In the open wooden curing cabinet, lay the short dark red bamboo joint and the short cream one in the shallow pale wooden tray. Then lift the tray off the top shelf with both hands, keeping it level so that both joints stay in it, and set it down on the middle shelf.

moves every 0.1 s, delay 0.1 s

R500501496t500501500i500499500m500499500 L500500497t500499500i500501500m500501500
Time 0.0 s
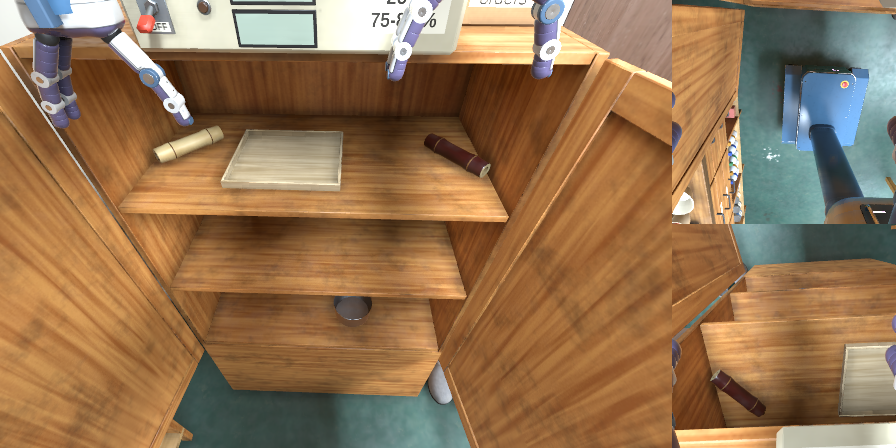C544 R533526336500600500400500505126t500425646i512574647m488574647e540500257 L433543345500600500600500495126t500575645i512426647m488426647e433498260

R501502497500501500500t500512500i500488500m500488500 L497501496499500499500t500488500i500512500m500512500
R504507498500504501500 L494507493498501497500i500512500m500512500
R508515501500511502500t500510499i500490499m500490499 L488519489496504493500t500490500i500511500m500511500
R513524503499517504500t500507499i500491499m500491499 L481531485494507489500t500493500i500510500m500510500
R518532507500523505500t500506500i500496500m500496500 L478545489497510486500t500494500i500504500m500504500
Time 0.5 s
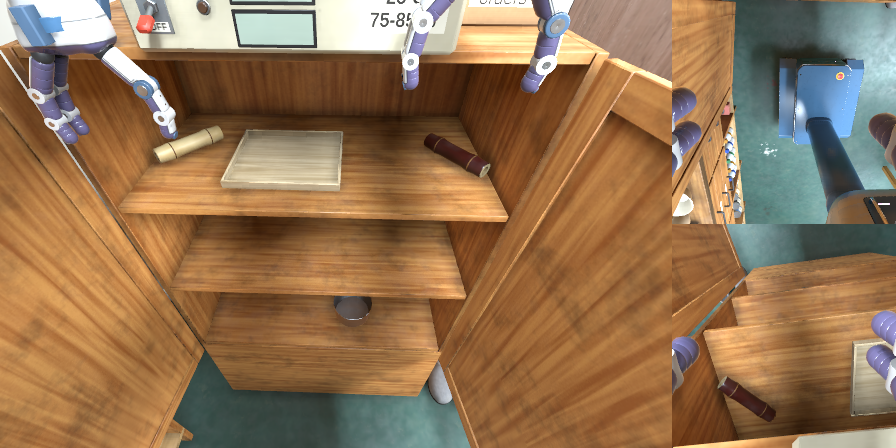C544 R535530337498600500401498515105t500438646i512560647m488560647e540500256 L430548343506600496599493491106t500562646i512440647m488440647e429499259

R521538509500527506500i500499500m500499500 L480556499503513486500t500494500i500504500m500504500
R521539511501529506500t500504502i500492501m500492501 L487554517513513489500t500502500i500503500m500503500
R520539511502529507500t500501500i500497500m500497500 L494543535522510493500t500490501i500513500m500513500
R520538512504530507500t500501500i500498500m500498500 L498530549529507496500t500499500i500500499m500500499
R518535512505530506500t500514500i500490500m500490500 L500518556532504498500t500487500i500508500m500508500
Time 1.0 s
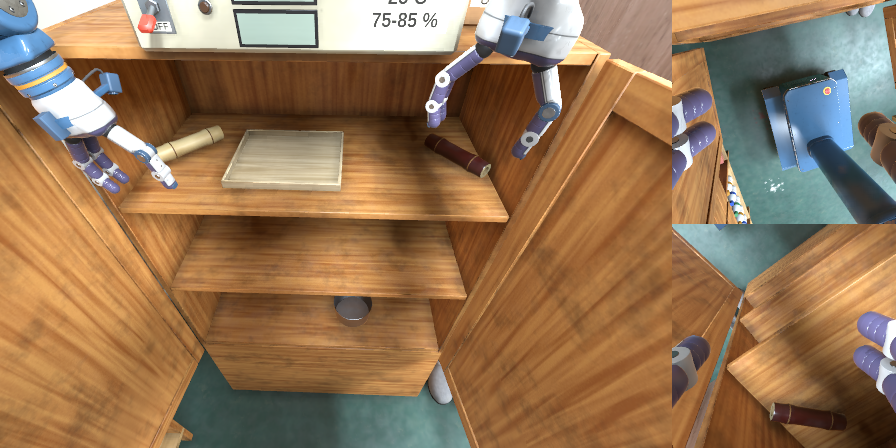C544 R545549343487599504421487559092t500444646i512553647m488553647e549498254 L424573352526596509592478468086t500554647i512451647m488451647e411504260

R516532513505530506500t500500499i500501500m500501500 L499510559533503500500t500503499i500495500m500495500
R513529515505529506500t500497499 L497507560533501501500
R512527517506529505500 L494506558532500503500t500506499
R512525518507530505500 L492506554530498505500
R512522519508529505500 L491505544525496507500
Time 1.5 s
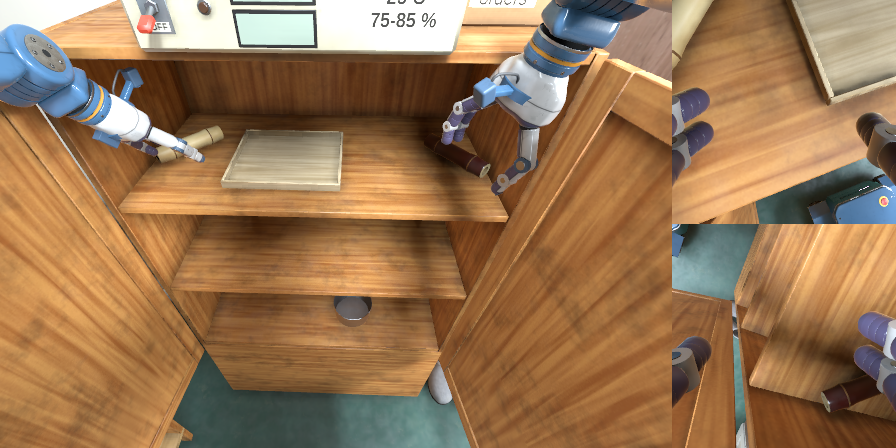C544 R552565352483596521464474589092t500445646i512553647m488553647e557498254 L423579384527578557590500457092t500555646i512446647m488446647e408509266

R511519519509528506500 L491503532519496508500
R510518520509529506500 L492501521514496507500
R510516522509529507500 L494499511509497505500
R510514525510529507500 L496498504505498503500
R509513525511527508500
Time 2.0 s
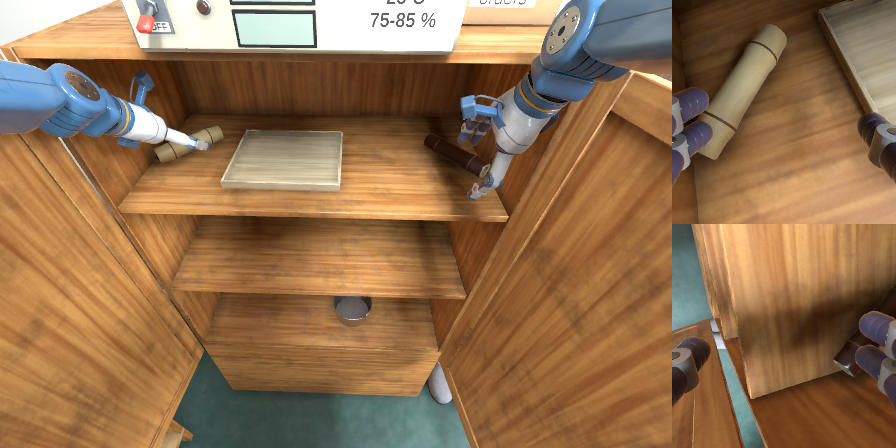C544 R558575364488590542515460590093t500444645i512554647m488554647e560499256 L419580398516563576591519464092t500555646i512446647m488446647e410512273

R508513527511527509500 L499498498501499501500
R508512528511527510500 L499498497
R507512530511527511500
R506512531511525513500
R505512532511524515500
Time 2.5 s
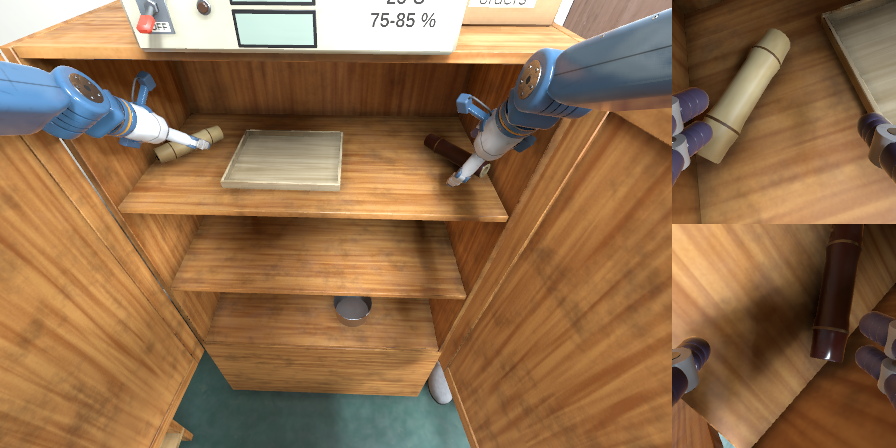C544 R562582380498579561561453564093t500444645i512554647m488554647e560502263 L419580399515562577591521465092t500555646i512446647m488446647e411512273

R505510532510524516500
R505506530510522517500
R505503528509520517500
R505500523507516515500
R505498519506513512500
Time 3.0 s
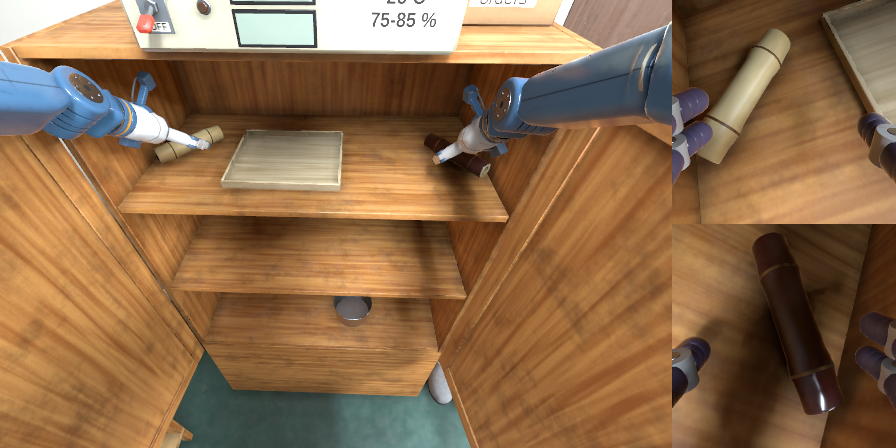C544 R565587397502569572591468527093t500444645i512554647m488554647e560510274 L419580399515562577591521465092t500555646i512446647m488446647e411512273

R504496512505509509500
R503496507503506506500
R502497502501503503500
hold
Rm500502499
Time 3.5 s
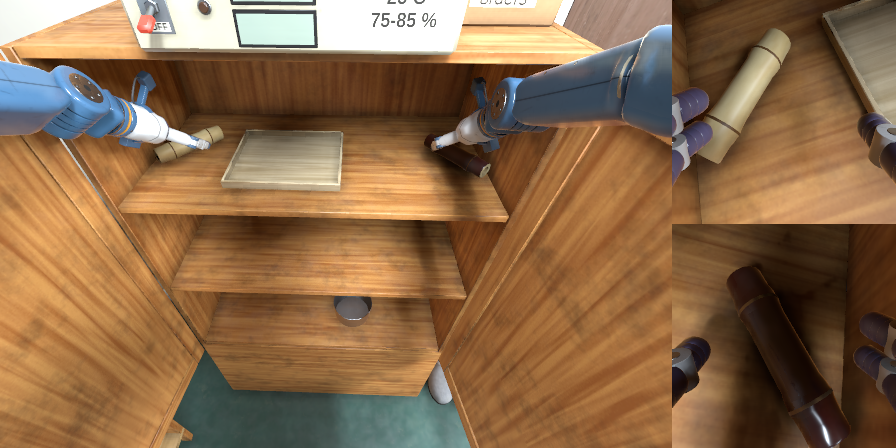C544 R567586402503566575597478515092t500444645i512554647m488553647e560513279 L420580399515562577591521465092t500555646i512446647m488446647e411512273

hold
Rm500503499
hold
Rm500504500 L498498496
L498497495
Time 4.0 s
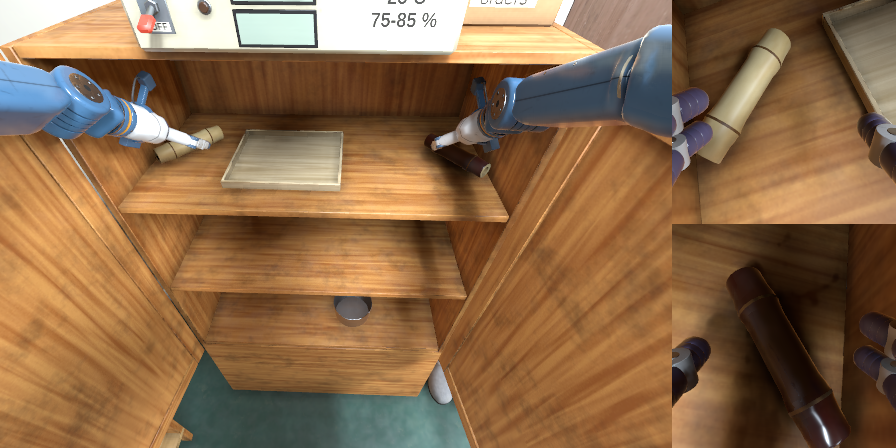C544 R567586402503565576597478515092t500444645i512554647m488553647e560513279 L420580399515562577591521465092t500555646i512446647m488446647e411512273

Rm500504499
Rm500504499 L499497496
hold
Rm500505499
R501498498
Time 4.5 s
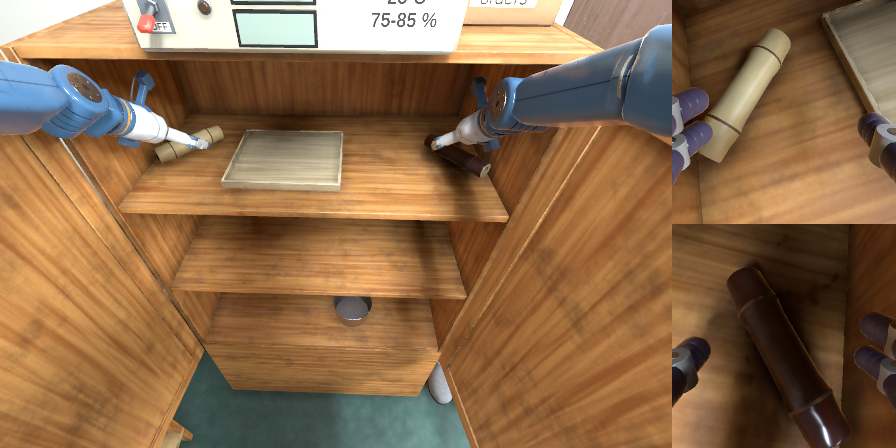C544 R567586402503565576597478515092t500444645i512554647m488553647e560513279 L419580398515562577591521465092t500555646i512446647m488446647e411512273

L499501496
Rm500505499e500523517 L499506496e509518521
R501498497m500506499e500528515 L499511496e509524521
Re499531514 L498514497e510529520
Re500531514 L498514497e510528521
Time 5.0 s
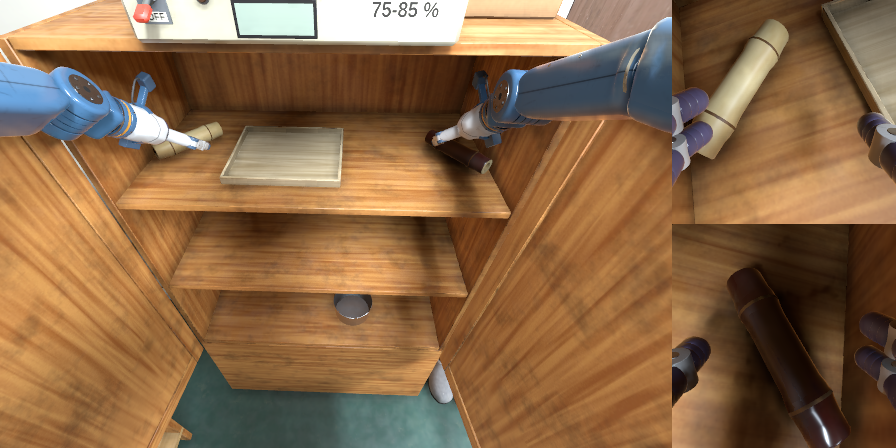C544 R567582402503565576596478515092t500444645i512554647m488554647e560512278 L420580398515562577591520465092t500555646i512446647m488446647e411511273

Re500531515 L499515497e510528521
Re500530516 L499514496e510526521
R502499498m500506499e500527517 L499510497e510523520
Re500523518 L499505496e509518520
hold
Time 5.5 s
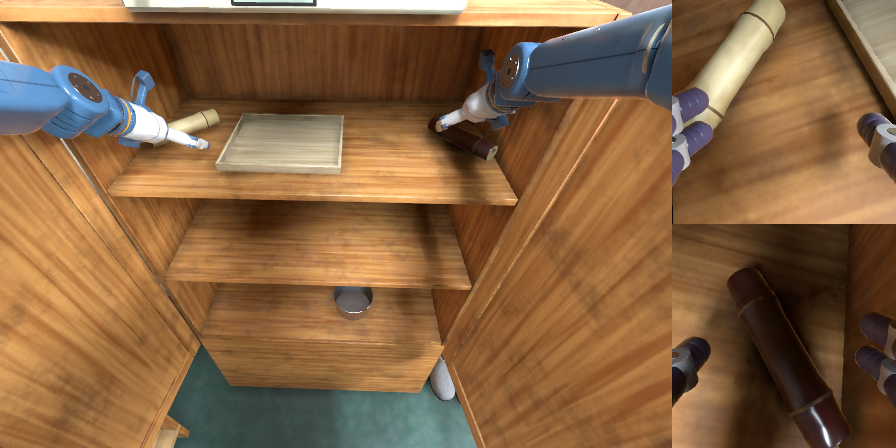C544 R567574403503565576597478515092t500444645i512554647m488554647e560510276 L419580399515562577591521465092t500555646i512446647m488446647e411511273

hold
hold
R499504503t500505500i500496500m500497500 L499498497
R496510508m500496500
R497519510500500501500t500505500i500496500
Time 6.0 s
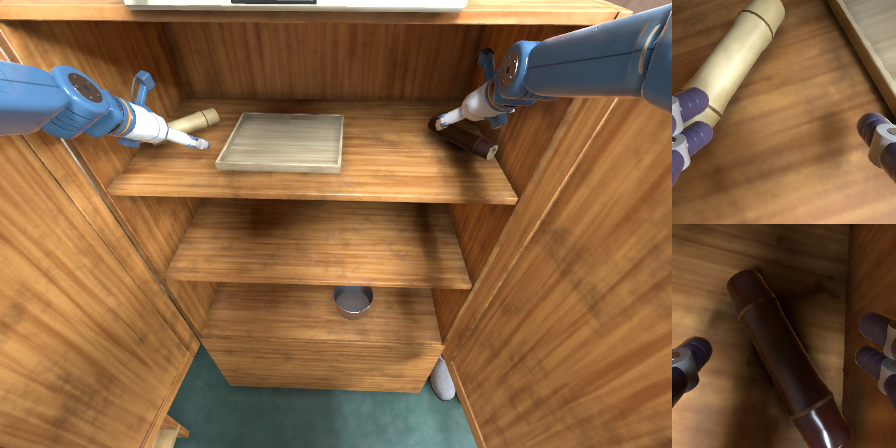C544 R567575404503565576597478514089t500447645i512552647m488553647e560511277 L419580399515562577591521465092t500555646i512446647m488446647e411512274

R498523508i500496500m500496500
R500520503t500502500i500496500m500496500
R501512499t500497500i500496500m500496500
R501505497i500496500m500495500
R501501497i500495500m500495500
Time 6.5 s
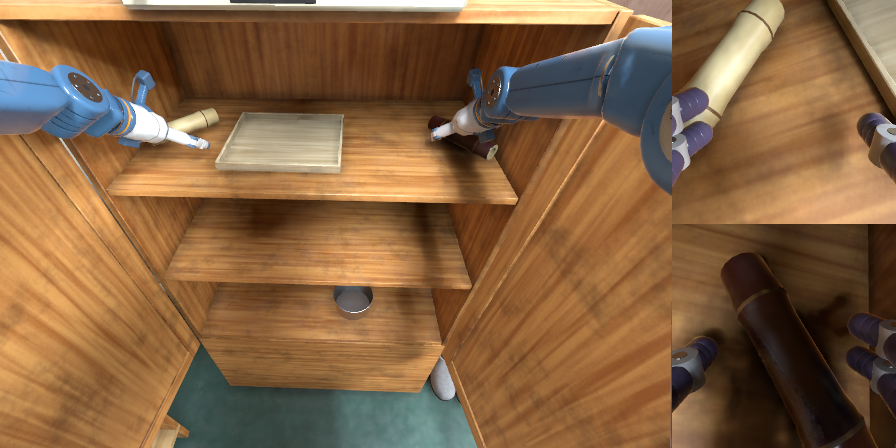C544 R566584407503565576597479514081t500449646i512546647m488547647e559516282 L419580399515562577591521465092t500555646i512446647m488446647e411512273

R501500498i500495500m500495500
R502500498i500495500m500495500
R502500498i500495500m500495500
R502500497i500495500m500495500
R502500497i500495500m500495500
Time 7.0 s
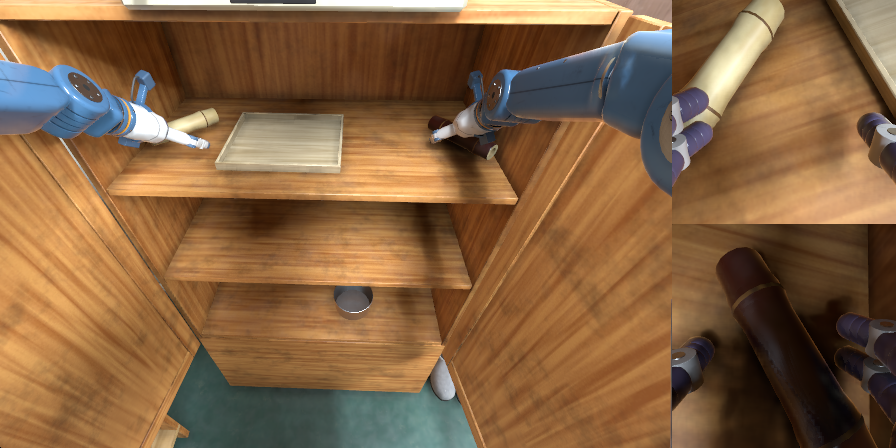C544 R567585407503565576597479514076t500447645i512539647m488539647e560516282 L419580399515562577591521465092t500555646i512446647m488446647e411512273

R502500497i500495500m500495500
Ri500495500m500495500
R501501497i500495500m500495500
Ri500495500m500495500
R500501498i500495500m500495500
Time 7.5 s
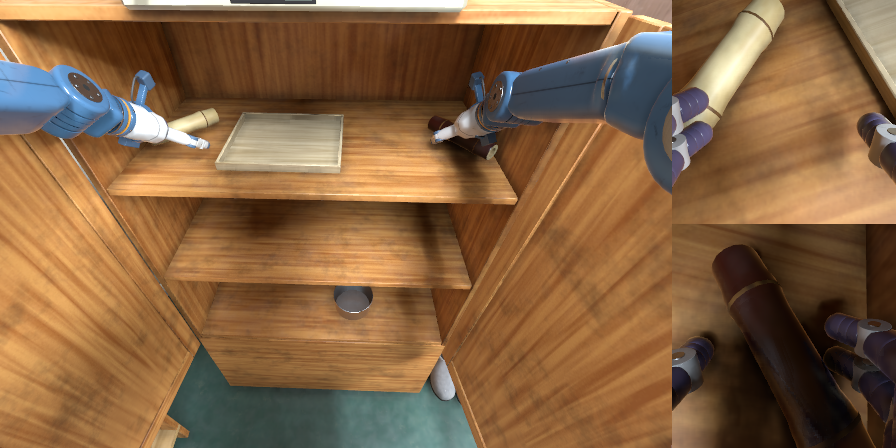C544 R568585407503565576597479514069t500446645i512532647m488532647e561517282 L419580399515562577591521465092t500555646i512446647m488446647e411512273

R500502498i500494500m500494500
Ri500494500m500494500
R500503498i500494500m500494500
Ri500494500m500494500
R500504498i500494500m500494500
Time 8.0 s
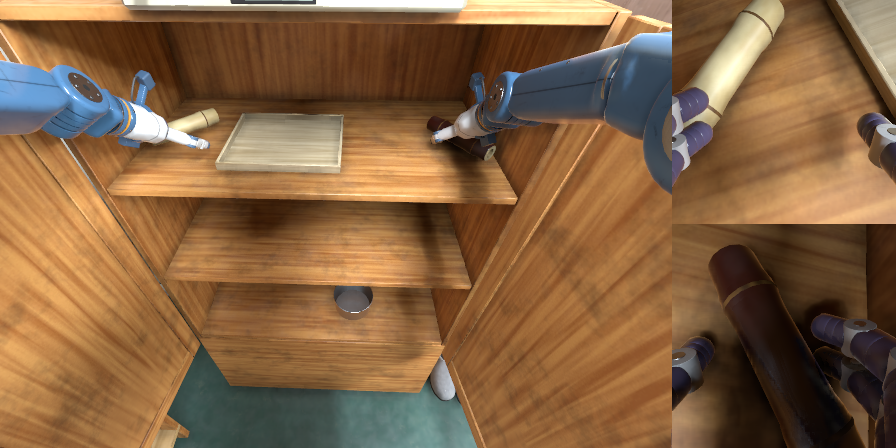C544 R567585408502565576597480514060t500447645i512524647m488525647e561517283 L419580399515562577591521465092t500555646i512446647m488446647e411512274

R500505498i500494499m500494499
Ri500494499m500494499
Ri500495500m500494500
Ri500496500m500495500
Ri500496500m500495500
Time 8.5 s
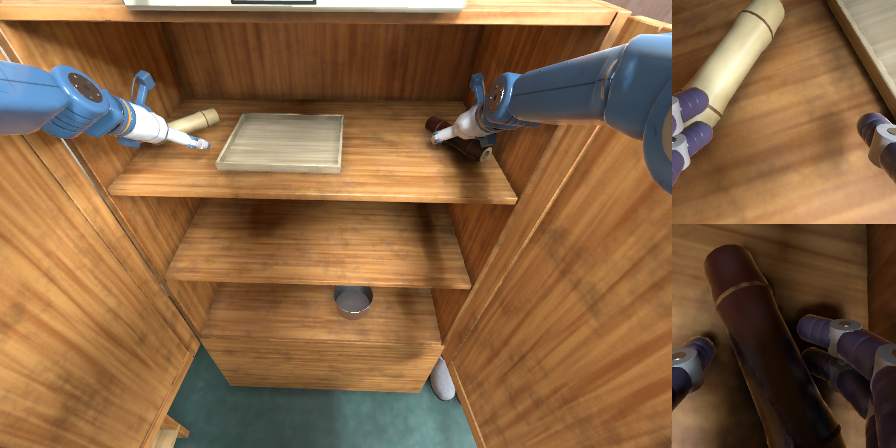C544 R567586408502565576597480514052t500447645i512516646m488517647e561517283 L419580399515562577591521465092t500555646i512446647m488446647e411512274

Ri500495500m500494500
Rm500494500
Ri500495500m500494500
Ri500495500m500494499
Ri500495500m500494499
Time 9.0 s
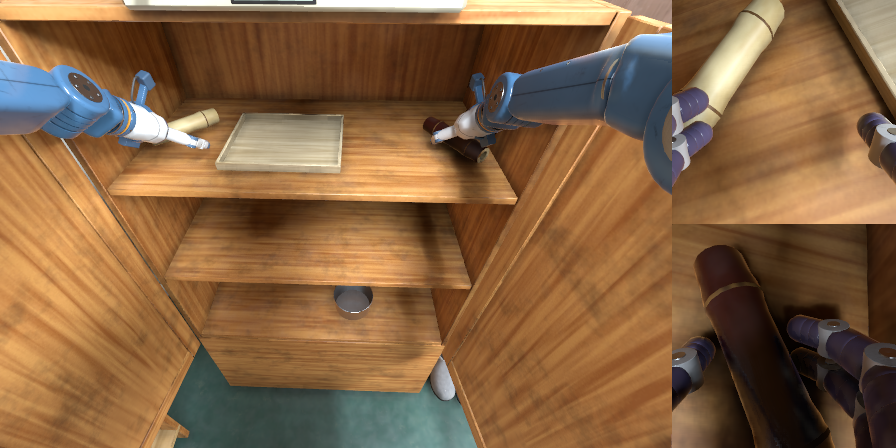C544 R567586408502565576597480514045t500447645i512509647m488510647e561517283 L419580399515562577591521465092t500555646i512446647m488446647e411512274

Rt500504500i500499500m500498499
R501502498t500512500i500496498m500495498
R501500498t500520499i500491495m500490495
Rt500527497i500486492m500484492
Rm500485492
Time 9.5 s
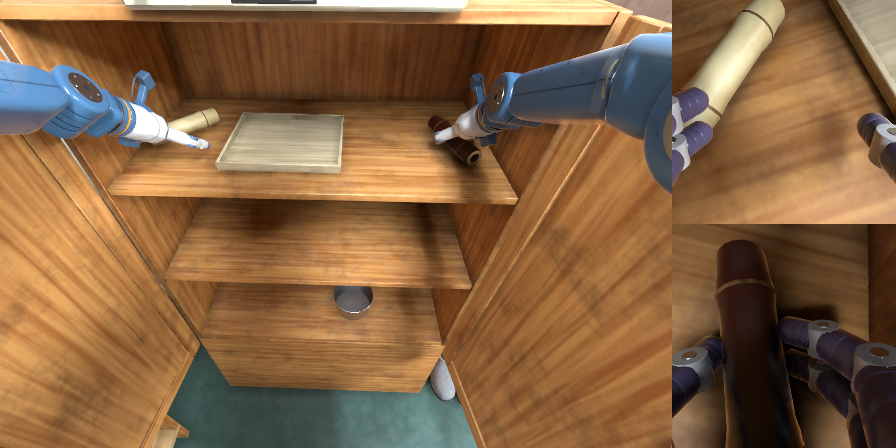C544 R568586407502565576597480514030t500456645i512504645m488504645e561517283 L419580399515562577591521465092t500555646i512446647m488446647e411512273

Rt500522497i500485494m500484493
hold
hold
Rt500517498i500488495m500487494
R500498497t500516498i500489495
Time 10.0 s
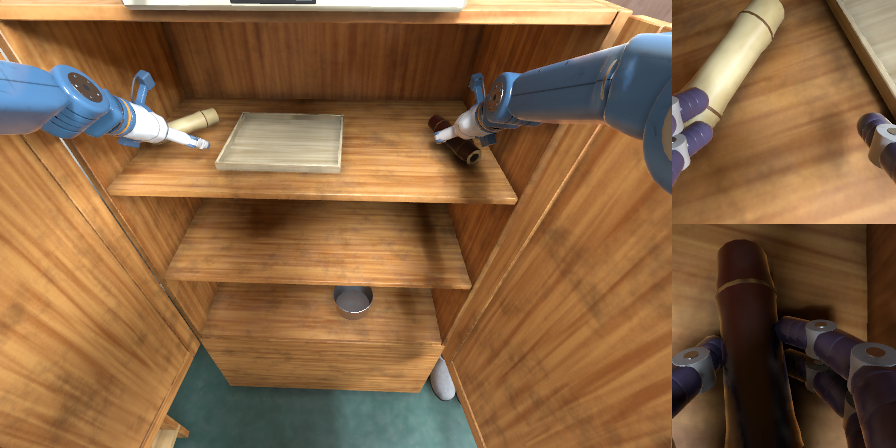C544 R568586407503565576597479514029t500457645i512503645m488503646e561517283 L419580399515562577591521465092t500555646i512446647m488446647e411512273

R500498496t500519497i500487493m500486493
Rt500520497
Rt500515499i500490495m500489495
hold
hold
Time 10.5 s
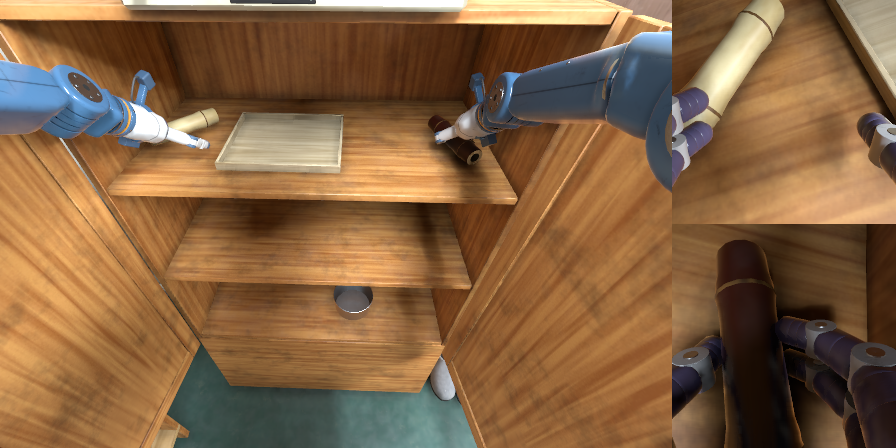C544 R568586407503565576597479514029t500456645i512503645m488503646e561516282 L419580399515562577591521465092t500555646i512446647m488446647e411512273

R499496498
R497492498
R488489499499498499500
R477489501499495499500
R464492502499492499500t500516498
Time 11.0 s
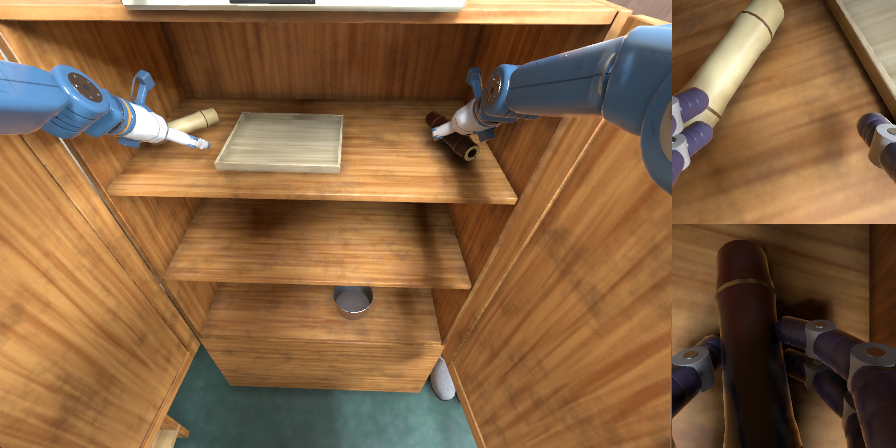C544 R564583407502566575596478516029t500456646i512503645m488503646e559516282 L419580399515562577591521465092t500555646i512446647m488446647e410512273

R454496504499489500500t500519497i500488494m500488494
R447499505499487501500t500521497i500487493m500486493
R445499505500486502500t500522496i500486492m500485492
R445497505502485503500
R446493505504484504500i500486493
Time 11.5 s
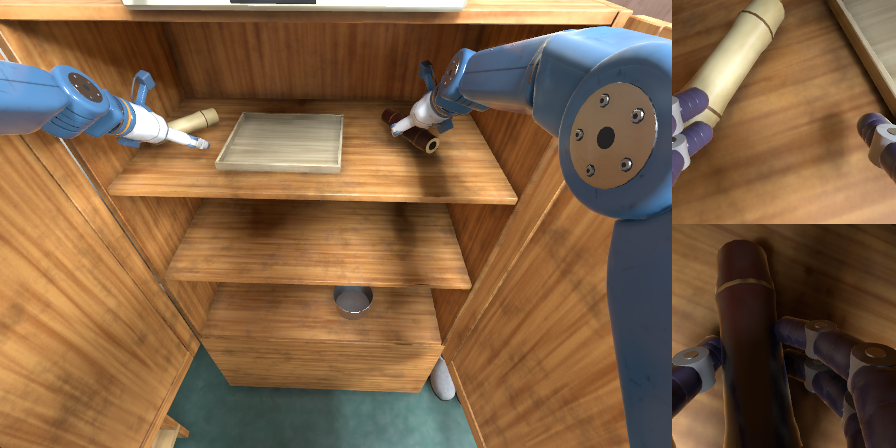C544 R540582411487567573591479535029t500456645i512502645m488502646e549519285 L419580399515562577591521465092t500555646i512446647m488446647e411512273

R447491504506483504500
R447489503507482504500
R448490499506481503500
R450490495506481503500
R452492491505480502500
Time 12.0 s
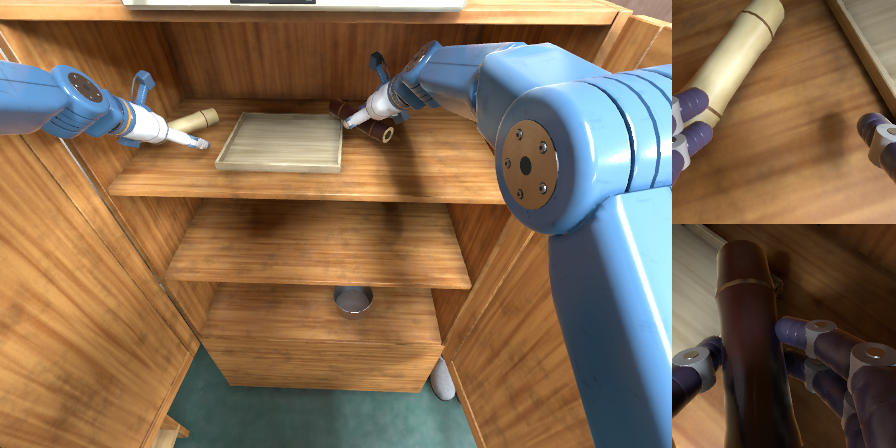C544 R512577415463560571578479559029t500457645i512503645m488502646e541525289 L419580399515562577591521465092t500555646i512446647m488446647e411512273

R455493487505480500500
R457496482503479499500
R461498479502480498500
R465501476501481497500
R468503473500481496500
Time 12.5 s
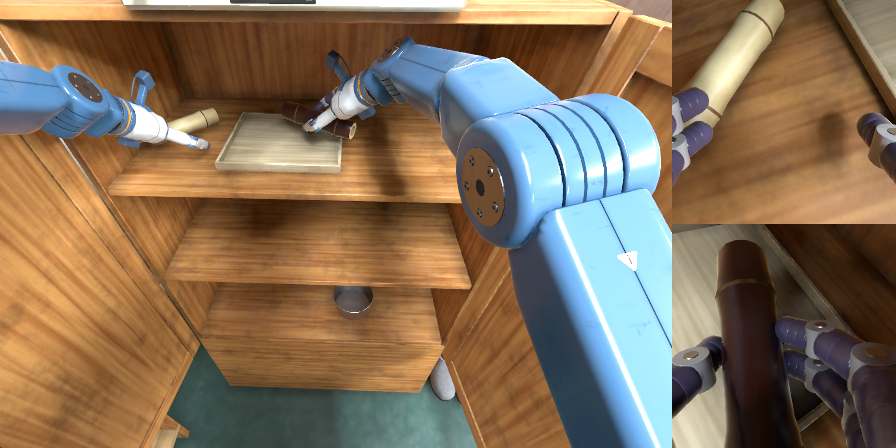C544 R490575410442557558554474580029t500457645i512503645m488502646e536531292 L419580399515562577591521465092t500555646i512446647m488446647e411512273

R474504473499483495500
R481506474498487495500
R489508477498491496500
R493506481498494498500
R497504485499496499500
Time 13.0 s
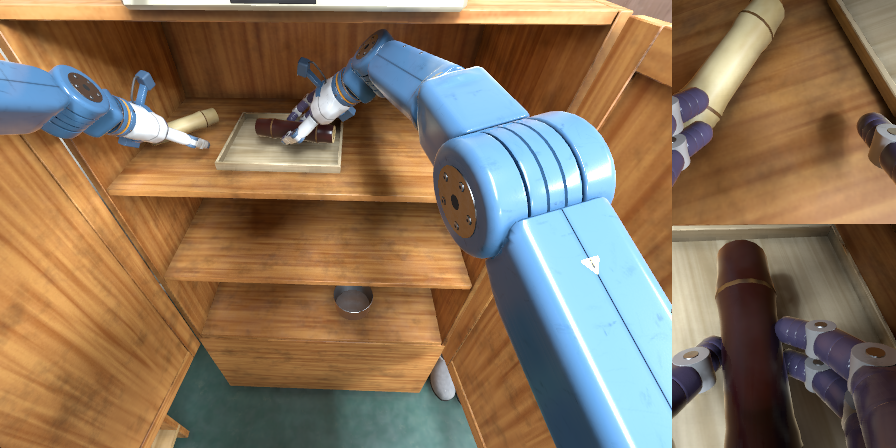C544 R479577403435563543532471590029t500457645i512503645m488502646e533535293 L419580399515562577591521465092t500555646i512446647m488446647e411512273

hold
R501504489
R502503489499500500500
hold
hold
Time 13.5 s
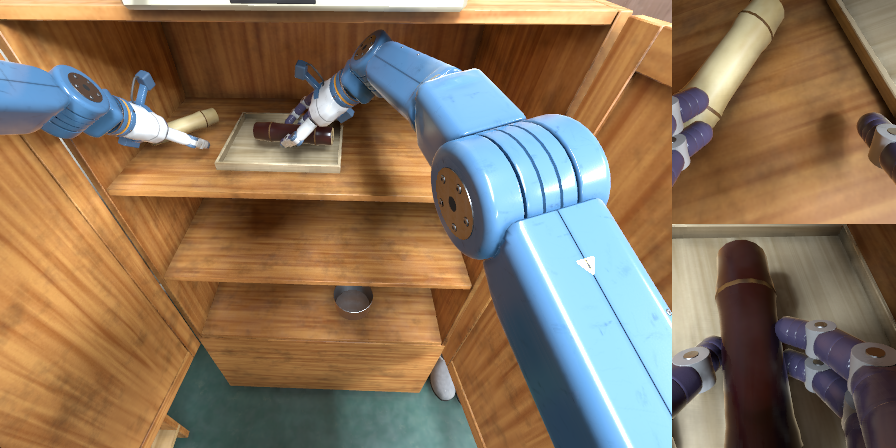C544 R478578402435564541530472591029t500457645i512503645m488502646e532536293 L419580399515562577591521465092t500555646i512446647m488446647e411512273

R501506490i500485492m500486493
R501510490
R500514490
R500514490
R500513490
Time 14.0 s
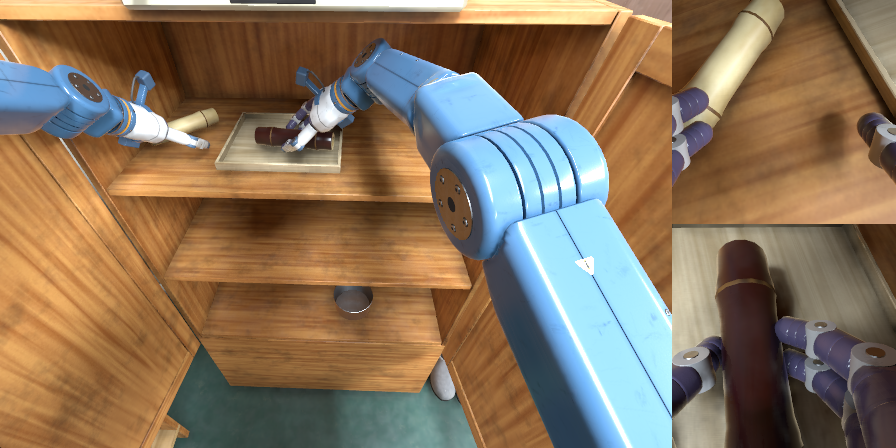C544 R478581402435564541530472591029t500457645i512503645m488502646e532536293 L419580399515562577591521465092t500555646i512446647m488446647e411512273

R500507491
R500504491
hold
hold
Rt500511499i500492497m500493497 Lt500499500i500501500m500501500
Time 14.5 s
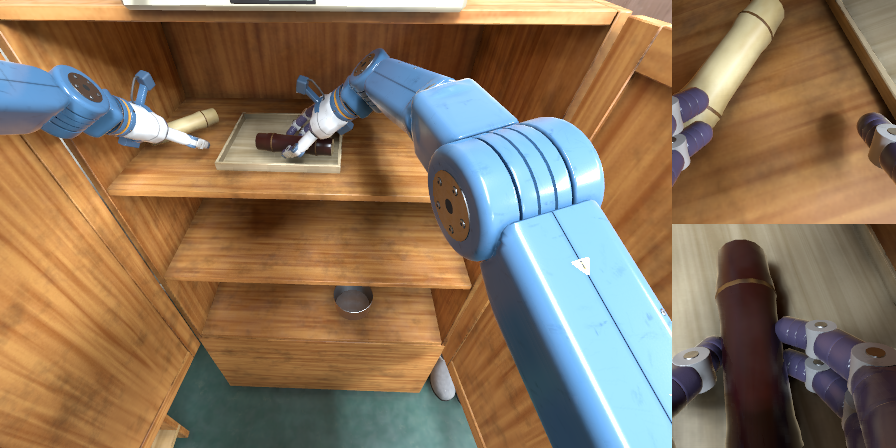C544 R478584402435564541530472591029t500457645i512503645m488503646e532536294 L419580399515562577591521465092t500555646i512446647m488446647e411512273

Rt500499500i500499500m500499500
Rt500497500i500502500m500502500
R500501491501499500500t500495500i500503499m500503499
Rt500489500i500516499m500516499
Rt500474499i500543499m500542498
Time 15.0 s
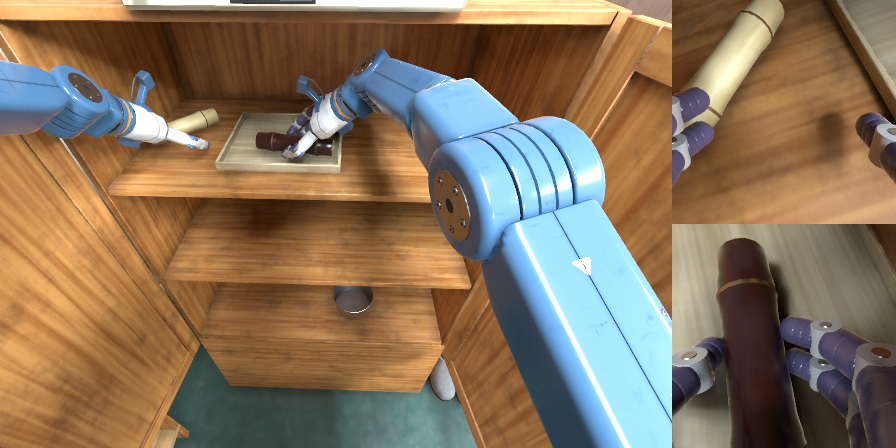C544 R478584402435564541530472591034t500455645i512507646m488507646e532536294 L419580399515562577591521465091t500554646i512447647m488447647e411512273

Rt500469498i500539501m500539500
Rt500472497i500530500m500531500
R499506492t500483496m500514500
Rt500486496i500506500
Rt500489496i500502500
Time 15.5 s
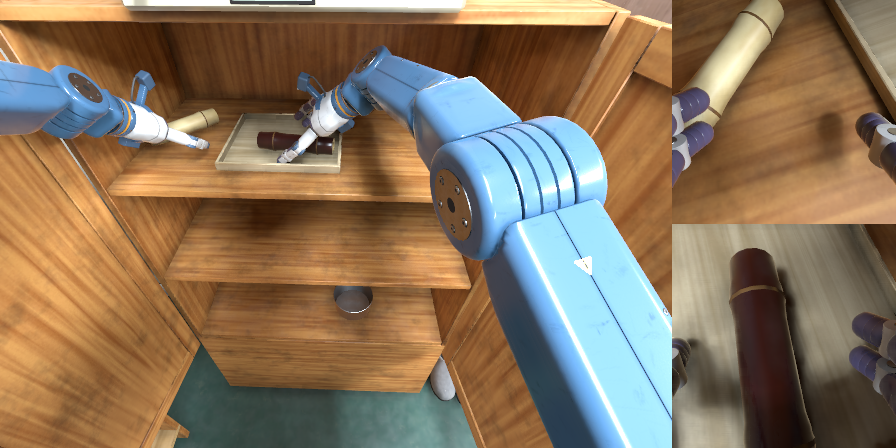C544 R478582402434563541531473591102t500431646i512550646m488550647e532536294 L419580399515562577591521465091t500554646i512447647m488447647e410512274

Rt500490496
Rt500493497
hold
R499504491501499499500t500494498
R499498489501499500500
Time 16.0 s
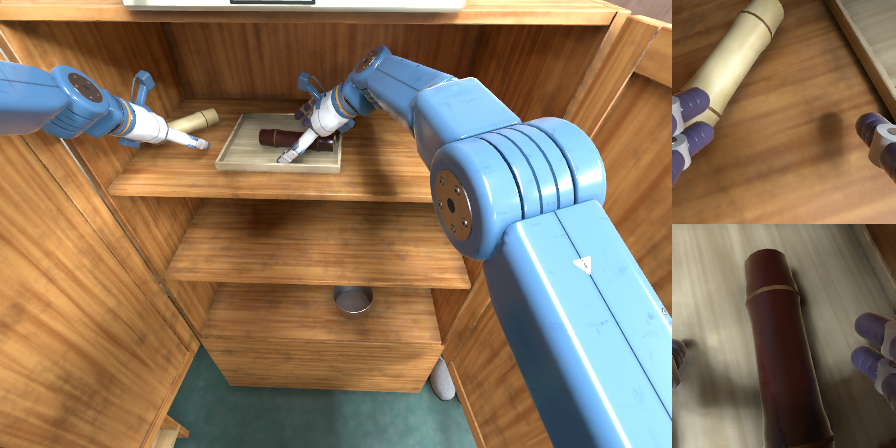C544 R478582402434563540531474591105t500429645i512551647m488551647e532537294 L419580399515562577591521465091t500554646i512447647m488447647e410512274

R501490485499501504500t500495499
R504481479495502511500t500497500
R509478473490504518500t500500501
R513481470487507521500t500505501
R516485469485509522500t500509501 L499498499
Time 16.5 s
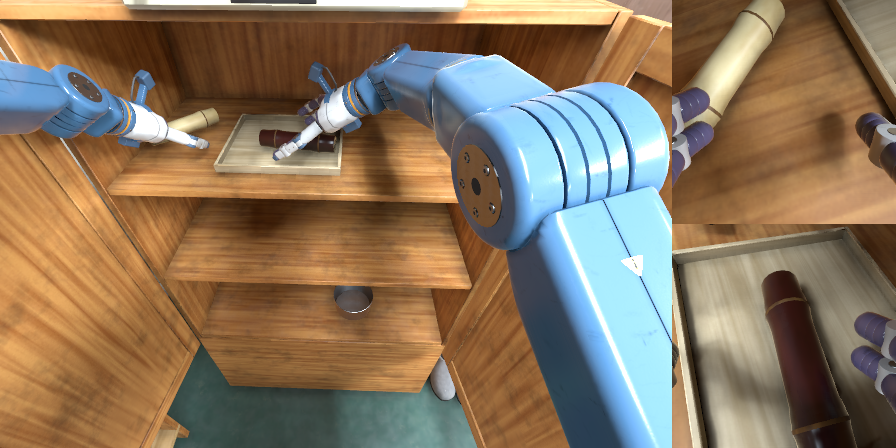C544 R481576395426555538539489591109t500425645i512551647m488551647e534528290 L419580399515562577591521465091t500554646i512447647m488447647e411512273

R516488467483510521500t500511501 L497497503
R517492463481511518500t500510500 L494495509501499501500
R517497457478512515500t500510500 L492492517502499503500
R518503453476512513500t500509500 L491490523
R519509452475511512500t500508500 L491490525500498502500
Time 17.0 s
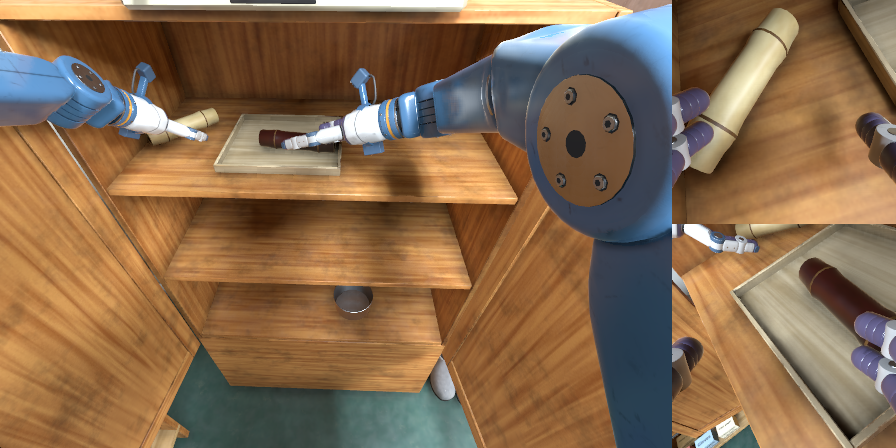C544 R490572377418541540554533577093t500441646i512551647m488551647e537513277 L417578405513562578591523466091t500554646i512447647m488447647e413513277

R519515454475510511500 L492491522
R520521455475511512500 L492493518499498501500
R521525458475512512500 L494495510
R521530461476512512500 L496496504
R522537465476512512500 L498497500500499500500
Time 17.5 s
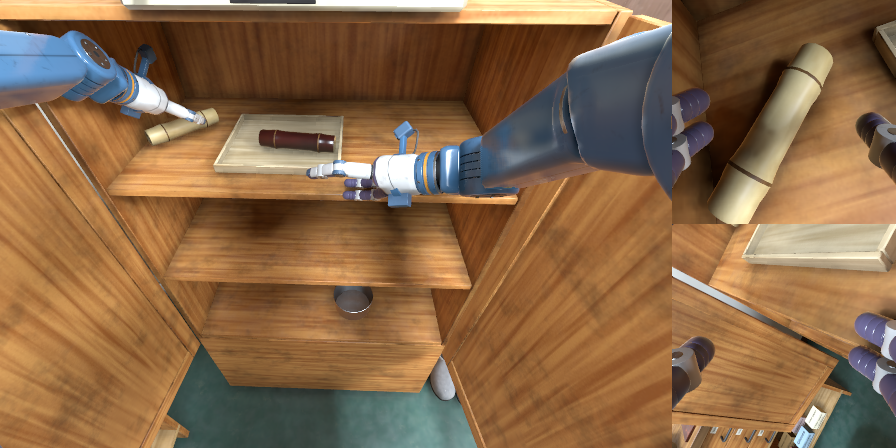C544 R500581355418540541556571543086t500447646i512550647m488550647e540504266 L414575415511563577591524467091t500554646i512447647m488447647e417520286

R524544470476512512500
R524547475477512512500 L499500498
R523546479480512510500
R520541481482511508500
R516534484485509506500
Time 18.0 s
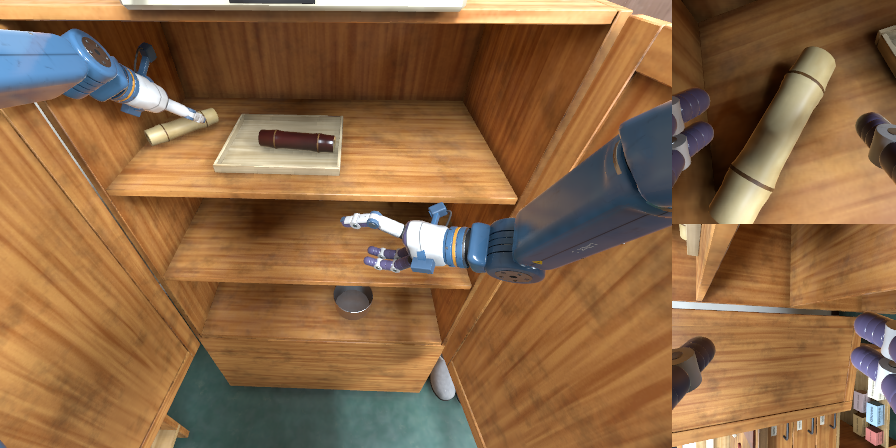C545 R512604342419538544543590500086t500447646i512551647m488551647e556508272 L414574416511563577592524468091t500554646i512447647m488447647e417520287

R512524489490506504500
R508516492494504502500
R504508495497502501500
R501503497498501500500
R500500498
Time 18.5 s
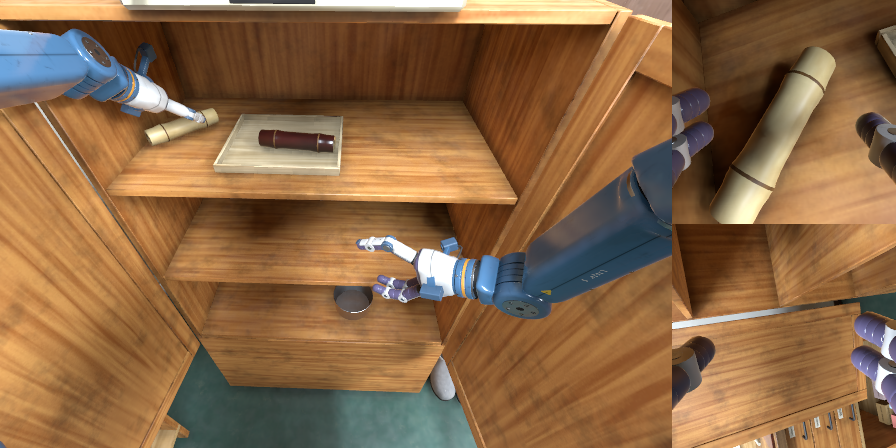C544 R516613339420539546536592485086t500447646i512551647m488551647e567514278 L414574416511563577592524468091t500554646i512447647m488447647e417520287

hold
hold
L500503503501499500500t500495500i500504500m500504500
L501509509
L500517510500499500500i500504500m500504500
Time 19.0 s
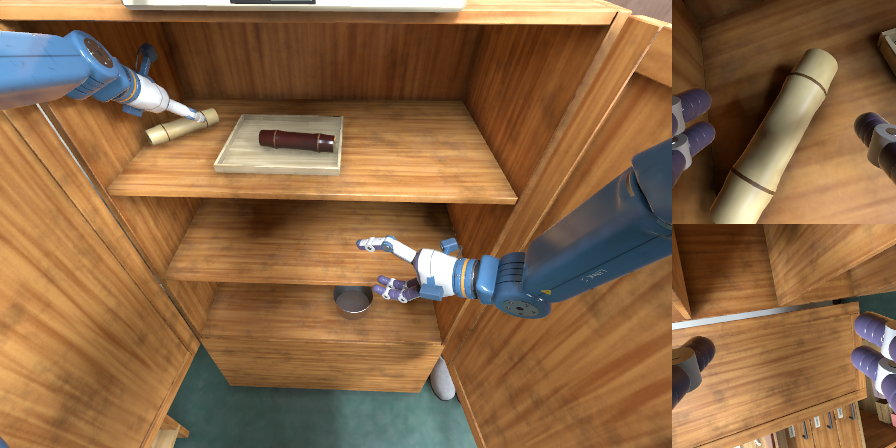C544 R516613339420540546537592484086t500447646i512551647m488551647e567514278 L414575417511563577592524468087t500552646i512449647m488449647e418521288

L499522508t500498500i500504500m500504500
L499519503i500504500m500504500
L498512499501499501500t500503500i500505500m500505500
L498505496i500505500m500505500
Li500505500m500505500
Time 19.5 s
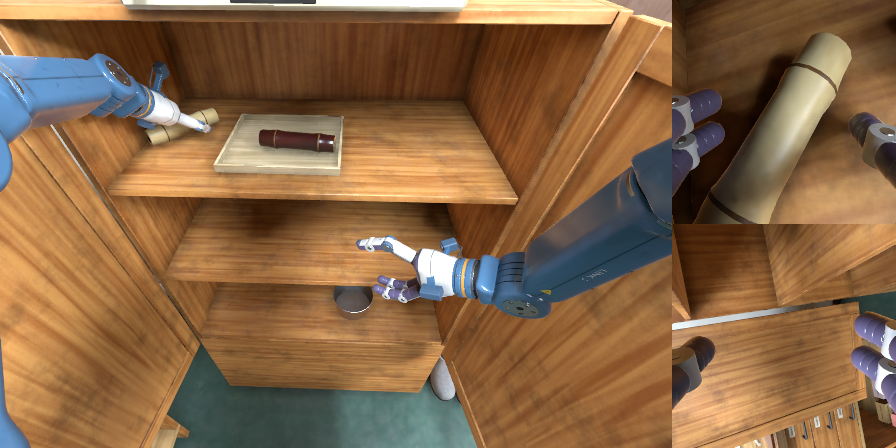C544 R516613339420540546537592484086t500447646i512551647m488551647e567514278 L414584421509563577592524469079t500551646i512455647m488455647e419527293

L499500496i500505500m500505500
L498501497i500505500m500505500
Li500505500m500505500
L498500496i500505500m500505500
L498500496i500505500m500505500
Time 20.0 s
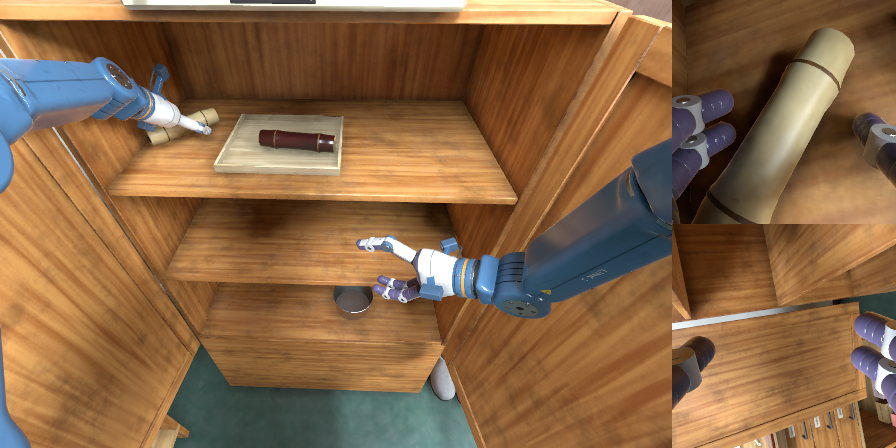C544 R516613339420540546537592484086t500447646i512551647m488551647e567514278 L414585421509563577592524469074t500553646i512462647m488462647e419527293

L498501496i500505500m500505500
Li500505500m500505500
Li500505500m500505500
L498502496500500500500i500505500m500505500
L498503496i500506500m500506500
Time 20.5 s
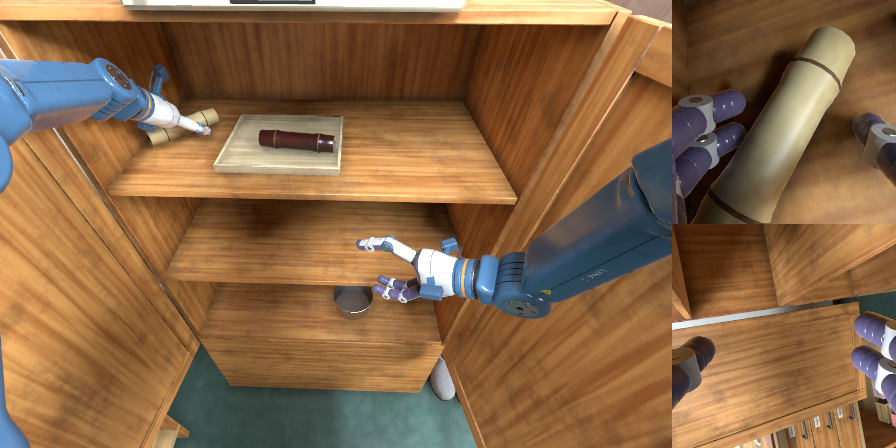C544 R516613339420540546537592484086t500447646i512551647m488551647e567514278 L413585421509562578592524469067t500553645i512469647m488469647e419527293

Li500506500m500506500
L499503497i500506500m500506500
L499504497i500506500m500506500
L499505497i500506500m500506500
L499506497i500506500m500506500
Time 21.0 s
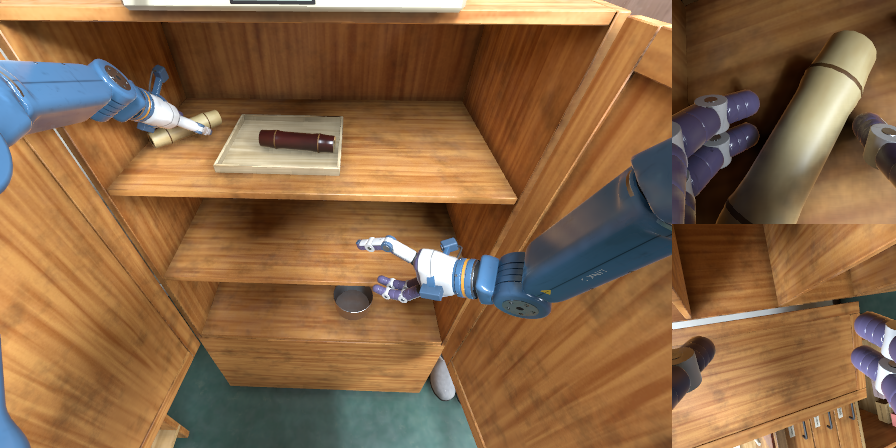C544 R516613339420540546537592484086t500447646i512551647m488551647e567514279 L413585422510562578592524469058t500552645i512478647m488477647e418527294

Li500506500m500506500
L498506497i500506500m500506500
Li500506500m500506500
Li500506500m500506500
Li500506499m500506499
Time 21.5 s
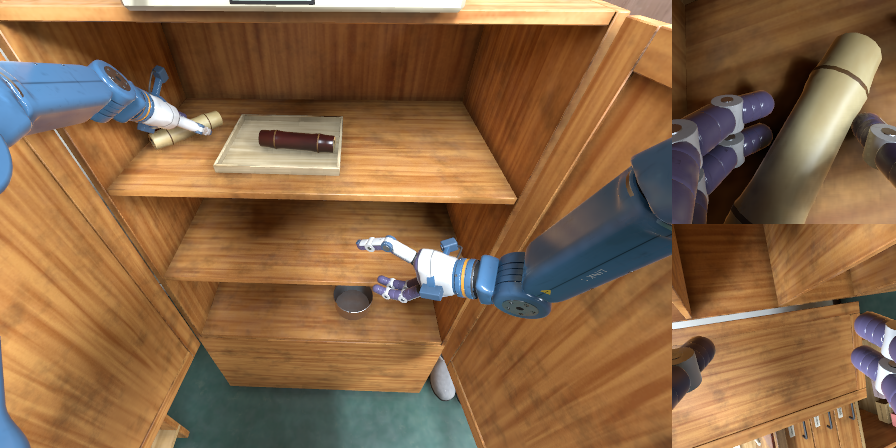C544 R516613339420540546537592484086t500447646i512551647m488551647e567514279 L413585422510562578592523470049t500552645i512487647m488486647e418528294

Li500506499m500506499
Li500506500m500506500
Lm500500501
L499503497t500492500i500501499m500502499
L499501497t500483499i500506496m500508495
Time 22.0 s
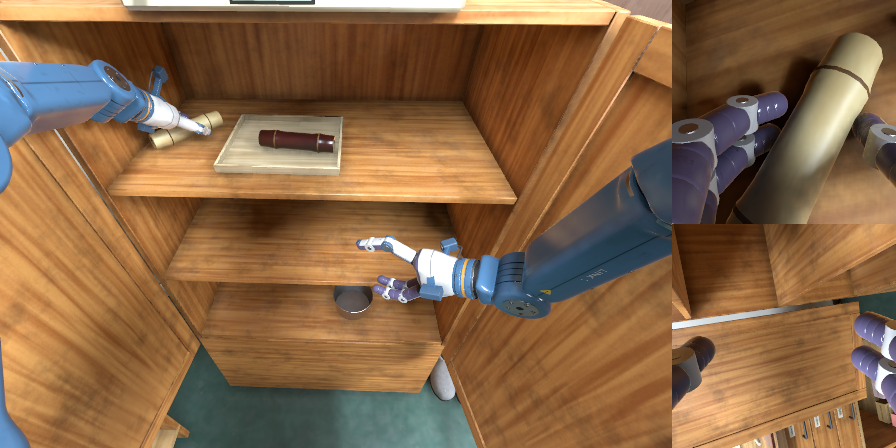C544 R516613339420540546537592484086t500447646i512551647m488551647e567514279 L413585422510562578592523470043t500552645i512494647m488491647e418528294

L498500497t500475498i500511494m500514493
Lt500478498i500512494m500515493
Lt500484499m500511495
Lt500483498i500513494m500512494
L500498496t500486499i500510495m500510496
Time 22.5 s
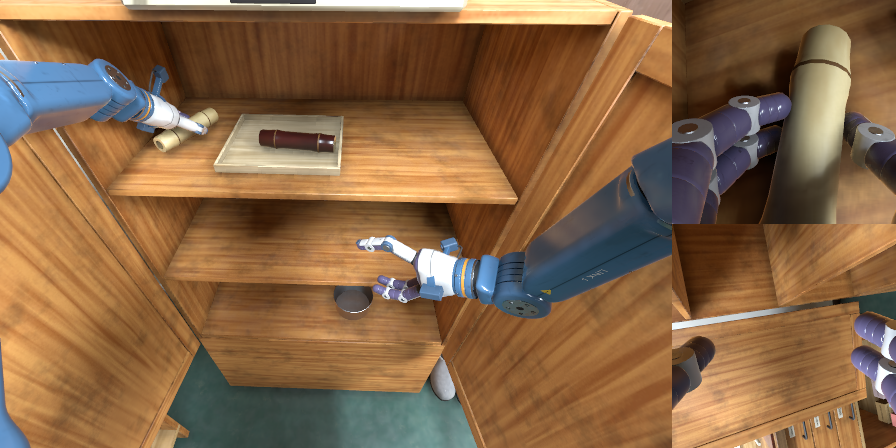C544 R516613339420540546537592484086t500447646i512551647m488551647e567514278 L413585421510563577592524469030t500543645i512496645m488495645e418527293

L501495496t500490499i500508496m500507497
L503490496500501500500
L512485493500503499500t500489499
L523482490501506498500t500485498i500511496m500510497
L535484485501511496500t500484498i500512495m500511496
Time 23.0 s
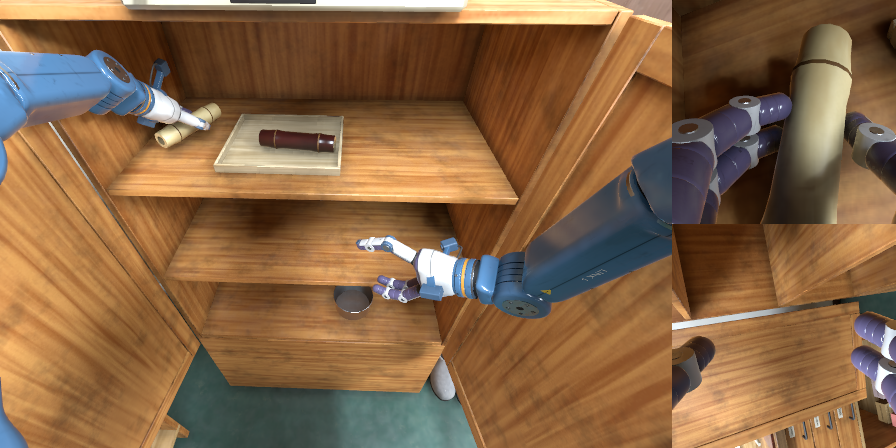C545 R516613339420540546537592484086t500447646i512551647m488551647e567514278 L417581420512563577591523466031t500543645i512497645m488495645e419526292

L542486482501514495500t500482497i500513494m500513495
L544488478501517494500t500479497i500515493m500514494
L541490477501518493500t500478496i500515492m500514493
L535490477502519493500
L530491478502520494500i500515492
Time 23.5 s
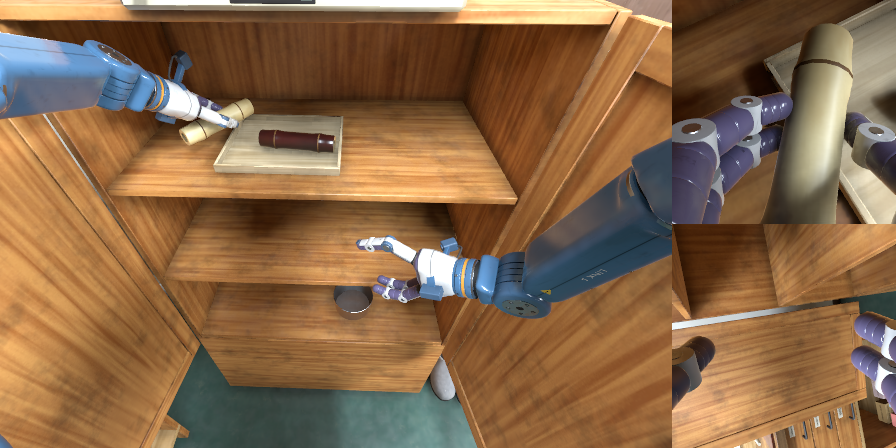C544 R516613339420540545537592484086t500447646i512551647m488551647e567514278 L438576411537559571581516444030t500543645i512497645m488496646e422519287

L526492479502520495500
L523495479502520496500
L522497480502520498500
L522500480502520499500
L522503482502520502500
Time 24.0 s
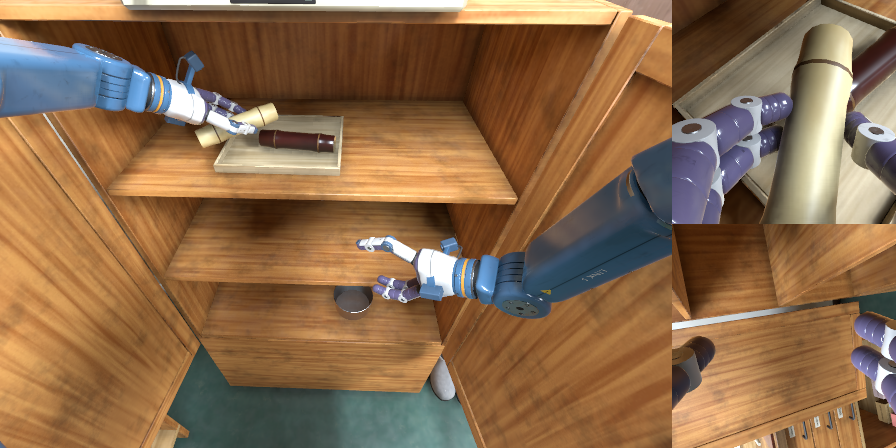C544 R516613339420540546537592484086t500447646i512551647m488551647e567514278 L452573402563554556558515420030t500543645i512497645m488496646e421518286

L521505484502520504500
L519506487502519506500
L517507489502517506500i500516492m500513494
L515506492502514507500
L512505495501511506500
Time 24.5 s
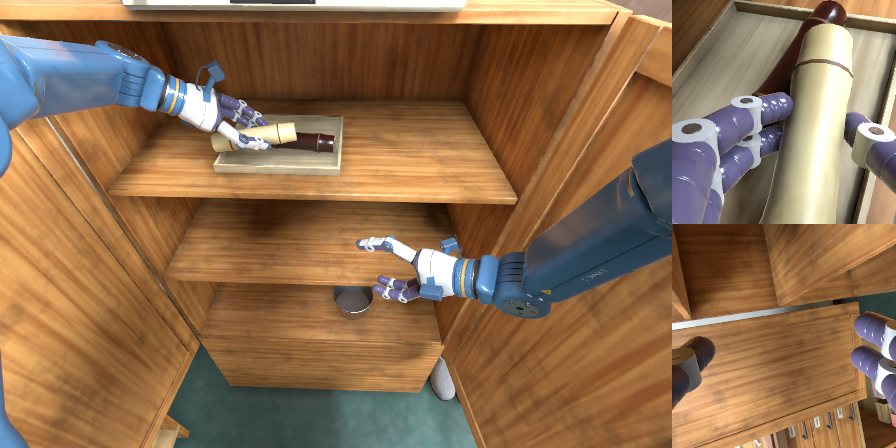C544 R516613339420540546537592484086t500447646i512551647m488551647e567514278 L461576396573558537531521407030t500543645i512497645m488496646e425521290

L508502497501507505500
L505502497501504503500
hold
hold
L500499496500500500500
hold
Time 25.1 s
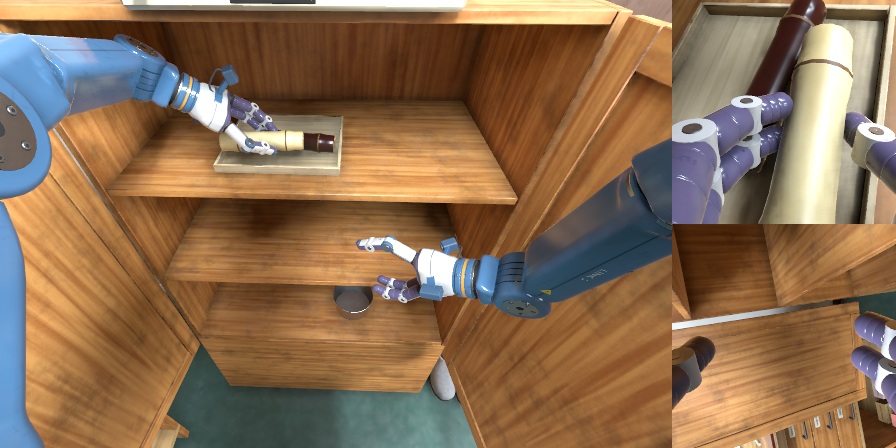C544 R516613339420540546537592484086t500447646i512551647m488551647e567514278 L465578395572563529518524405030t500543645i512497645m488496646e428524294

hold
L499502496
L499505496
L499508496
L499510496i500516491m500512494
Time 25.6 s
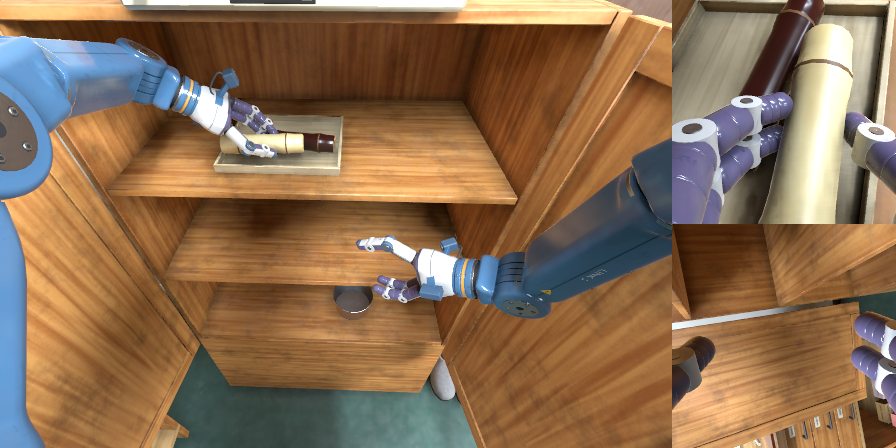C544 R516613339420540546537592484086t500447646i512551647m488551647e567514278 L465580395572563529517524404030t500543645i512497645m488496646e428524294

L500510497
L500508498
L500504498
L499502498
hold
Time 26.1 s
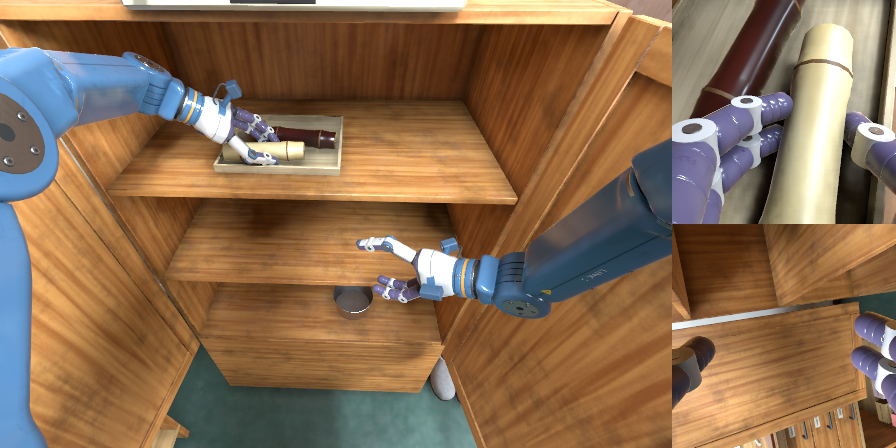C544 R516613339420540546537592484086t500447646i512551647m488551647e567514278 L465584395572563529517524404030t500543645i512497645m488496646e428526295

hold
hold
hold
Li500517491m500511495
hold
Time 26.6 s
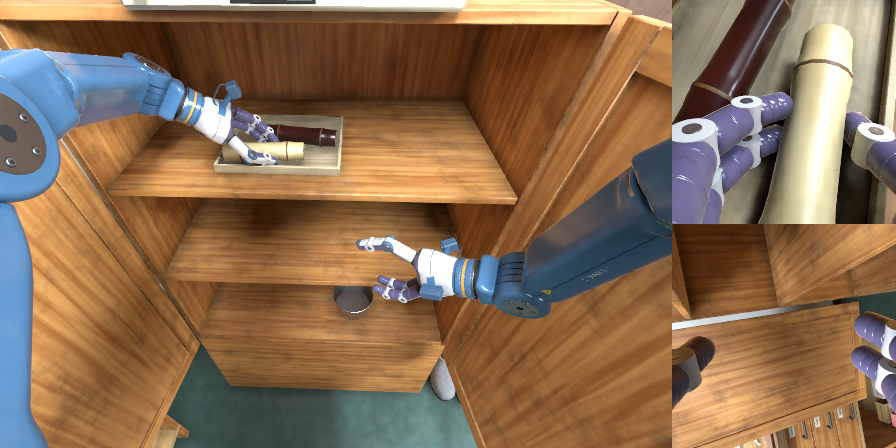C544 R516613339420540546537592484086t500447646i512551647m488551647e567514278 L465584395572563529517524404030t500543645i512497645m488496646e428526295

Ri500498500m500498500 Lt500481497i500515492m500510496
Rt500510500i500488500m500488500 L500499496t500491499i500507497m500505498
Rt500511500i500488500 L500499495t500501500i500499500m500499500
Rt500510500i500488500m500488500 L500499494t500503500i500498500m500498500
Rt500506500i500489500m500489500 Lt500504500i500496499m500496499
Rt500504500i500495500m500495500 L500499495t500512500i500481500m500481499
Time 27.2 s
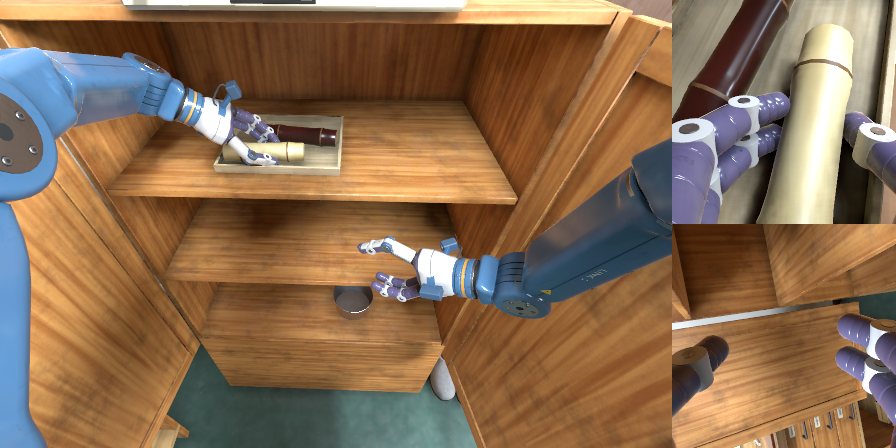C544 R516613339420540546537592484065t500457646i512539647m488540647e567514278 L465584395572563529517524404033t500544645i512495646m488494647e428525295

Rt500509500i500495500m500495500 L501500495t500513500i500467500m500469499
Rt500505500m500497500 L501500494t500514499i500474501m500475500
Rt500505500 L500501494t500512499i500486500m500487500
Rt500503499i500497499m500497499 L500501494
Rt500502500i500499500m500499500
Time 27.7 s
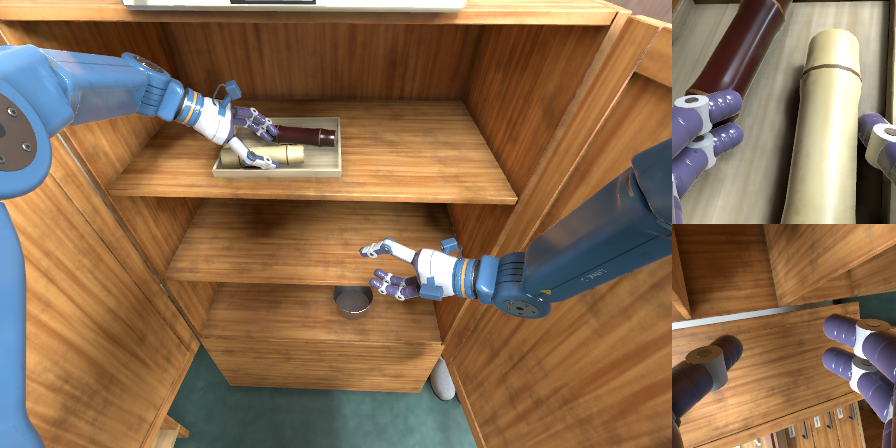C544 R516613339420540546537592484049t500465646i512532647m488532647e567514279 L466584394572563529517524404072t500554645i512466646m488466646e428525294

L500502494
L500502494
hold
Lt500506499
L500497496501499500500
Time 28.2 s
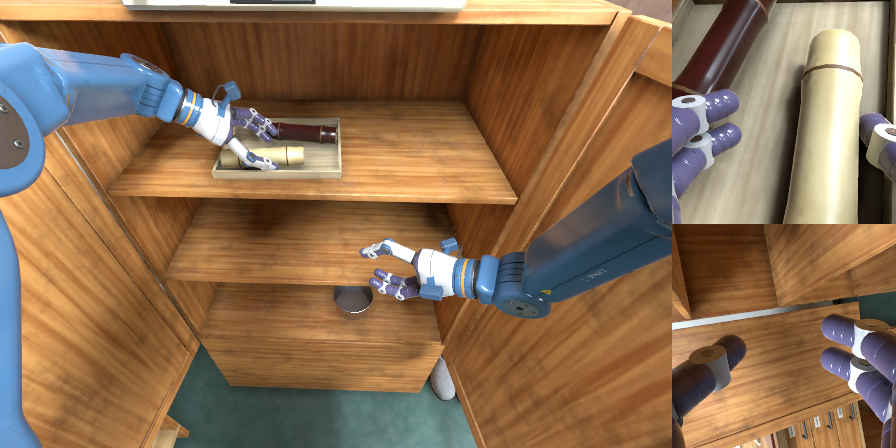C544 R516613339420540546537592484047t500467646i512531647m488531647e567514278 L466584393572563529518523404073t500555645i512465646m488465646e428524293

L499489496500498500500
L496483498499494497500
L492480499498490494500t500498500
L490485500497486493500t500491501
L488490502496484492500t500488501
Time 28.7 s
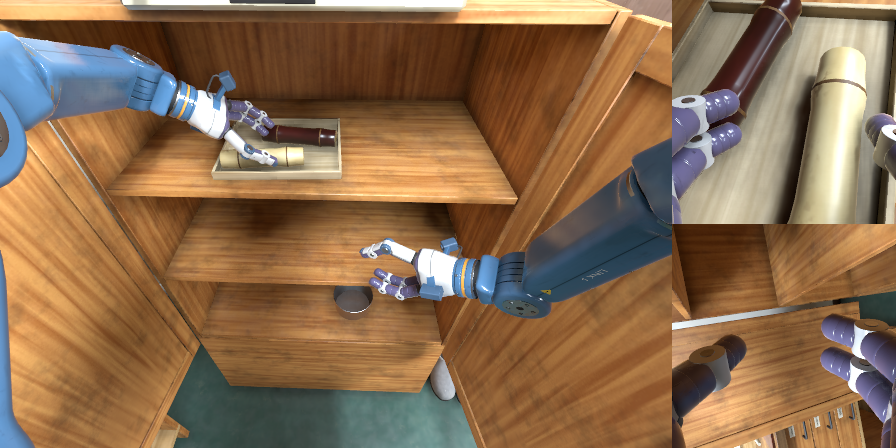C544 R516613339420540546537592484046t500467646i512531647m488531647e567514278 L465579393572561532523521405078t500560645i512465646m488465646e426521291

L488495503495483493500t500488500
L487496504495482494500t500489500
L488495504496482495500t500490500
L488496505496482497500t500491500
L487496506496482498500
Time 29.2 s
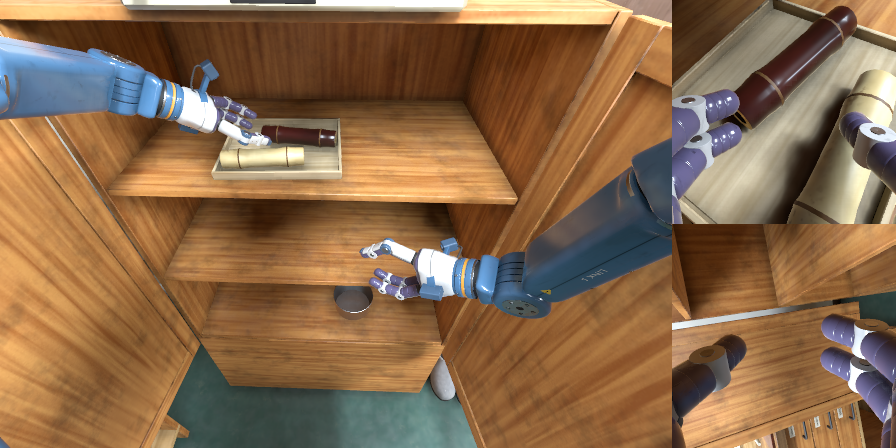C544 R516613339420540545537592484046t500467646i512531647m488531647e567514278 L458575396567556549554508416061t500542645i512465646m488465646e423517285

L488498506496482500500
L488500506496482502500
L487503506496481504500t500499500
L487505507496482505500
L487507509497482506500
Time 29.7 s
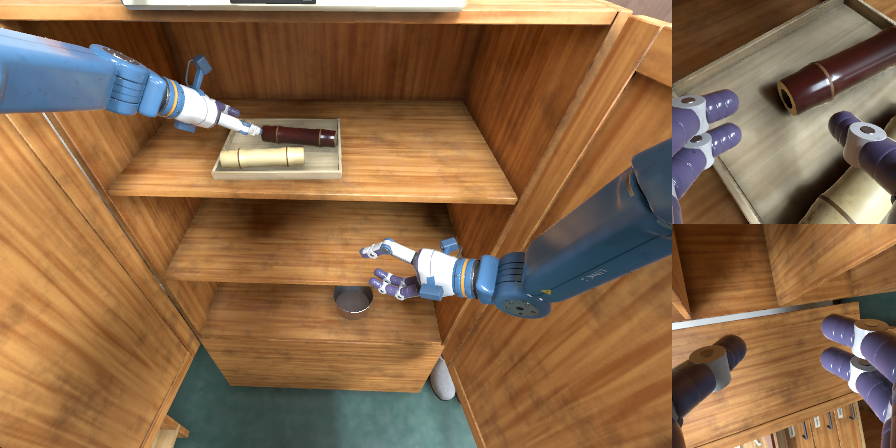C544 R516613339420540546537592484046t500467646i512531647m488531647e567514278 L452576401549560563578503437055t500537645i512465646m488465646e425513282

L488509513498482508500
L488510518499482509500
L490509524501483509500
L492507529503484508500
L494501527504486507500
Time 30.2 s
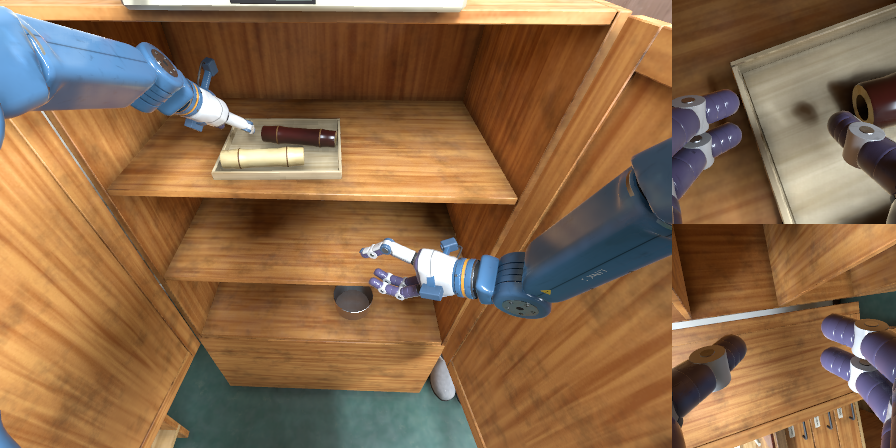C544 R516613339420540546537592484046t500467646i512531647m488531647e567514278 L445580411519567572592513463055t500536645i512465646m488465646e433515286

L496496523506489505500
L497492515506492503500
L498493507505495501500
L499494502
hold
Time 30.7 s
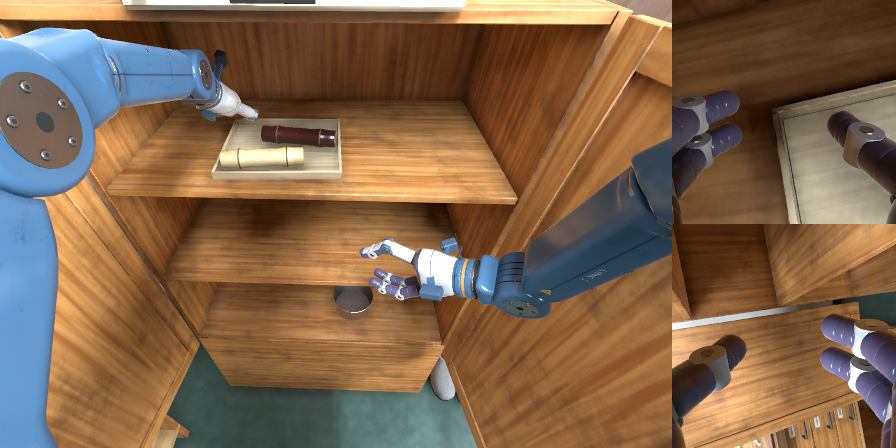C544 R516613339420540546537592484046t500467646i512531647m488531647e567514278 L443579422502562578596521480055t500536645i512465646m488465646e440521292

hold
hold
hold
hold
L498502494500497500500t500495500i500504500m500505500
L496506492500495500500
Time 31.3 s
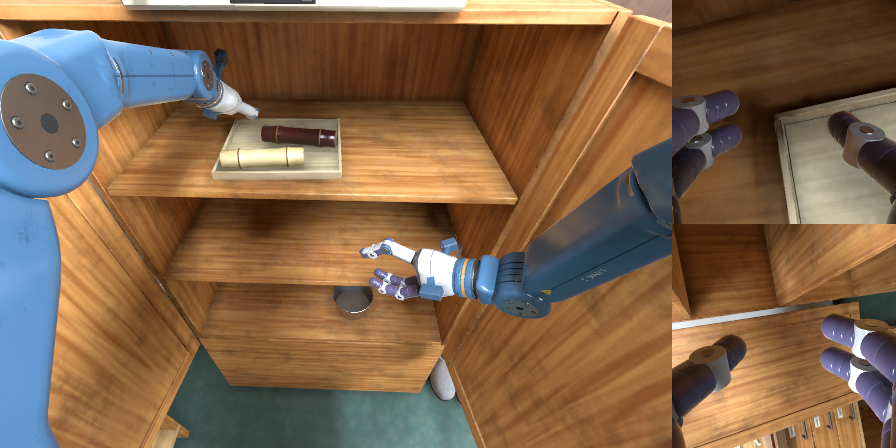C544 R516613339420540546537592484046t500467646i512531647m488531647e567514278 L443578423502561580596522482055t500536645i512465646m488465646e440521293

L496511491500494500500t500495500i500505500
L496513492500494500500t500495500i500504500m500505500
L497512495t500495500i500504500
L498508497500498501500t500495500i500504500m500504500
L499505497t500495500i500504500m500504500
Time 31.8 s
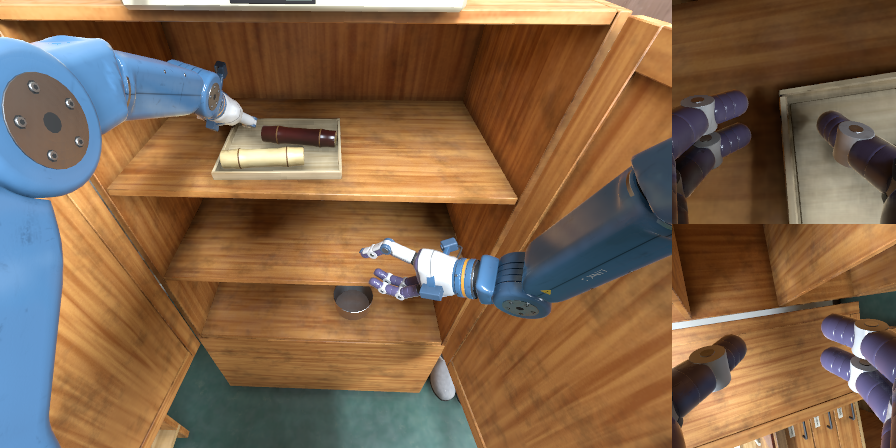C544 R516613339420540546537592484046t500467646i512531647m488531647e567514278 L441584421495561579597521489041t500529645i512471646m488472646e441521293

Lt500495500i500504500m500504500
L500500497t500495500i500504500m500504500
L500500497t500495500i500504500m500504500
Lt500495500i500504500m500504500
L500500496t500495500i500504500m500504500
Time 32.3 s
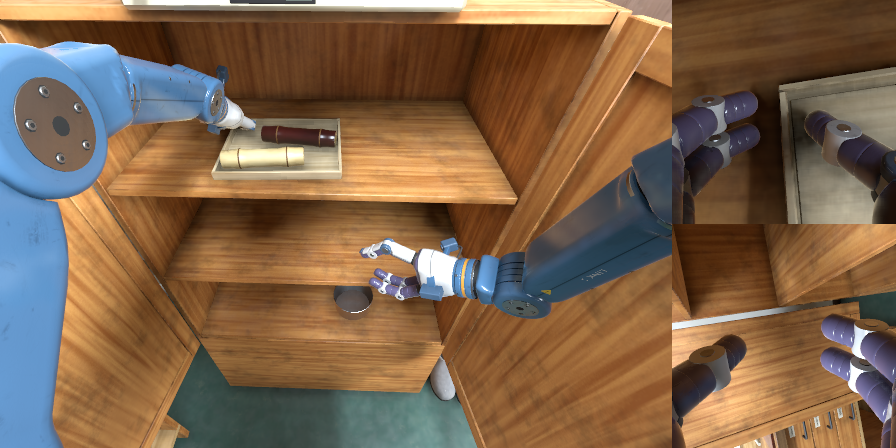C544 R516613339420540546537592484046t500467646i512531647m488531647e567514278 L441585421494561579597522490027t500521645i512476646m488478646e441522293

L499500496t500495500i500504500m500504500
L499500496t500495500i500504500m500504500
Lt500495500i500504500m500504500
Lt500495500i500504500m500504500
L500501497t500495500i500504500m500504500
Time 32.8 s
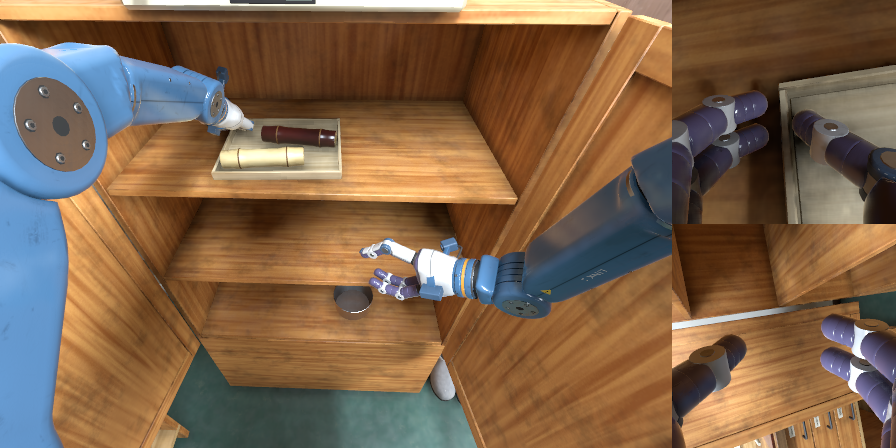C544 R516613339420540546537592484046t500467646i512531647m488531647e567514278 L441586421495561579597522490014t500513645i512482646m488484646e441522293

Lt500500501i500504500m500504500
Lt500501500i500504500m500504500
L499501496i500504500m500504500
Li500504500m500504500
Li500504500m500504500
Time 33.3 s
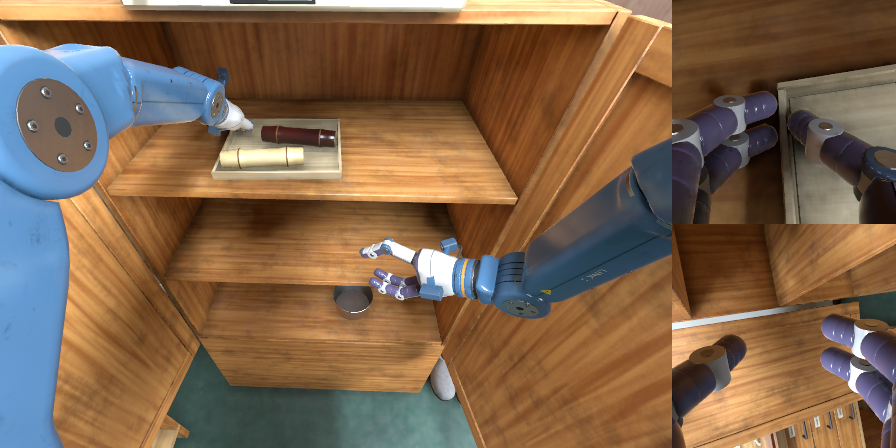C544 R516613339420540546537592484046t500467646i512531647m488531647e567514278 L441586421495561579597522490006t500511646i512488646m488489646e441522293

Li500504500m500504500
Li500504500m500505500
Li500504500m500499500
Lt500494498i500503499m500505498
Lt500482491i500511494m500513493
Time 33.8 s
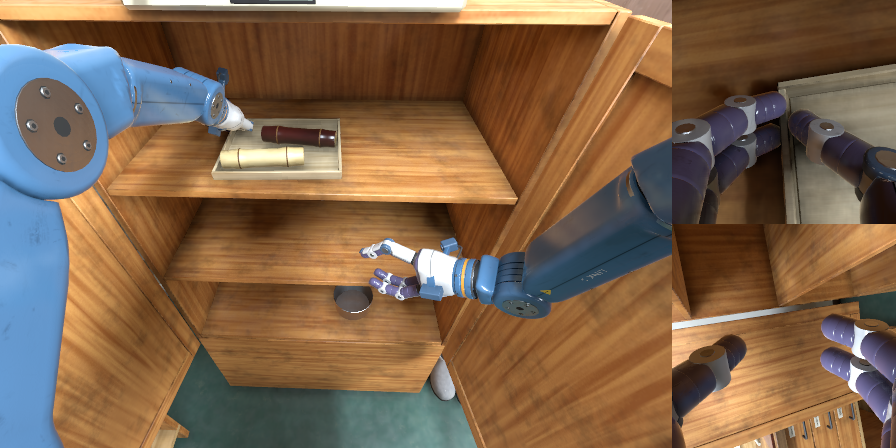C544 R516613339420540546537592484046t500467646i512531647m488531647e567514278 L441586421495561579597522490002t500512645i512494646m488492647e441522293

Lt500473484i500518489m500522488
Lt500473483i500517490m500524487
Li500514492m500525486
Li500512493
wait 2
L500499497500500499500
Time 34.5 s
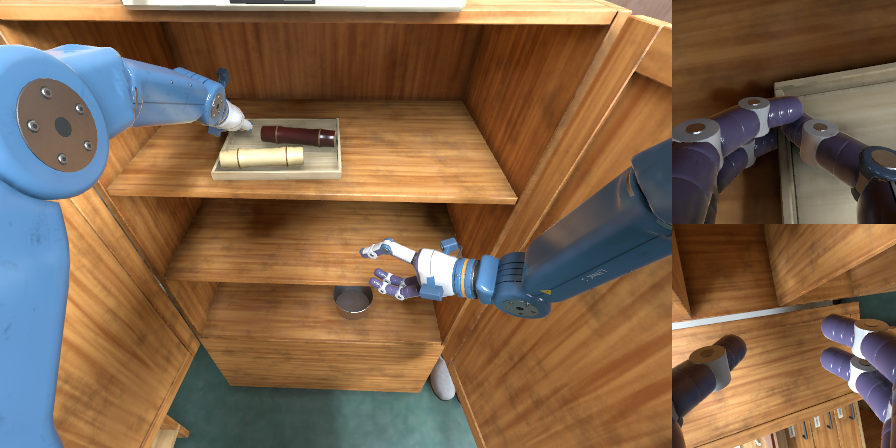C544 R516613339420540546537592484046t500467646i512531647m488531647e567514278 L441586421494561579597522490000t500507644i512503642m488493646e441522293

L502499498
L506499500500502500500
L511499501501504500500
L515499502501506500500
L517499503500507499500
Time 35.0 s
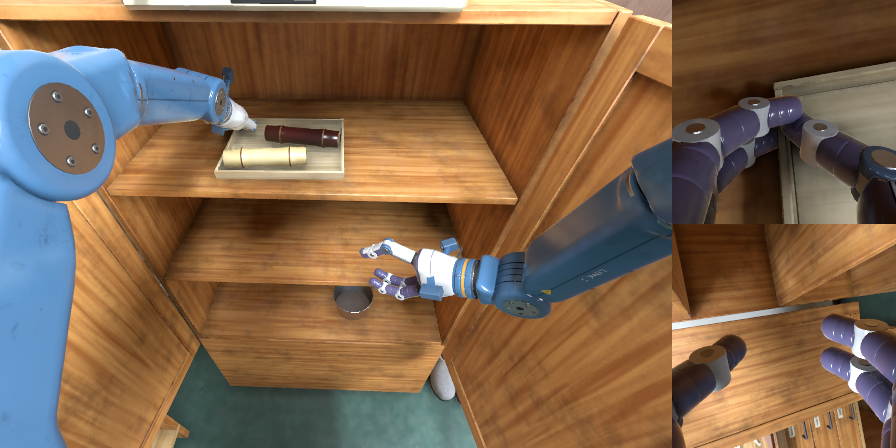C544 R516613339420540546537592484046t500467646i512531647m488531647e567514278 L444586422498561579596522486000t500507644i512503642m488493646e442523294

L520499503500508499500
L522499503500509499500
L522499502501509500500
L523499501500509499500
L523499500500510499500
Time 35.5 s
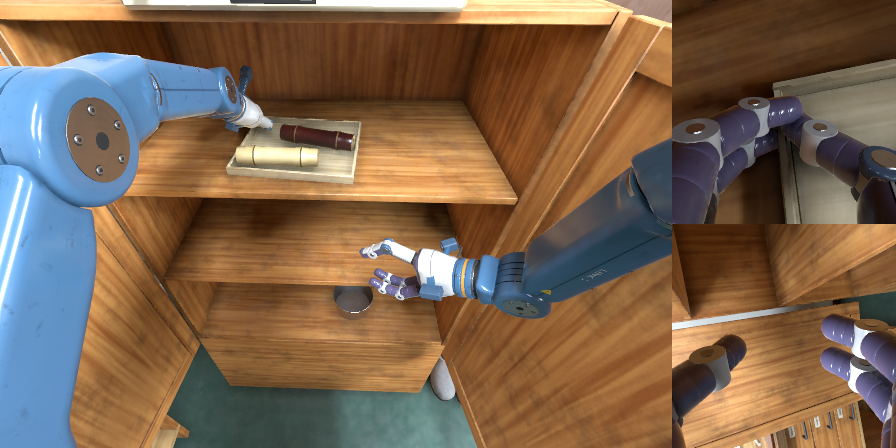C544 R516613339420540546537592484046t500467646i512531647m488531647e567514278 L454586425509561579593523472000t500507644i512503642m488493646e445526296

L522499500500510499500
L522499499501510499500t500476485m500526485
L522499497501510499500
L521499496500510499500
L521499496500510499500
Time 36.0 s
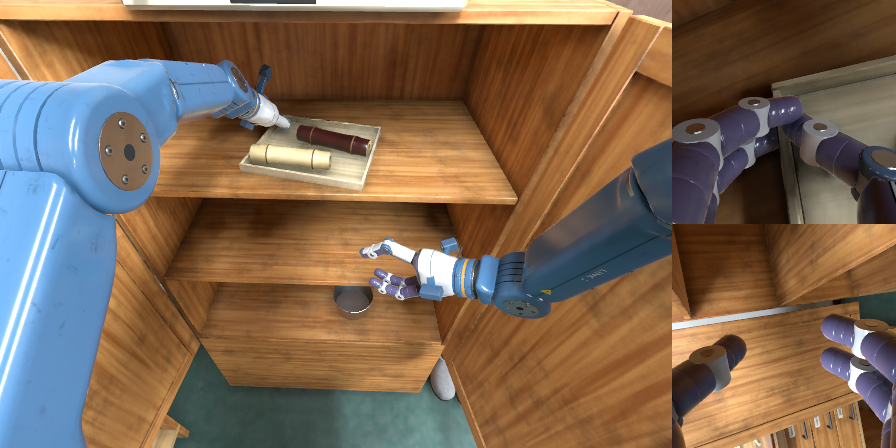C544 R516613339420540546537592484046t500467646i512531647m488531647e567514278 L466586426522561576587523457000t500507644i512503642m488493646e447529298

L521499495500510499500
L521499494500510499500
L520499493500510499500
L519499491501510499500
L519500490500510499500
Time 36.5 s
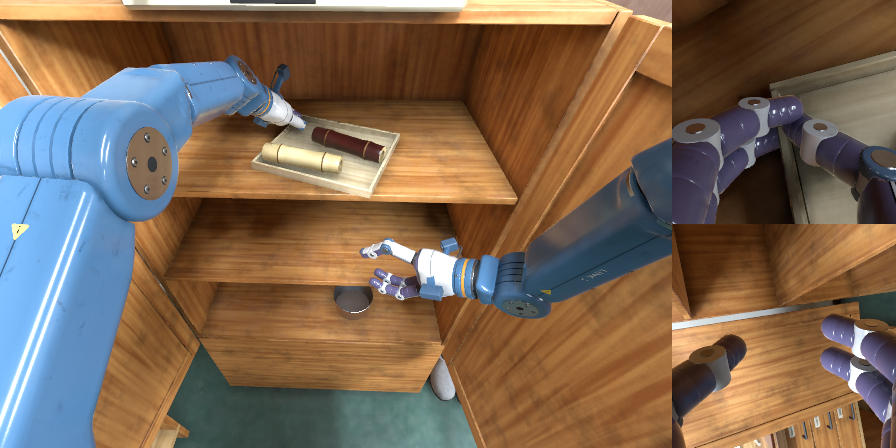C544 R516613339420540546537592484046t500467646i512531647m488531647e567514278 L477586426534562571579522442000t500507644i512503642m488493646e449533300

L519501489500510499500
L518503488499510499500
L517504487499509499500
L517504486499510499500
L517505485499510499500
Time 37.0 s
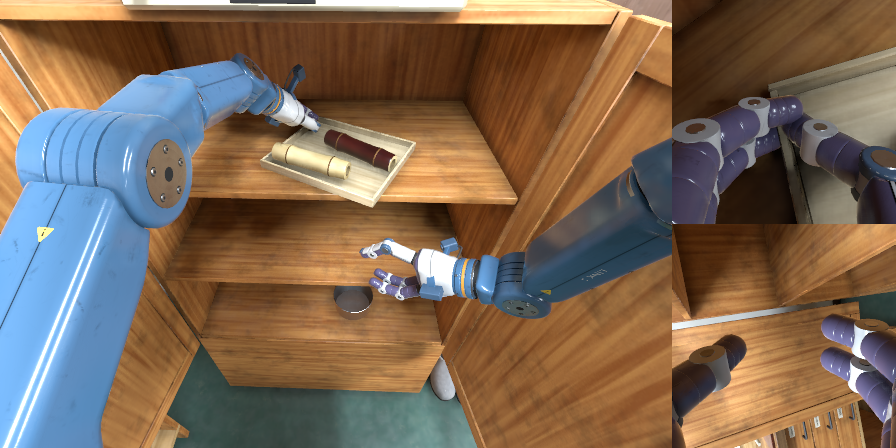C544 R516613339420540546537592484046t500467646i512531647m488531647e567514278 L485586424545562565569522431000t500507644i512503642m488493646e451536302

L515506484498509499500
L514507484498508499500
L511507484498507499500
L508506484498506499500
L505505484498504499500
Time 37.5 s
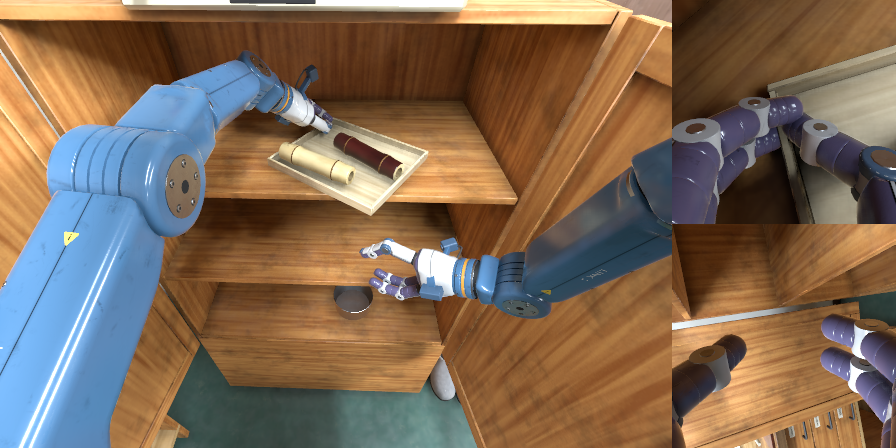C545 R516613339420540546537592484046t500467646i512531647m488531647e567514278 L494586422555562557557522421000t500507644i512503642m488493646e452541304

L503505485
L501505485499501500500
hold
hold
hold
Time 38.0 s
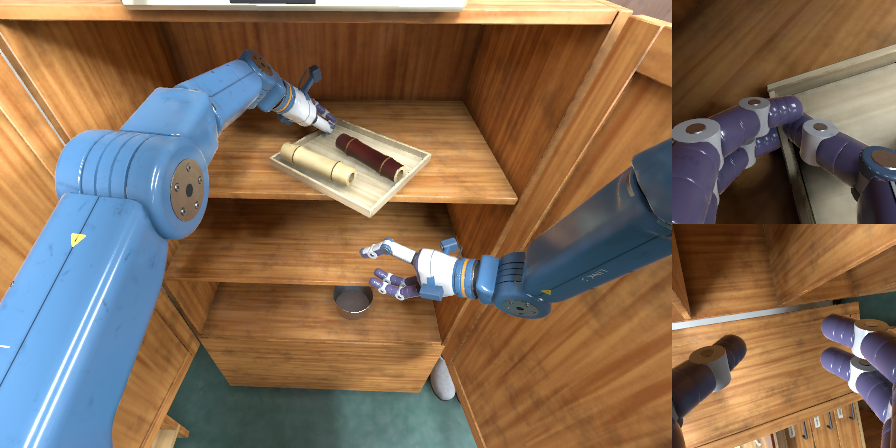C544 R516613339420540546537592484046t500467646i512531647m488531647e567514278 L496586422556562555555522419000t500507644i512503642m488493646e452542305

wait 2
R500500496501501501500 L501505486
R499500493501502502500 L504505486499500499500
R499502488501503502500 L509506485499499499500
R499502484501504503500 L514505483
R499503484501505503500 L520504480
R500502486501504502500 L524503479499502499500
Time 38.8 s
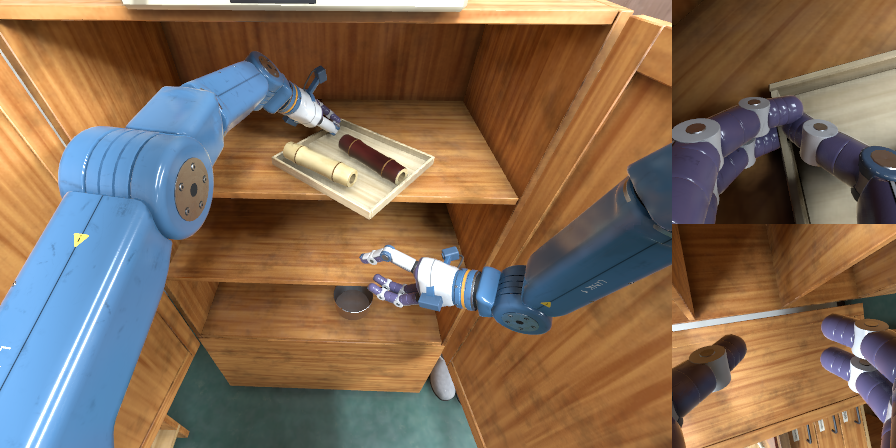C545 R516614335421537549533593484046t500467646i512531647m488531647e567514279 L499586421556562556556522420000t500507644i512503642m488493646e455541304

R500502490501503501500 L522503479499505499500
R500501493 L518504479499507500500
L511504480499506500500t500476486m500527485
L507504481499505499500
L505504483499504499500
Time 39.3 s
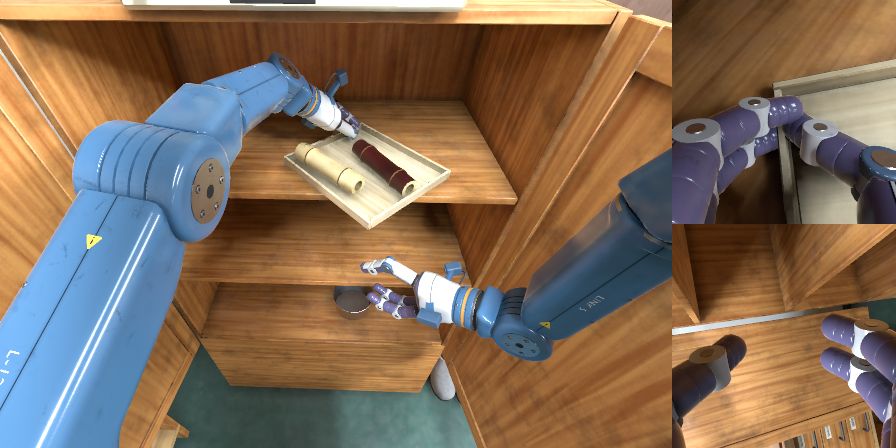C545 R516615331423535553531594483046t500467646i512531647m488531647e566515280 L509586416559561552550522416000t500507644i512503642m488493646e459540302

L503505485
hold
hold
hold
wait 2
R501500498 L499504489
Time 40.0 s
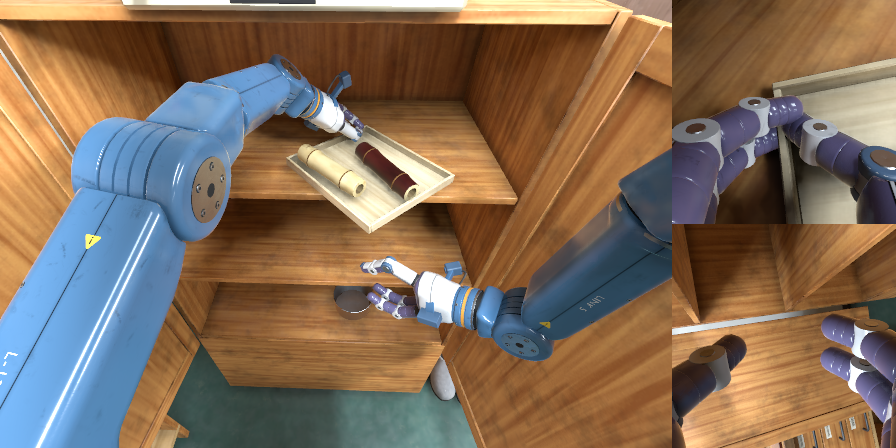C544 R516615331423535553531594483046t500467646i512531647m488531647e566515280 L511586415561561550547522415000t500507644i512503642m488493646e459539302

Re496509515 Le497529515
Re495508519 Lm500528484e497524515
Re494506522 L499504489e497521515
Re494506522 Le497521515
Re494506522 Le497521515
Re494506522 Le497521515
Re494506522 Le497521515
Re494506522 Le497521515
Re494506522 Le497521515
Re494506522 Lt500477486e497521515
Re494506522 Lt500478486i500510493e497521515
Re494506522 Lm500528483e497521515
Re494506522 Le497521515
Re494506522 Li500510494e497521515
R500500498e494507523 Le497521516
Re494506522 Le497520515
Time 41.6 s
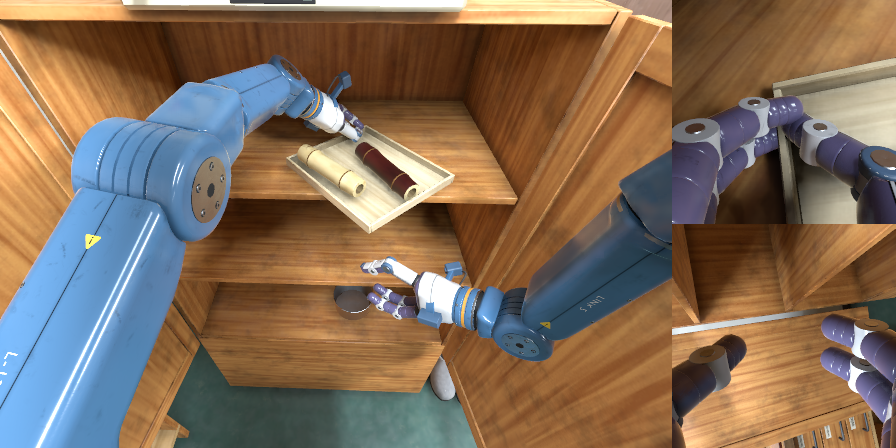C544 R516615332423535553531594483046t500467646i512531647m488531647e567515280 L511586415561561550547522415000t500507644i512503641m488493646e459539302

hold
hold
hold
R500499498 L499503489500500500500t500477487i500511494
R500498498 L499504489
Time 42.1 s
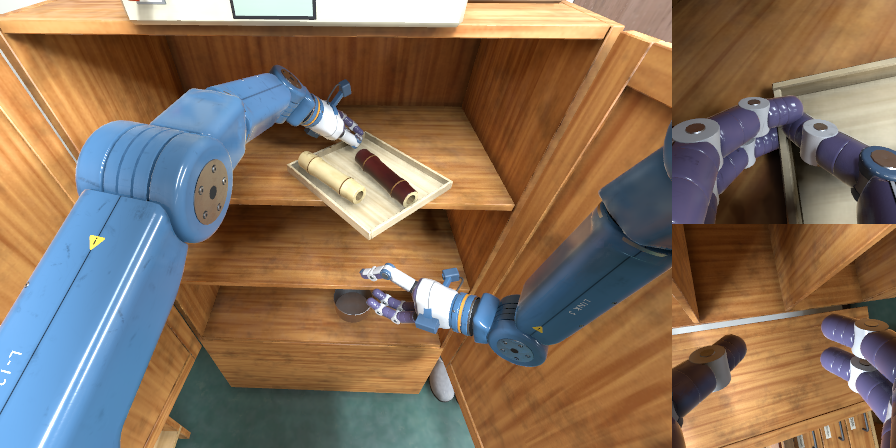C544 R516619331423535553531594483046t500467646i512531647m488531647e566519283 L511590415561561550547522415000t500507644i512503641m488493646e460540302

R500494498e496503508 Le497526514
R500489498e496498509 Le497524515
R500486498e496494510 Le497521515
R500483498e496492509 Le497520515
R500481498e497489509 Le498518515
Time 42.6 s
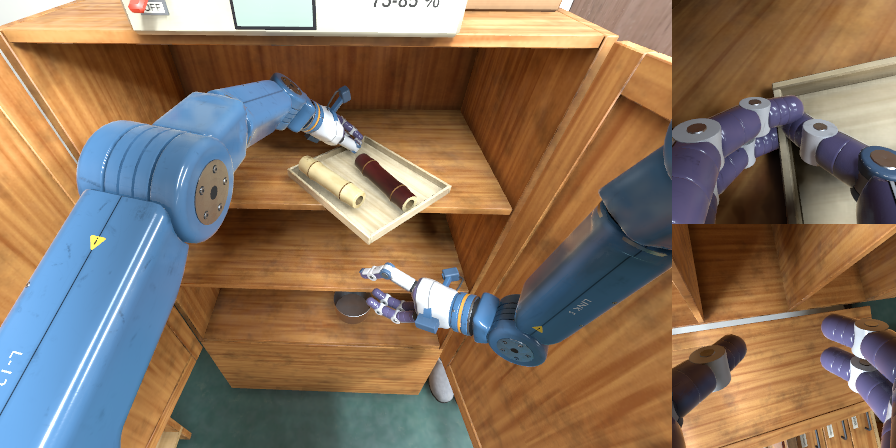C544 R516619331423535553531594483046t500467646i512531647m488531647e566519283 L511594414561561551547523415000t500507644i512503642m488493646e460540302

R500480498e497488509 Le497519515
R500481498e496490509 L500503490e497520515
R500483499e496492509 Le497521514
R501486499e496495509 Le497523514
R501491498e497500509
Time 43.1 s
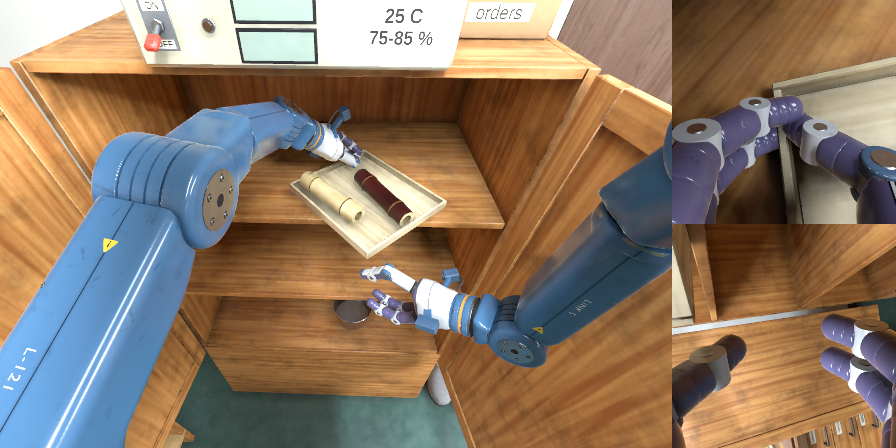C544 R516619331423535553531594483046t500467646i512531647m488531647e566519283 L511603414561561551547523415000t500507644i512503642m488493646e460544303

R501495498
hold
hold
R503497497500502500500
R506495496499505501500
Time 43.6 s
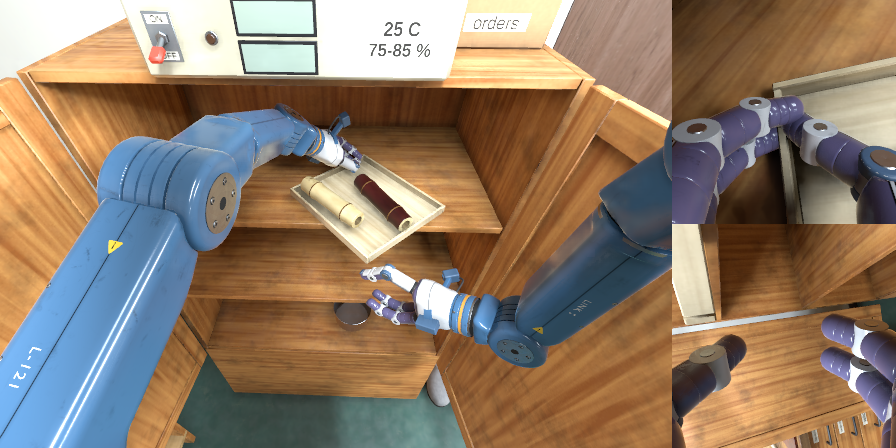C544 R516620331423535553531594483046t500467646i512531647m488531647e567519283 L511606414561561551547523415000t500507644i512503642m488493646e460545304

R510491496499508502500
R513487496499510502500
R514482501499510501500
R511481507499508501500
R504484515
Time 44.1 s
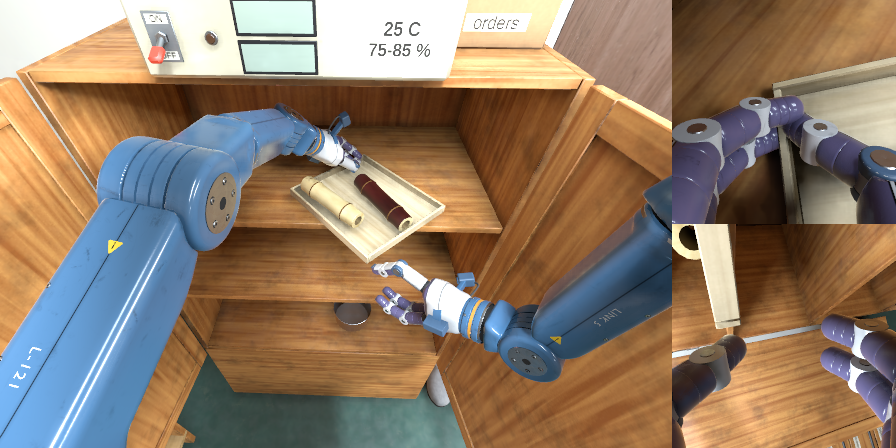C544 R521614331430534562526594478046t500467646i512531647m488531647e572515277 L511606414561561551547523415000t500507644i512503642m488493646e460545304

R498488521500502500500
R492494522
R489497522
R488500518
R490500514
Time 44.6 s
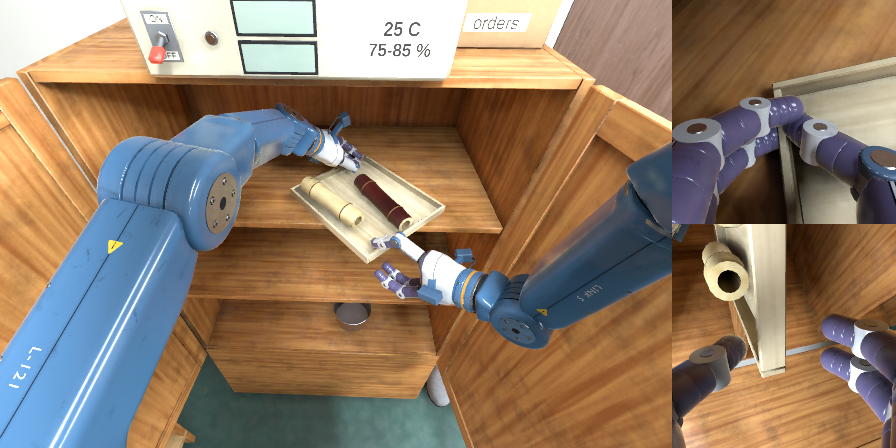C544 R519610341432534565525594476046t500467646i512531647m488531647e561511276 L511606414561561551547523415000t500507644i512503642m488493646e460545304

R493500508
R496499504
R498499501
hold
hold
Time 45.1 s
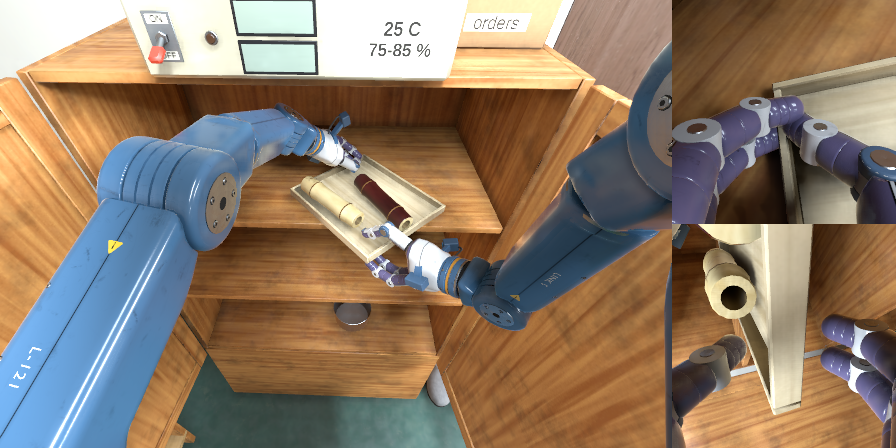C544 R516610346432534565525594476046t500467646i512531647m488531647e552512278 L511606414561561551547524415000t500507644i512503642m488493646e460545304

hold
Rt500505500i500495500m500495500
hold
Rt500505500i500495500m500495500
Rt500505500i500495500m500495500
Rt500505500i500495500m500495500
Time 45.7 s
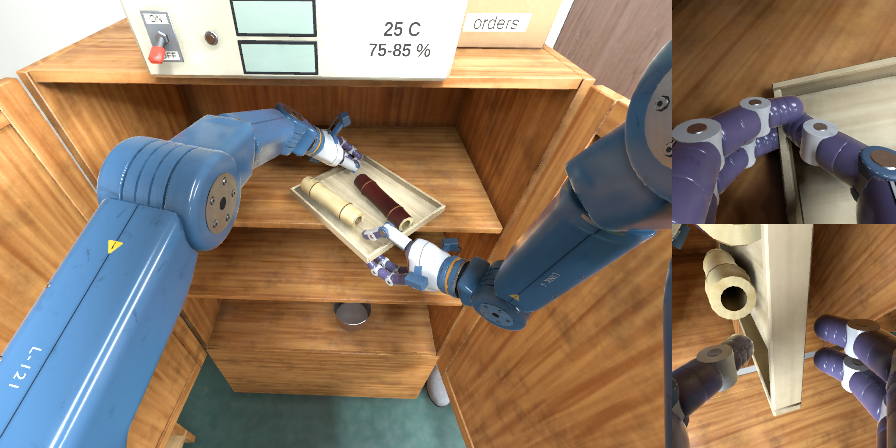C544 R516610346432534565525594476036t500473646i512526647m488526647e552512278 L511606414561561551547523415000t500507644i512503642m488493646e460545304

Rt500505500i500495500m500495500
Rt500505500i500495500m500495500
Rt500505500i500495500m500495500
Rt500505500i500495500m500495500 Li500511493m500529482
Rt500505500i500495500m500495500
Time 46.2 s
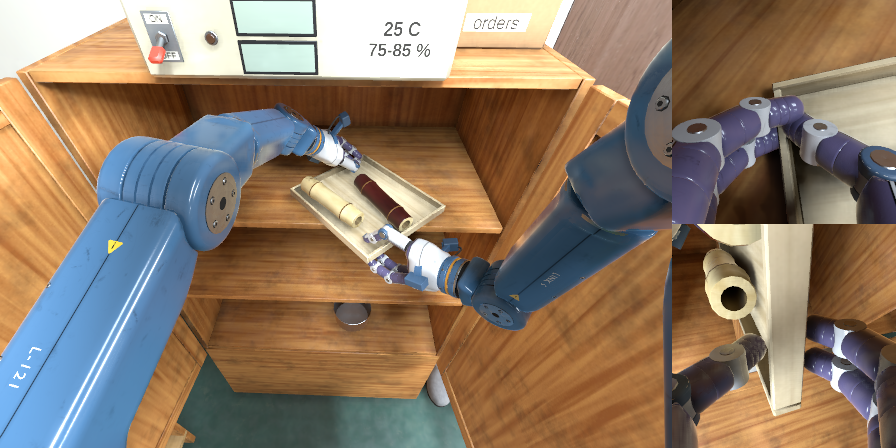C544 R516610346432534565525594476021t500481646i512518647m488519647e552512278 L511606414561561551547523415000t500507644i512503642m488493646e460545304

Rt500505500i500495500m500495500
Rt500505500i500495500m500495500
Rt500505500i500495500m500495500
Rt500505500i500495500m500495500
Rt500505500i500495500m500494500
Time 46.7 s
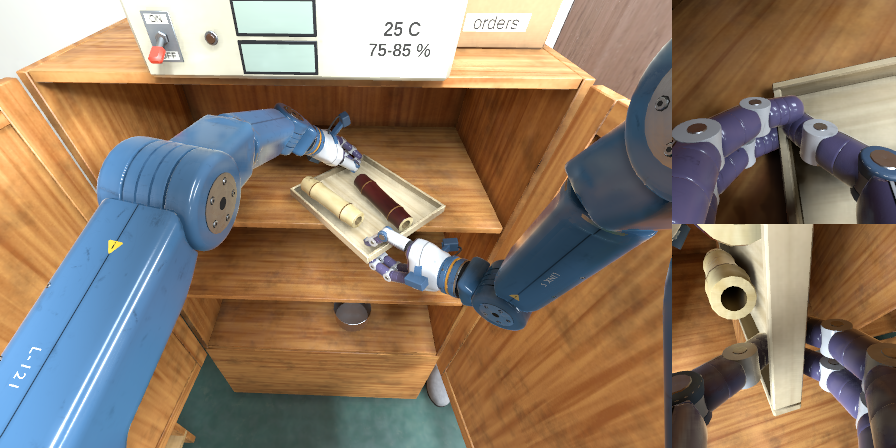C544 R516610346432534565525594476006t500488646i512511647m488511647e552512278 L511606414561561551547523415000t500507644i512503642m488493646e460545304

Rt500501500i500495500m500494500
Rt500506497i500496498m500496498
Rt500517492i500488494m500488494
Rt500526484i500481489m500481489
Rt500528483i500478488m500478488
Ri500478488m500478488
hold
L499503489
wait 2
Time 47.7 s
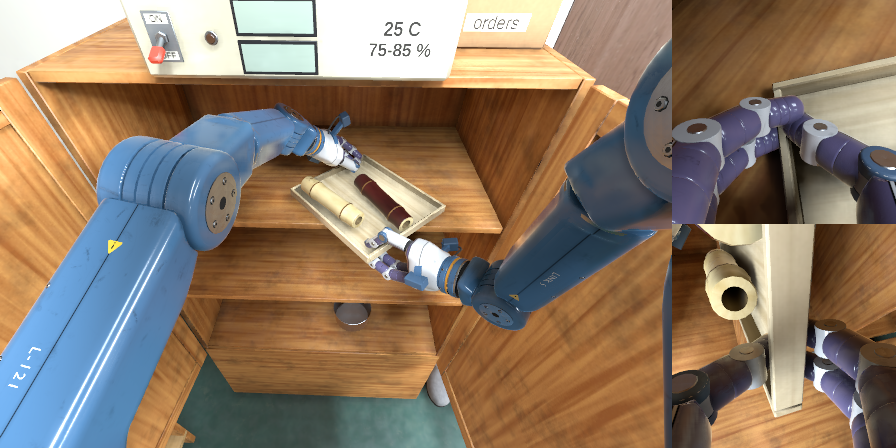C544 R516610347432534565525594477000t500492645i512508646m488508647e552512278 L511606414561561551547523415000t500507644i512503642m488493646e460545303

R500498497 L499501489
R500496496 L498498489
R499494494500498500500 L496494487499499499500
R499492490500497500500 L493493484500497499500
R499492486500496500500 L490495479500496499500
R498493482500495500500 L487496476500495499500
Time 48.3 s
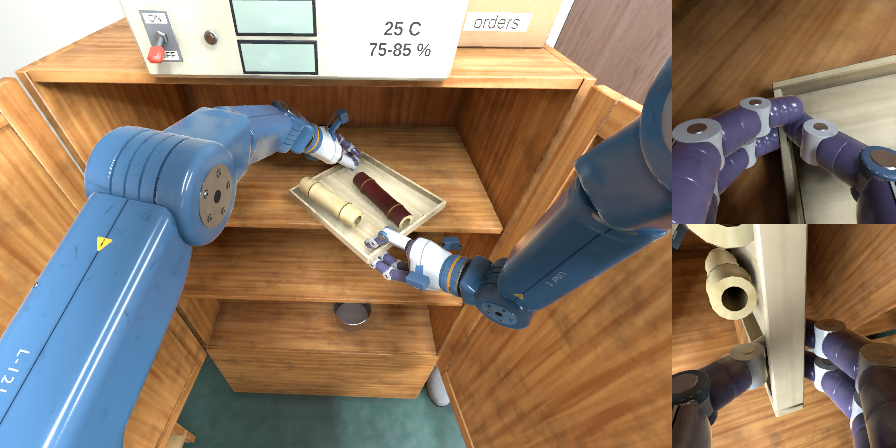C545 R516608345431534564525594477000t500492645i512508646m488508647e553511276 L509603413560561552549523416000t500507644i512503642m488493646e460540301

R498494480500493500500 L484495474500494499500
R497496479500492500500 L481496472499493500500
R497497477500491500500t500526484m500477487 L478496469499491500500
R497497476500491501500 L477497467500491500500
R498497476500491501500 L477498466500491500500
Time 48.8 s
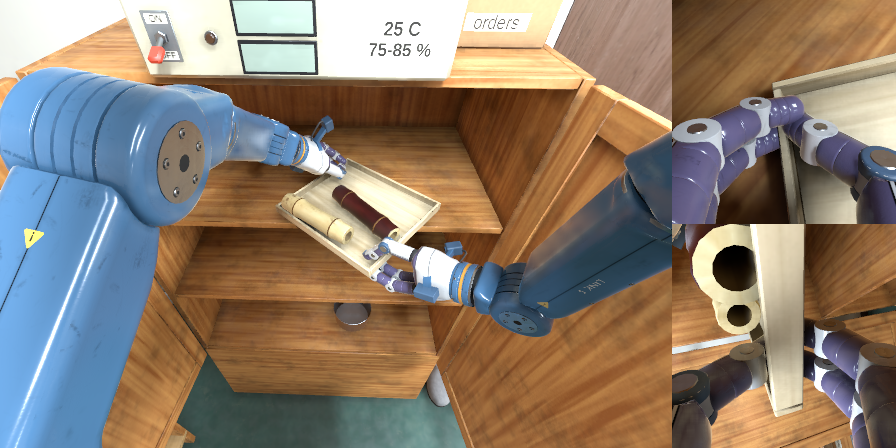C545 R515606337425534556528594480000t500492645i512508646m488508647e560509273 L501602404555561558557523421000t500507644i512503642m488493646e460525292

R498498476500491500500 L477499466499491500500
R497498477499491500500 L478500466499491500500
R497498478499491500500 L478500466499491500500
R497499478500491500500 L478500467500491500500
R497499478500491500500 L479500467500491500500
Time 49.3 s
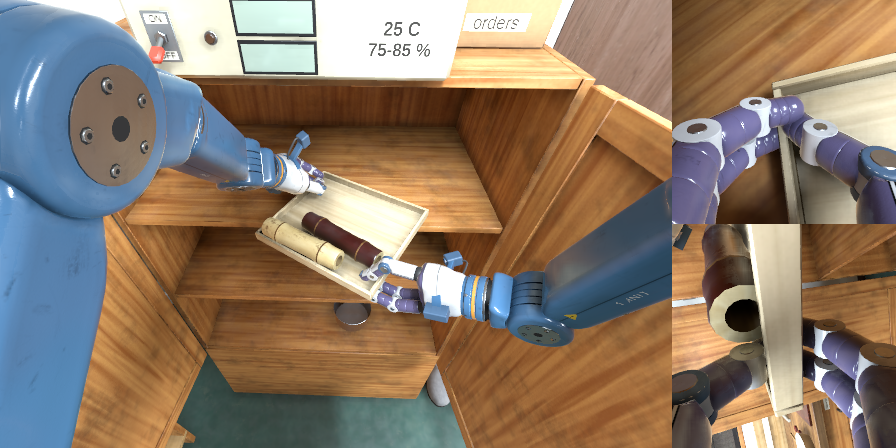C545 R512606325416534542530594485000t500492645i512508646m488509647e569508270 L487602388544560567571523433000t500507644i512503642m488493646e460513281

R497499479500491500500 L479500467499491500500
R497499479500491500500 L479500467499491500500
R497499479500491500500 L479500467499491500500
R497499480499491500500 L480500467500491500500
R496499480499491500500 L479499467500491500500
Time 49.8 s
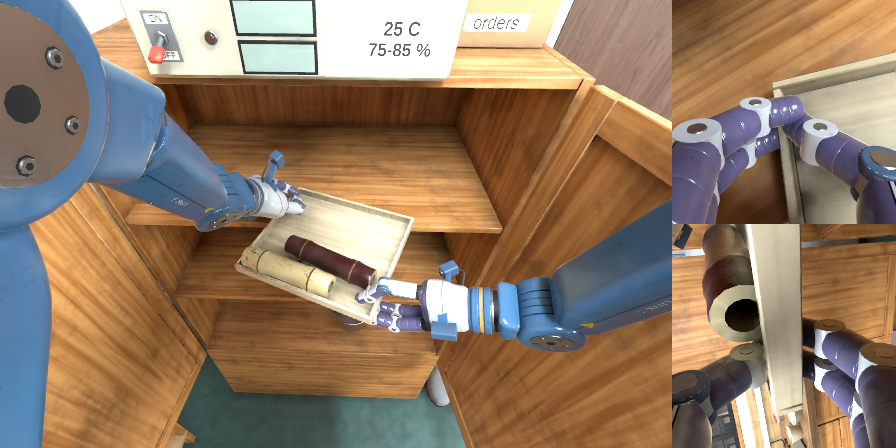C544 R510606315410534528532594490000t500492645i512508646m488509647e574509269 L476602373533560573580523445000t500507644i512503641m488493646e460506271

R496499481500492500500 L480499467499491500500
R496499482500492500500 L482499469499491500500
R497499483500492500500 L483500470499492500500
R498499485500493500500 L485499473500493500500
R498499487500495500500 L488499477500494500500
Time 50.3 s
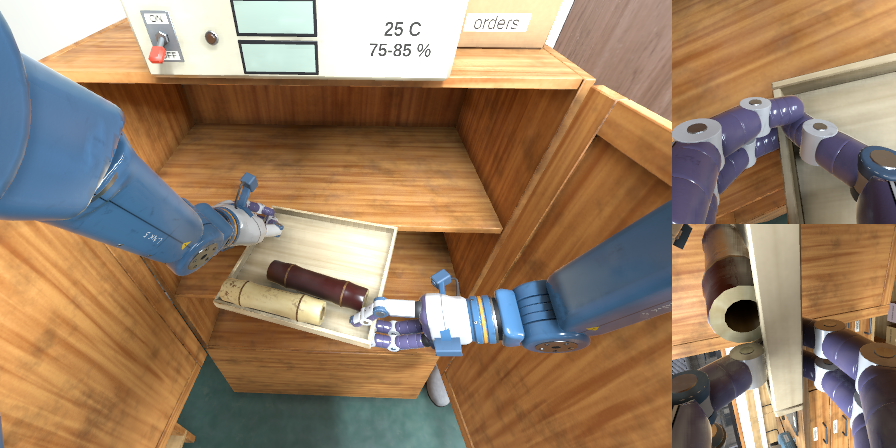C544 R508606306407534514534594495000t500492645i512508646m488509647e573508269 L465602359521560577588523458000t500507644i512503641m488493646e461501261

R497499490500496500500 L491499482499495500500
R498499492500497500500 L493499485499496500500
R499499494500497500500 L495498489
R500499496t500525485i500479489m500476486 L498498492500498500500
R500499497 L500498495
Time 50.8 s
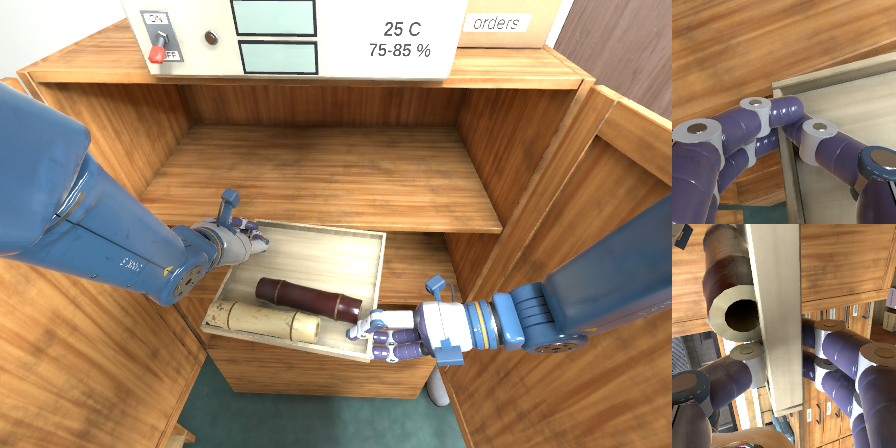C544 R506606301406534507534594497000t500492645i512508646m488509647e570508269 L460602351515560578591523464000t500507644i512503641m488493646e461499256

hold
hold
hold
hold
hold
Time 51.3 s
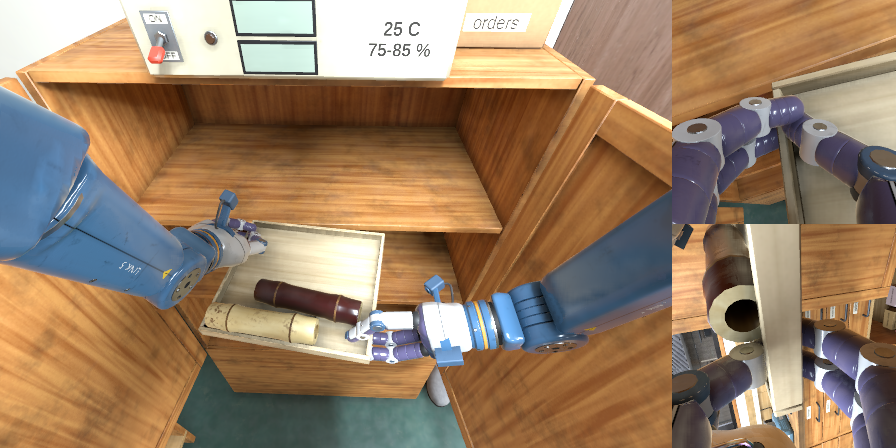C544 R506606301406534506534594498000t500492645i512508646m488508646e569508270 L459602350514560578591523465000t500507644i512503641m488493646e461499255

hold
L503498497
hold
hold
Lt500478488m500530481
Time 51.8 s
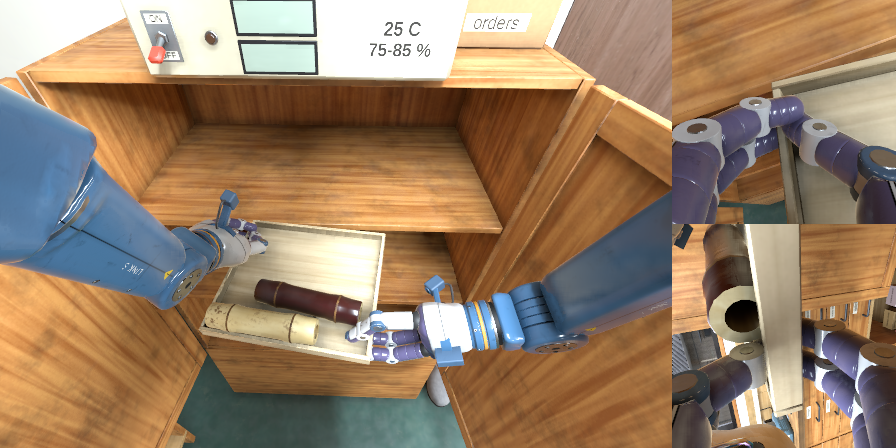C544 R506606301406534506534594498000t500492645i512508646m488509646e569508269 L459602350514560578591523466000t500507644i512503641m488493646e462499255

hold
hold
hold
R501501499 L501500497
R501504499e494513513 L501503497e491510519
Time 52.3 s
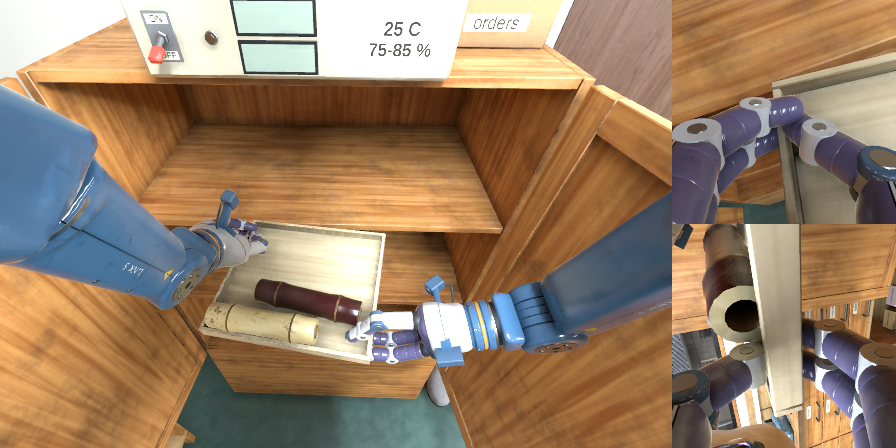C544 R506606301406534506534594498000t500492645i512508646m488509646e569508269 L459602350514560578591523465000t500507644i512503641m488493646e462499255

R500509499e493518512 L502508498e492515518
R500514498e493523511 L502512498e493521517
R500518498e493527512 L502517497e493524518
R500522498e494530514 L501521497e493527520
R500525499e494533516 L501525497e493529523
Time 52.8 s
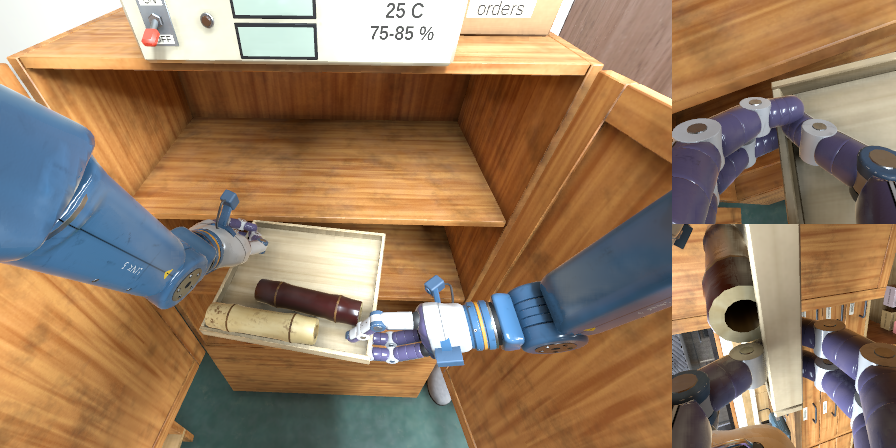C544 R506606301406534506534594498000t500492645i512508646m488509646e570508270 L459602350515560578591523465000t500507644i512503641m488493646e462499255

R500526499e494534517 L502525498e494530523
R500524499e494532514 L502523498e494528520
R501522499e494530513 L502520498e493527519
R501520498e494529511 L501519496e493527517
R500520498e494529511 L501519497e493527517
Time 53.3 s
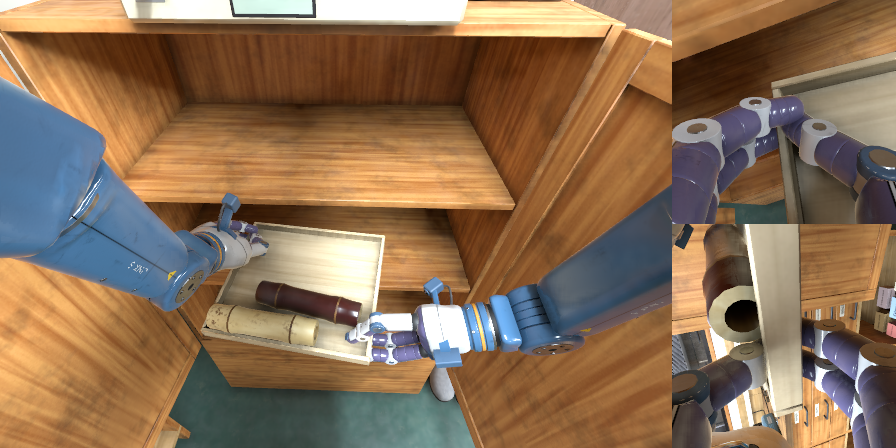C545 R506607301406534506534594497000t500492645i512508646m488509646e570509272 L459604350515560578591523465000t500507644i512503641m488493646e462500257

R500519498e493528510 L501518497e493526516
R500521498e493529512 L501520498e494527518
R500521498e494529511 L502520498e494527517
R500521499e494529512 L502520498e494527517
R501521499e495529511 L501520497e494527517
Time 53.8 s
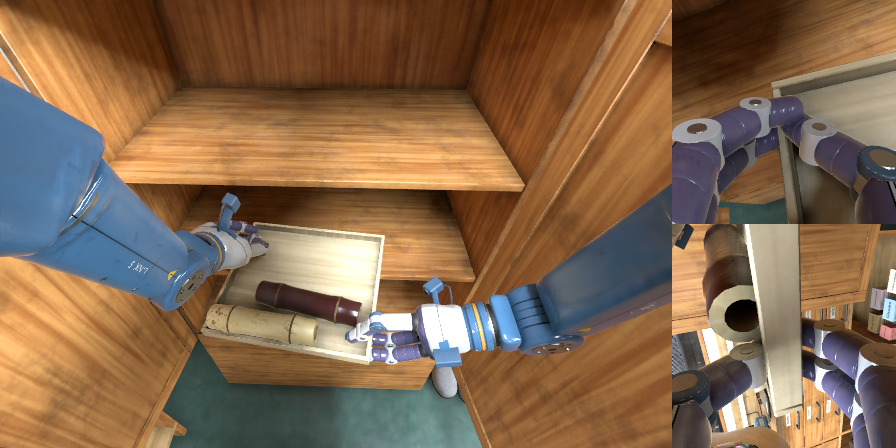C544 R506607302406534506534594498000t500492645i512508646m488509646e569509272 L459604350515560578591523465000t500507644i512503641m488493646e462500258

R501520498e495529511 L501519497e493526516
R500519498e494528510 L501518497e494526515
R500521498e494529511 L502520498e494527517
R500520499m500475485e494528511 L502519498e494527517
R500521499e494529512 L501520498e494527517
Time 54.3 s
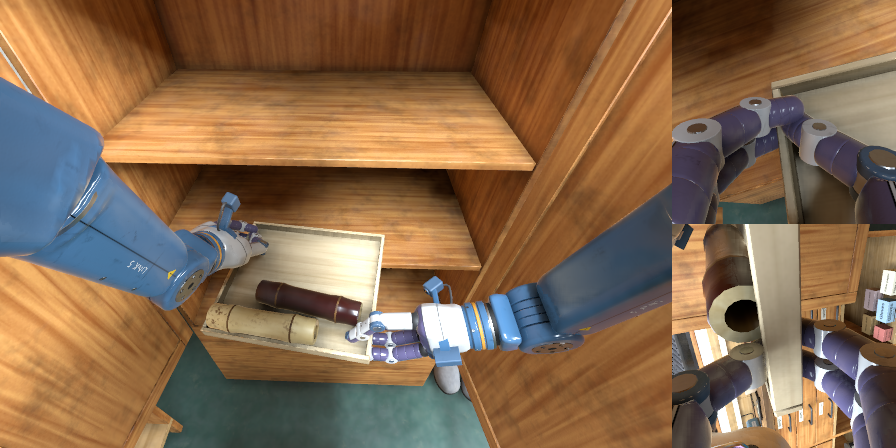C544 R506607302406534506534594498000t500492645i512508646m488509646e569509272 L459604351515560578591523465000t500507644i512503641m488493646e462500258

R500520499e495529510 L501519498e494527516
R500520498e495528510 L501519497e494527516
R500520498e495529510 L501519497e494527516
R500522498e495530512 L501521497e494527517
R500520499e495529511 L502520498e495526516
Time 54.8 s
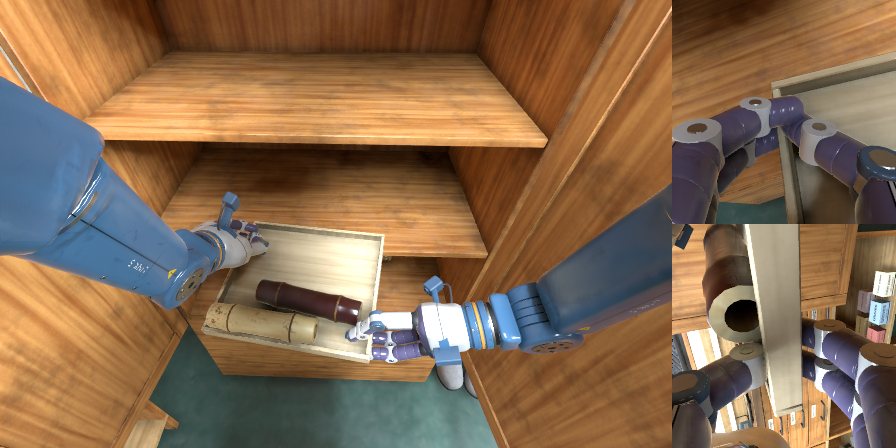C544 R506607302406534507534594498000t500492645i512507646m488508646e569509273 L459604351515560578591523465000t500507644i512503641m488493646e461500258

R500521499e495529511 L502520498i500512493m500531480e495527516
R501520499e495528510 L501519498e494526515
R500521499e495529511 L501520497e494527516
R500520499e494529510 L501520498e494527515
R500518499e495527508 L501518498e494526513
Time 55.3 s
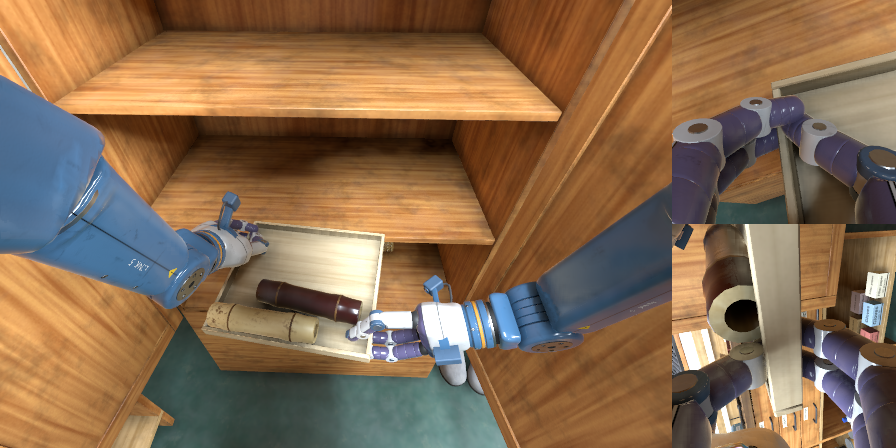C544 R506607302406534506534594498000t500492645i512507646m488508646e569509273 L459604351515560578591523465000t500507644i512504642m488493646e461500259

R500514498e495524504 L501513498e494524509
R500510498e495519507 L501508497e495519511
R500505498e495514510 L501503497e495512514
hold
hold
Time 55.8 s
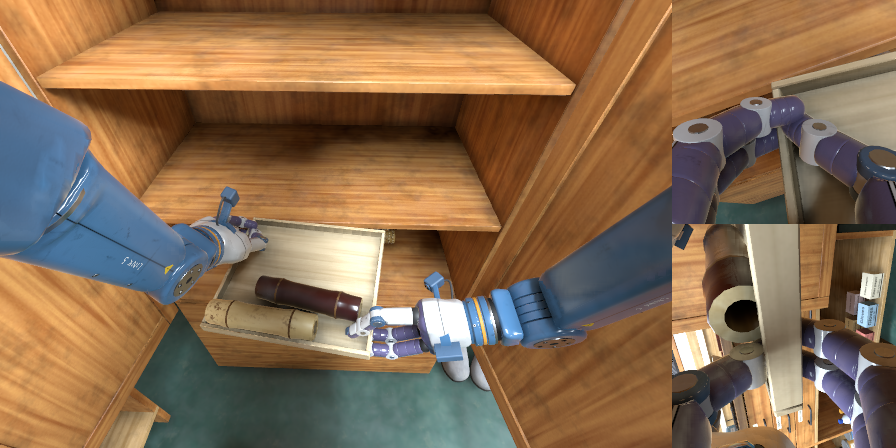C544 R506605302406534507534594498000t500492645i512507646m488508646e569508271 L459602351515560578591523465000t500507644i512504642m488493646e461499257

hold
hold
hold
hold
hold
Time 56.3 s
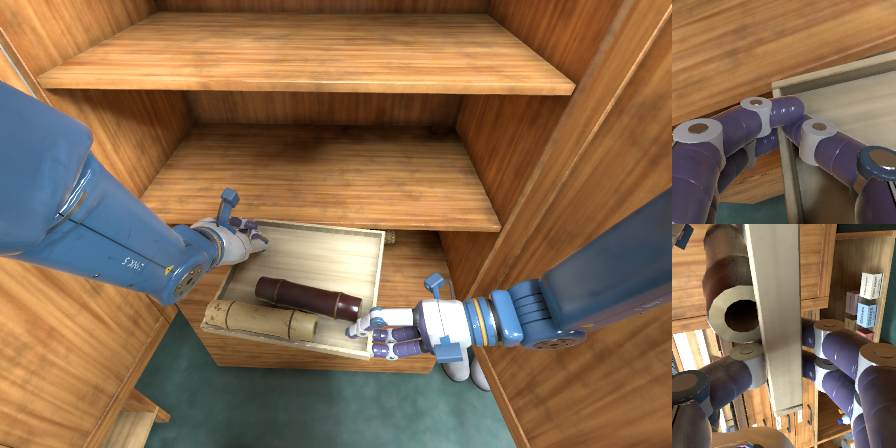C544 R506606302406534507534594498000t500492645i512507646m488508646e569508271 L459602351515560578591523465000t500507644i512504642m488493646e461499257

hold
hold
hold
R500499500499501500500 L502498500
R500499501499501501500 L503497502
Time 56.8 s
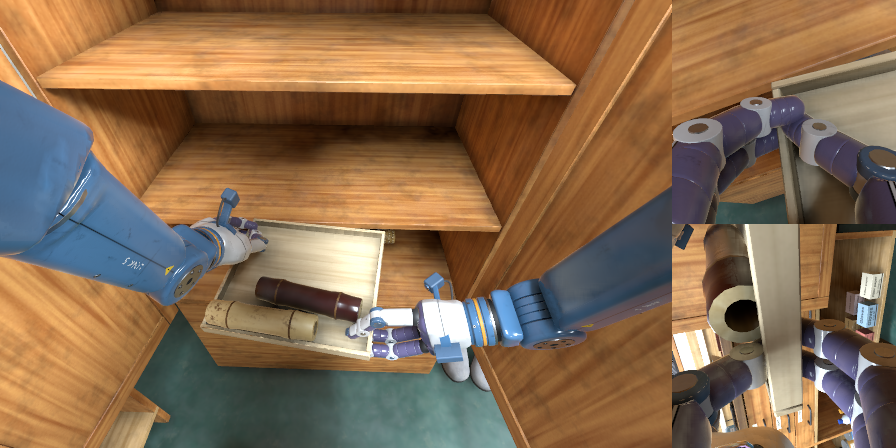C544 R506606302406534507534594498000t500492645i512507646m488508646e569508271 L459602351515560578591523465000t500507644i512504642m488493646e461499257

R501498503499502501500 L504497505499502500500
R501498504499503501500 L506497508500503500500
R500498506498504501500 L508497513500504499500
R500498508498505502500 L510497516500505499500
R501498511499506502500 L512497520500506500500
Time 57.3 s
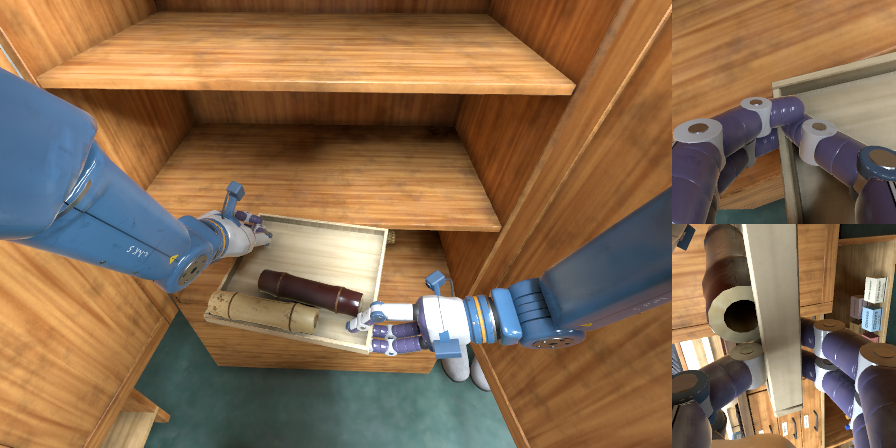C544 R507605305406532510532595495000t500492645i512507646m488509646e570509272 L462602355517561578590523462000t500507644i512504642m488493646e460500260

R502498513499507501500 L514496523500507500500
R502498514499508501500 L516496525500508500500
R502498515499509501500 L517496526500508499500
R502498516499509501500 L518497527500508499500
R502498516500508501500 L518497527500508500500
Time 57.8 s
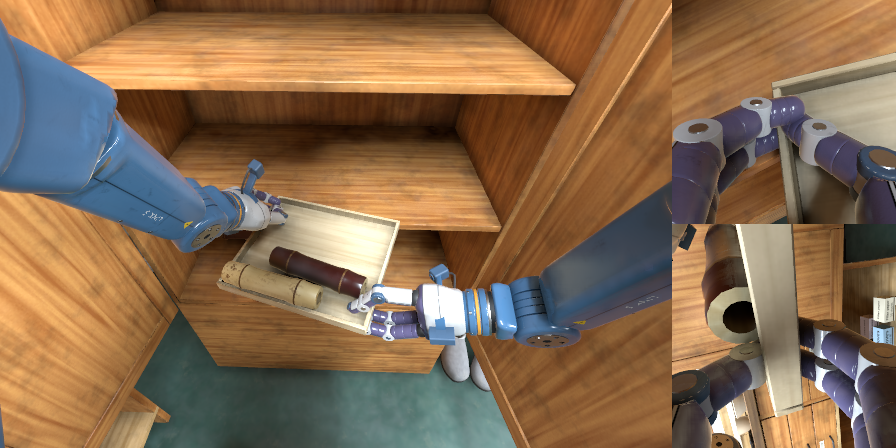C544 R507605312407530521529595489000t500492645i512507646m488509646e570509273 L469601368527561575584523451000t500507644i512504642m488493646e457503268

R503498516500508500500 L519497526500508500500
R503498516500508500500 L519497525500508499500
R503498516500509500500 L520498524500508499500
R503499516500509500500 L520499524500509500500
R504500516499508500500 L521499523500509500500
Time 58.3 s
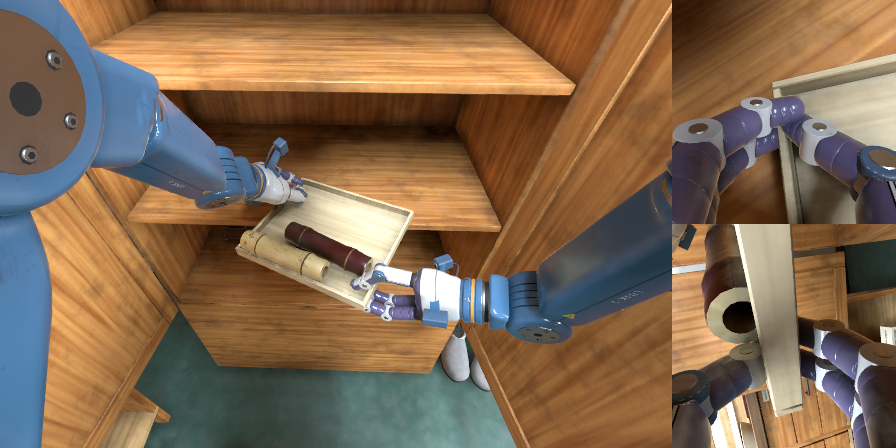C544 R509604322411530534526595485000t500492645i512507646m488509646e567509274 L479600383538561570576523439000t500507644i512504642m488493646e457509278

R504500516499508500500 L521499522500508499500
R504500516500508500500 L522499522500508499500
R504499517500508500500t500525486i500480490m500473484 L522499522500508500500
R504500517500508500500 L522500521500508500500
R505501517500509500500 L523500520500508499500
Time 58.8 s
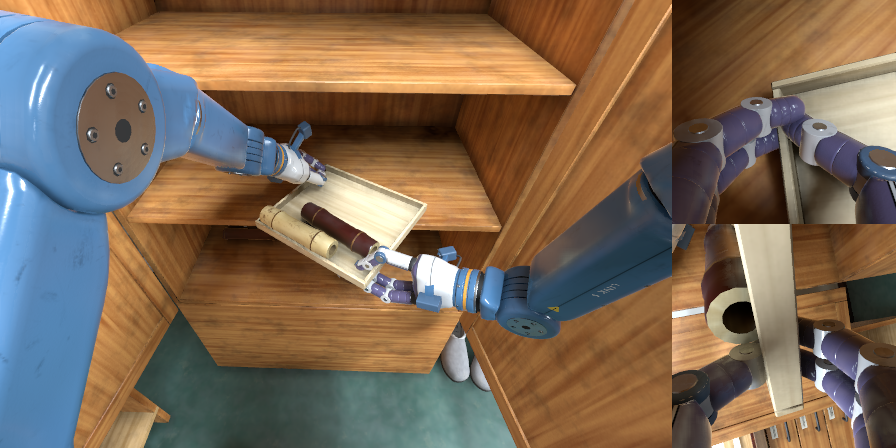C544 R511604331417530546524595481000t500492645i512507646m488509646e563509275 L490600396547562563566523428000t500507644i512504641m488493646e458518288

R505501517500509500500 L523501520500508499500
R505501516500508500500 L522501518501507499500
R504501515500507500500 L521501516501506499500
R504502514500506500500 L520501514500506499500
R504503512500505500500 L517501511500506499500
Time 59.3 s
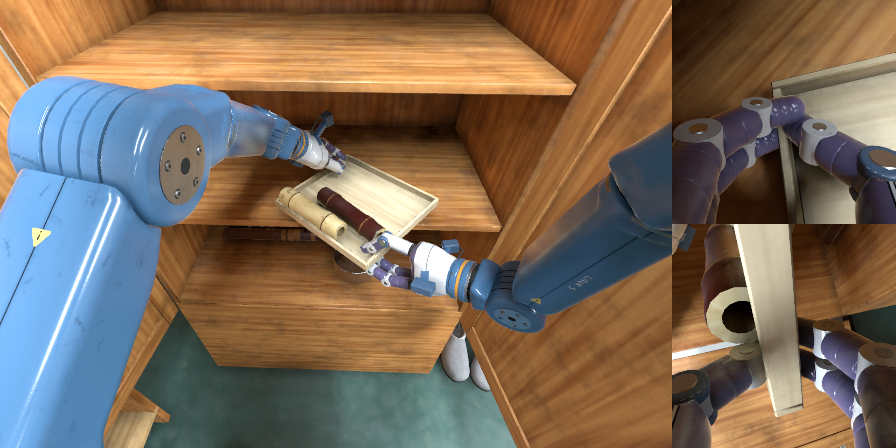C545 R514605341424530558521595478000t500492645i512507646m488509646e558511277 L502601407555561556556523420000t500507644i512504641m488493646e459530298

R504503510499505500500 L514503508500505499500
R503503508499505499500 L513503505501504499500
R502504506500504498500 L511503503501503500500
R501504505500503497500 L508503500500503500500
R501504503500502496500 L505504498
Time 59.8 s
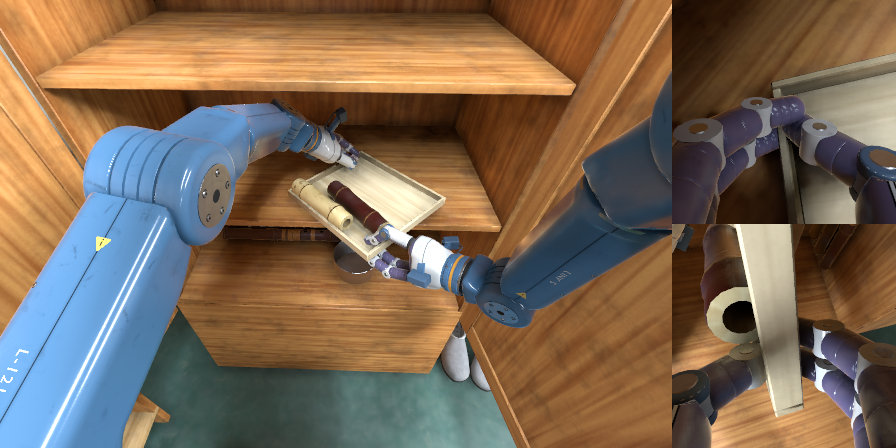C545 R516607346429531563520595476000t500492645i512507646m488509646e555512279 L509603414560561551549523416000t500507644i512504641m488493646e460542304

R501503501500501496500 L503504496500501499500
R500503499 L501502494
R500501499500500499500
hold
R499499498
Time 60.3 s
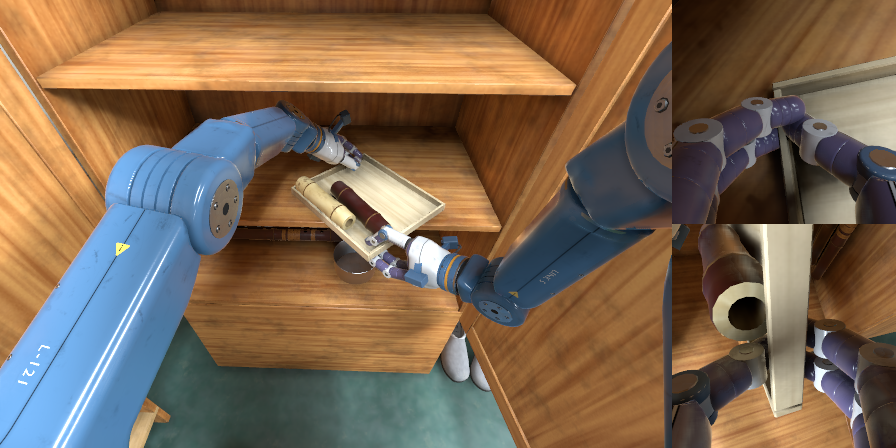C544 R516610348432534565524594476000t500492645i512508646m488508646e553513280 L511606416561562550547523415000t500507645i512504641m488493646e460547306

hold
hold
hold
hold
R499499498 L499499492
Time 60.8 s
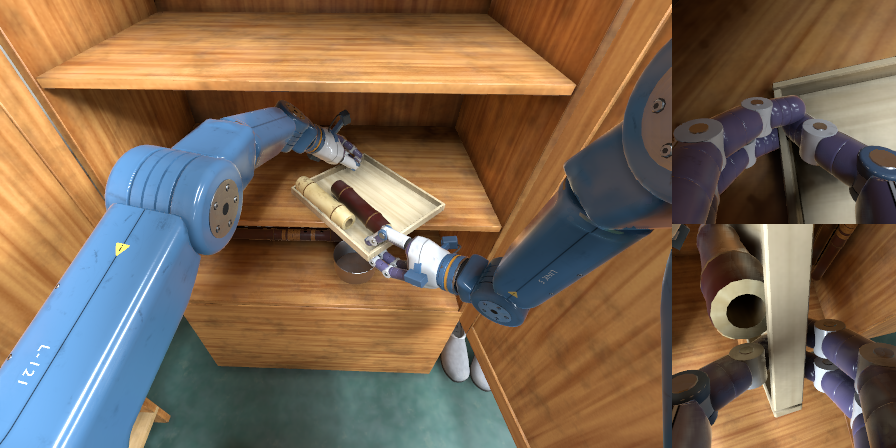C544 R516610348432534565524594476000t500492645i512508646m488508646e552513280 L511606416561562550547523415000t500507645i512504641m488493646e460547306

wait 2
Rt500519490i500484492m500480489
Rt500507497i500494498m500493497
Rt500499500i500501500m500501500
Rt500497500i500503500m500503500
Rt500495500i500504500m500504500
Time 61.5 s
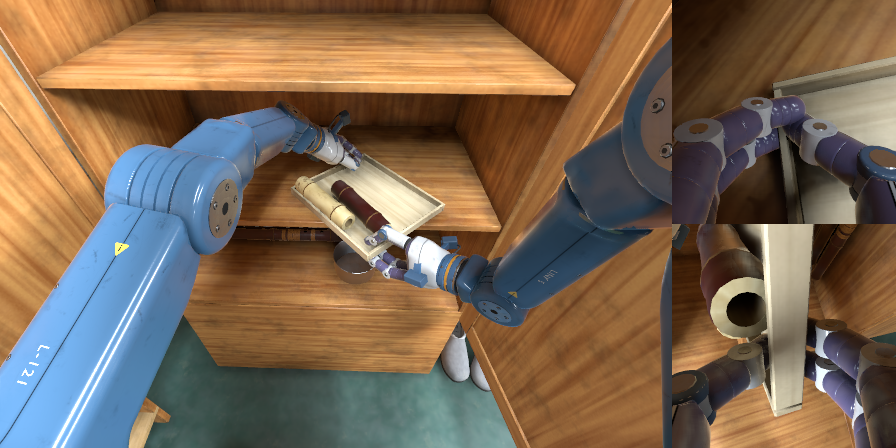C544 R516610348432534565524594476003t500490645i512510647m488510647e552513280 L511606416561562550547523415000t500507645i512504641m488493646e460547306

Rt500483500i500517499m500517499
Rt500478500i500521500m500520500
Rt500484500i500516500
hold
Rm500503500
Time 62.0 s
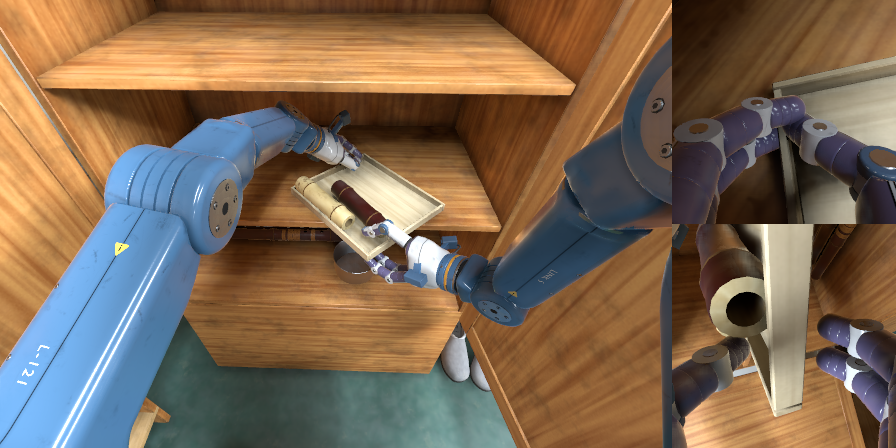C544 R516610348432534565524594476044t500469645i512530647m488529646e552513280 L511606416561562550547523415000t500507645i512504641m488493646e460547306

hold
hold
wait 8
Lm500531479
R501499496
R503499492
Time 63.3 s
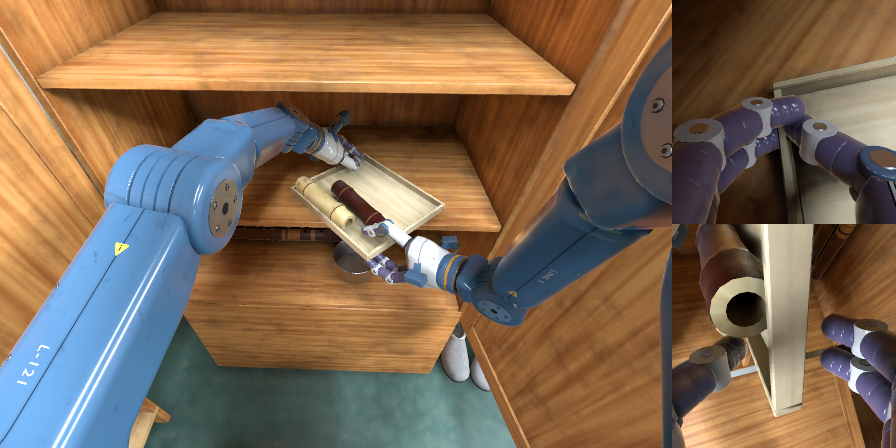C544 R516610348432534565524594476046t500468645i512531647m488531646e552513280 L511606416561562550547523415000t500507645i512504641m488493646e460547306

R506499486 L498499493
R508499482 L497499494500499499500
R510499479 L494499494500497499500
R510500479 L492499495500495500500
R509500481 L489499497500494500500
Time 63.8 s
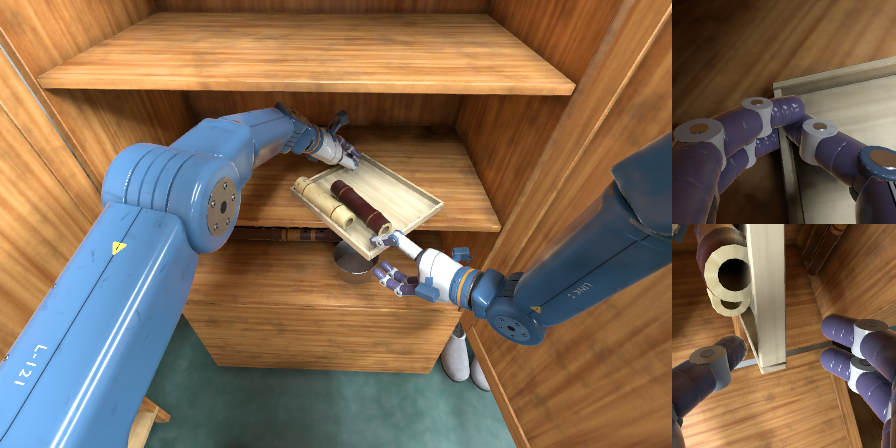C544 R520610340432534565524594476046t500468645i512531647m488531646e560511278 L510606416560561552549523416000t500507645i512504641m488493646e460547306

R507499484 L487499498500492499500
R505499489 L484499499500491499500
R503499492 L482499499500490500500
L481499500500490500500
L481499500500490500500
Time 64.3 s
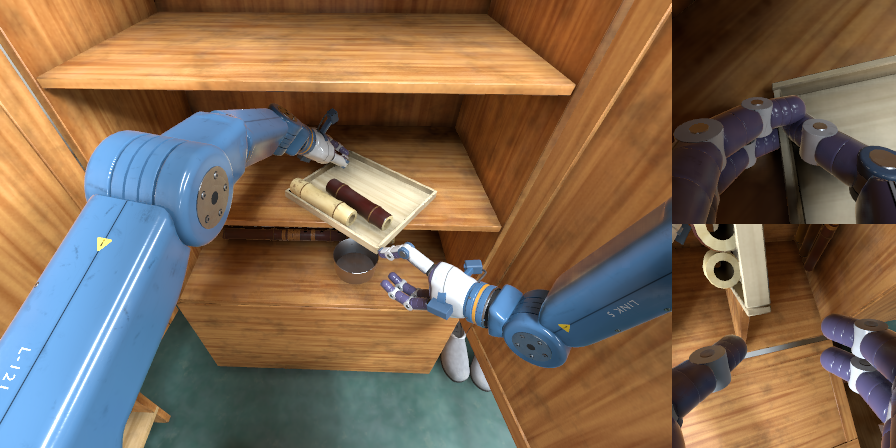C544 R522610335432534565524594476046t500468645i512531647m488531646e573511275 L502606419551561560561523424000t500507645i512504641m488493646e459543305

L480499500500490499500
L479499501500490499500
L479499501500491500500
L479499501500491500500
L477499501500490500500
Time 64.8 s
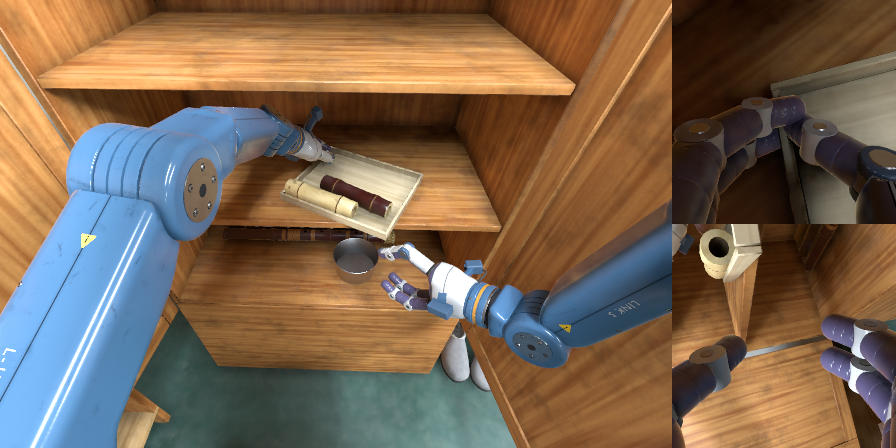C544 R522610335432534565524594476046t500468645i512531647m488531646e573511274 L492606423541561568573523436000t500507645i512504641m488494646e457541304

L476499501500490499500
L474499502500490499500
L473499503500491500500
L470499504500491500500
L468499505500490500500
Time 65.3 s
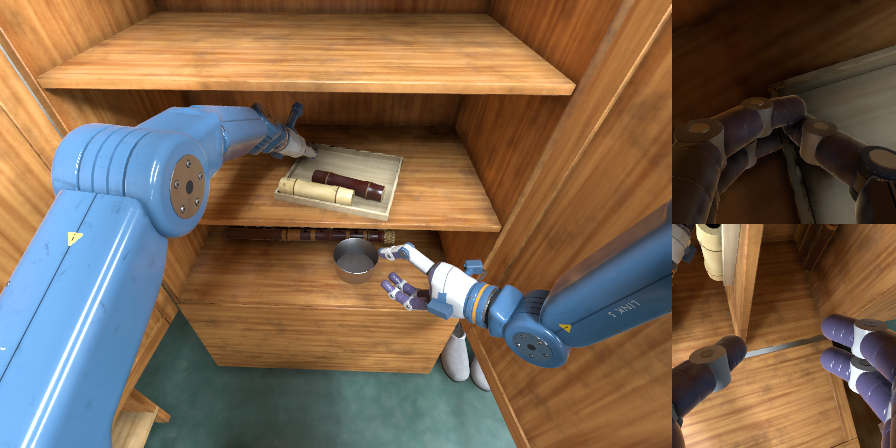C544 R522610335432534565524594476046t500468645i512531647m488531646e573511274 L479606427528562573583522449000t500508645i512504641m488494645e453541305

L468499505501491500500
L468499505501492500500
L473499503500493499500
L477499502500494499500
L484499499
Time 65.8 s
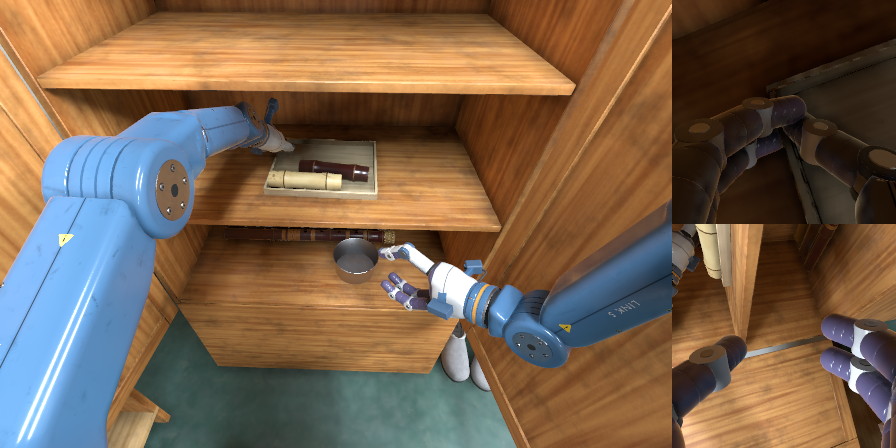C544 R522610335432534565524594476046t500468645i512531647m488531646e573511274 L463606433517562577590522462000t500508645i512505641m488494645e448544307

L491499497501498500500
L496499496
hold
hold
Lt500476486m500529481
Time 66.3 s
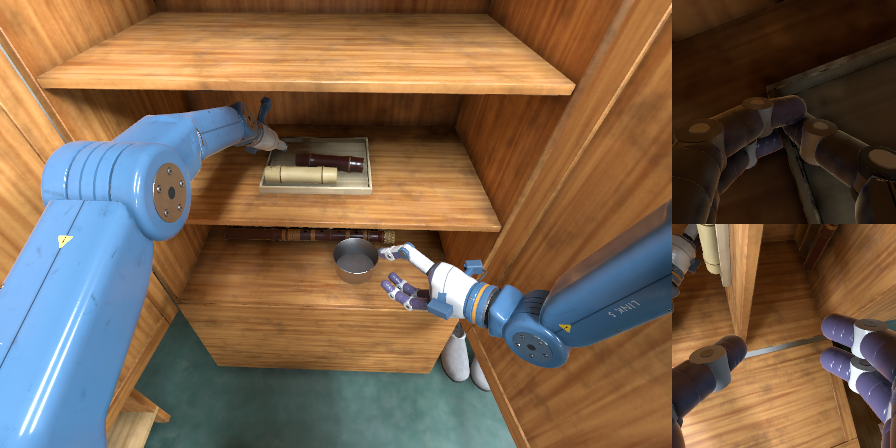C544 R522610335432534565524594476046t500468645i512531647m488531646e573511274 L460606434515561578591523464000t500508645i512505641m488494645e446546308

hold
hold
R502499499
hold
hold
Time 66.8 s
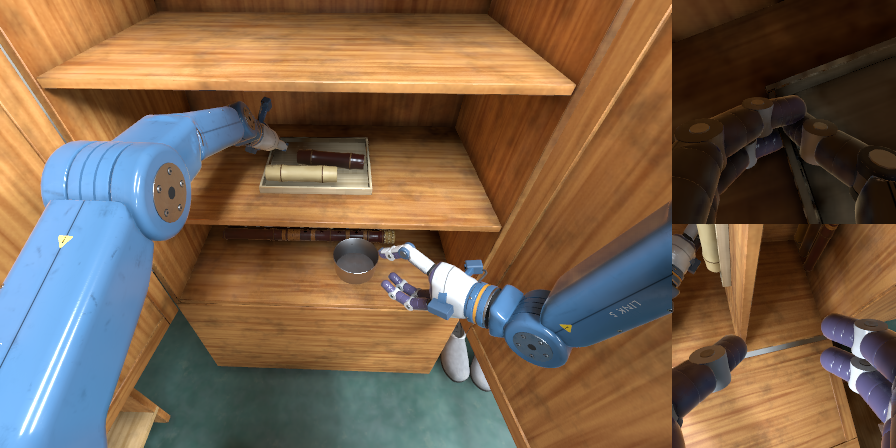C544 R523610335432534565524594476046t500468645i512531647m488531646e573511274 L460606434515561578591523464000t500508645i512505641m488494645e446546308

hold
hold
L500499494500501499500t500483491i500508495m500521488
Lt500495498i500502499m500507497
Lt500501500i500499500m500499500
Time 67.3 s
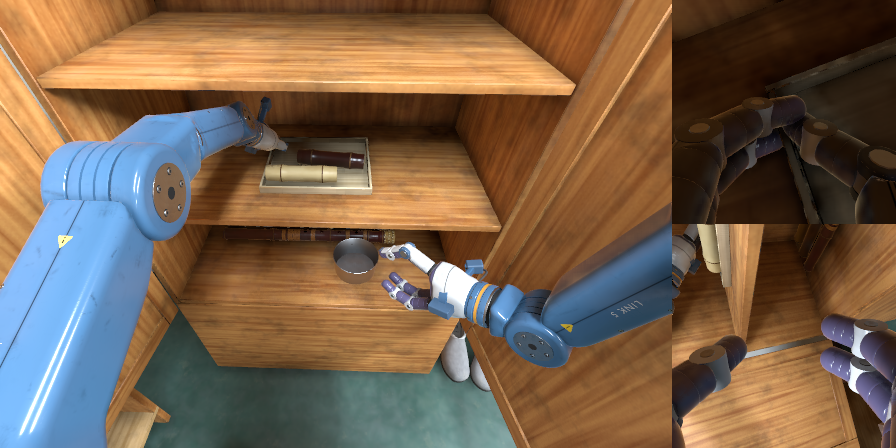C544 R523610335432534565524594476046t500468645i512531647m488531646e574511274 L460606434516561577590523464000t500508645i512504641m488494645e446546308

Lt500503500i500497500m500497500
L500500494t500505500i500493500m500495500
Lt500516500i500482503m500481500
Lt500516500i500480504
Lt500517501i500480504m500489501
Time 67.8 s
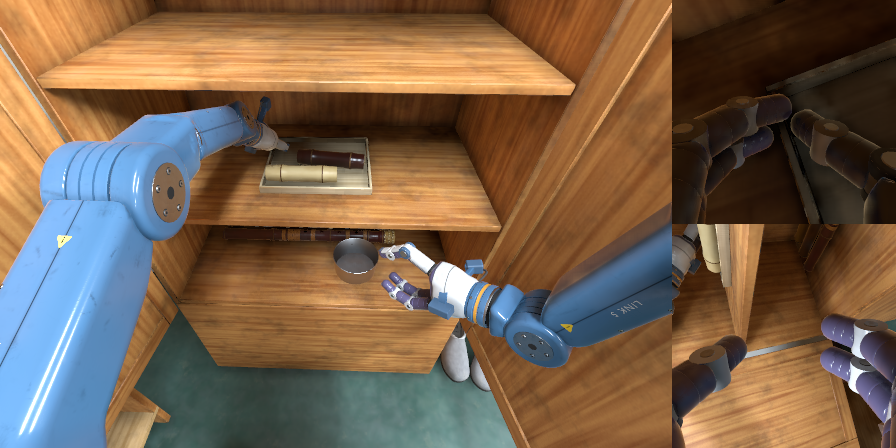C544 R523610335432534565524594476046t500468645i512531647m488531646e574511274 L460605434516561578591522464012t500516644i512492643m488482646e446546308

Lt500513501i500487502
Lt500511501
Lt500509501
Lt500508502
Li500499500
hold
L501503494t500506502
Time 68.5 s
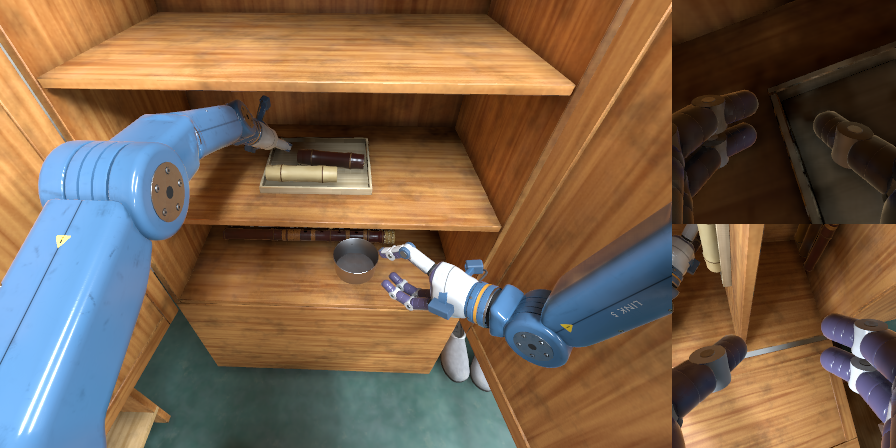C544 R523610335432534565524594476046t500468645i512531647m488531646e574512275 L460605435516561578591522464036t500528645i512476646m488475647e446546308

L501500495500501500500
L501498496500502499500t500505502
L501499497501504496500t500504502
L500500498503507494500t500502501
L499500499506508493500t500499501
L498499499509508492500t500498500
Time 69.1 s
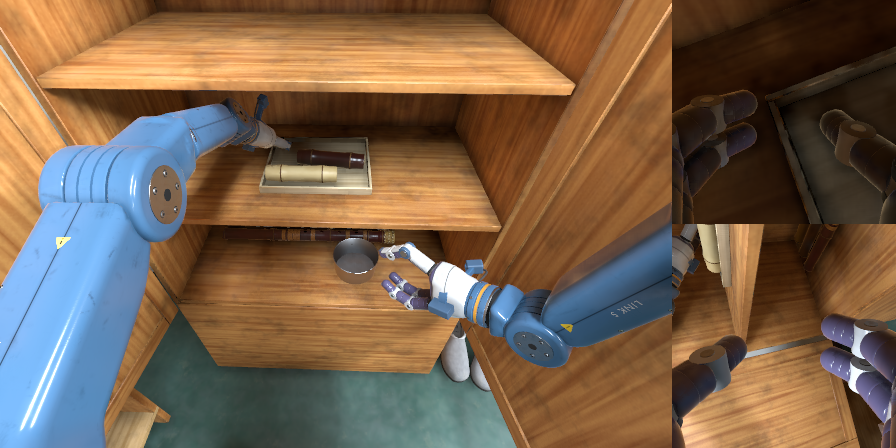C544 R523610335432534565524594476046t500468645i512531647m488531646e574511274 L460604436523559577590518460040t500532647i512475646m488475647e444548308

L496496499511507491500t500495499
L493493498513506492500
L491489495514503494500t500496499
L491486490514500495500
L494483483512497496500
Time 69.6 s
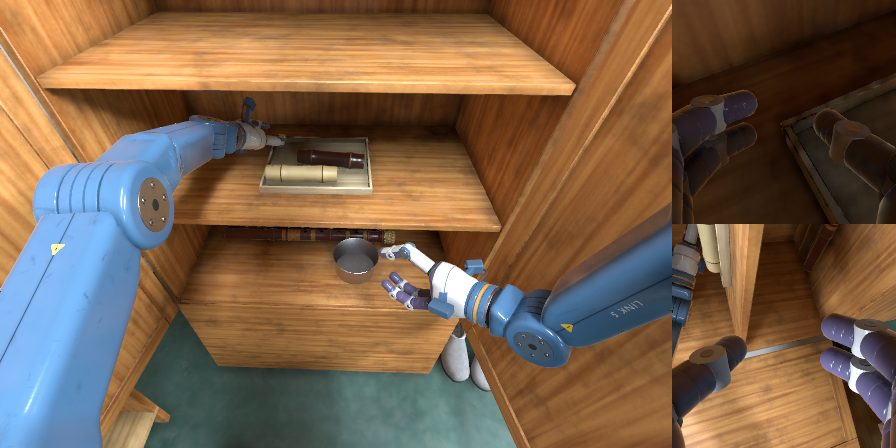C544 R523610335432534565524594476046t500468645i512531647m488531646e574511274 L458602439538541583587515453035t500527646i512475646m488475647e438552310

L499482475508496498500
L505485466503497500500
L510487459499498501500
L511490453496499502500
L511492449494500503500
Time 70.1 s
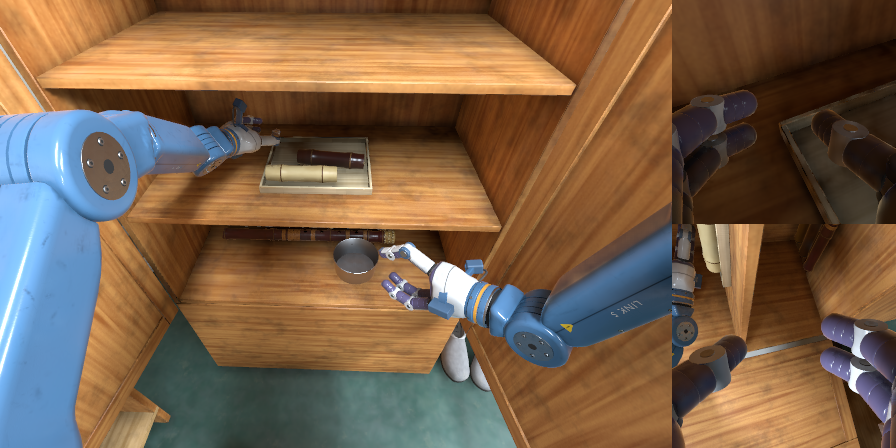C544 R523610335432534565524594476046t500468645i512531647m488531646e574511274 L457594429534530589590517460034t500526646i512475646m488475647e437535303

L508494445493501504500
L506496442492501504500
L502499440492501504500
L499501440492501505500
L496504441492500505500
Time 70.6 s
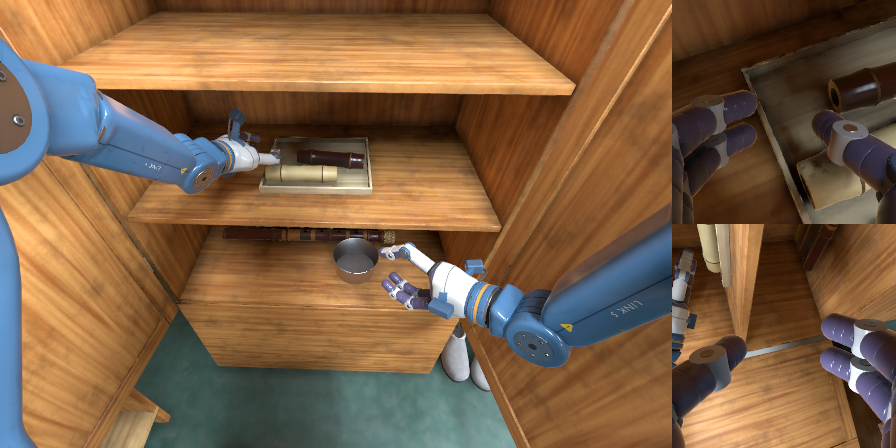C544 R523610335432534565524594476046t500468645i512531647m488531646e574511274 L460592402531542585589518458034t500526646i512475646m488475647e438514286

L494505442492500505500
L492507442491500504500
L491508445491501504500
L490509454492501504500
L491509464494500503500
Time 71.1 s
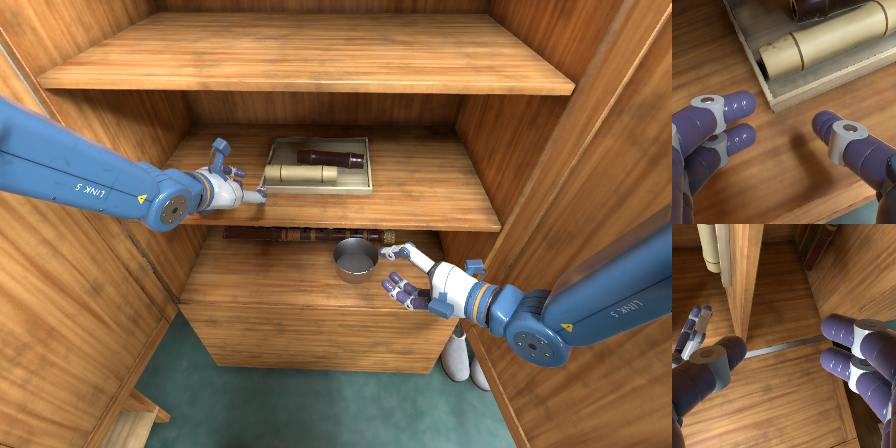C544 R523610335432534565524594476046t500468645i512531647m488531646e574512274 L456595373528555579588519456034t500526646i512475646m488475647e432502269

L492507474495500502500
L494505483
hold
L498501496499500500500
hold
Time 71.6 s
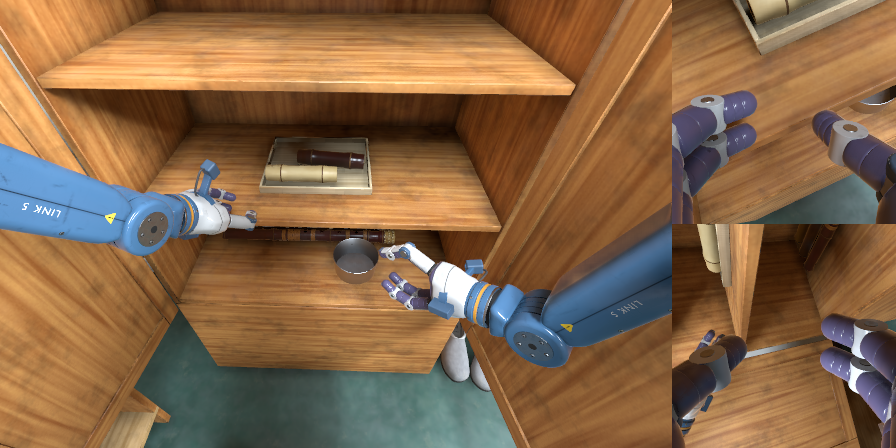C544 R523610335432534565524594476046t500468645i512531647m488531646e574512274 L453598362526561575587519455034t500526646i512475646m488475647e426500263

hold
hold
hold
hold
hold
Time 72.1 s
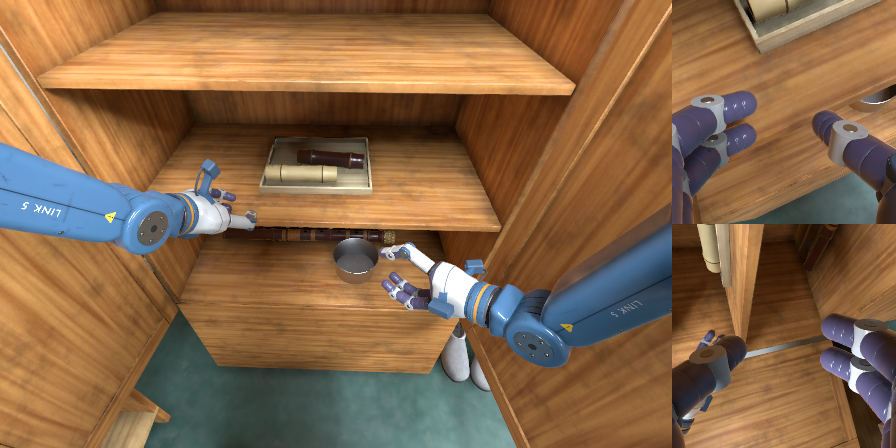C544 R523610335432534565524594476046t500468645i512531647m488531646e574511274 L453598362526561575587519454034t500526646i512475646m488475647e426500263

hold
hold
hold
hold
hold
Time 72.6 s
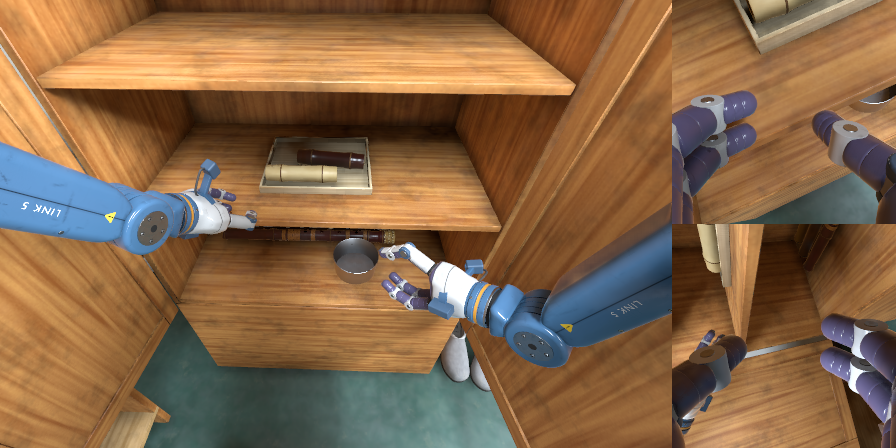C544 R523610335432534565524594476046t500468645i512531647m488531646e574511274 L453598362526561575587519454034t500526646i512475646m488475647e426500263

done
